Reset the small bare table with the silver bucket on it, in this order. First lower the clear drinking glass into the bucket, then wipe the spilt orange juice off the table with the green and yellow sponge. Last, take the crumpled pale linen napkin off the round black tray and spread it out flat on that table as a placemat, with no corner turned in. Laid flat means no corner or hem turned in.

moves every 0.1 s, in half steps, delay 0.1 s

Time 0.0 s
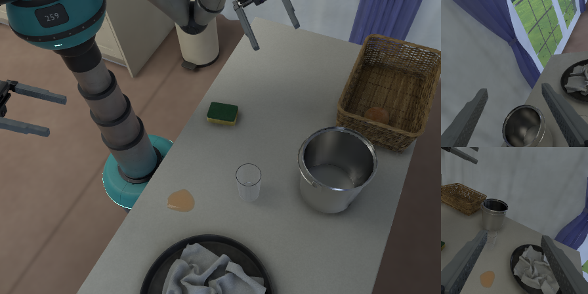C558 R408647360594529485490483402080e309673399 L518640397530529409411542484080e468679466

hold
R500504500 L500504500
R500518500e500518500 L500518500e500518500
R500534500e500536498 L500534500e502534500
R500546500e500544502 L500546500e498544500
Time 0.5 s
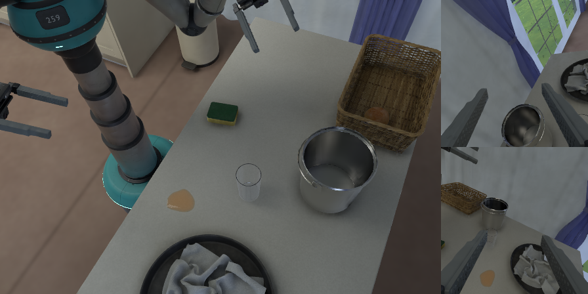C558 R408650360594530485490483402080e309674400 L517643397530529409411542484080e467681466

R500552500e499544508 L500552500e492546501
R500548500e499544506 L500550500e494546501
R500542500e500542500 L500542500e500542500
R500540500e500540498 L500540500e502540500
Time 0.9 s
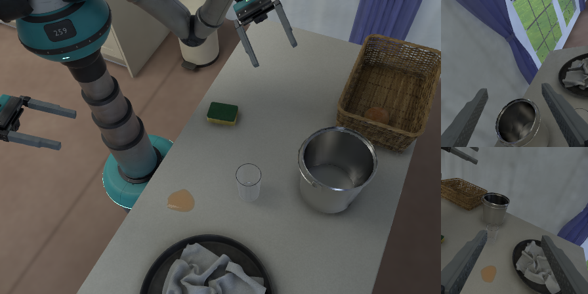C558 R408662360594529485490483402080e308686401 L517655397530529409411542484080e466693466

R500540500e500540498 L500538500e502540500
R500534500e501538494 L500534500e506538499
R500522500e502532488 L500522500e512528498
hold
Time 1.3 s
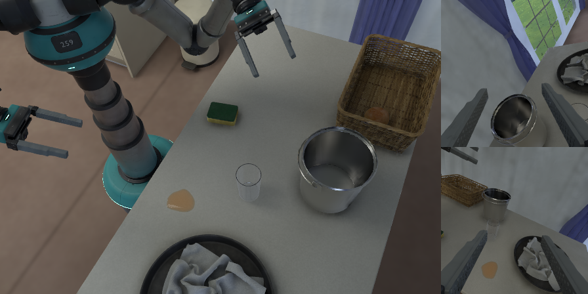C558 R408669360594529485490483402080e309695399 L518662397530529409411542484080e468701466

L500500500
hold
hold
hold
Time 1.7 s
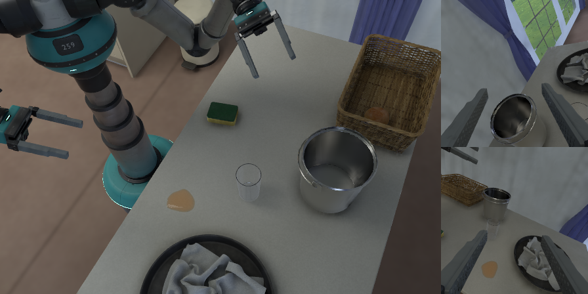C558 R408669360594529485490483402080e309695399 L517662397530529409411542484080e468702466

L497514493503498505500
L494532487507494509500
L491550478512490512500
L488564472515488517500
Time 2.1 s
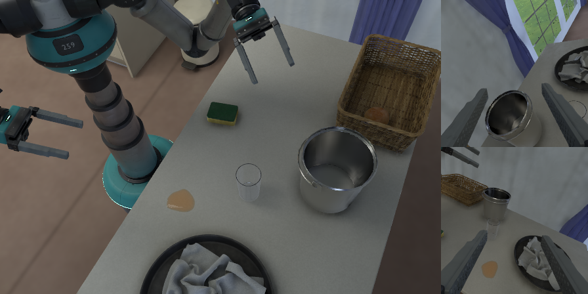C558 R408669360594529485490483402080e309695399 L516668394532535412409538482080e466703466

L485580465519486521500
L482590463520482526500e477514480
L478592462522482526500e476514472
L476592462522482526500e480510472
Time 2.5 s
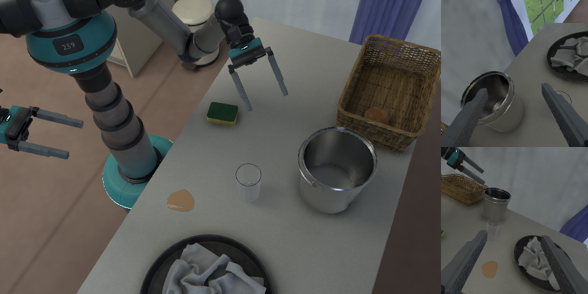C558 R408669360594529485490483402080e309695399 L512687386534553423406524476080e461706462

L476590464522482526500e483508471
L473590465522482526500e487508469
L471590465522482526500e505500485
L471588465522482524500e525490498
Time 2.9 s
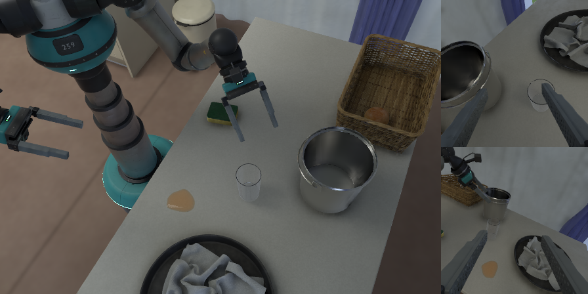C558 R408669360594529485490483402080e309695399 L507704379531570435406511467080e458707457

L475578469521484522500e532484501
L476566474517486521500e531484495
L481550481512490516500e525488496
L488534488509494510500e521490497
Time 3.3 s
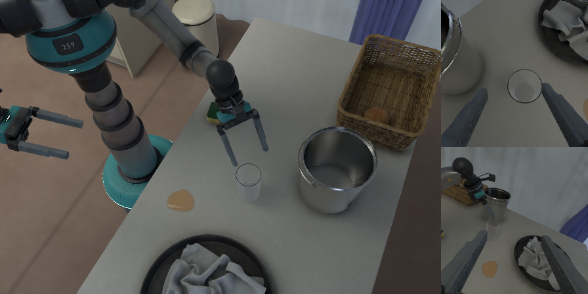C558 R408669360594529485490483402080e309695399 L501720372525583450410502457080e464704456

R500500500 L493516495503496505500e512494500
hold
hold
L500500500
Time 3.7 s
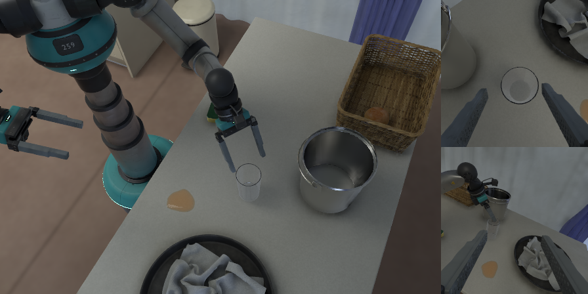C558 R408669360594529485490483402080e309695399 L500723371524585453411500455080e467703456

L500504498
L502520488e508494501
L504536476e514492500
L506542477e507496495
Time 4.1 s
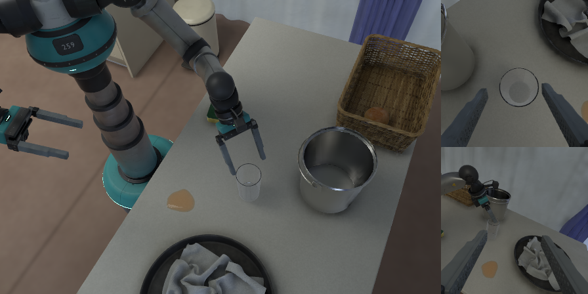C558 R408669360594529485490483402080e309695399 L500726369524585452411500455080e467703456

L505540481
L503536484500500500500
L502532490
L501520496
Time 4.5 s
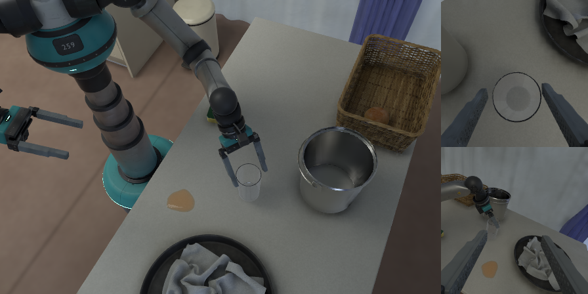C558 R408669360594529485490483402080e309695399 L501736364524585453411500455080e467703455

hold
hold
L500500500500500500495
hold
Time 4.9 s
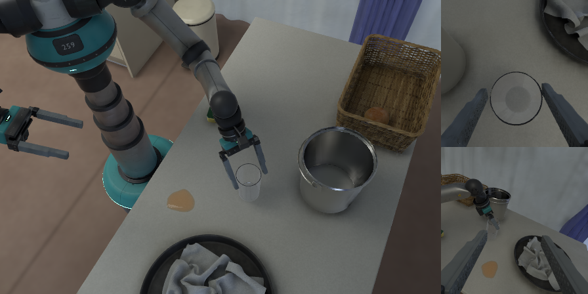C558 R408669360594529485490483402080e309695399 L501737364524585453411500455075e467703455

L500500500500500500495
hold
L500500500500500500495
hold
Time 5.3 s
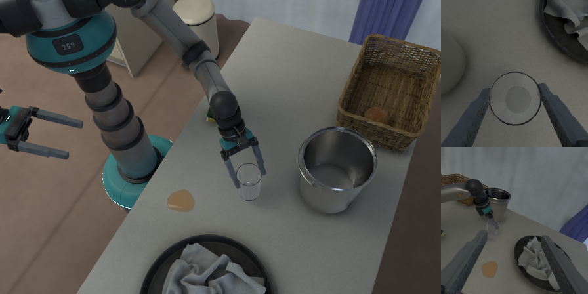C558 R408669360594529485490483402080e309695399 L501737364524585453411500455069e467703455

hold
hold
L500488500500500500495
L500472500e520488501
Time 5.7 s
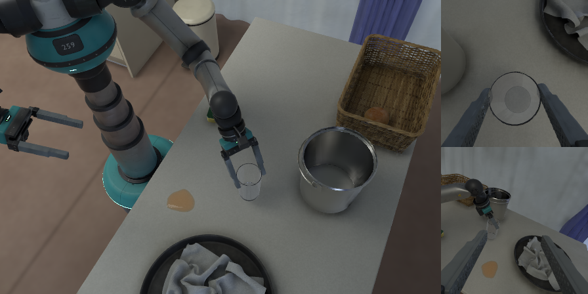C558 R408669360594529485490483402080e309695399 L501737364524585453411500455069e467703455

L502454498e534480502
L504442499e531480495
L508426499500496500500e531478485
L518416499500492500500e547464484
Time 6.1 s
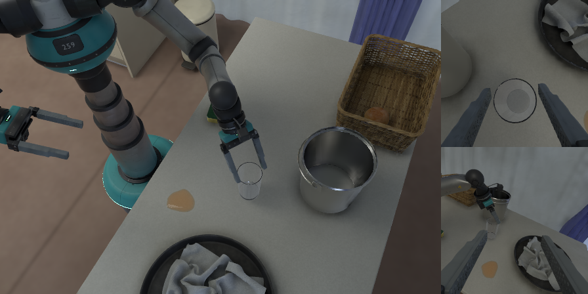C558 R408669360594529485490483402080e309695399 L502723364525585453411500454070e474698454

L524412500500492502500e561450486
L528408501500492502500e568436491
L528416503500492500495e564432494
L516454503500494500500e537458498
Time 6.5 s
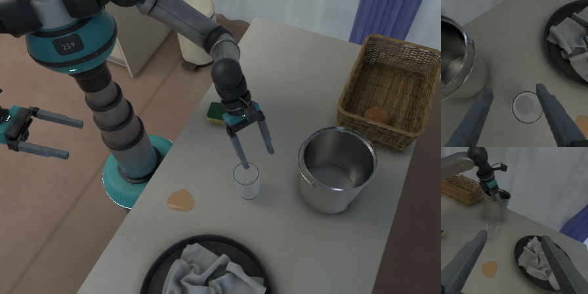C558 R408669360594529485490483402080e309695399 L508704364527585454414500449064e488685451

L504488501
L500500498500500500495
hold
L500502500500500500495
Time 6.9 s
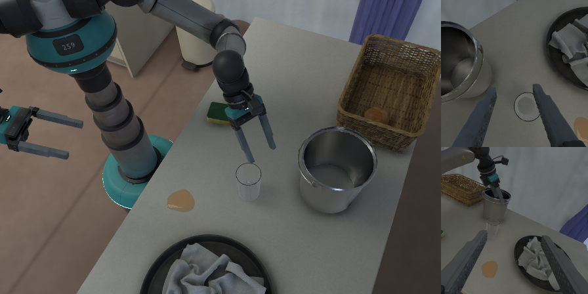C558 R408669360594529485490483402080e309695399 L508702364528585455415500448054e489684451

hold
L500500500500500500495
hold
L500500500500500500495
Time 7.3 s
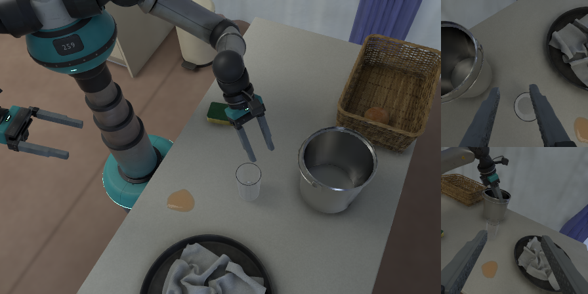C558 R408669360594529485490483402080e309695399 L508703364528585455415500448044e489684451

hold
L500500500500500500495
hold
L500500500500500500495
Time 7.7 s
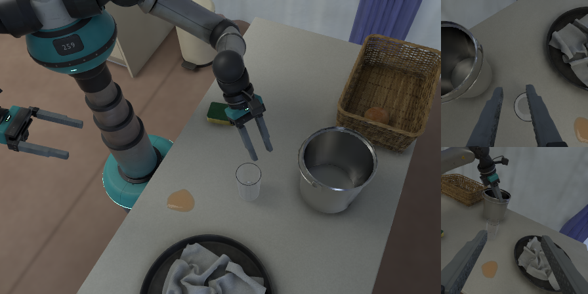C558 R408669360594529485490483402080e309695399 L508703364528585455415500448034e489684451

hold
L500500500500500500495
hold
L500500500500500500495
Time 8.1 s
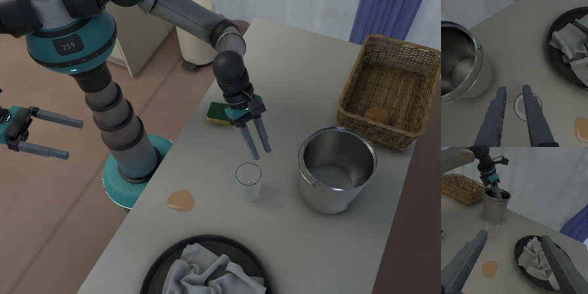C558 R408669360594529485490483402080e309695399 L508703364528585455415500448024e489684451

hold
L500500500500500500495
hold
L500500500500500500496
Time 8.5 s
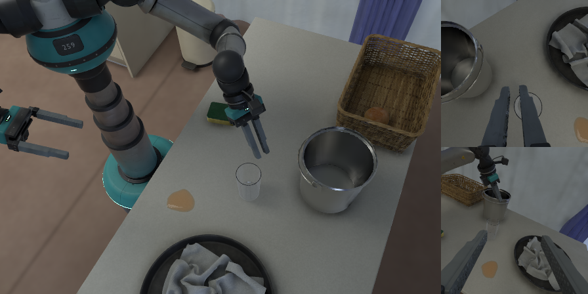C558 R408669360594529485490483402080e309695399 L508703364528585455415500448014e489684451

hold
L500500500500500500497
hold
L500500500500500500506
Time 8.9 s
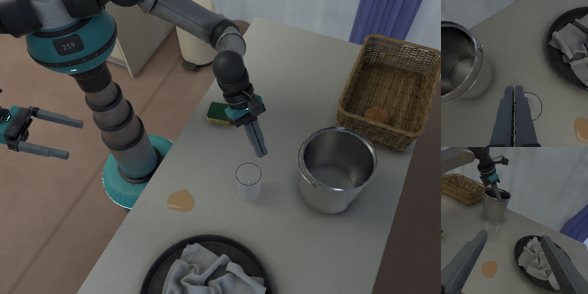C558 R408669360594529485490483402080e309695399 L508703364528585455415500448002e489684451

L498504502
L496508501500500500512
L491516503
L487524506500500500518
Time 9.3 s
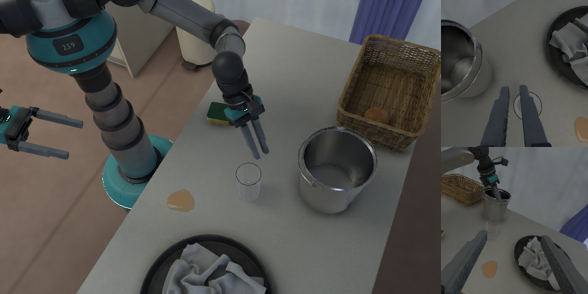C558 R408669360594529485490483402080e309695399 L507705365528585455415500448017e489685452

L485528508
L484532510500500500522
L482536509
L480536511500500500521
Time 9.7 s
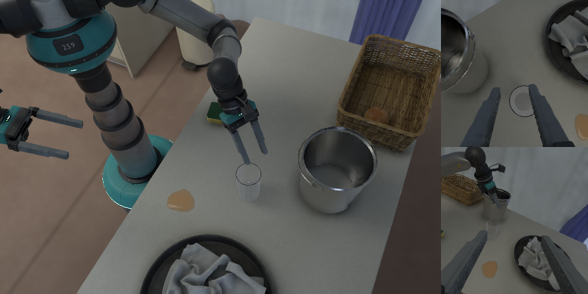C558 R408669360594529485490483402080e309695399 L504710367528585455415500448046e487687455

L480534511
L482534509500500500518
L483534507
L485530508500500500509
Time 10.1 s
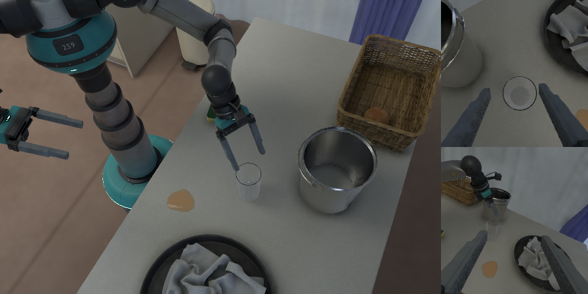C558 R408669360594529485490483402080e309695399 L500718369528585455415500448074e484690459

L489522506
L493516505
L495508503
hold
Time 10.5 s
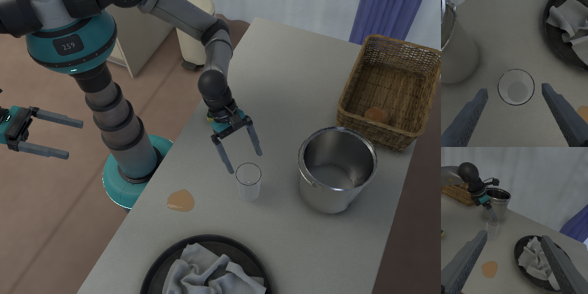C558 R408669360594529485490483402080e309695399 L498723370528585455415500448080e482692462

L500500500
hold
hold
L503516492
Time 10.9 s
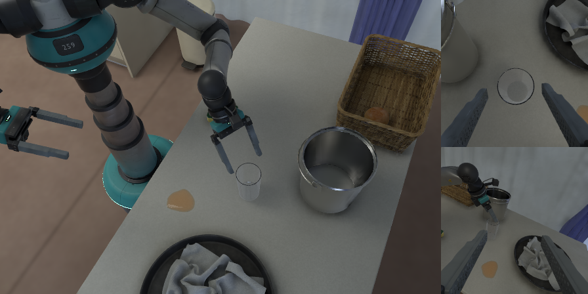C558 R408669360594529485490483402080e309695399 L498723370528585455415500448080e482692462

L511540482
L513550480
L511548484
L508544487
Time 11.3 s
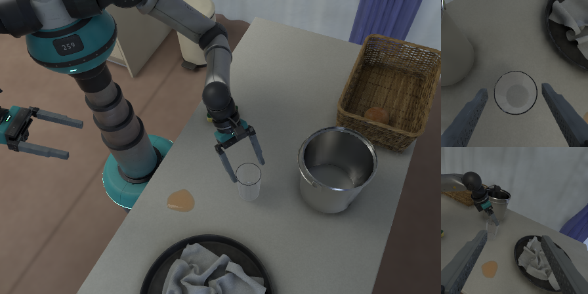C558 R408669360594530485490483402080e309695399 L500732366528585455415500448080e480694460

L508538491
L503526494
hold
hold
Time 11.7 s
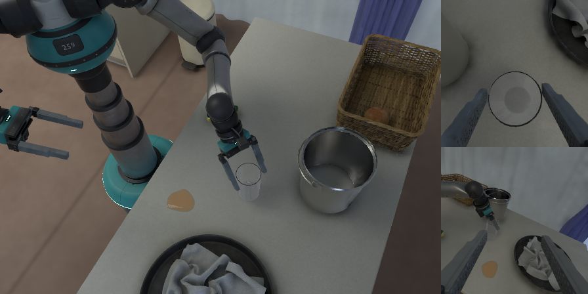C558 R408669360594529485490483402080e309695399 L500738364528585455415500448080e478695459

L500500502500500500493
hold
L500500500500500500493
L500500500500500500493
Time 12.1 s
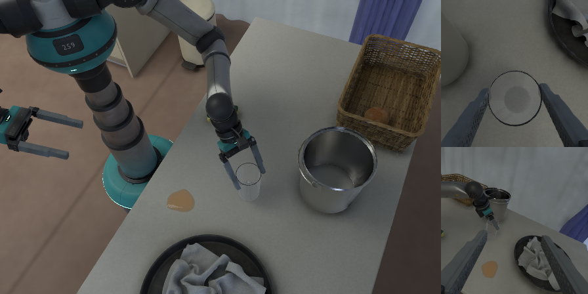C558 R408669360594529485490483402080e309695399 L500738365528585455415500448073e478695459

hold
L500500500500500500493
hold
hold
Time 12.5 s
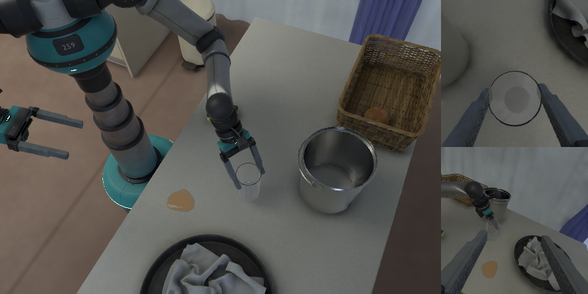C558 R408669360594529485490483402080e309695399 L500738365528585454415500448068e478695459

hold
hold
L500488500
L500472500
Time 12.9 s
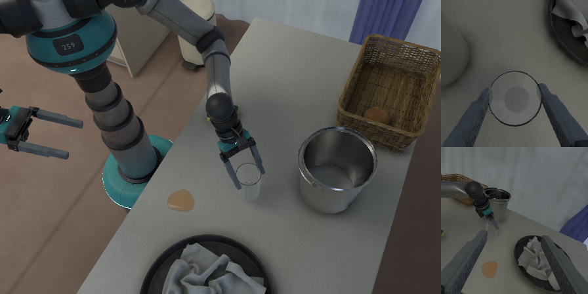C558 R408669360594529485490483402080e309695399 L500737365527585455415500448068e479695459

L502454498
L504440499e512490488
L512424500500496500500
L518412499500494500500
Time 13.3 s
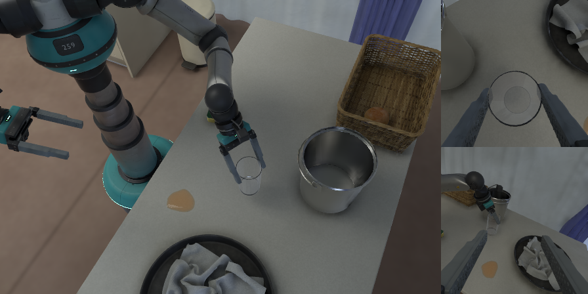C558 R408669360594529485490483402080e309695399 L502725365528585455415500447068e482693457

L524408500500494500500
L530408501500492500500
L530408501500492500500e544446479
L532406501498492500500e553428488
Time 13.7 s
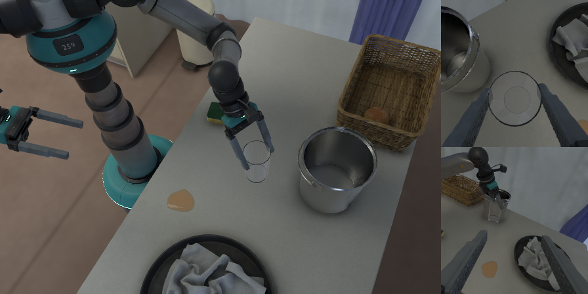C558 R408669360594529485490483402080e309695399 L507707365530585457418500443068e487687452

L542410503498492500500e544430489
L552418503500490500500e536434490
L566434503500486500500e528444488
L580450505498482500500e517462485
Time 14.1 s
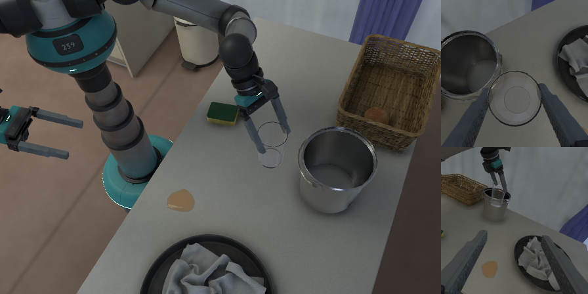C558 R408669360594529485490483402080e309695399 L520687365534585460423500436068e498669449

L590470507498480500500
L596484506500480498500
L598496506500482498500
L596502506498482500500
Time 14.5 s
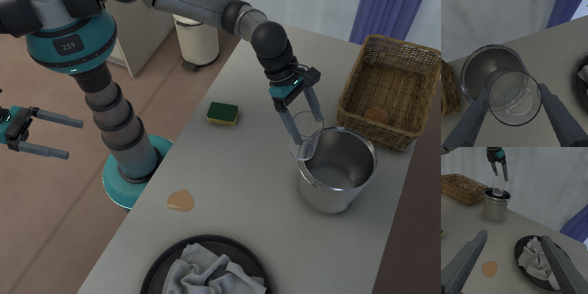C558 R408669360594529485490483402080e309695399 L538683366539585465432500427068e499665446

L586502506498482500500
L574502506500486498500
L556502503500490498500
L538502502500492498500
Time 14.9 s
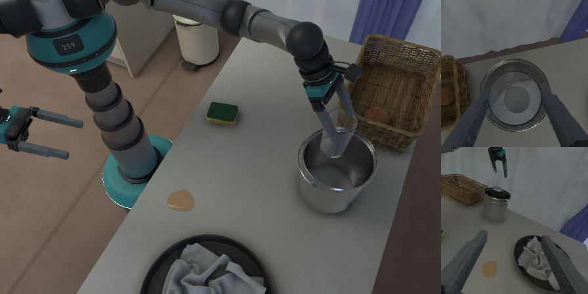C558 R408669360594529485490483402080e309695399 L557684367543585469442500419068e500660439

L518500501
hold
hold
L500512498
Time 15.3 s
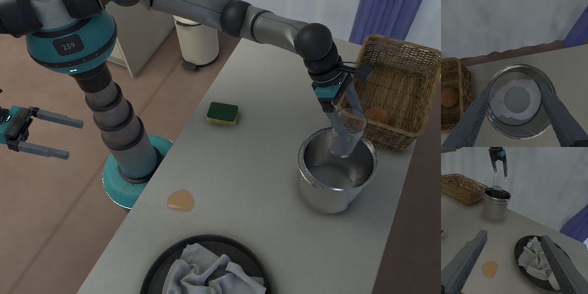C558 R408669360594529485490483402080e309695399 L559684367544585470443501418068e500659438

L501528496
L501546496
L501558494
L501570492
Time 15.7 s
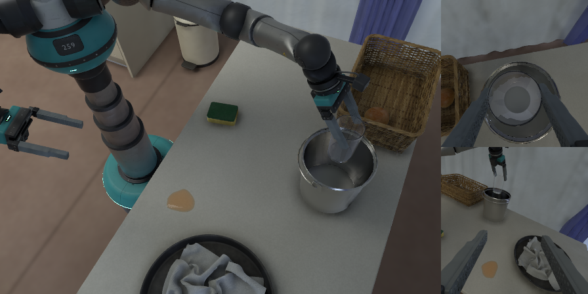C558 R408669360594529485490483402080e309695399 L560694366544585470443500418068e499663439

L501580492e487534496
L505582493
L508582491
L510580491
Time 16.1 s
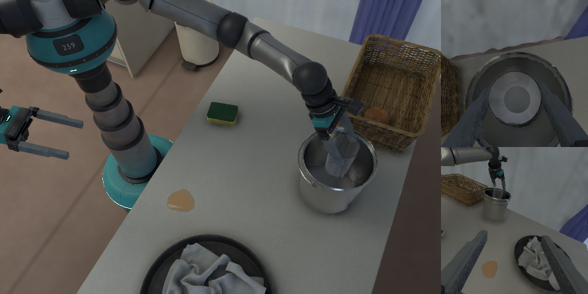C558 R408669360594529485490483402080e309695399 L561712364543585470443500418068e496669437

L511578494
L511568494
L507558495
L505548497
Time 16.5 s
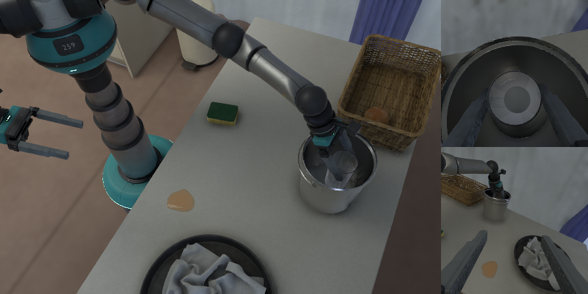C558 R408669360594530485490483402080e309695399 L563726362543585470443500418068e493672433

L504540499
L504530499
L502522500
hold
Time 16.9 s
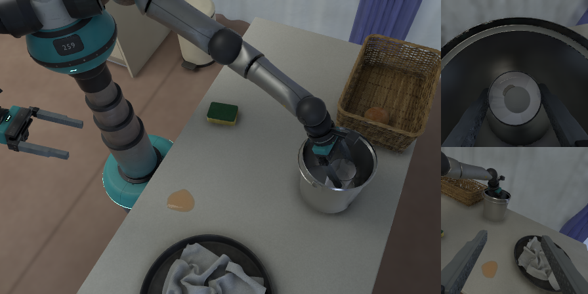C558 R408669360594530485490483402080e309695399 L564735362544585470443500418068e491672427

hold
L500498500
hold
L500500500
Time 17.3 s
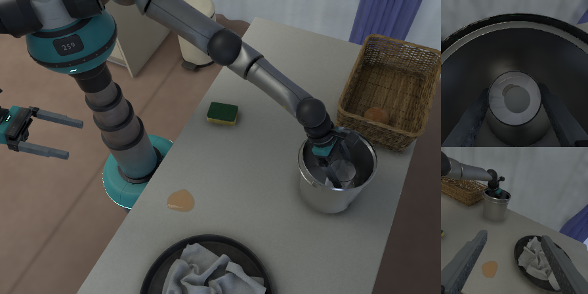C558 R408669360594529485490483402080e309695399 L564735362544585470443500418068e491672427

L500504500
L500508500
L500510500
L500510500
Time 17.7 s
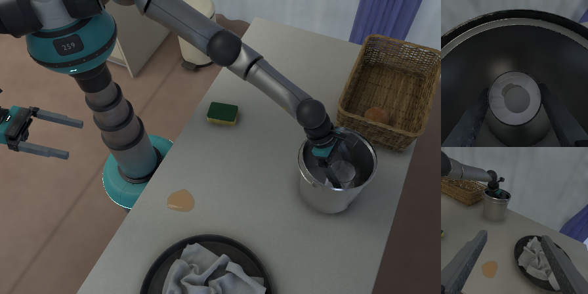C558 R408669360594529485490483402080e309695399 L564737362544585470443500418068e490672426

L500510500
L500500500
hold
hold
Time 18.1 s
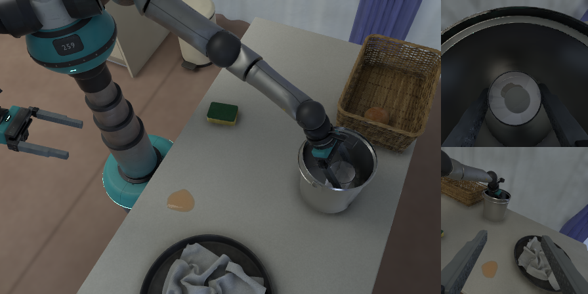C558 R408669360594530485490483402080e309695399 L564737362544585470443500418068e490671425

hold
hold
hold
L498500500500500500512
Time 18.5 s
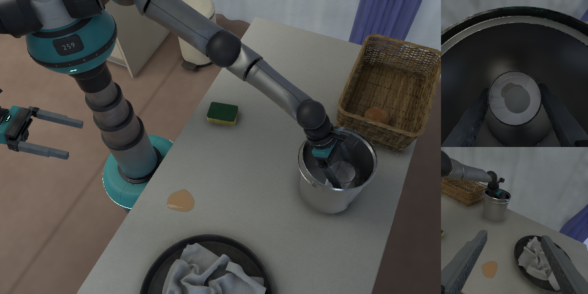C558 R408669360594529485490483402080e309695399 L564737362544585470443500418068e490672425

hold
hold
hold
hold
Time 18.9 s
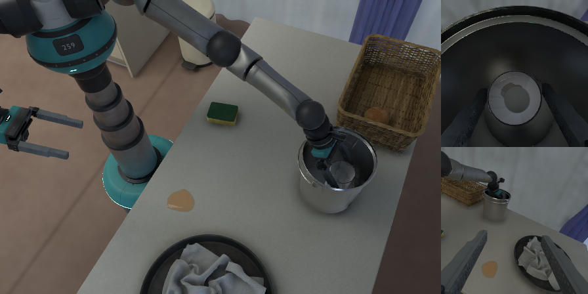C558 R408669360594529485490483402080e309695399 L564737362544585470443500418080e490672426

hold
L500486502
L497472504
L493458505e518496537
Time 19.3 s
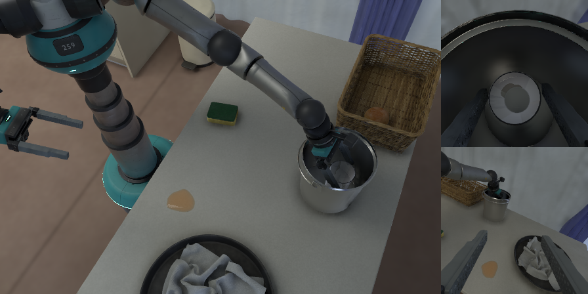C558 R408669360594529485490483402080e309695399 L564734362544585470443500418080e491672429

L489444504
L487430506
L487422508
L484420510
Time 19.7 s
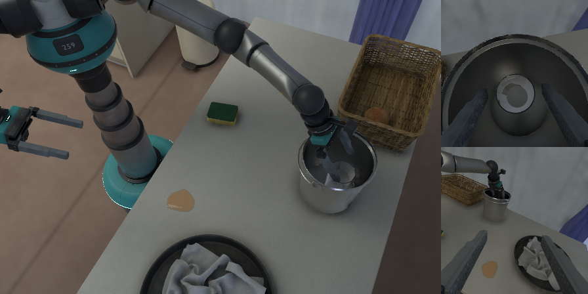C558 R408669360594529485490483402080e309695399 L561720364544585470443500418080e496670438

L477426514
L460448534501496504500
L439472553503494507500
L429488563505494509500e509492581
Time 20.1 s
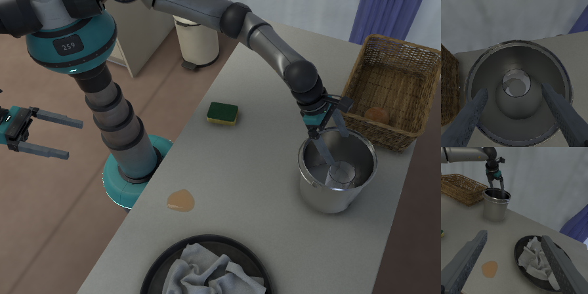C558 R408669360594529485490483402080e309695399 L552708371543586472445500416080e499666450

L426496565505492509500
L424502565505492509500
L422506564505494509500e500474571
L425518563505494509500e490498563
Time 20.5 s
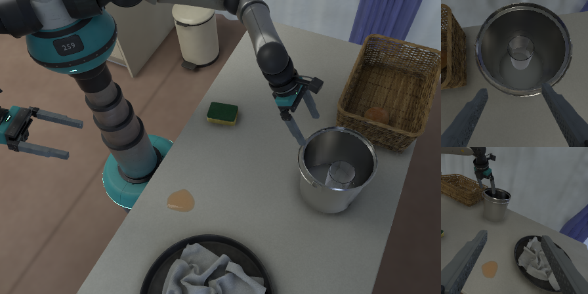C558 R408669360594529485490483402080e309695399 L538708385540589477450500414080e500663463

L429532563505494509500e480518558
L433544564504494511500
L435550562505494509500
L437552563505492509500
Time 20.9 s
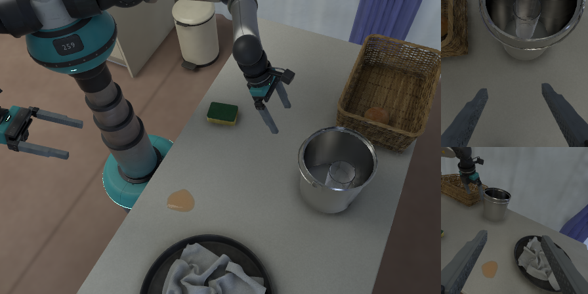C558 R408669360594529485490483402080e309695399 L521716401534592481454499411080e495668479

L437552563503492509500
L435552562503494507500
L433550562505494507500
L433546562505494507500
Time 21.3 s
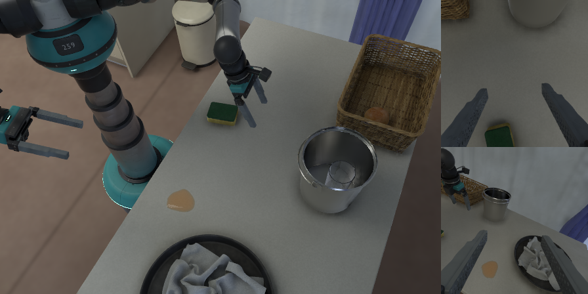C558 R408669360594529485490483402080e309695399 L506727415530594485459499409080e484676491

L433544562505494507500
L431544564505494507500
L431542562505494509500e449500550
L436536556503494507500e452494545
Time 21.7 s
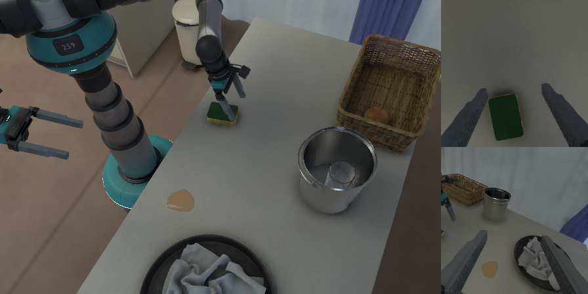C558 R408669360594529485490483402080e309695399 L493735427526596489463499407080e475678499

L445530548503496505500
L458522536503496505500
L471516526
L486510514
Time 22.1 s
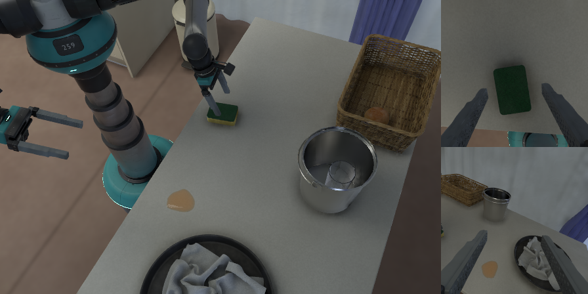C558 R408669360594529485490483402080e309695399 L482741437523597492467500406080e464677509

L495502503500500502500
hold
hold
L504518501
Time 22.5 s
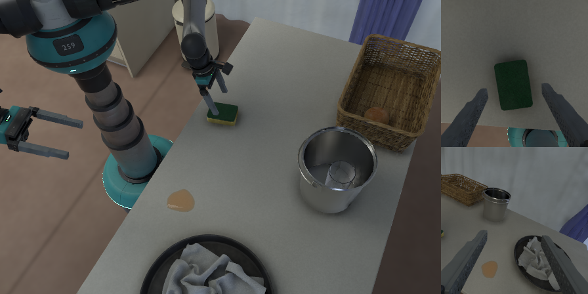C558 R408669360594529485490483402080e309695399 L481741438523597492467500406080e463677509

L508534499
L510540500
L508540499500502500500
L504538501
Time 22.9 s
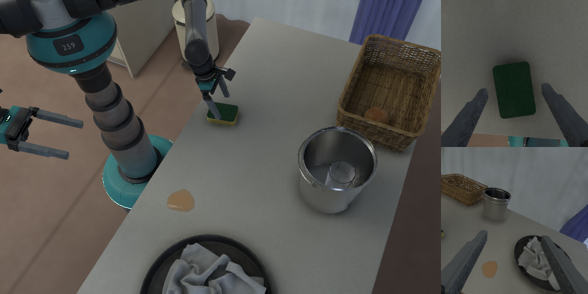C558 R408669360594530485490483402080e309695399 L483748437522597492467500406080e463679508

L502538502500502498500
L497540504
L493536505
L495520503
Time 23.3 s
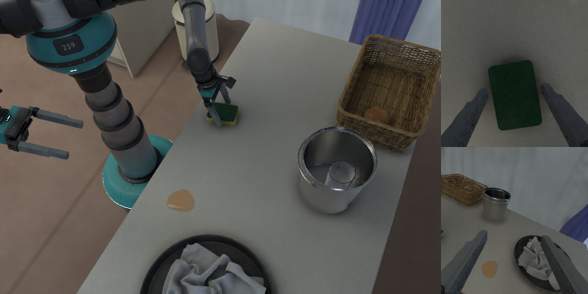C558 R408669360594530485490483402080e309695399 L482757438523597492465500406080e461681507

L498506502
hold
L500500500500500500460
hold
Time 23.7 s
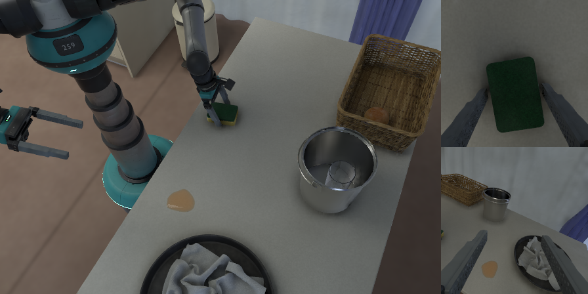C558 R408669360594529485490483402080e309695399 L482759438523597492465500406080e460682507

hold
hold
hold
hold
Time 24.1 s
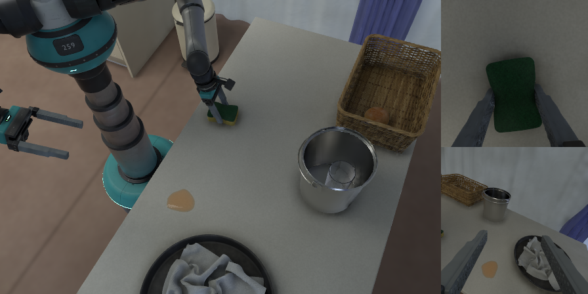C558 R408669360594529485490483402080e309695399 L482759438523597492465500406045e460682507

hold
hold
hold
L500500502500500500497
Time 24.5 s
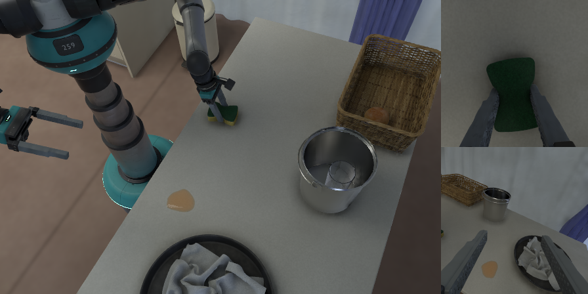C558 R408669360594529485490483402080e309695399 L482759438523597492465500406042e460682507

hold
L500502500
hold
hold
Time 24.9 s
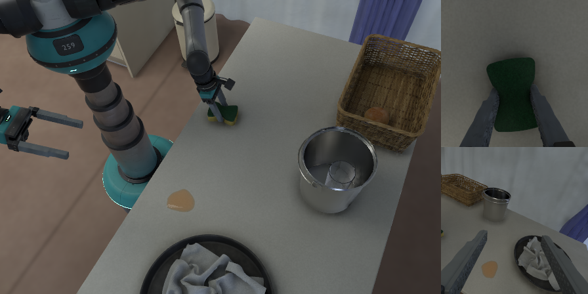C558 R408669360594529485490483402080e309695399 L482759438523597492465500406042e460682507

hold
hold
hold
L505488497
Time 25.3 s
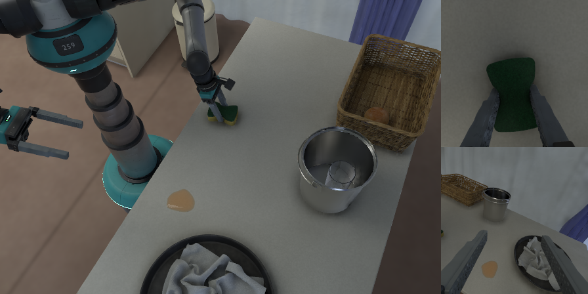C558 R408669360594529485490483402080e309695399 L482759438523597492465500406042e460682507

L509474493e518488499
L501462484500502500500
L487460469500504500500
L486480439500508500500
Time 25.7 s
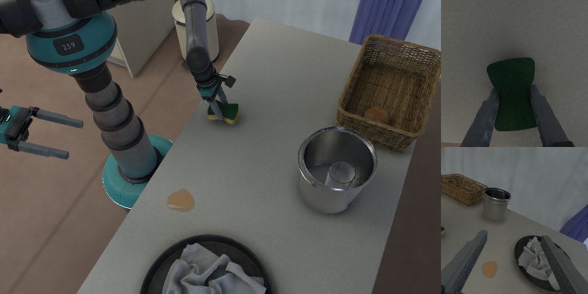C558 R408669360594529485490483402080e309695399 L481752434523597491464500407041e463681506

L486504413502510500500
L486514400502512500500
L482512400500512500500
L476508401500512502500e522540406
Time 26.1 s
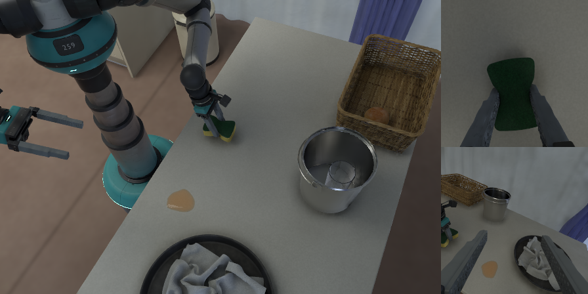C558 R408669360594530485490483402080e309695399 L478753414522597490456501410041e469693487

L472504400500512502500e534522402
L472498400498512500500e541508399
L469494404498512500500e535500398
L463490405500512502500e525496397
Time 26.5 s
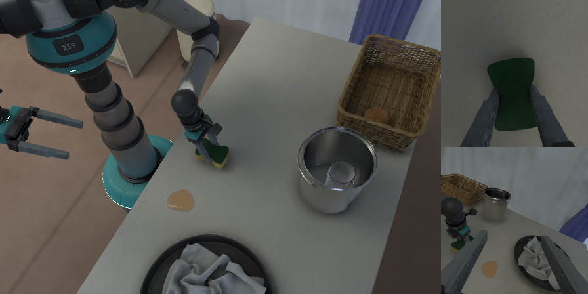C558 R408669360594530485490483402080e309695399 L471753392521597488447501415041e476697465

L461486406500510502500e517492399
L461492415498510502500e507490408
L463502427498510502500e500490425
L477520456e493498456
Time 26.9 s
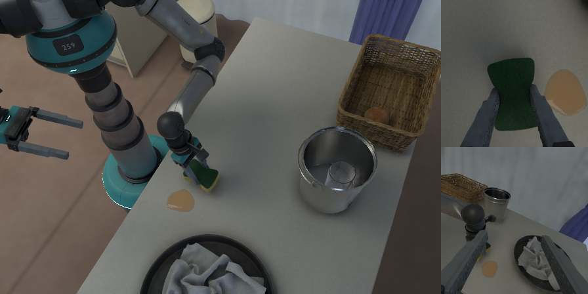C558 R408669360594530485490483402080e309695399 L463752375520597486441501419041e478695448

L493534483
L498534498
L500524502500502500500
L500512502
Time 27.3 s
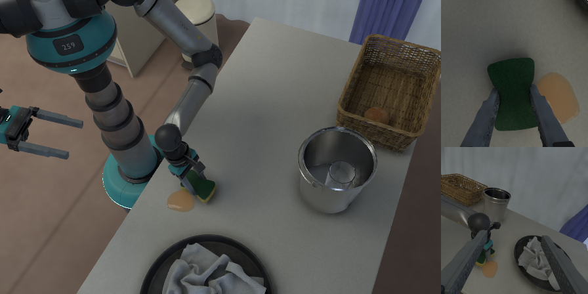C558 R408669360594530485490483402080e309695399 L461758371519597486439500420042e476696442

hold
hold
hold
hold
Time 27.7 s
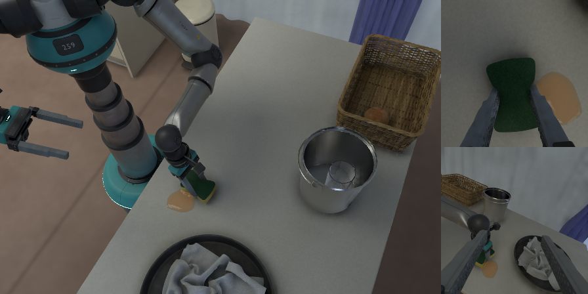C558 R408669360594529485490483402080e309695399 L461759371519597485439500421042e476696443

hold
L493504491
L480504474
L468502460
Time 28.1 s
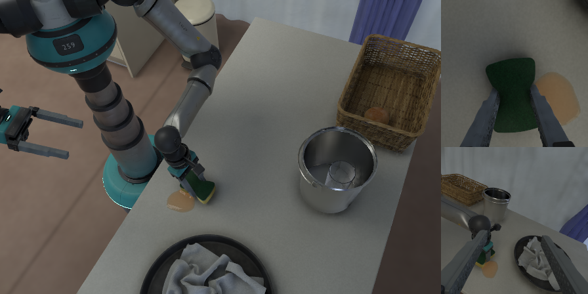C558 R408669360594529485490483402080e309695399 L460759370519597486439500421042e476696442

L465502456
L467504456500498502500
L467502456
L464502458
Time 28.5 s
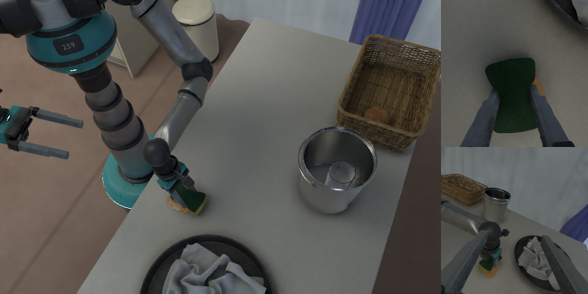C558 R408669360594529485490483402080e309695399 L452759359519597486440500420042e468698430

L462502459
L467502478
L480502511
L498502536
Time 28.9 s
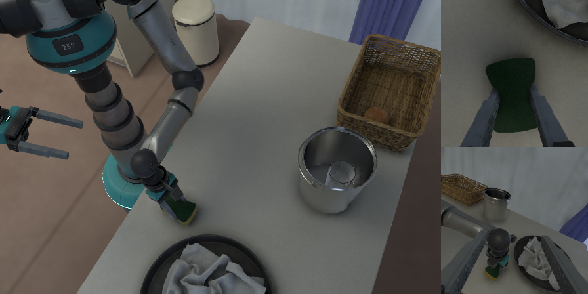C558 R408669360594529485490483402080e309695399 L446758355519597486439500420042e463698426

L519504546
L531504546500500500500
L535502546
L535502546
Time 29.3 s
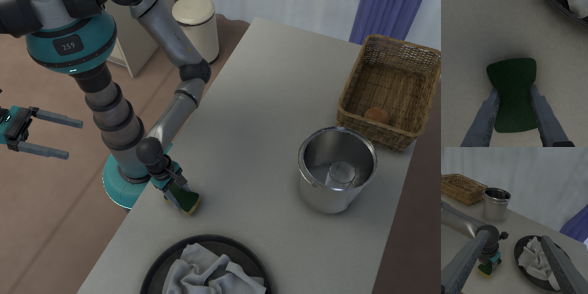C558 R408669360594529485490483402080e309695399 L451759364519597485439499421042e470698435

L533504546
L526504537
L515502519
hold
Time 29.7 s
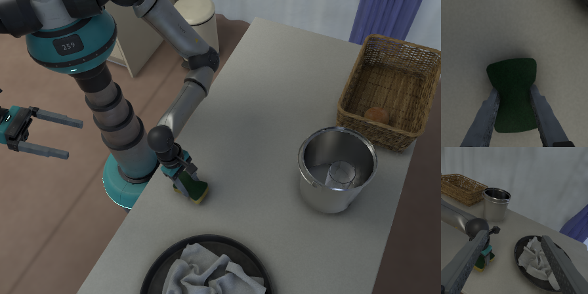C558 R408669360594529485490483402080e309695399 L456759371518597485439499421042e474697442

hold
hold
L505488507502504498500e514488498
L510476514502506498500e530476501
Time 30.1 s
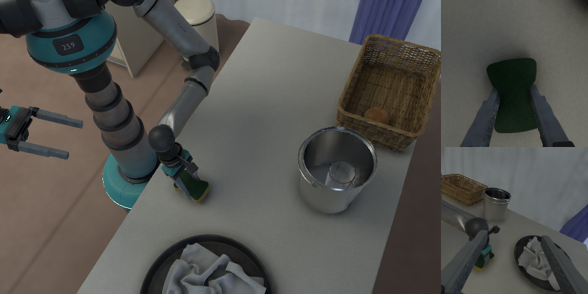C558 R408669360594529485490483402080e309695399 L456758372519597485438500421042e475696442

L515460521500504498500e537472512
L519448532e535474524
L533448548500498500500
L544460566500496500500
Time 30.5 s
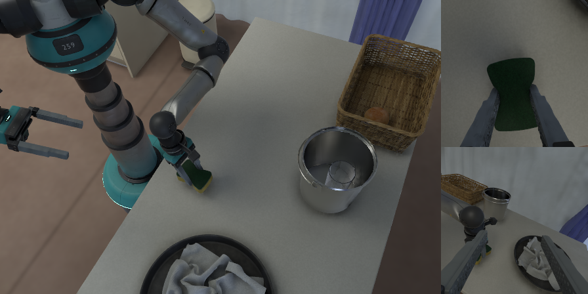C558 R408669360594529485490483402080e309695399 L461748379519597485437500422041e484690448

L552476578500496500500
L555488582500494500500
L557494584500492500500
L559498587500494500500
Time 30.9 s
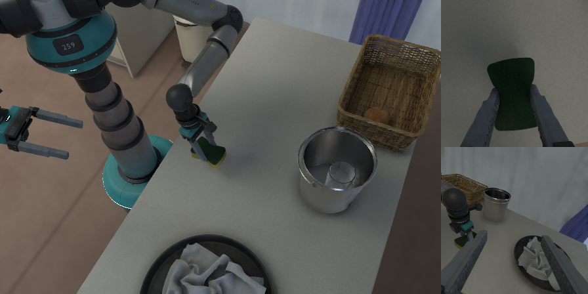C558 R408669360594529485490483402080e309695399 L472745395520597485440500420041e492680460

L559500587500494500500
L557498582500494498500
L557496582500494498500
L559496583500494500500
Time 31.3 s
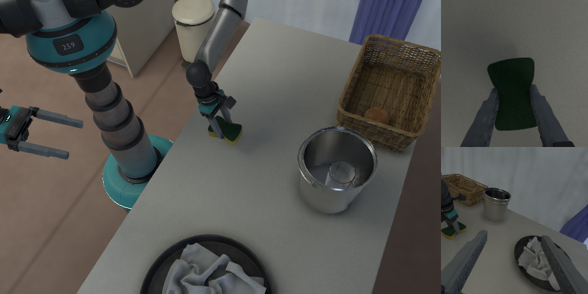C558 R408669360594529485490483402080e309695399 L484745414521597487445500417041e500657473

L559498583500494500500
L559498585500492500500
L559498587500492500500
L559498585500494500500
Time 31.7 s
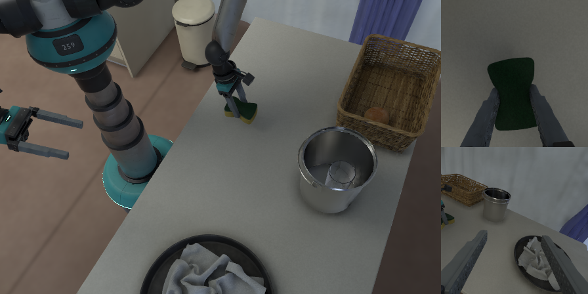C558 R408669360594529485490483402080e309695399 L497745433521597488450500413041e503630469

L554504580502494500500e489474529
L547510573502492500500e488496551
L537520561500494500500e487518555
L526534549e493532541
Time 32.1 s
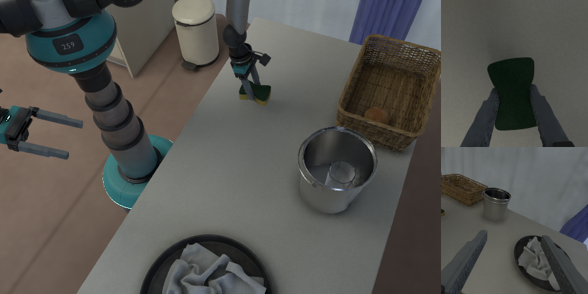C558 R408669360594529485490483402080e309695399 L509747449522597489454501411041e500623475

L518542535e497540530
L512544524502498500500e498542522
L505538517e497540520
L504528511e498528512
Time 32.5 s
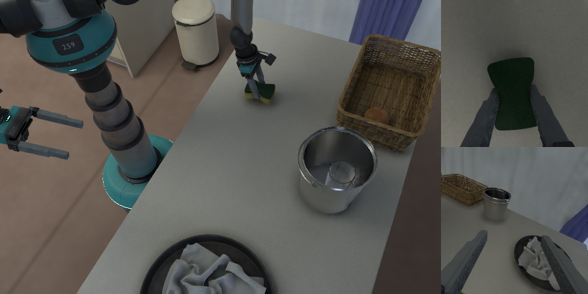C558 R408669360594529485490483402080e309695399 L512757456521597490454501411041e499633483

L503518507e499516508
Le500506502
L500502500
hold
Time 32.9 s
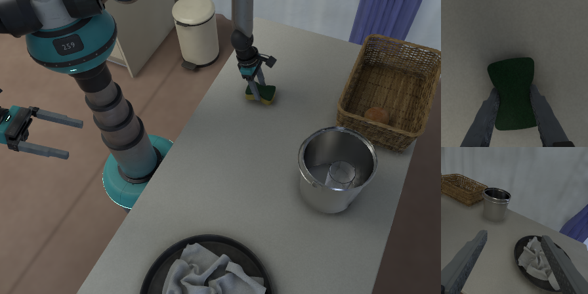C558 R408669360594529485490483402080e309695399 L513759456522597490454501411041e499635484

hold
L500500500498500500532
hold
hold
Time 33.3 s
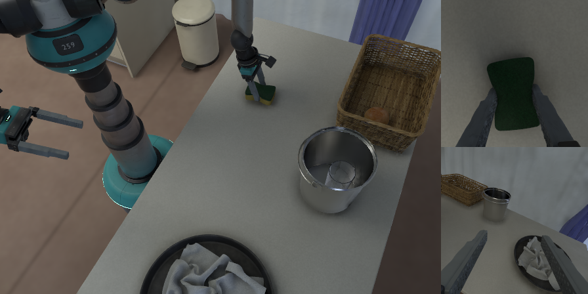C558 R408669360594529485490483402080e309695399 L513759456522597489454500411059e499635484

hold
hold
hold
hold
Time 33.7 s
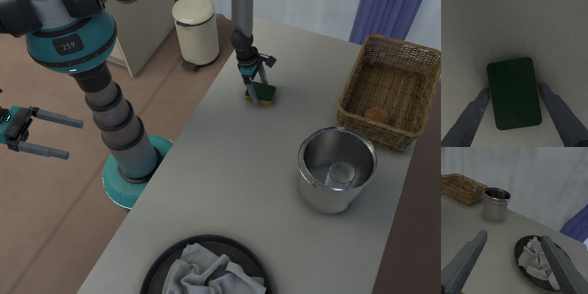C558 R408669360594529485490483402080e309695399 L513759456522597489454500411073e499635484

hold
L498488498
L497472495
L497456491
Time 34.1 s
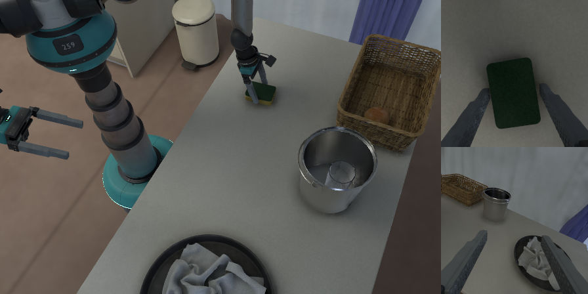C558 R408669360594529485490483402080e309695399 L513756456522597489454500411073e498633485

L496444485500504500500
L490438474500506500500
L484438461500510500492
L479450442499524496500
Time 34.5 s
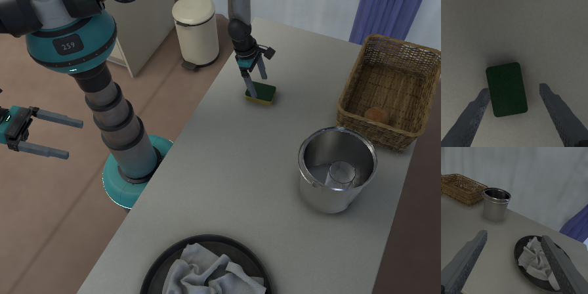C558 R408669360594529485490483402080e309695399 L511743450522597488450500413070e495623488

L476466427495540493488
L472480414493548493500
L467488407493550493492
L463490403491550492500
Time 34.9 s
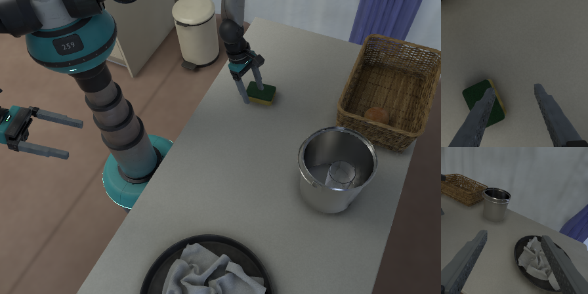C558 R408669360594529485490483402080e309695399 L504737432521595476424500435050e496624486

L466490401491548492493
L465492403491548494500
L463492403488548496492
L465494403488548498500
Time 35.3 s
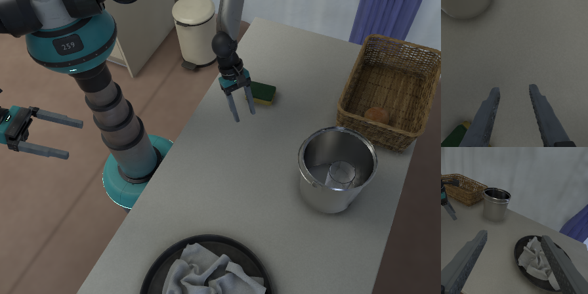C558 R408669360594529485490483402080e309695399 L496735411514591462406500467035e500631480

L465496403490548498492
L463498403488548498500
L463498403488546500500
L464500401488528500500
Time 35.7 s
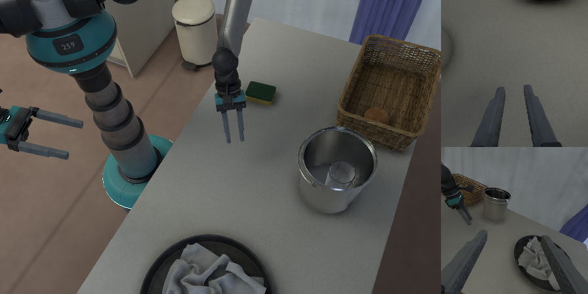C558 R408669360594529485490483402080e309695399 L488734390499587451400500502027e502642473

L466502401486510500500
L466506401486500500500
L466508401486498500500
L466508399486496502500
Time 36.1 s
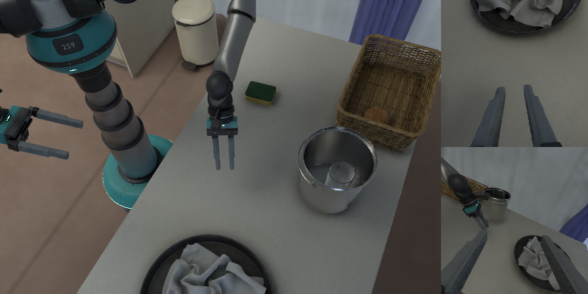C558 R408669360594530485490483402080e309695399 L480735368497582442400500506027e502658461

L468510401486496502500
L468512401486496500500e477560431
L468512401486496500500
L467514403486498500500
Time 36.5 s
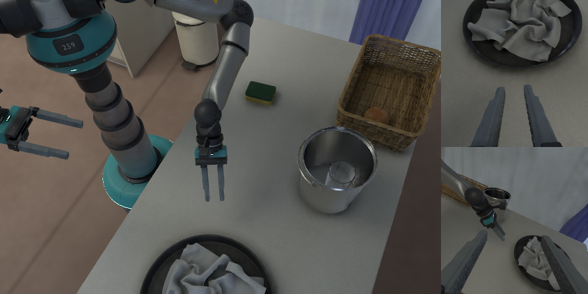C558 R408669360594530485490483402080e309695399 L472737345498575434400500503027e497671446

L467514405486498500500
L470512414488496500500
L474510425490496498500
L481506444492498499500
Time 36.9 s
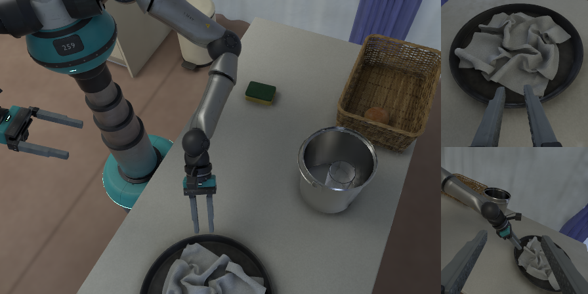C558 R408669360594530485490483402080e309695399 L465740326499569428400500501027e487681432

L488504462494500499500
L495504481
hold
hold
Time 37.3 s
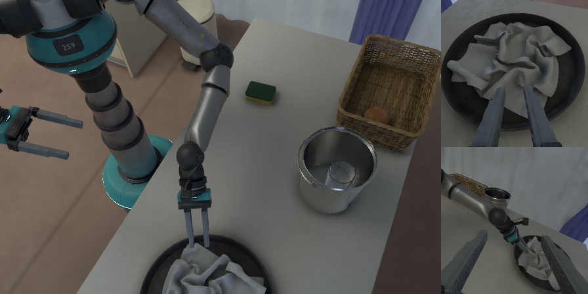C558 R408669360594530485490483402080e309695399 L463740321500567426400501501027e484683428

hold
hold
L497528493500498502500
L494554487
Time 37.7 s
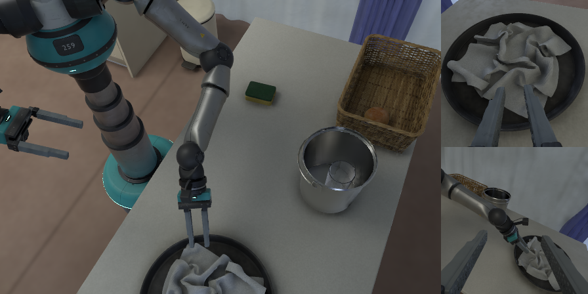C558 R408669360594529485490483402080e309695399 L463743320500567426400500500027e483684428

L494558487
L495550491498500500500e474514484
L497544495
L499538496
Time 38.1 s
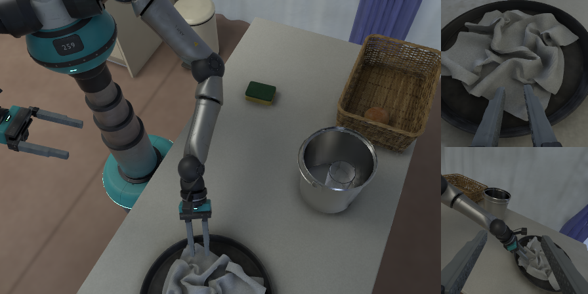C558 R408669360594530485490483402080e309695399 L462753318500567425400500500027e478687425

L500524498
hold
hold
hold
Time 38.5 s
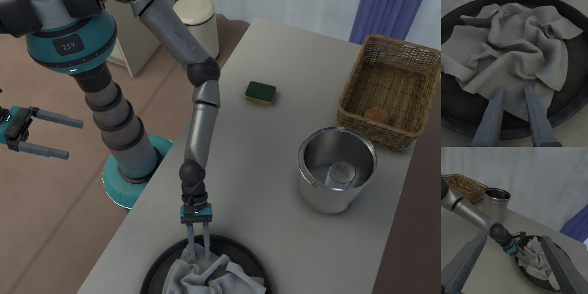C558 R408669360594529485490483402080e309695399 L462757317500566425400500500027e475689423

hold
L500504500
L500508500
L498508500
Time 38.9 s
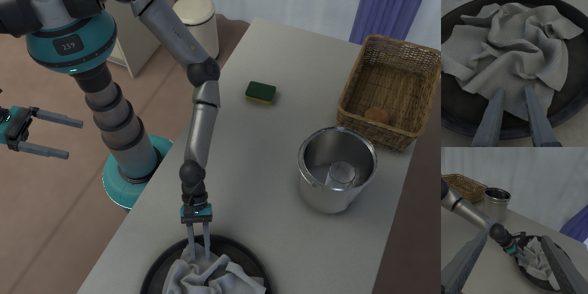C558 R408669360594529485490483402080e309695399 L462758317500566425400500500027e474689423

L500508502
L502510502
L502512502502500500497
hold
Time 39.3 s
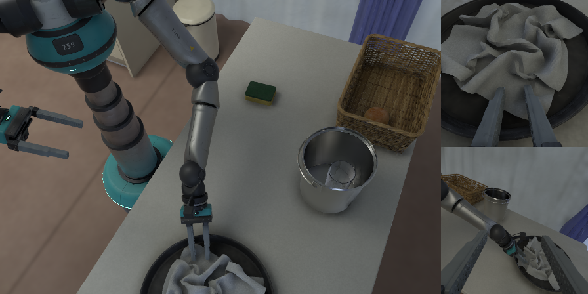C558 R408669360594529485490483402080e309695399 L462758317499566425400499500024e474689423

L501512504502500498497
L501510504
L501510504504500501497
hold
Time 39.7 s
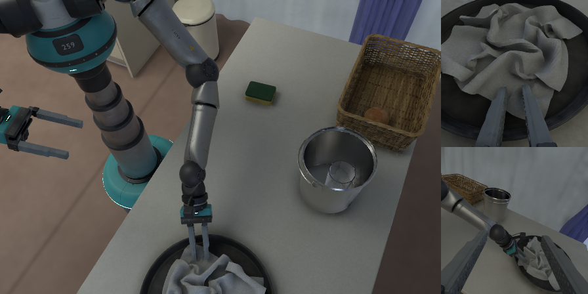C558 R408669360594529485490483402080e309695399 L462758317499566425400499500019e474689423

L501512504502498498497
hold
L501510504502500500497
hold
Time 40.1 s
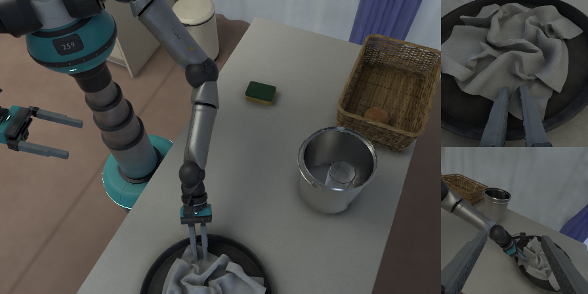C558 R408669360594529485490483402080e309695399 L461758317500565424400500500013e474690423

L501510504504500501497
hold
L501512504502500498497
hold
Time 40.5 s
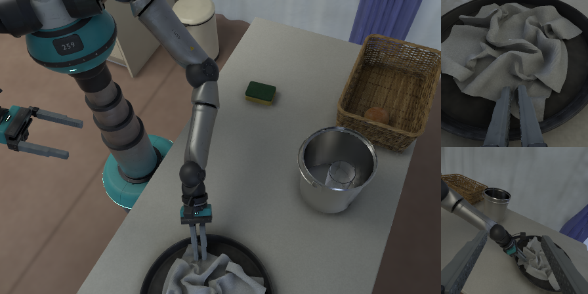C558 R408669360594529485490483402080e309695399 L462758317499565424400499500005e474689423

L501512504504500501497
hold
hold
hold
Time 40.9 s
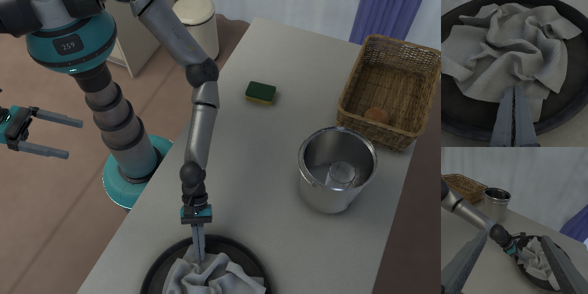C558 R408669360594529485490483402080e309695399 L461758317499566425400499500002e474689423

L503494509502500498500
L503484517503500496500
L507466521
L507452532502500498500
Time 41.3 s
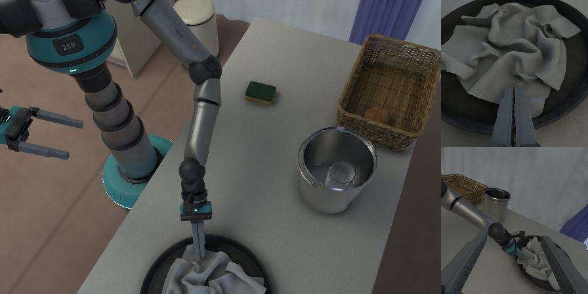C558 R408669360594529485490483402080e309695399 L462756320500567425400500500002e476689425

L510452548502502500500
L515462569502504500500
L520478586
L521492595500504500500e543470580
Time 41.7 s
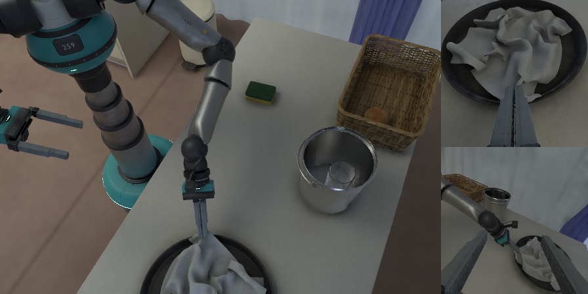C558 R408669360594529485490483402080e309695399 L466746335499568426400501502002e488684441

L520502599500506500500e535470585
L520508599500506500500e522478589
L520508599500506500500e509484593
L520508599500506500500e500484595
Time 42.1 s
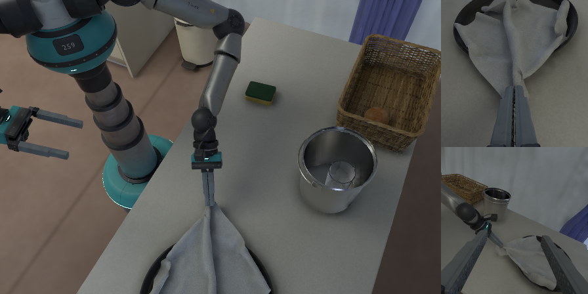C558 R408669360594529485490483402080e309695399 L471747357496568426400501505002e493678460

L520508599500506500500e497478591
L518510598500506500500e494472586
L518510598500504500500e491468580
L518510598502504500500e488464575
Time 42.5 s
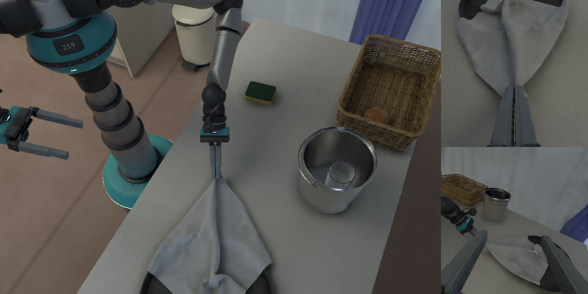C558 R408669360594529485490483402080e309695399 L476749379494567426400501508002e492672480

L518510598502506500500e485464568
L519512596500506500500
L520518590500504500500
L518524574500502500500
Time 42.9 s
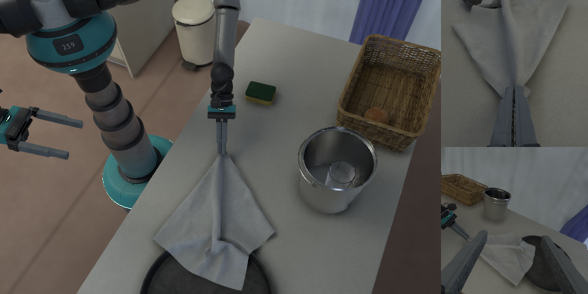C558 R408669360594529485490483402080e309695399 L481751400492568427401501512002e489664493

L514530539
L507532507
L503526494
L503518496
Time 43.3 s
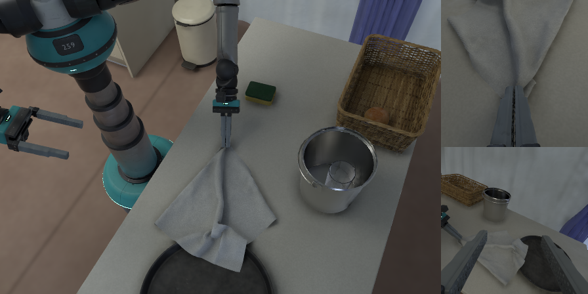C558 R408669360594529485490483402080e309695399 L483757404491567427401501512002e488666493

L500510500
L500504500
hold
hold
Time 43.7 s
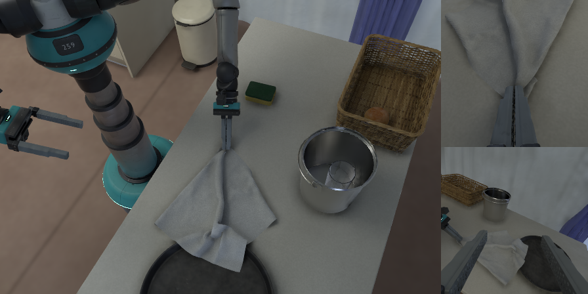C558 R408669360594529485490483402080e309695399 L483759404491568427401500512002e488667493

hold
hold
hold
hold
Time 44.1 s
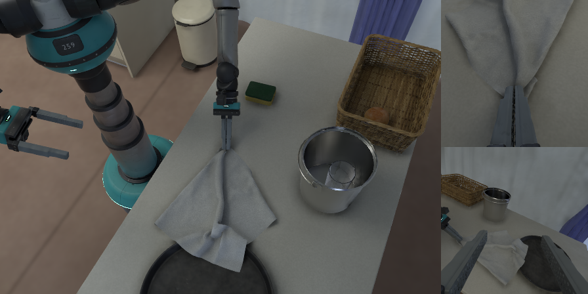C558 R408669360594529485490483402080e309695399 L483759404491568427401500512002e488667493

hold
hold
Le507494495
hold
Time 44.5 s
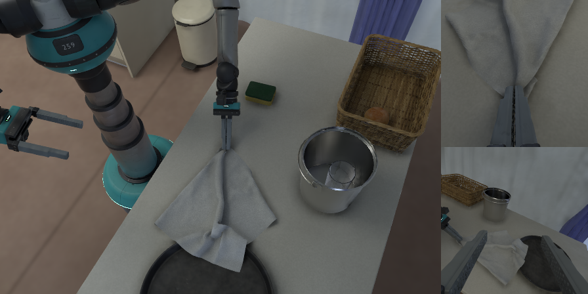C558 R408669360594529485490483402080e309695399 L483759404491568427401500512002e488667492

hold
Le505496495
L500500500
Le507494493
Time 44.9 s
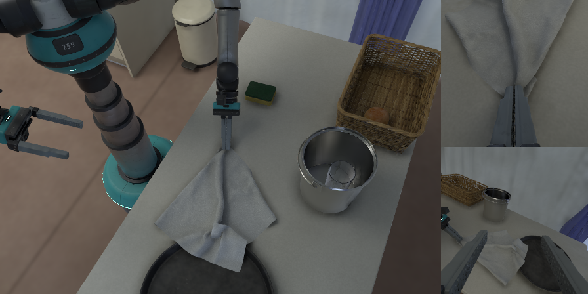C558 R408669360594529485490483402080e309695399 L483759404491568427401500512002e489666491

hold
Le512490488
L500500500e517486483
Le518486479
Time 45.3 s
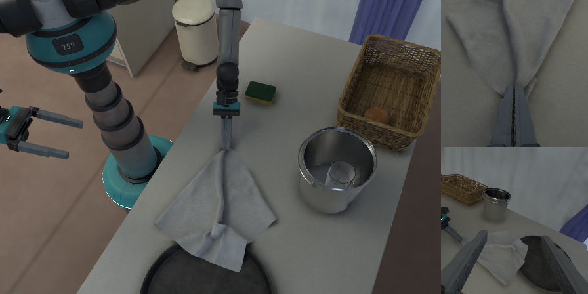C558 R408669360594529485490483402080e309695399 L483759404491568427401500512002e491665490

Le520482475
L502498500e521480471
L502498498500500498500e519482473
L502498500e516484474
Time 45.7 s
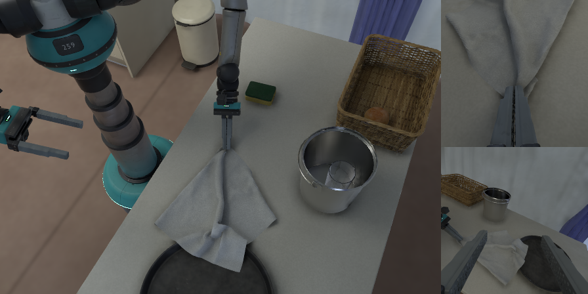C558 R408669360594529485490483402080e309695399 L483759404491568427401500512002e495661484

L501476504e520462477
L499448506502500500500e528430468
L494436509504500501500e530414456
L495434507e523412449
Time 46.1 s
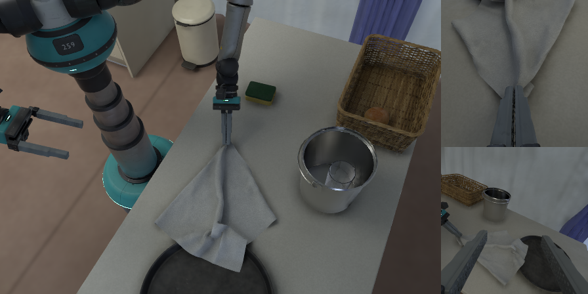C558 R408669360594529485490483402080e309695399 L482749406492569428401500512002e501647475

L495456505502500500500e514440462
L496484501e507478485
Le502498498
hold
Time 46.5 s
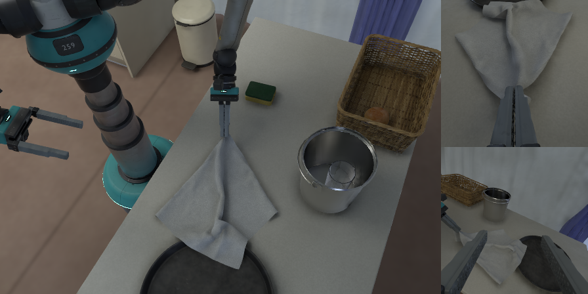C558 R408669360594529485490483402080e309695399 L482744407492570429401500512002e503639470

hold
L500500500
hold
hold
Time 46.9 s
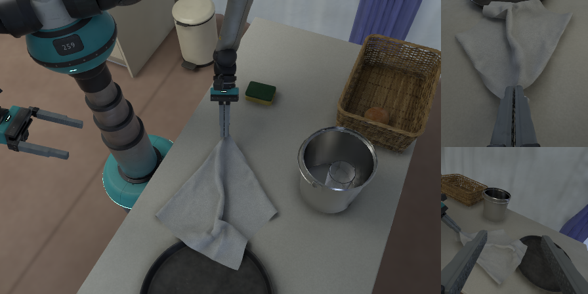C558 R408669360594529485490483402080e309695399 L482744407492570429401500512002e503639470

hold
hold
hold
hold
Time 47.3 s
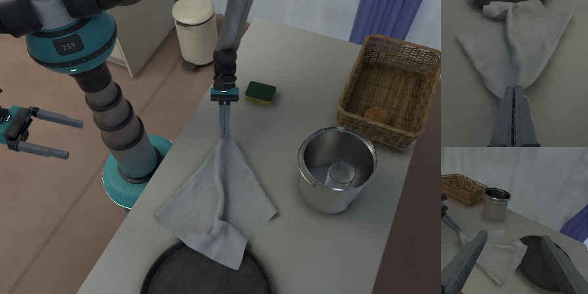C558 R408669360594529485490483402080e309695399 L482744407492570429401500512002e503639470

hold
hold
hold
hold
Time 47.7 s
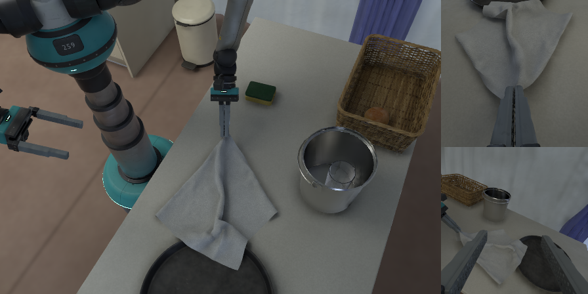C558 R408669360594529485490483402080e309695399 L482744407492570429401500512002e503639470

hold
hold
hold
hold
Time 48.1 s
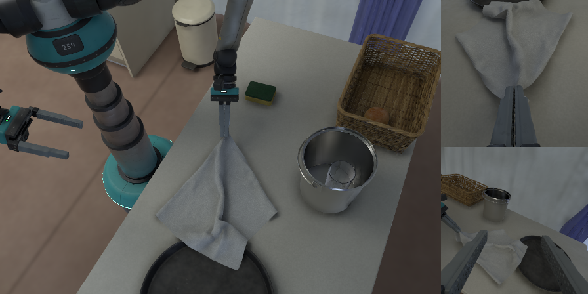C558 R408669360594529485490483402080e309695399 L482744407492570429401500512002e503639470

hold
L500506498
L500512498
L501518496
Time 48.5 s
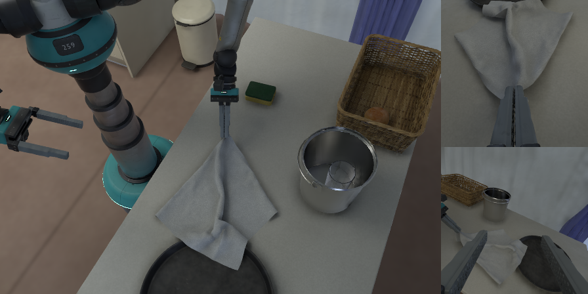C558 R408669360594529485490483402080e309695399 L482745407492570429401500512002e503641472

L501524494500500502500
L502524486
L504520478
L502518474498500500500
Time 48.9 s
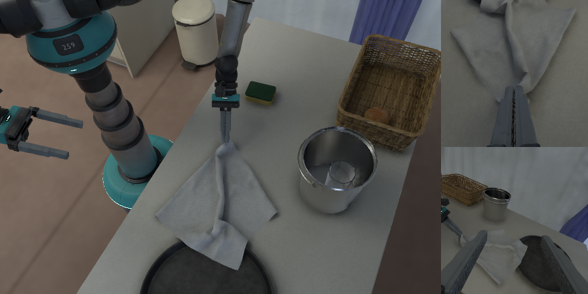C558 R408669360594529485490483402080e309695399 L482750403491569429401499512002e501649476

L502520476
L504520478498498500500
L503518482
L502514488
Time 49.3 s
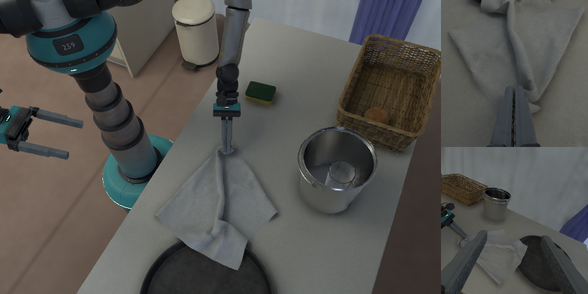C558 R408669360594529485490483402080e309695399 L483754398492568427401500511002e498657479

L501508492
hold
L500502500
hold
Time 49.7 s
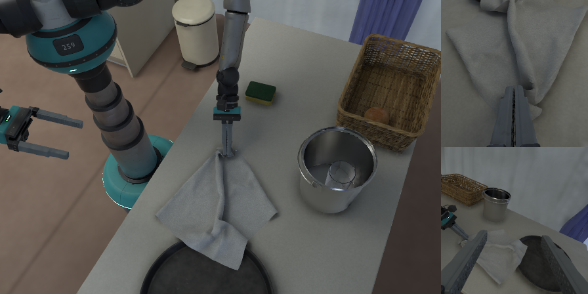C558 R408669360594529485490483402080e309695399 L483755397492568428401500511002e498659480

L500500500
L500500500498500500526
hold
L500500500
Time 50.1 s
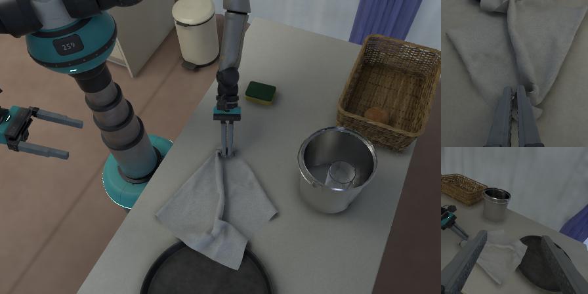C558 R408669360594529485490483402080e309695399 L483756397492568427401500511015e497660480

hold
hold
hold
hold
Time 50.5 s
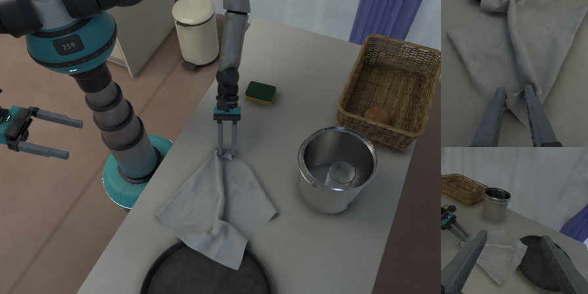C558 R408669360594529485490483402080e309695399 L483755397492568427401500511028e497660480

hold
hold
hold
hold
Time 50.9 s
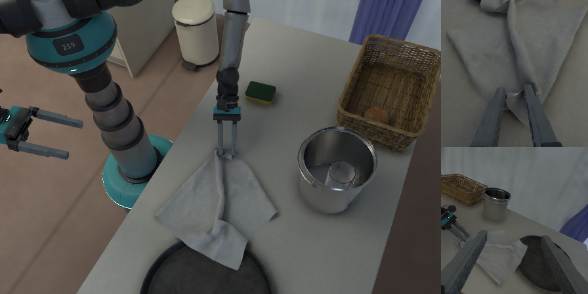C558 R408669360594529485490483402080e309695399 L483755397492568427401500511028e497660480

hold
hold
hold
hold
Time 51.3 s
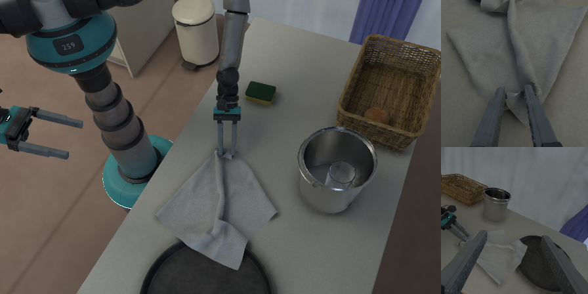C558 R408669360594529485490483402080e309695399 L483755397492568427401500511028e497660480

hold
hold
hold
R504508488504500501500 L498476502500500500505
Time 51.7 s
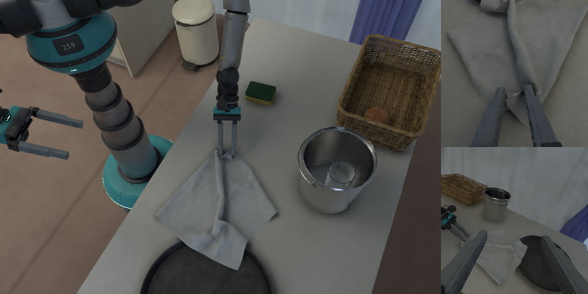C558 R408669360594529485490483402080e309695399 L483755397492568427401500511028e497660480

R508520477508502501497 L495454507500502500514
R513534480518502503500 L491452515
R518548491525502506494 L487456520500500500511
R522566500521500510500 L479466529498500500500
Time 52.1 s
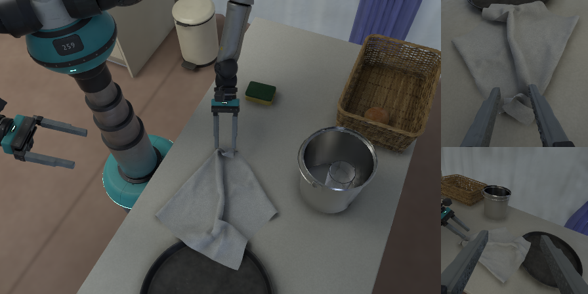C558 R411676357593534488489495401073e312696398 L481745401492568427401500512050e502645474

R528580505512496512496 L478474535
R532588501506492515500 L486486524498500502500
R536594492501488516495
R537596486501488516500
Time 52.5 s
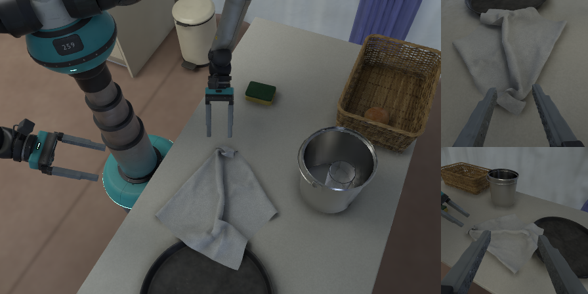C558 R418696356590544496495500400064e317699398 L478742406491567426401500511052e503640471

R535596485499490516496e542512491
R535596487499490518500
R536596488499490518496
R536596488499490516500
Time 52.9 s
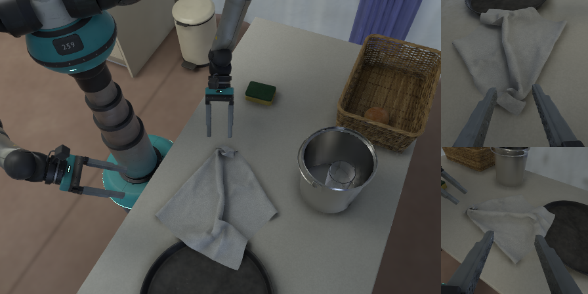C558 R426717353583556503504500400056e326701394 L478742405491567426401500511052e503640471

R535594487499490516497
R532586489500490514500
R528574490498492512500
R519556493498494510500
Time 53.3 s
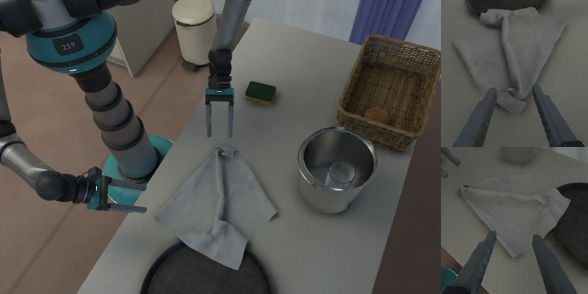C558 R433737351576564509512500401053e336701391 L478742405491567426401500511052e503640471

R513538494499496508500
R507520497
hold
hold
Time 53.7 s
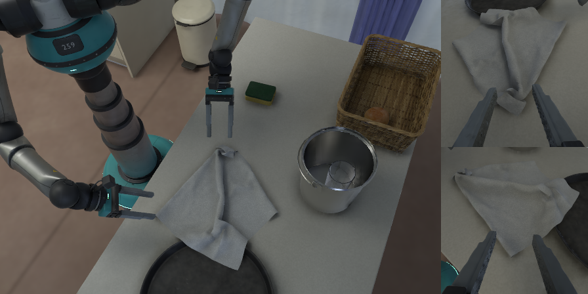C558 R435742350574567510514500401053e340701389 L478742405491567426401500511052e503640471

R506514501500504500487 L502516500500496500487
R512530500500506500476 L504532499500492500474
R516536503500504500500e522510514 L504536499500492500500
R514536502500504500474 L504534499500492500481
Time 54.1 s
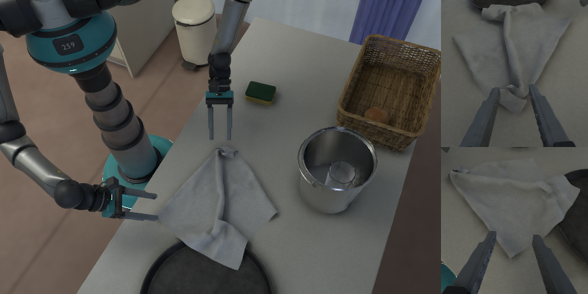C558 R437747351574567508511500401053e342702391 L479747405494567426400500507033e501647476

R512536500 L506536501500494500500
R508536499500502500500 L504536501
R506532499 L502532500500498498500
R504528503 L502526500
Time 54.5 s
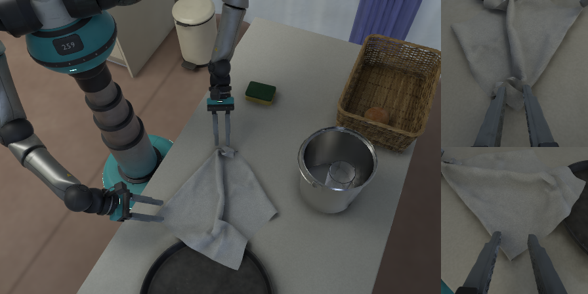C558 R439755351574567507509500400030e346703393 L480755405497567426400500504023e498657481

R504520501 L502520502500500500500
R502514500 L502514500
L500508500
R500502500
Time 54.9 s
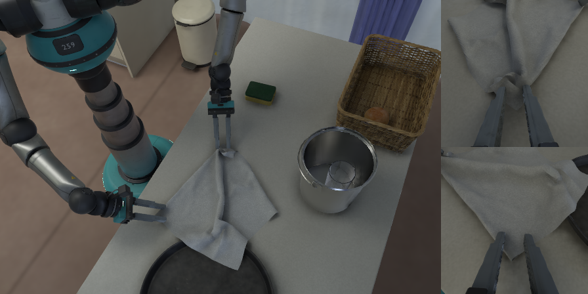C558 R439758351574567507509500400027e347703393 L480758405497567426400500504023e496660482

hold
hold
hold
R500502500 L500502500
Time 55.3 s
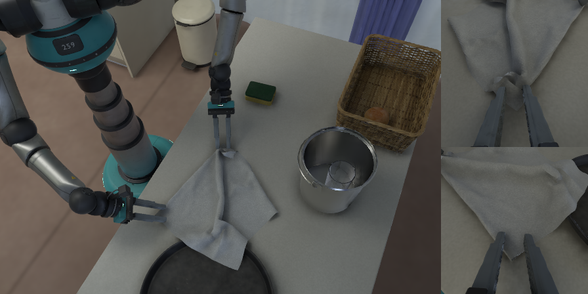C558 R439758351574567507509500400027e347703393 L480758405497567426400500504023e496660482

R500506500 L500504500
R500508500 L500506500
R500506500 L500506500
R500506500 L500506500
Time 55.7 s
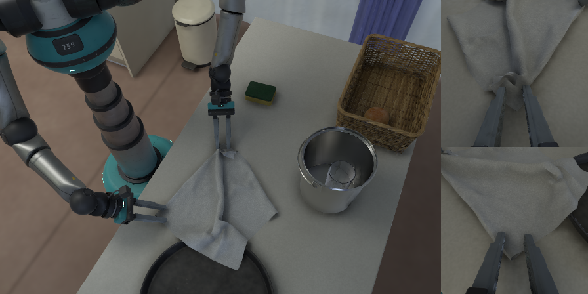C558 R439760351574567507509500400027e348703393 L480759405497567426400500504023e496661483

R500508500 L500506502
R500508500 L500506514
R500508500 L500506526
R500510502 L501506533
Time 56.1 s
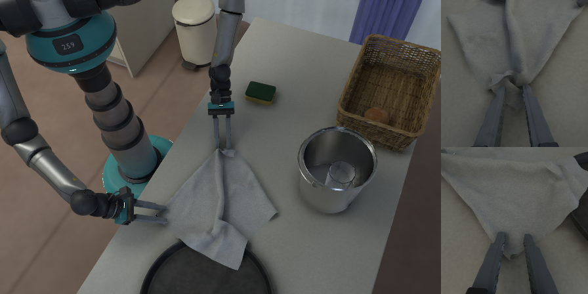C558 R440760351574566507509500400027e349703393 L480760407497566425400500504023e495661483

L500506535
R498510502 L500506535
L499508532
L500508522
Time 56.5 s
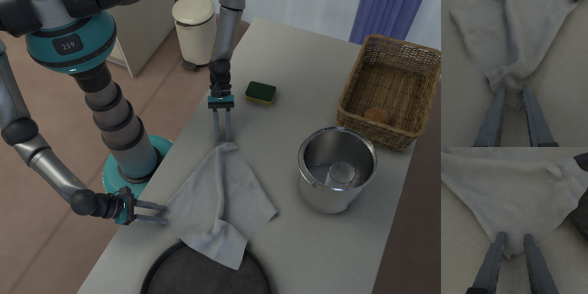C558 R440760351575566507509499400027e349703393 L480760413497566425400500504023e496659484

hold
hold
hold
R503484496
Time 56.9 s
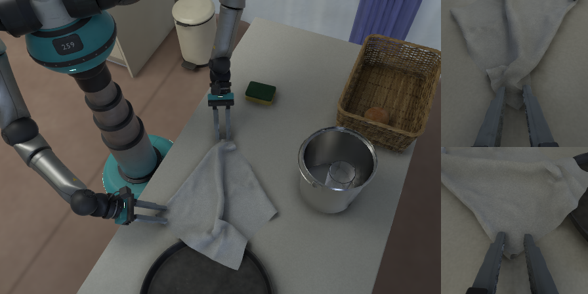C558 R440760351575566507509499400027e349703393 L480760414497566425400500504023e496658484

R507468493501504504500
R514470488501518504500
R517488485502532502500
R519498481502540500500
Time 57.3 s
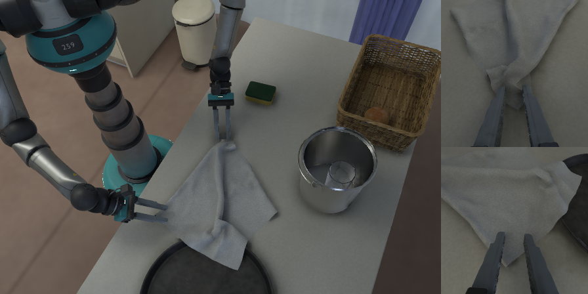C558 R442755348573568498496501400027e348704394 L480760414497566425400500504023e496658484

R519504481500542500500
R517514485500530500500
R514520490500514500500
R507520493
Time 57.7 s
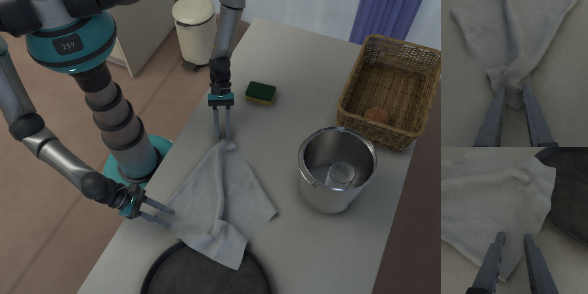C558 R446758345572567482475501403027e352706399 L480760414497566425400500504023e496658484

R503514496
R502508500
hold
R500502500
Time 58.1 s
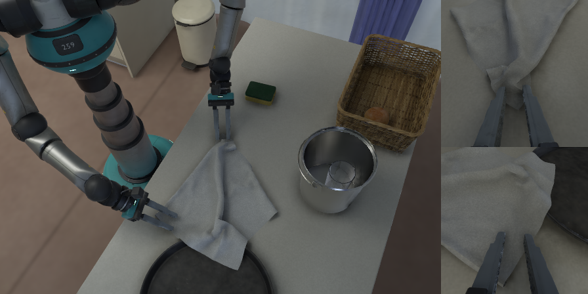C558 R446760345572567482475501403027e353706398 L480760414497566425400500504023e496658484

hold
L499508506
R500504500 L494508513
R500508500 L489508520
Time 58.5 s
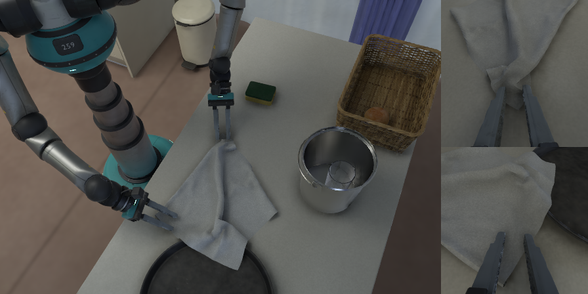C558 R446760345571568482475501403027e353706398 L479760415497566425400500504023e496658484

R502508502 L486508526
R500512502 L488508524
L491508517
R500512502502500502497 L496508510504502501497
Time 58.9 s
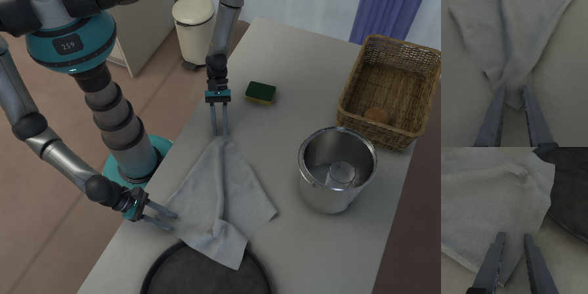C558 R447760344572567481475500403027e353706398 L477760418498566425400500503023e496658485

hold
L499508504502500500497
R497510506502500502497
L501506504504500499497
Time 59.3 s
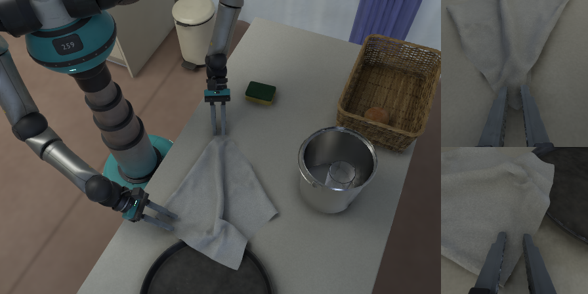C558 R447760344572567481475500403021e353706398 L477760419497566425400500504018e496658484

R499510504502498502497
R499512504 L502508502502500500497
R497512504504500503497
L502506502502500500497
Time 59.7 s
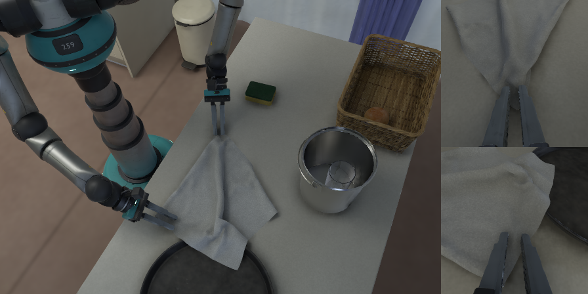C558 R447760344572567481475500403016e353706398 L477760419497566425400500504012e496658484

R499512504502500502497
L502506502502500498497
R499512506504498503497
L502508502
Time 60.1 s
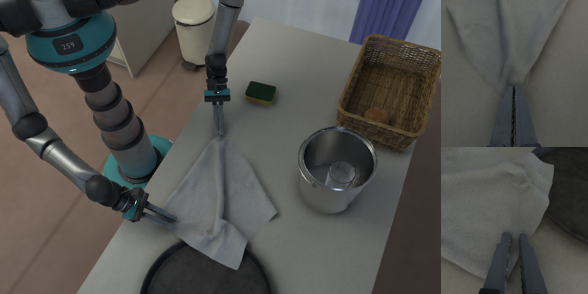C558 R447760344572567481475500403010e353706398 L477760419497566425400501504002e496657484

R497512506502500502497
L502506502
R497512506501500504497
hold
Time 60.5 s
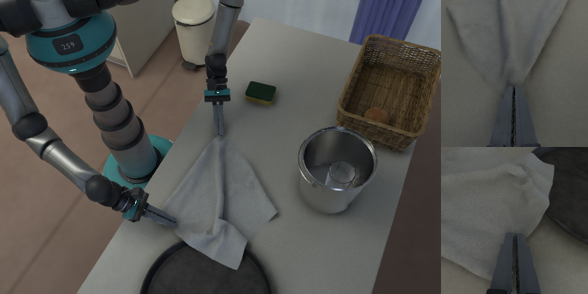C558 R447760344572567481474500403001e353706399 L477760419497566425400500504002e496657484

hold
hold
hold
R501508504504500503500 L502504502
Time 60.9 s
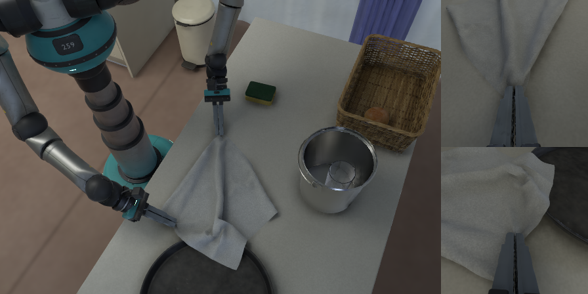C558 R447760344572567481474500403001e353706399 L477760419497566425400500504002e496657484

R506502503 L502500502504498503500
R512494502 L500492502
R518488499 L500484500502500500500
R529486497500498500500 L500486500
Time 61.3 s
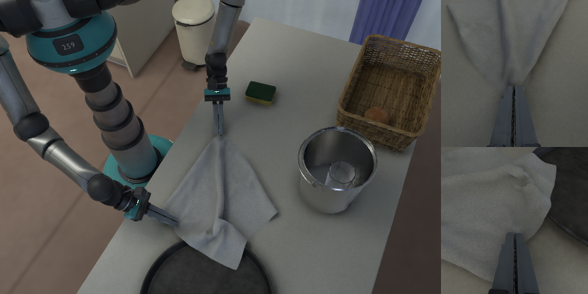C558 R448759345571568482474501403001e354705398 L477759419497567426400499503002e497656484

R539490496500496500500 L500492498
R545496497500494500500 L500496500
R545502495500494500500 L500496500
R543504495500494500500
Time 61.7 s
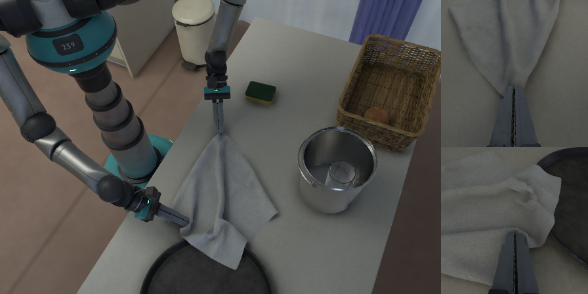C558 R458758343572568485478501402001e364701394 L477757419497568426400499504002e498653482

R543502495500494500500 L500498500
R541502497500496500500 L500498500
R535502498500496500500 L500498500
R525502498
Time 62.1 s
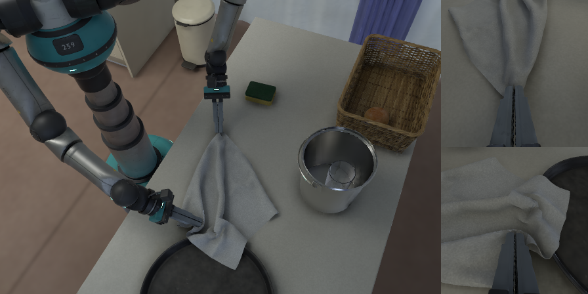C558 R467759343572568487482501402001e374695391 L477756419497567426400499504002e498653482

R516500499500498500500
R510500500
hold
R500500500
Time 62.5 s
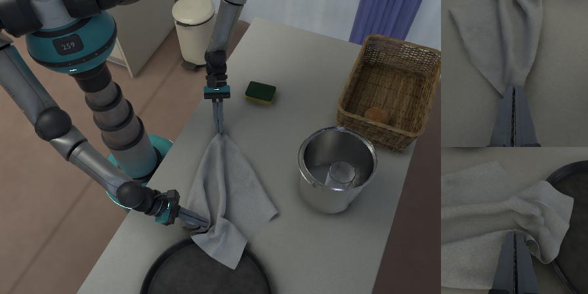C558 R469759342572568488483501401001e377693390 L477756419497567426400499504002e498653482

hold
hold
R496492501 L500494500
R491482503498498498500 L498486502500502498500
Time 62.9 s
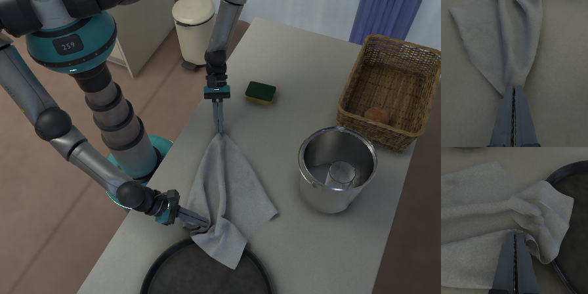C558 R469758342572568488483501401001e376694390 L477756419497567426400499503002e499652481

R487468506 L497478504
R483458507 L498472502
R478450511 L497466504
R471446514 L497462506498500500500
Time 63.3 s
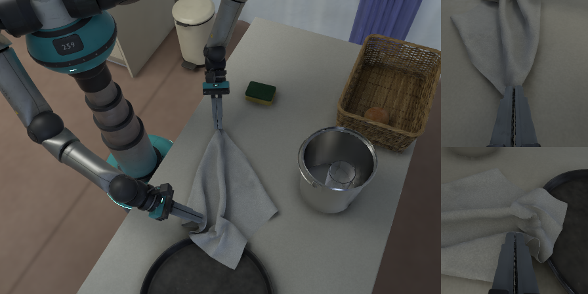C558 R465749344573567488484500401001e367698391 L477750420497568427400500504002e501646476

R467446517e455522513 L497462506
R463450518500500498500e457520515 L495464507
R458456521 L494466509
R456462523 L496468510
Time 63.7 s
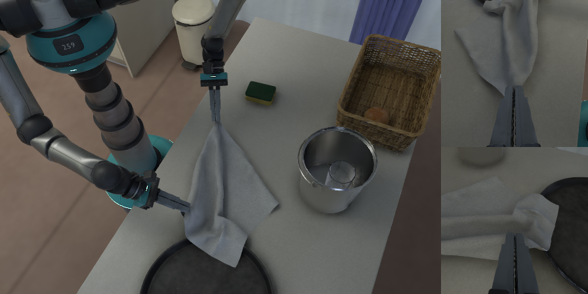C558 R459739348573567488483501401001e360702393 L476742422497567426400500504002e503639470

R458468521 L496472510
R465472518500498500500 L497476508
R473480516 L499482506e499486492
R482486511 L499488504e500486498
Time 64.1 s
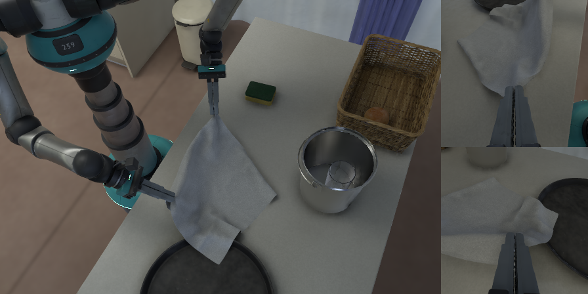C558 R449732353574567488484500401001e349704396 L475736424498567426400500504002e504633464

R491492505500500500500 L500494502
hold
hold
hold
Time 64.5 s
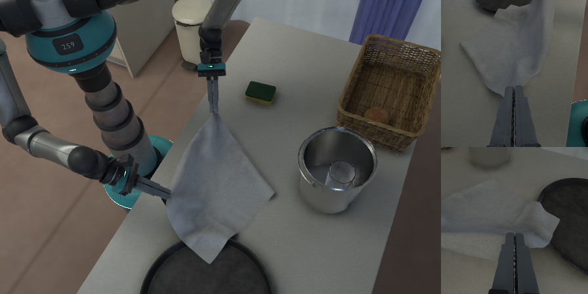C558 R448731353574567488484501401001e347705396 L475735424497567426400500504002e504632464

R500500500
hold
hold
hold
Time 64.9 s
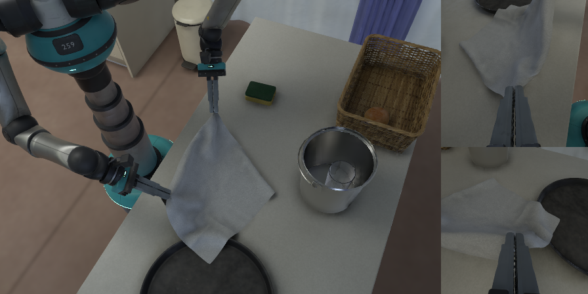C558 R448731353574567488484501401001e347705396 L475735424497567426400500504002e504632464

hold
R498504502 L498502500
R496510501 L498504500
R493516503498498500500 L500510498
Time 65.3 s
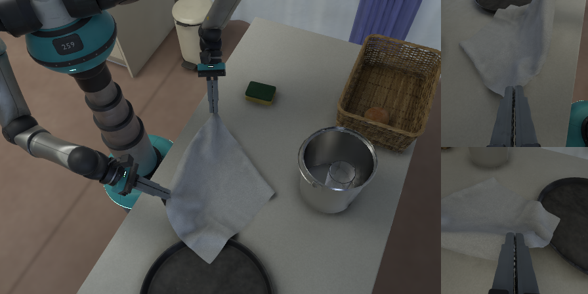C558 R448732353574567488484500401001e347705396 L475736424497567426400500504002e504633465

R496520501 L500514498498500502500
R512524498500500502500 L500516498
R530524493 L500518500500500500500
R538522488500500500500 L500520500
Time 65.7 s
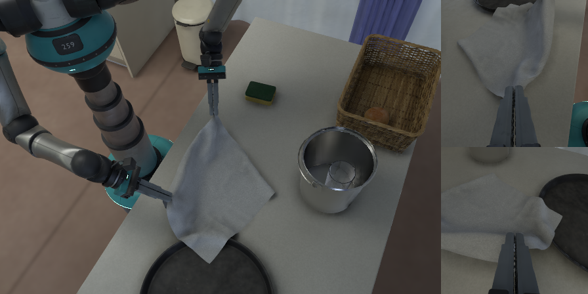C558 R450737353573567488484500401001e349705396 L475739424497567425400500504002e503636468

R538522488 L500520498
R536524490 L500520498
R536528488 L500522500
R538530488 L498524500
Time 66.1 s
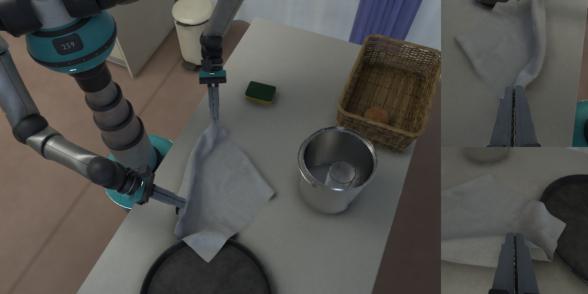C558 R458743350573567488484500401001e358703395 L475744423497567425400500504002e503641472

R536530490 L500524500
R534534491 L500524500
R532536491 L500524500
R528534492 L500522500
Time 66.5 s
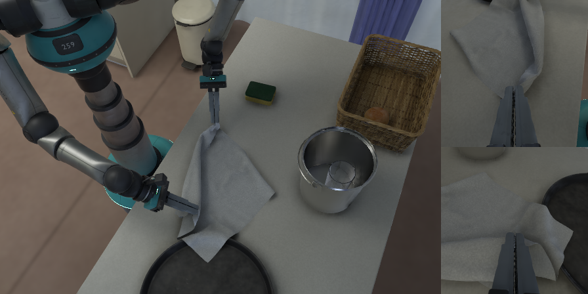C558 R466750348573567488484499401001e367700393 L475749423497566425400500504002e501646477

R524528492 L500518500
R519522495 L500514498
R512514498 L500510500
R504508499 L500504500
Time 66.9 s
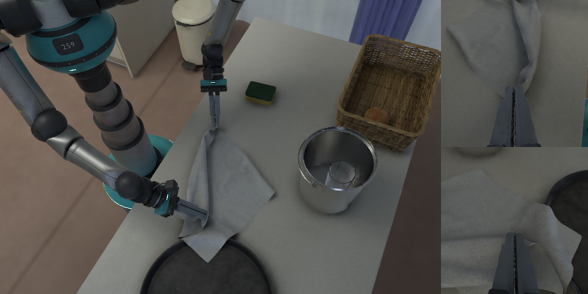C558 R470755347573567488484499401001e373697392 L475753423497566425400500504002e500649480

hold
R500500498
hold
hold
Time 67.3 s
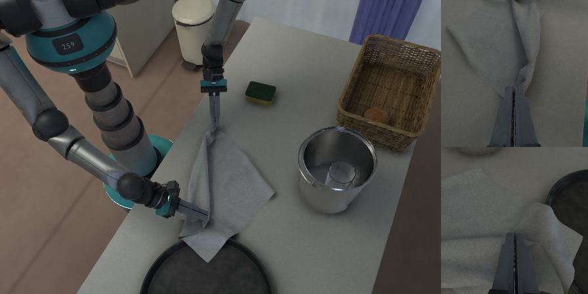C558 R470755346573567488484499401001e373696392 L475753423497566425400500504002e500649480

hold
hold
hold
R500500502502500498523
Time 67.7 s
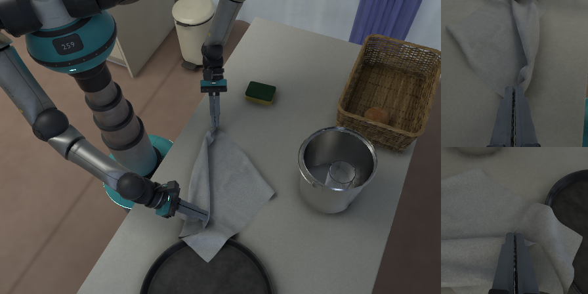C558 R470755346573567488484499401001e373696392 L474753423497566425400500504002e500649480

hold
R498502500500500500500
hold
R500500500
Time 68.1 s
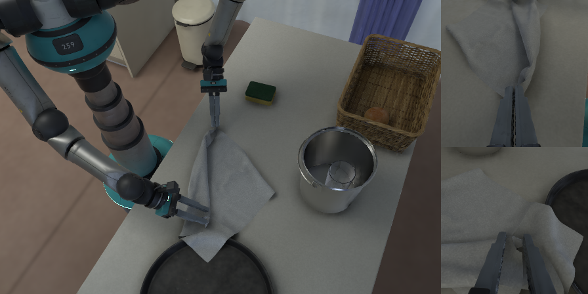C558 R470755346573567488484500401024e373696392 L474753423497566425400500504002e500649480

hold
hold
R492476501500502500505
R481454503500500500511
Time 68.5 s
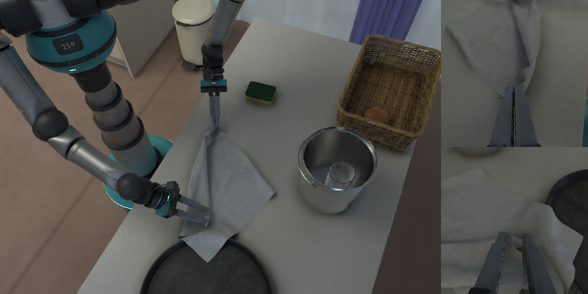C558 R470755347573567488484500401024e373696392 L475753423497566425400500504002e500649480

R468454507500496500500
R456464509500490500505e453518500
R443476511500482500500
R437488514500474500503
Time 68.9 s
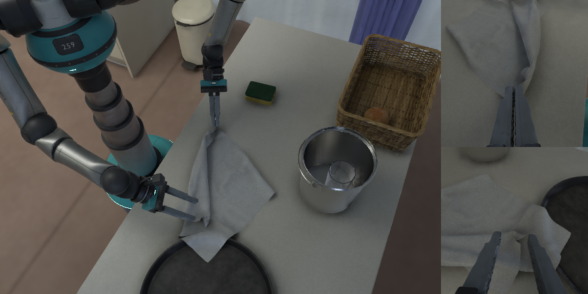C558 R460745349574567493491500400039e360701392 L475753423497566425400500504002e500649480

R439494514500474500500
R447496514500478498500
R460500510500484498500
R473500506500488500500
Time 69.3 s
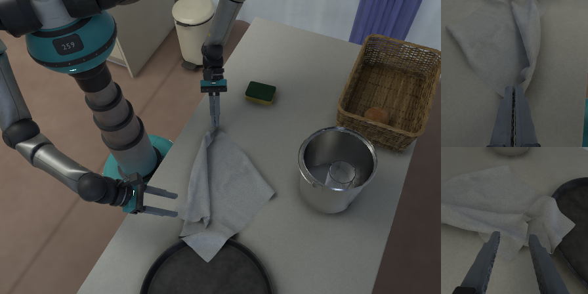C558 R449745351574567504506500400042e352701390 L474753423497566425400500504002e500649480

R487500504
R496500501500498500503
hold
hold
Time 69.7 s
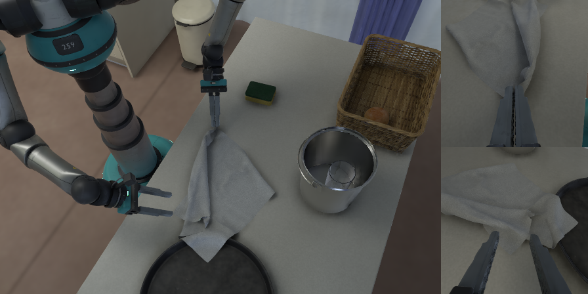C558 R447744352574567507510500401045e348701389 L474753423497566425400500504002e500649480

hold
hold
R512520504502498500487
R519538507502496500480
R521544508500496500500
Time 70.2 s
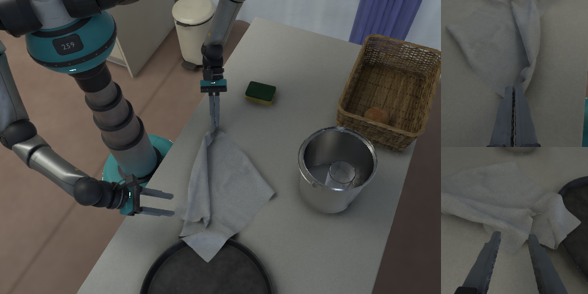C558 R449749353574567509512501401031e352701389 L475753423497567425400500504002e500649480

R515542505
R512540504500498500500
R508536503
R504524501
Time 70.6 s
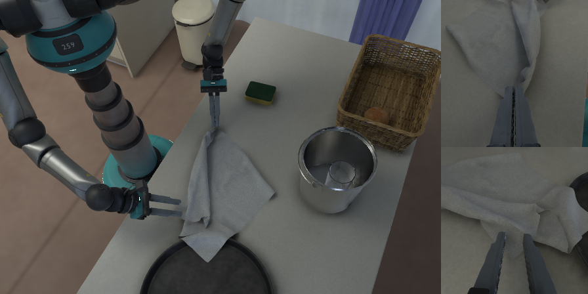C558 R451757353574567510513501401025e356701390 L474753423497566425400500504002e500649480

hold
hold
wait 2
R500504500
R500506500
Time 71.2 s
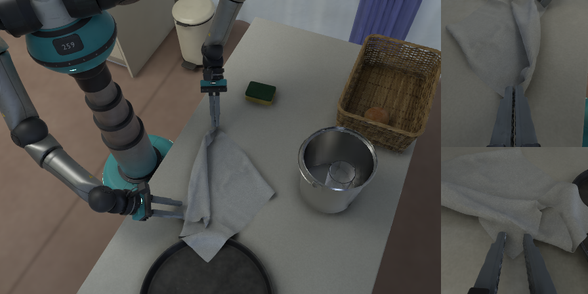C558 R451759353574567510513500401025e358700390 L475753423497566425400500504002e500649480

R500506500
R500508500
R500510500
R500508500500500500497
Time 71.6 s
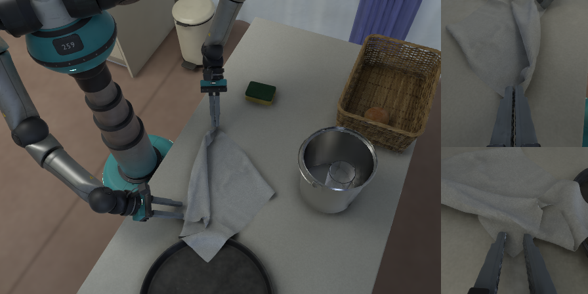C558 R451760353573567510513501401025e358700390 L474753423497566425400500504002e500649480

R500508502500500500496
R500510502500500500508
R497510504502500502497
hold
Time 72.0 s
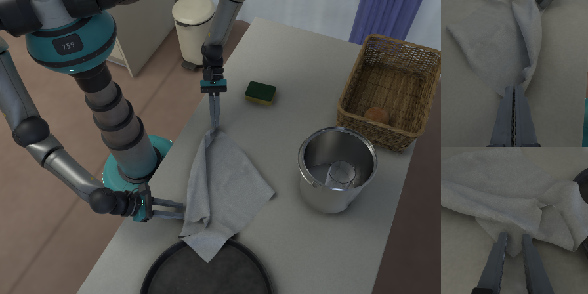C558 R452761353574566510513500401021e359700390 L474753423497566425400500504002e500649480

R497510504502500502497
hold
R497510504502500502497
hold
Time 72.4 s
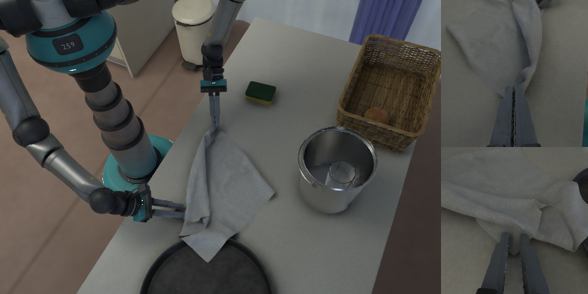C558 R452761353574566509513500401015e359700390 L474753423497566425400500504002e500649480

R497512504500498502497
hold
R495510503501500504497
hold
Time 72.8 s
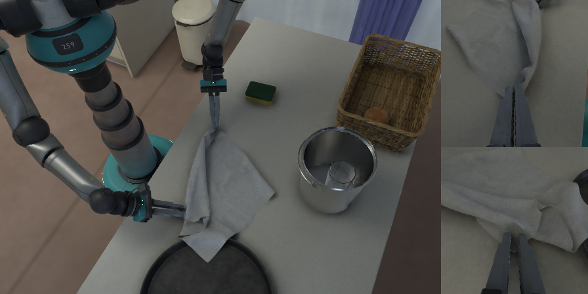C558 R452761353575566510513500401005e359700390 L474753423497566425400500504002e500649480

R496512501502500502497
hold
hold
R498510502499500504500
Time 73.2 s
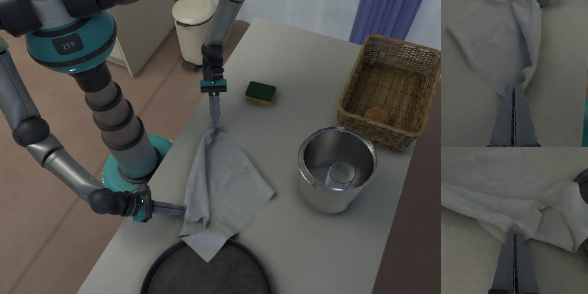C558 R452761353575566510513500401002e359700390 L474753423497566425400500504002e500649480

hold
R495510503500500502508
hold
hold
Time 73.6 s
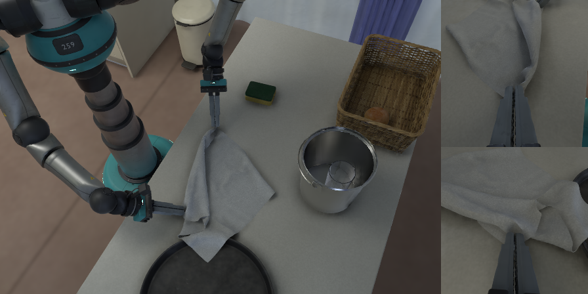C558 R452761353575566509513500401002e358700390 L474753423497566425400500504002e500649480

R496510501501500504500
hold
hold
R495510503500500502490
hold
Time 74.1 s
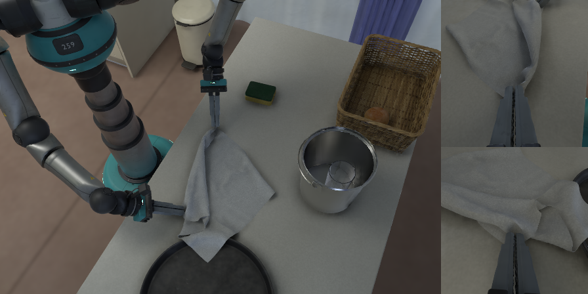C558 R452761353574566510513500401002e359700390 L474753423497566425400500504002e500649480

L502500500
Le501498492
L502500502
L502498498500498500500
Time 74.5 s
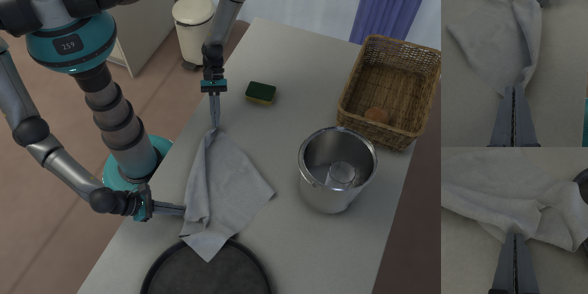C558 R452761353575566509513500401002e358701390 L475753423497566425400500504002e500649479

L502500502
Le501498496
L502500500500500498500
L502500500e501500496
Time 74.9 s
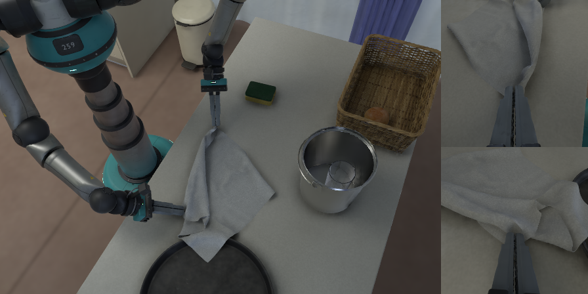C558 R452761353575566509513500401002e358701390 L475753423497567426400500504002e500649478

Le501498496
L502500500
L502500500500498500500e500498498
Le501500496
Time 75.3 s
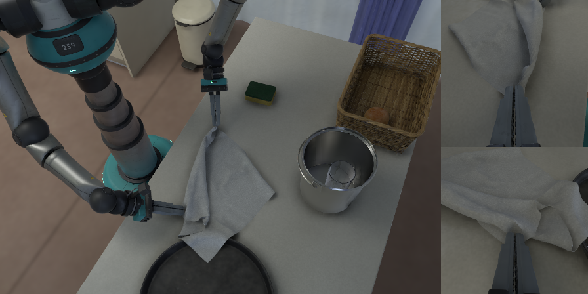C558 R452761353575566509513500401002e358701390 L475752423497567425400500504002e500649478

Le501500494
hold
Le504502490
L500502502
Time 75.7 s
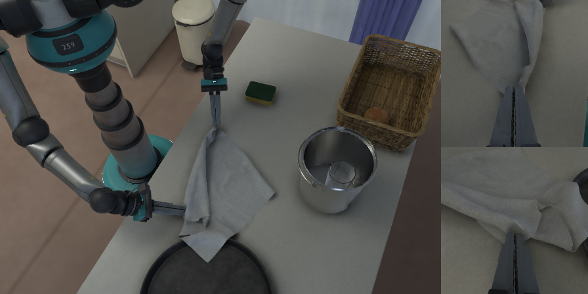C558 R452761353575566509513500401002e358701390 L474753423497567426400500504002e501649477

hold
R500502502 L506494501500496500500
R505488505502498502500 L512484502500494500500
R513466506502496502500 L523468498500490500500
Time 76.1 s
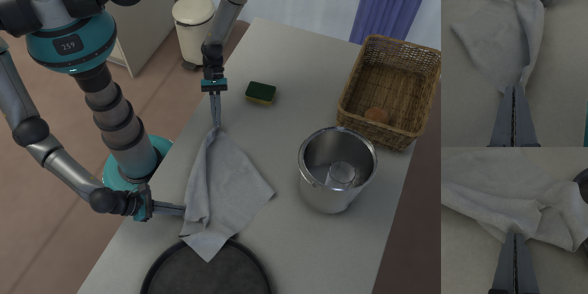C558 R452760353574567510513500401002e358700390 L475752423499567425400500502002e501647477

R522444504500496500500 L534452493498484502500
R526428504500496498500e499492492 L542440493498480500500e491444531
R530416505500494498500e507486483 L550432492498478500500
R533410508500494498500e512482478 L552424492496476499500
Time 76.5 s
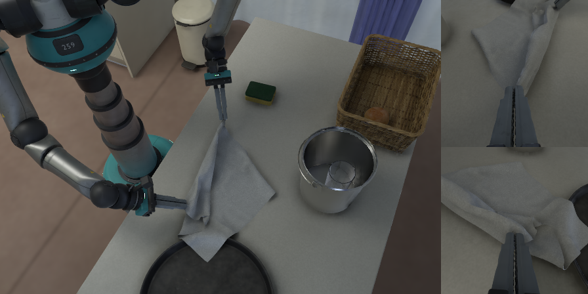C558 R457747355574566512516500401002e359698387 L483741421508566425400500490002e499635483

R533410508500494498500e518478477 L552424494496476499500
R533410508500494498500e522476477 L548422494496480499500
R534408506500494498500e527472474 L546418493498482500500
R532410503500494500500e529470474 L543416495498488500500
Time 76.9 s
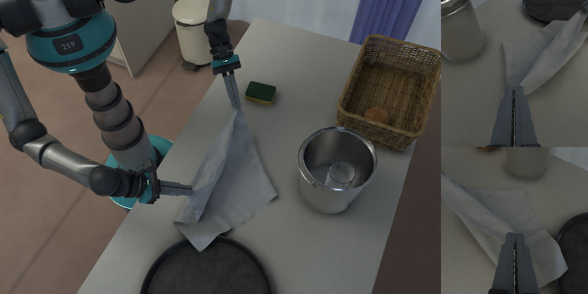C558 R464729356574565515520500402002e362695383 L493726420519565426403500475002e495624489

R530410501500496500500 L539416494
R530408501 L537414494
R530410501 L534412493498502502500
R526418500 L529420497
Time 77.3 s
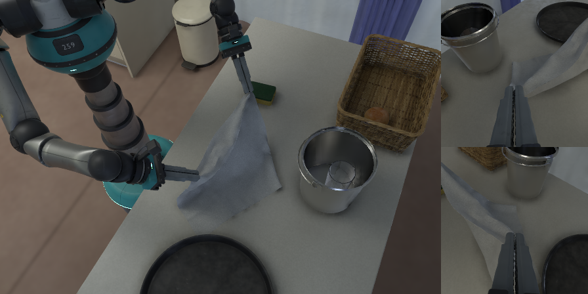C558 R471707356574565517522500402002e370685376 L504705418522565427404500471002e480607499

R522432500 L524436502500498500500
R518442499 L520444501500496500500
R519440497 L518440499498496502500e451550561
R524426500e536456490 L522426500498494502500e461528538
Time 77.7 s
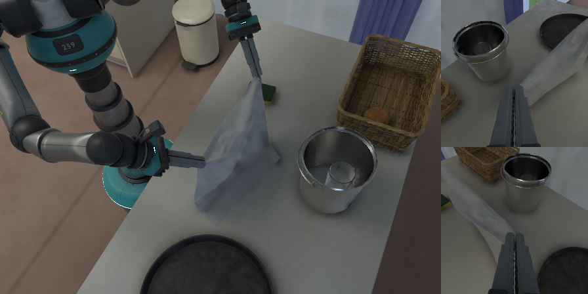C558 R476692356574565517522500402002e376677373 L509690418524564427405500470002e468613513

R529418499e540448490 L523416498500494500500e472514522
R525422496e536446492 L523420498500494500500e480512513
R521434497 L521434497
R516452499 L516452499498498500500
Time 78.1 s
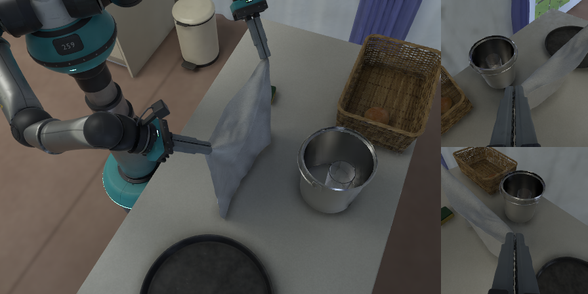C558 R482674356574565517522500402002e383665371 L514673418526564428406500466002e463615517

R510470500 L511468498
R504486501 L504484499
L500496498500500500500
hold
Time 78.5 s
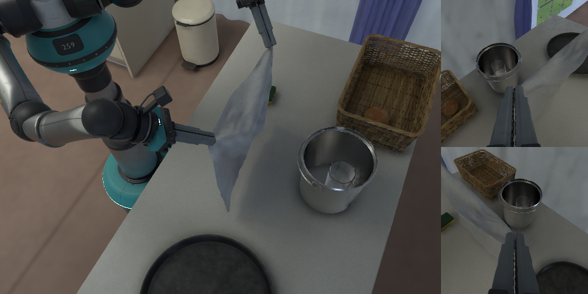C558 R484669356574565517522500402002e385662370 L516667418527564428406500465002e463615517

hold
hold
hold
hold
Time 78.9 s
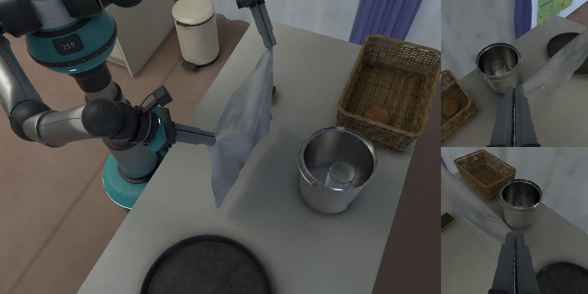C558 R484669356574565517522500402002e385662370 L516667418527564428406500465002e463615517

hold
hold
hold
hold
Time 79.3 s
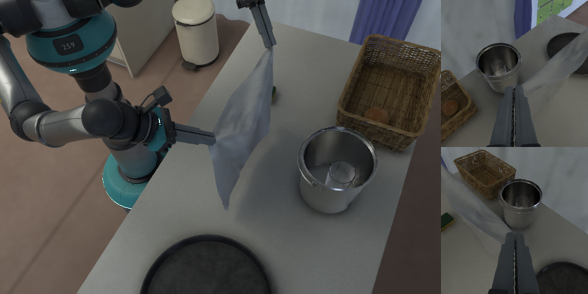C558 R484669356574565517522500402002e385662370 L516667418527564428406500465002e463615517

hold
R500500500500498500500
hold
hold
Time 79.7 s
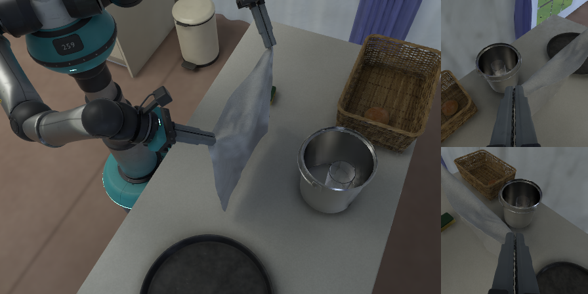C558 R484669356574565517522500403002e385662370 L516667418527564428406500465002e463615517

hold
hold
hold
hold
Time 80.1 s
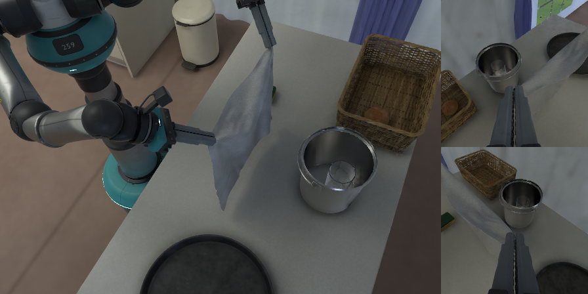C558 R484669356574565517522500403002e385662370 L516667418527564428406500465002e463615517

hold
hold
hold
hold
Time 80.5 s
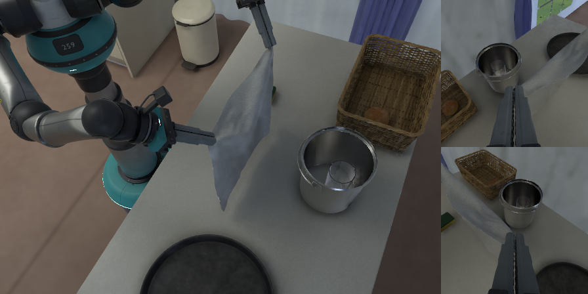C558 R484669356574565517522500403002e385662370 L516667418527564428406500465002e463615517

hold
hold
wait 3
R513500492 L513500494
R531498485500498498500 L529500486
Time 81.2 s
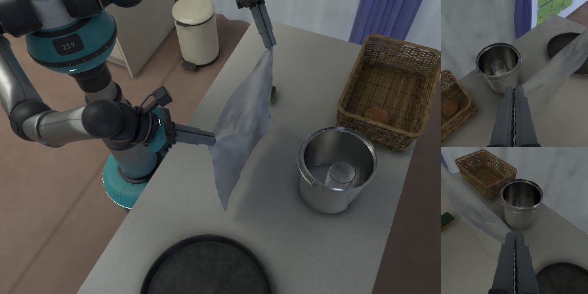C558 R484669355574565517522500403002e385662370 L517667417527564428406500465002e463615517

R553496476501502494500e531454507 L551500476
R566496468502512490500e533448509 L564500468500498502500
R571498461502526486500e528460513 L571500465
R574498459503538480500e526482514 L575498466
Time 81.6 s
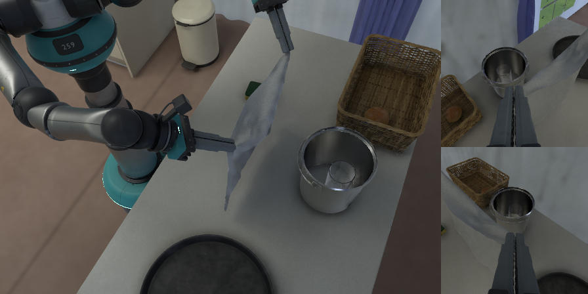C558 R498668348579560511514500401002e393651373 L530667410527564428406499465002e476618509

R572496459502542478500 L570500467
R565500462499544480500 L564500470
R552506468497544481500e517508519 L551508476
R538514478497540483500e509504508 L537516482
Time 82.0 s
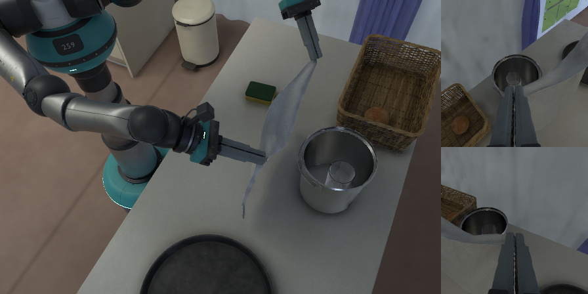C558 R511668340587547484482500402002e398650378 L544668404526565428406499465002e486623501

R521522493498520489500e502494500 L522518489
R508524501500498498500e502484500 L508518499
R497524506503488505500e502482500 L499520504
R494524511503484507500e502474500 L495520503
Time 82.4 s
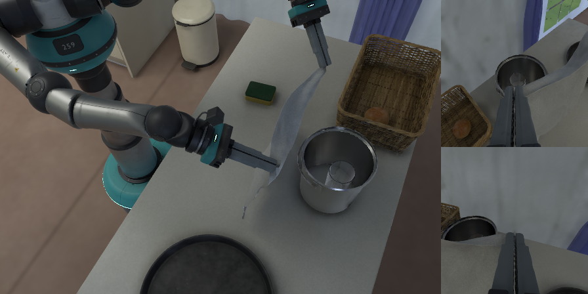C558 R514672339588543479477500403002e399649378 L547672402527564428407499465002e488624499

R489526506501484506500e503478496 L491524505
R474536508501478506500e484502485 L475542514
R458552519501472508500e462526469 L458558523
R445562527500470510500 L447566528500500498500
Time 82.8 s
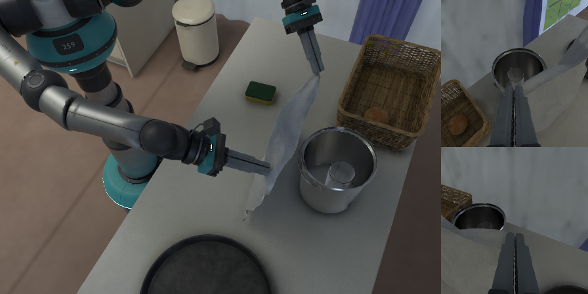C558 R510679341587548491491499400002e398646377 L543680405527564428407499464002e487624500

R438568532500470512500 L442570531
R435568536502468512500 L440572535502500500500
R435568536500468512500 L438570534
R438568534498472510500 L438570530
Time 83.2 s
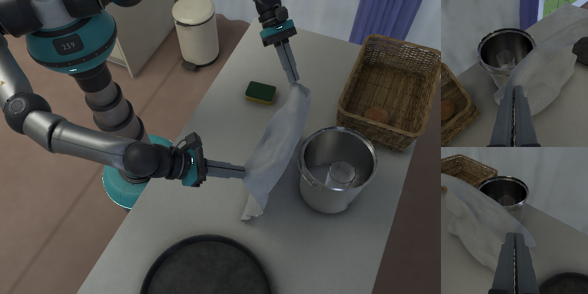C558 R496695347582556511513500401002e387654369 L530695412527564429407500464002e482621504

R438570534498474510500 L440570531500502500500
R436570532499478508500 L440570531
R436568532499482506500 L438570530502502500500e526494468
R436568532499486506500 L438572532e530506468
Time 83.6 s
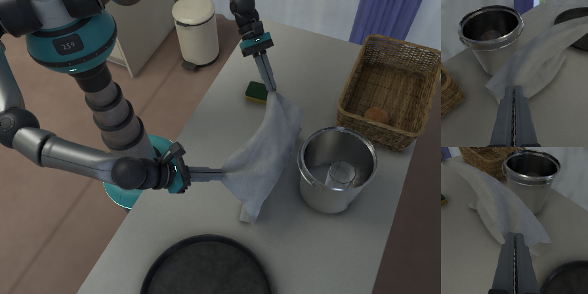C558 R481712356574562525532500405002e374664365 L514712420527564428406499465002e485617500

R438570530499490504500 L440572533
R438570532500492502500 L440572535500500498500
R436568532500494502500 L438572534
R436570532 L438570530e540556456
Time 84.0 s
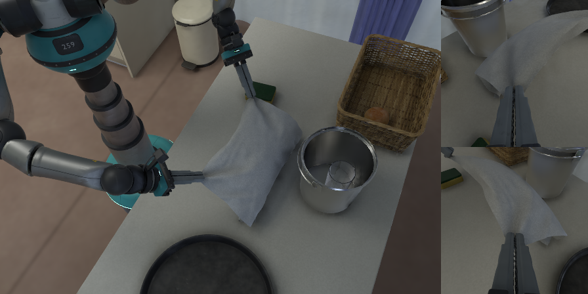C558 R469726362572563529538500407002e365670364 L502726427527564428407500464002e490622496

R438568530500498502500 L440570531e545566436
R438568530 L440570531502502500500e540580430
R438568530 L440570531
R436568532 L438568532
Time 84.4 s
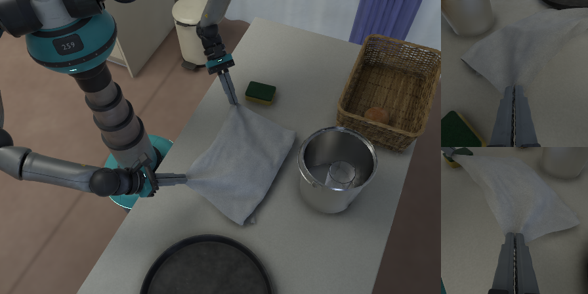C558 R453743370570564530539500408002e350679367 L487743435527565429406500465002e500642480

R436566530 L440566533e498600465
R445552523 L449552528500500498500e487586484
R456538521 L457540527500500500500e485564491
R465526515 L466528519
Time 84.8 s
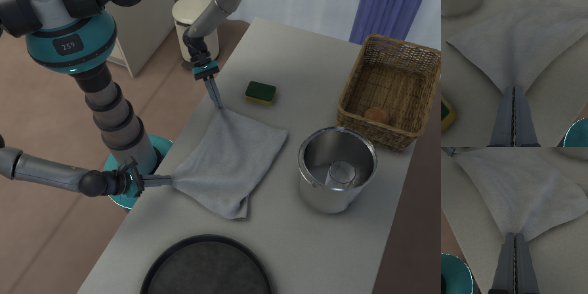C558 R442754375571564530539500408002e342684371 L476754441527565429407500464002e499658475

R469520513 L471522515
R478514509 L478514513
R485510506 L486510510
hold
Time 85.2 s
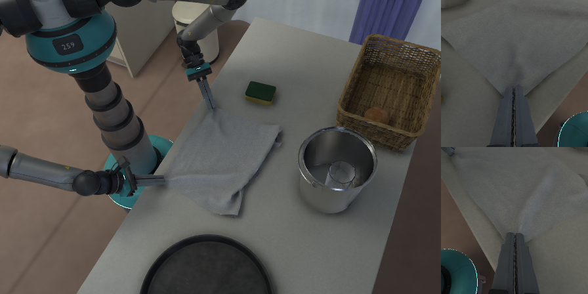C558 R435759378570565530539501408002e336687373 L470758445527565429407500464002e496667474

R498500500
L500500500
hold
R502498498 L502496498
R511488494498500500500 L509488495500500498500
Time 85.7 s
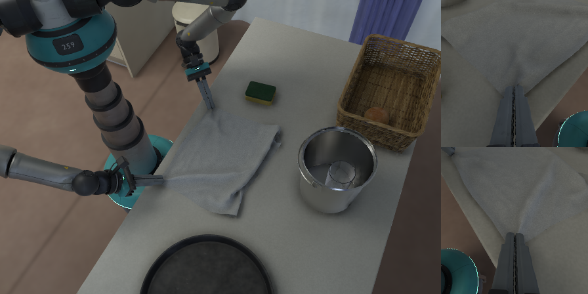C558 R435759378570565530539501408002e336687373 L470758445527565429407499464002e496667474

R522476489 L520476489
R533460483 L533460483
R544448479 L544448477
R555438475 L553436472
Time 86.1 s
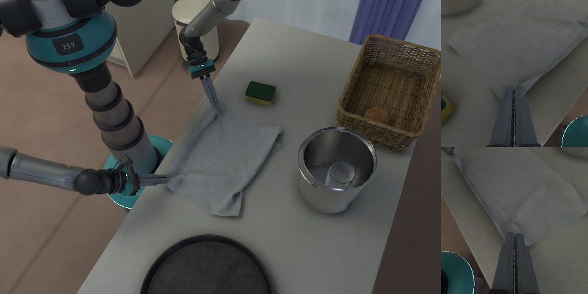C558 R441752375570565530539500408002e339684371 L476752442528565429407500464002e499660475

R560432469e545462473 L560428469
R562428470e549460474 L562426468
R562426470e550462480 L560426467
R562426470e551462484 L560424469498500500500
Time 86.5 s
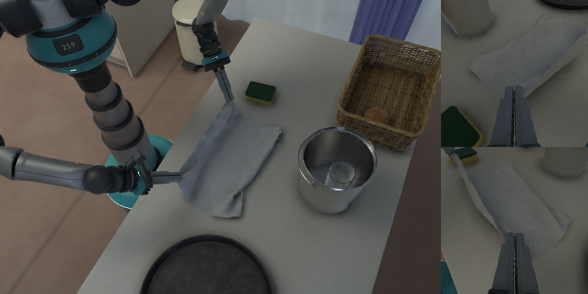C558 R454737368570565530539500408002e349676365 L489736435527565429406501465002e500637481

R560424469e551462488 L560422469
R558422471e550460490 L558420471
R553420472e548456492 L553418472
R549420476e545456495 L549416474
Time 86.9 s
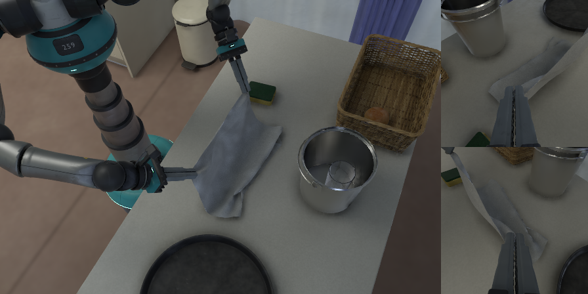C558 R469717361571564529539500408002e363665362 L503717427527564428406501465002e491612488

R546418477e545456499 L545414475
R542416479e540454501 L540414478498500500500
R540416478e542452503 L538412480
R538414480500500498500 L538410480
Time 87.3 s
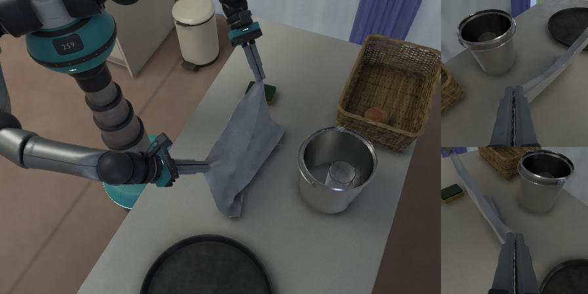C558 R478699356571564529538500408002e373655362 L512698422527564428406501465002e480598491

R537412482 L538408480498500500500
R537414482500504498500 L536408478
R538418480500508498500 L536412476
R543428475501514494500 L539424474e477458454
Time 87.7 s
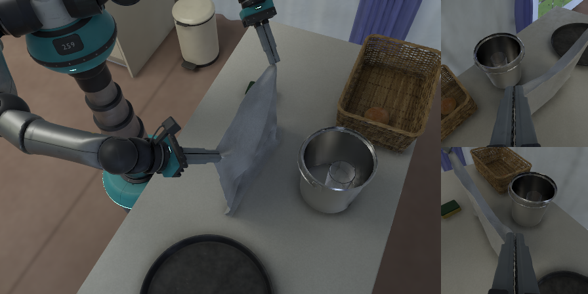C558 R487679352573563527536500407002e382644365 L521678418528564428406501465002e471584483

R549442474501522492500 L543440473498500502500e492488489
R551468476504528490500 L547466475e511504494
R547490475502532488500 L547488475e526510480
R545504473502532488500 L545500475e531512475
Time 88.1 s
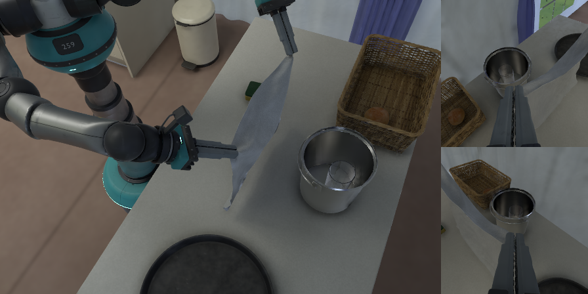C558 R497671346581557513517499401002e388641368 L531670412527564428406500465002e473583479

R545508473502532488500 L543504475
R546510477500534488500 L544506477
R545510475500534488500 L544506477
R538508476500530488500 L538504478
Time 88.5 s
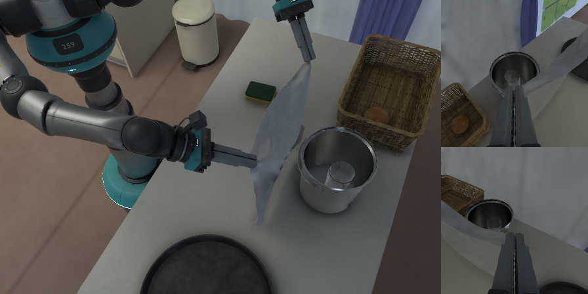C558 R507672340587549493492499400002e393642372 L541672407527564428406500465002e480587472

R532508481500526490500 L533504483
R524506488499520494500 L524502488
R518504491499512496500 L516502490
R509502493498506498500 L509500495
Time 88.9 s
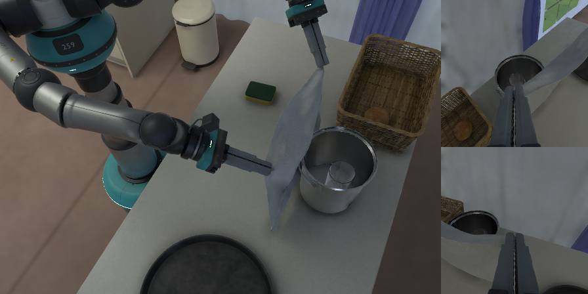C558 R512673337588543480478500402002e398643376 L547673404527564428407500464002e483589468

L502500498
hold
hold
hold
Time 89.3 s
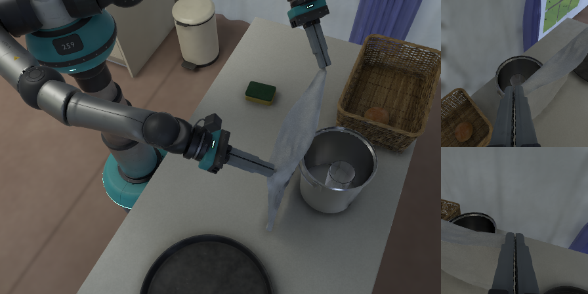C558 R513673337588543479477499403002e398643377 L547673404528564428407500464002e484589468

L500500500500502500500
hold
hold
hold
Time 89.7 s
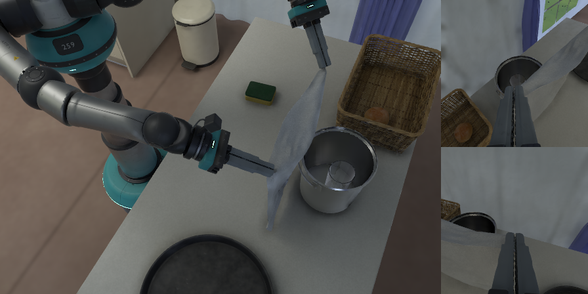C558 R513673337588543479477499403002e398643377 L547673404527564428406500465002e484589468

hold
hold
hold
hold
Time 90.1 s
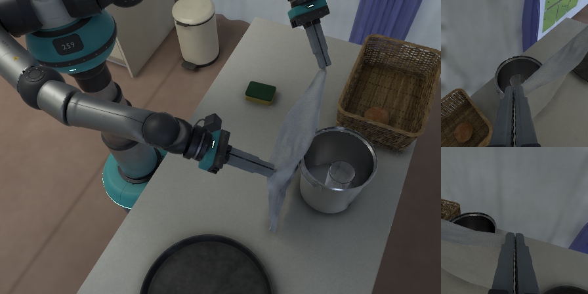C558 R513673337588543479477499403002e398643377 L547673404527564428406500465002e484589468

hold
hold
hold
hold
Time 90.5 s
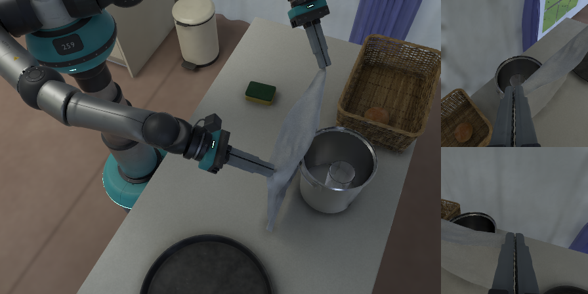C558 R513673337588543479477499403002e398643377 L547673404527564428406500465002e484589468

hold
hold
hold
hold
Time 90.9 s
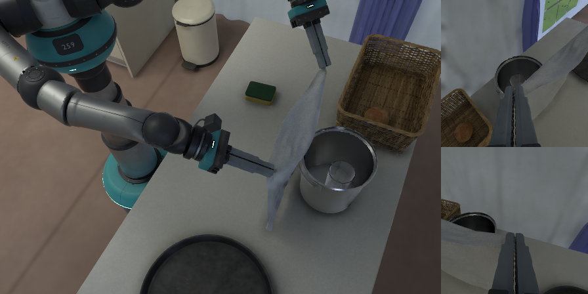C558 R513673337588543479477499403002e398643377 L547673404527564428406500465002e484589468

hold
hold
hold
hold
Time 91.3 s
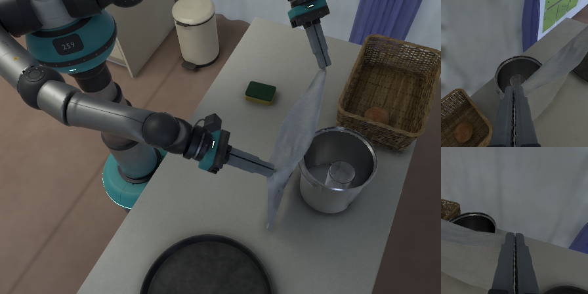C558 R513673337588543479477499403002e398643377 L547673404527564428406500465002e484589468

hold
hold
hold
hold
hold
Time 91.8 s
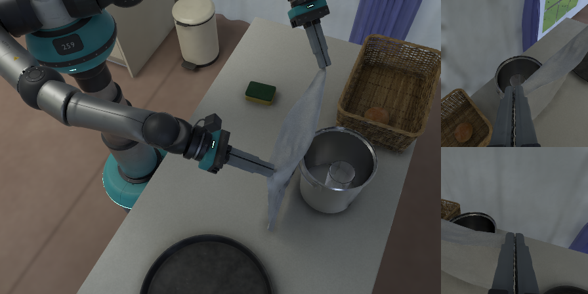C558 R513673337588543479477499403002e398643377 L547673404527564428406500465002e484589468

hold
hold
hold
hold
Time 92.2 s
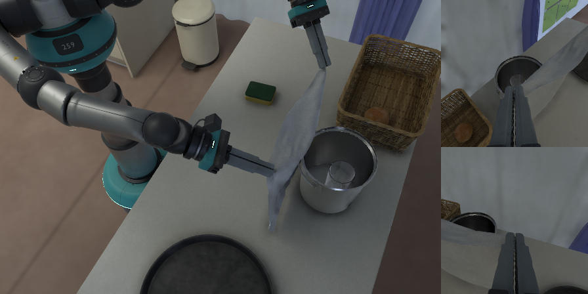C558 R513673337588543479477499403002e398643377 L547673404527564428406500465002e484589468

hold
hold
hold
R500500502502498502500 L500502502
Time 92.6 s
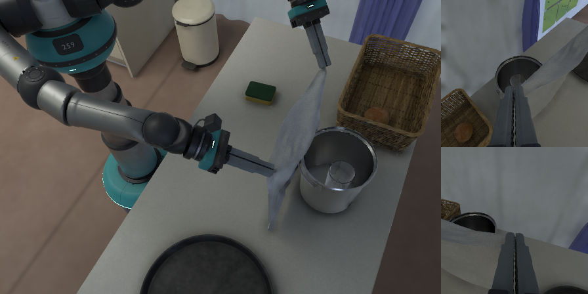C558 R513673337588543479477499403002e398643377 L547673404527564428406500465002e484589468

R498502502 L500504502
R498504500500506500500 L498508502
R496508499500510498500 L496510501
R491510505500498500500 L493512503
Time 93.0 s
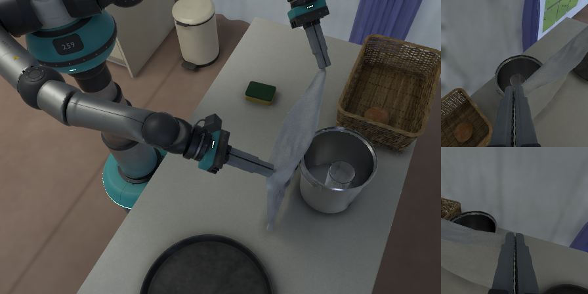C558 R512674337587543478475500403002e397642376 L547674404527564428406500465002e484590469

R487512508501484506500 L489514506
R482512511503480507500 L482516511
R477514514501480506500 L477516514502500500500
R475514514501480506500 L475516514
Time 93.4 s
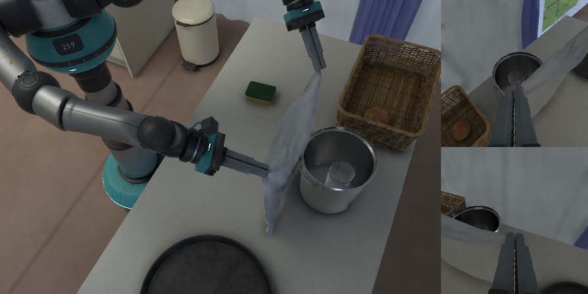C558 R510677339587546485483500401002e395644374 L545677406527564428406500465002e484591471

R475514514501480506500 L475516514
R475516514501480506500 L475518514
R475516516499480506500 L475518514
R473518514499482506500 L475520514
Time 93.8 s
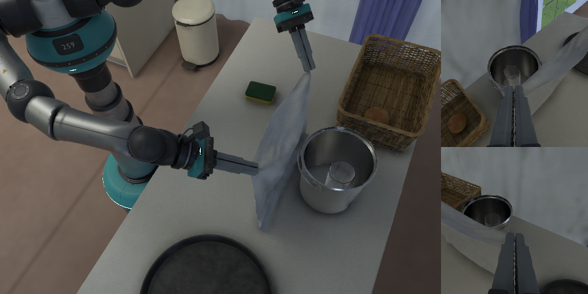C558 R504680342586551499498500400002e391647371 L539680409527564428406500465002e483591477

R473520514501482508500 L477522514
R473526514499482508500 L477526516
R475528514499482506500 L477530516500498502500
R478528513499486504500 L477528514e499530540
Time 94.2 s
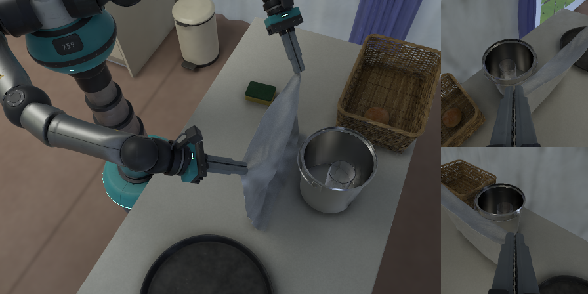C558 R498686345582556511513500401002e388650369 L533686412526564428406500466002e482596485

R480524511499490504500 L480526511e498528536
R484520510499492504500 L485520508
R491514505 L491514507
R496506501 L495508503
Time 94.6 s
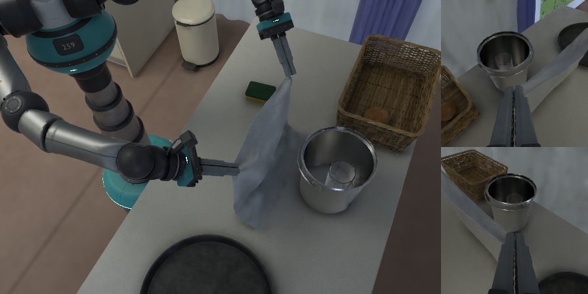C558 R494691347579559517520500402002e386652368 L529690414526564428406500465002e482601492

hold
R500500500
hold
hold
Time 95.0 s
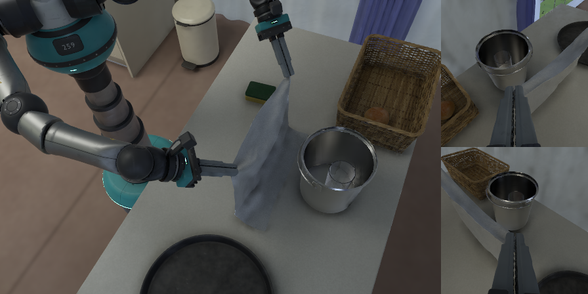C558 R494692348579559517521500402002e386652368 L528691414526564428406500465002e482601492

hold
hold
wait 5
Le502490488
L500498500e504482476
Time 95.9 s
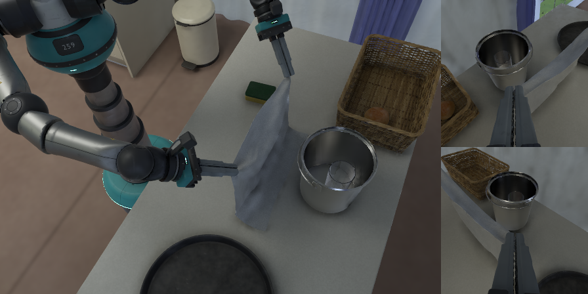C558 R494692348579559517520500402002e386652368 L528691414526564428406500465002e482600491

L500498498e503478470
Le504478464
L498500498500502498500e505478460
L498500498e505480458
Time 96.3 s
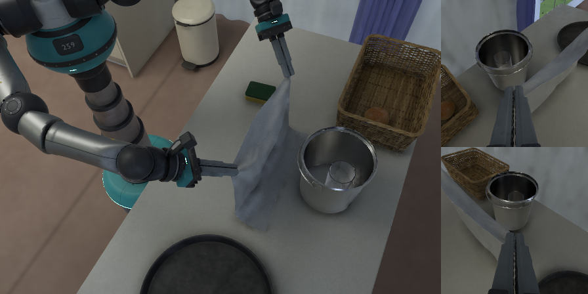C558 R494692348579559517520500402002e386652368 L528691414527564428406500465002e483597485

L499500496e505480456
Le504482452
R495506503500496500500 L496504501e504490466
R487512506500490502500 L489514506
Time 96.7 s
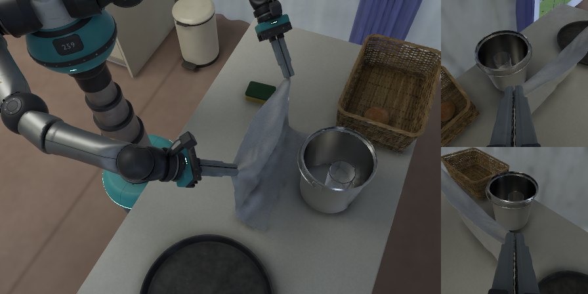C558 R494692348579559517521500402002e386652368 L528691414527564428406500465002e484592475

R478522511499484506500 L480526513
R469534517497480508500 L471540517
R460546522497480508500 L462552522
R449558526499482506500 L451562526
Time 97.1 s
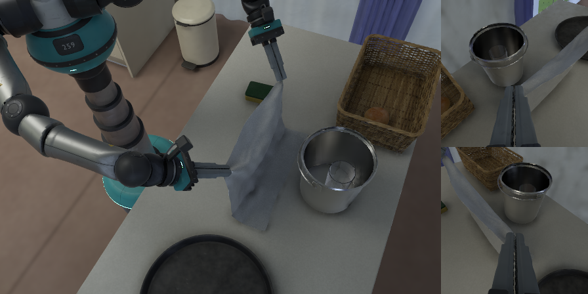C558 R488698351574563525533500405002e386654368 L523698417527564428406500465002e486595476

R444564529 L446568532
R441568529500496502500 L444572531e533550499
R441568529 L442572531502500500500
R441568529500500500500 L442572533
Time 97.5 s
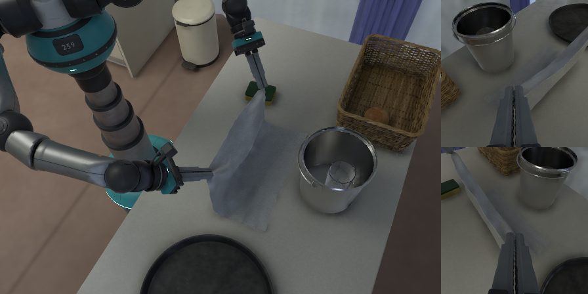C558 R474715357570565530539500408002e370664363 L509714424527564428406500465002e494608478

R440568531 L442572533
R440568531 L442572531
R442570529 L444570529
R442570529 L444570531
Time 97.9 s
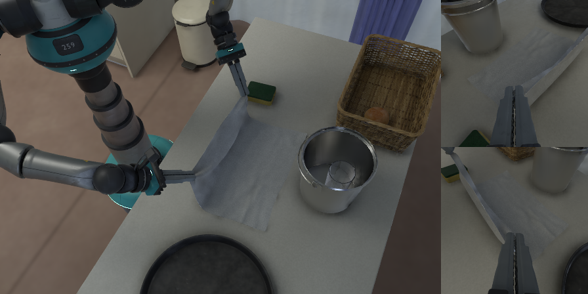C558 R463728363571564530538500408002e359671363 L498728430527564428406500465002e498621478

R442570529e451530512 L442572533
R442568529e453528515 L442572531
R441568529 L442570531
R441568529500500500500 L442568531
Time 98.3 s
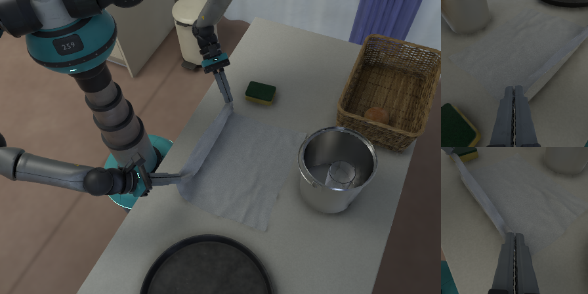C558 R450744370570564530539500408002e348678366 L485743437527564428406500465002e501641478

R447558526 L446558530502500498500
R456542521 L455544525
R465530516 L465532518
R469524515 L471524515
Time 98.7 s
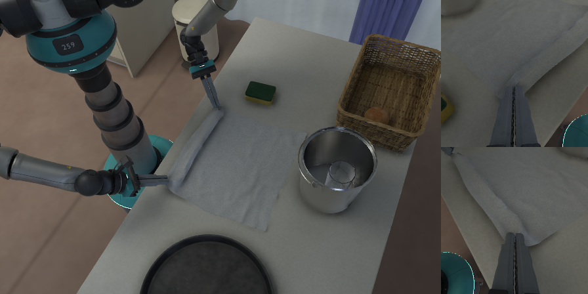C558 R438756376570564530539500408002e338685371 L473755444528564429406501465002e497662479

R476516512 L477516514
R481512507 L484512510
R489508504 L491508507
hold
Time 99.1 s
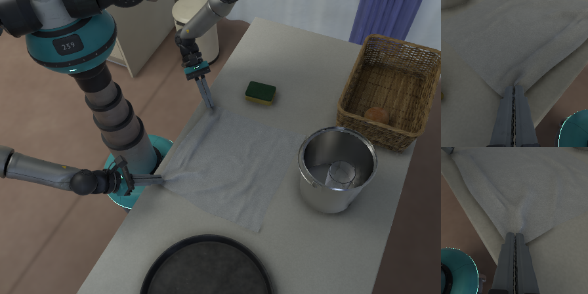C558 R434759378570564530539500408002e335686373 L469758446528565429407501464002e495666480

hold
hold
R500500498500500500521 L500500500500500500521
hold
hold
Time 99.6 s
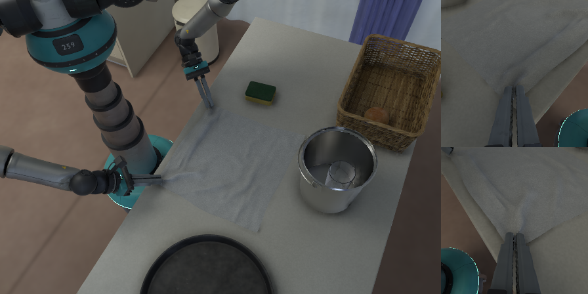C558 R434759378570565530539500408007e335686373 L469758446528565429407501464009e495666480

hold
hold
hold
R494472497 L497472506498500502500
R489446494498500498507 L494446511498500502507
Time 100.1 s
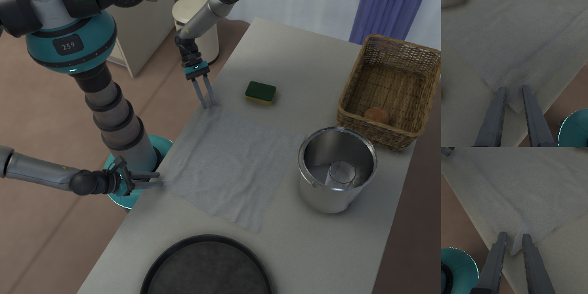C558 R433758378570565530539501408023e333685372 L469757446528564429407501464023e495664480

R495434491 L494434509
R510430491500498500515 L497430504498500500517
R524424488 L500424500500504500500
R533420485500500502519 L499420496500510500519
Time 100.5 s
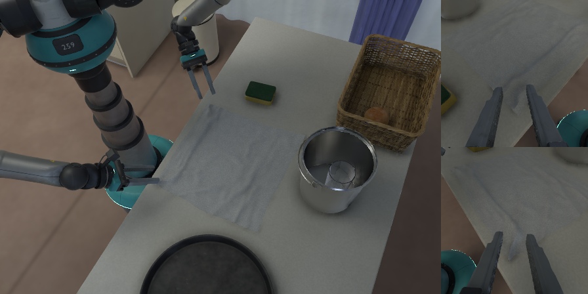C558 R434743376571564530539499408043e331676366 L468742448527564428407500464043e499652481

R537418484500500500500e523450469 L499418494500522502500
R537422484502500500514 L501422492500532502514
R533430487 L499430494500534500500
R526442490500500500506 L497442493500532500506
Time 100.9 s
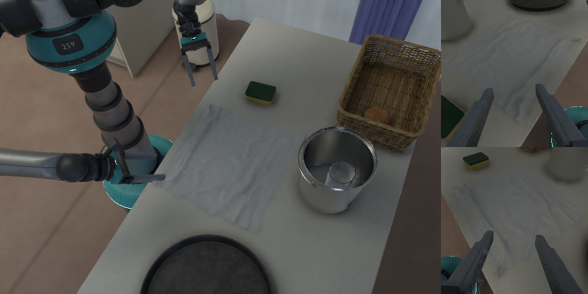C558 R441727372571564530539500408066e335668362 L469726447516565425402499478067e501635479

R520456491 L499456496500526500500
R515468492 L500468498500518500500
R509482495 L500484500
hold
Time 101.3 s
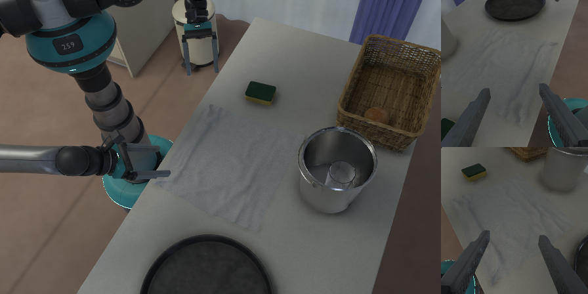C558 R446716370571564530539500408072e339662359 L468716446501565424400500498073e499619474

L500500500498502500500
hold
hold
hold
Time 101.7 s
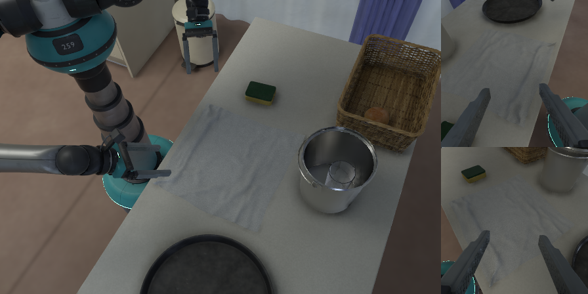C558 R446716370571564530539500408072e339662359 L468715446500564423400500499073e499619474

hold
hold
hold
hold
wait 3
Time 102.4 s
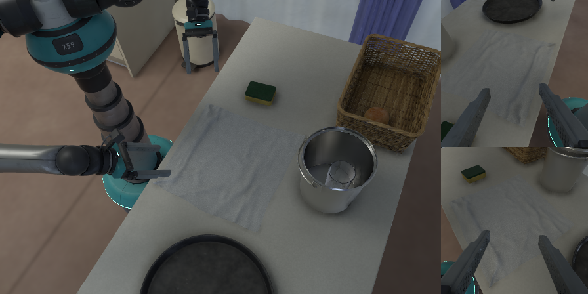C558 R446716370571564530539500408072e338662359 L468716446501564423400500499073e499619474

hold
hold
hold
hold
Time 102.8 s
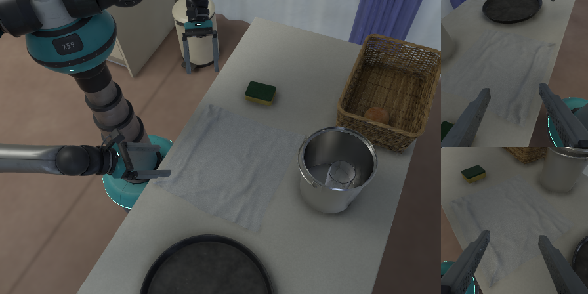C558 R446716370571564530539500408072e338662359 L468716446501564423400500499073e499619474

done
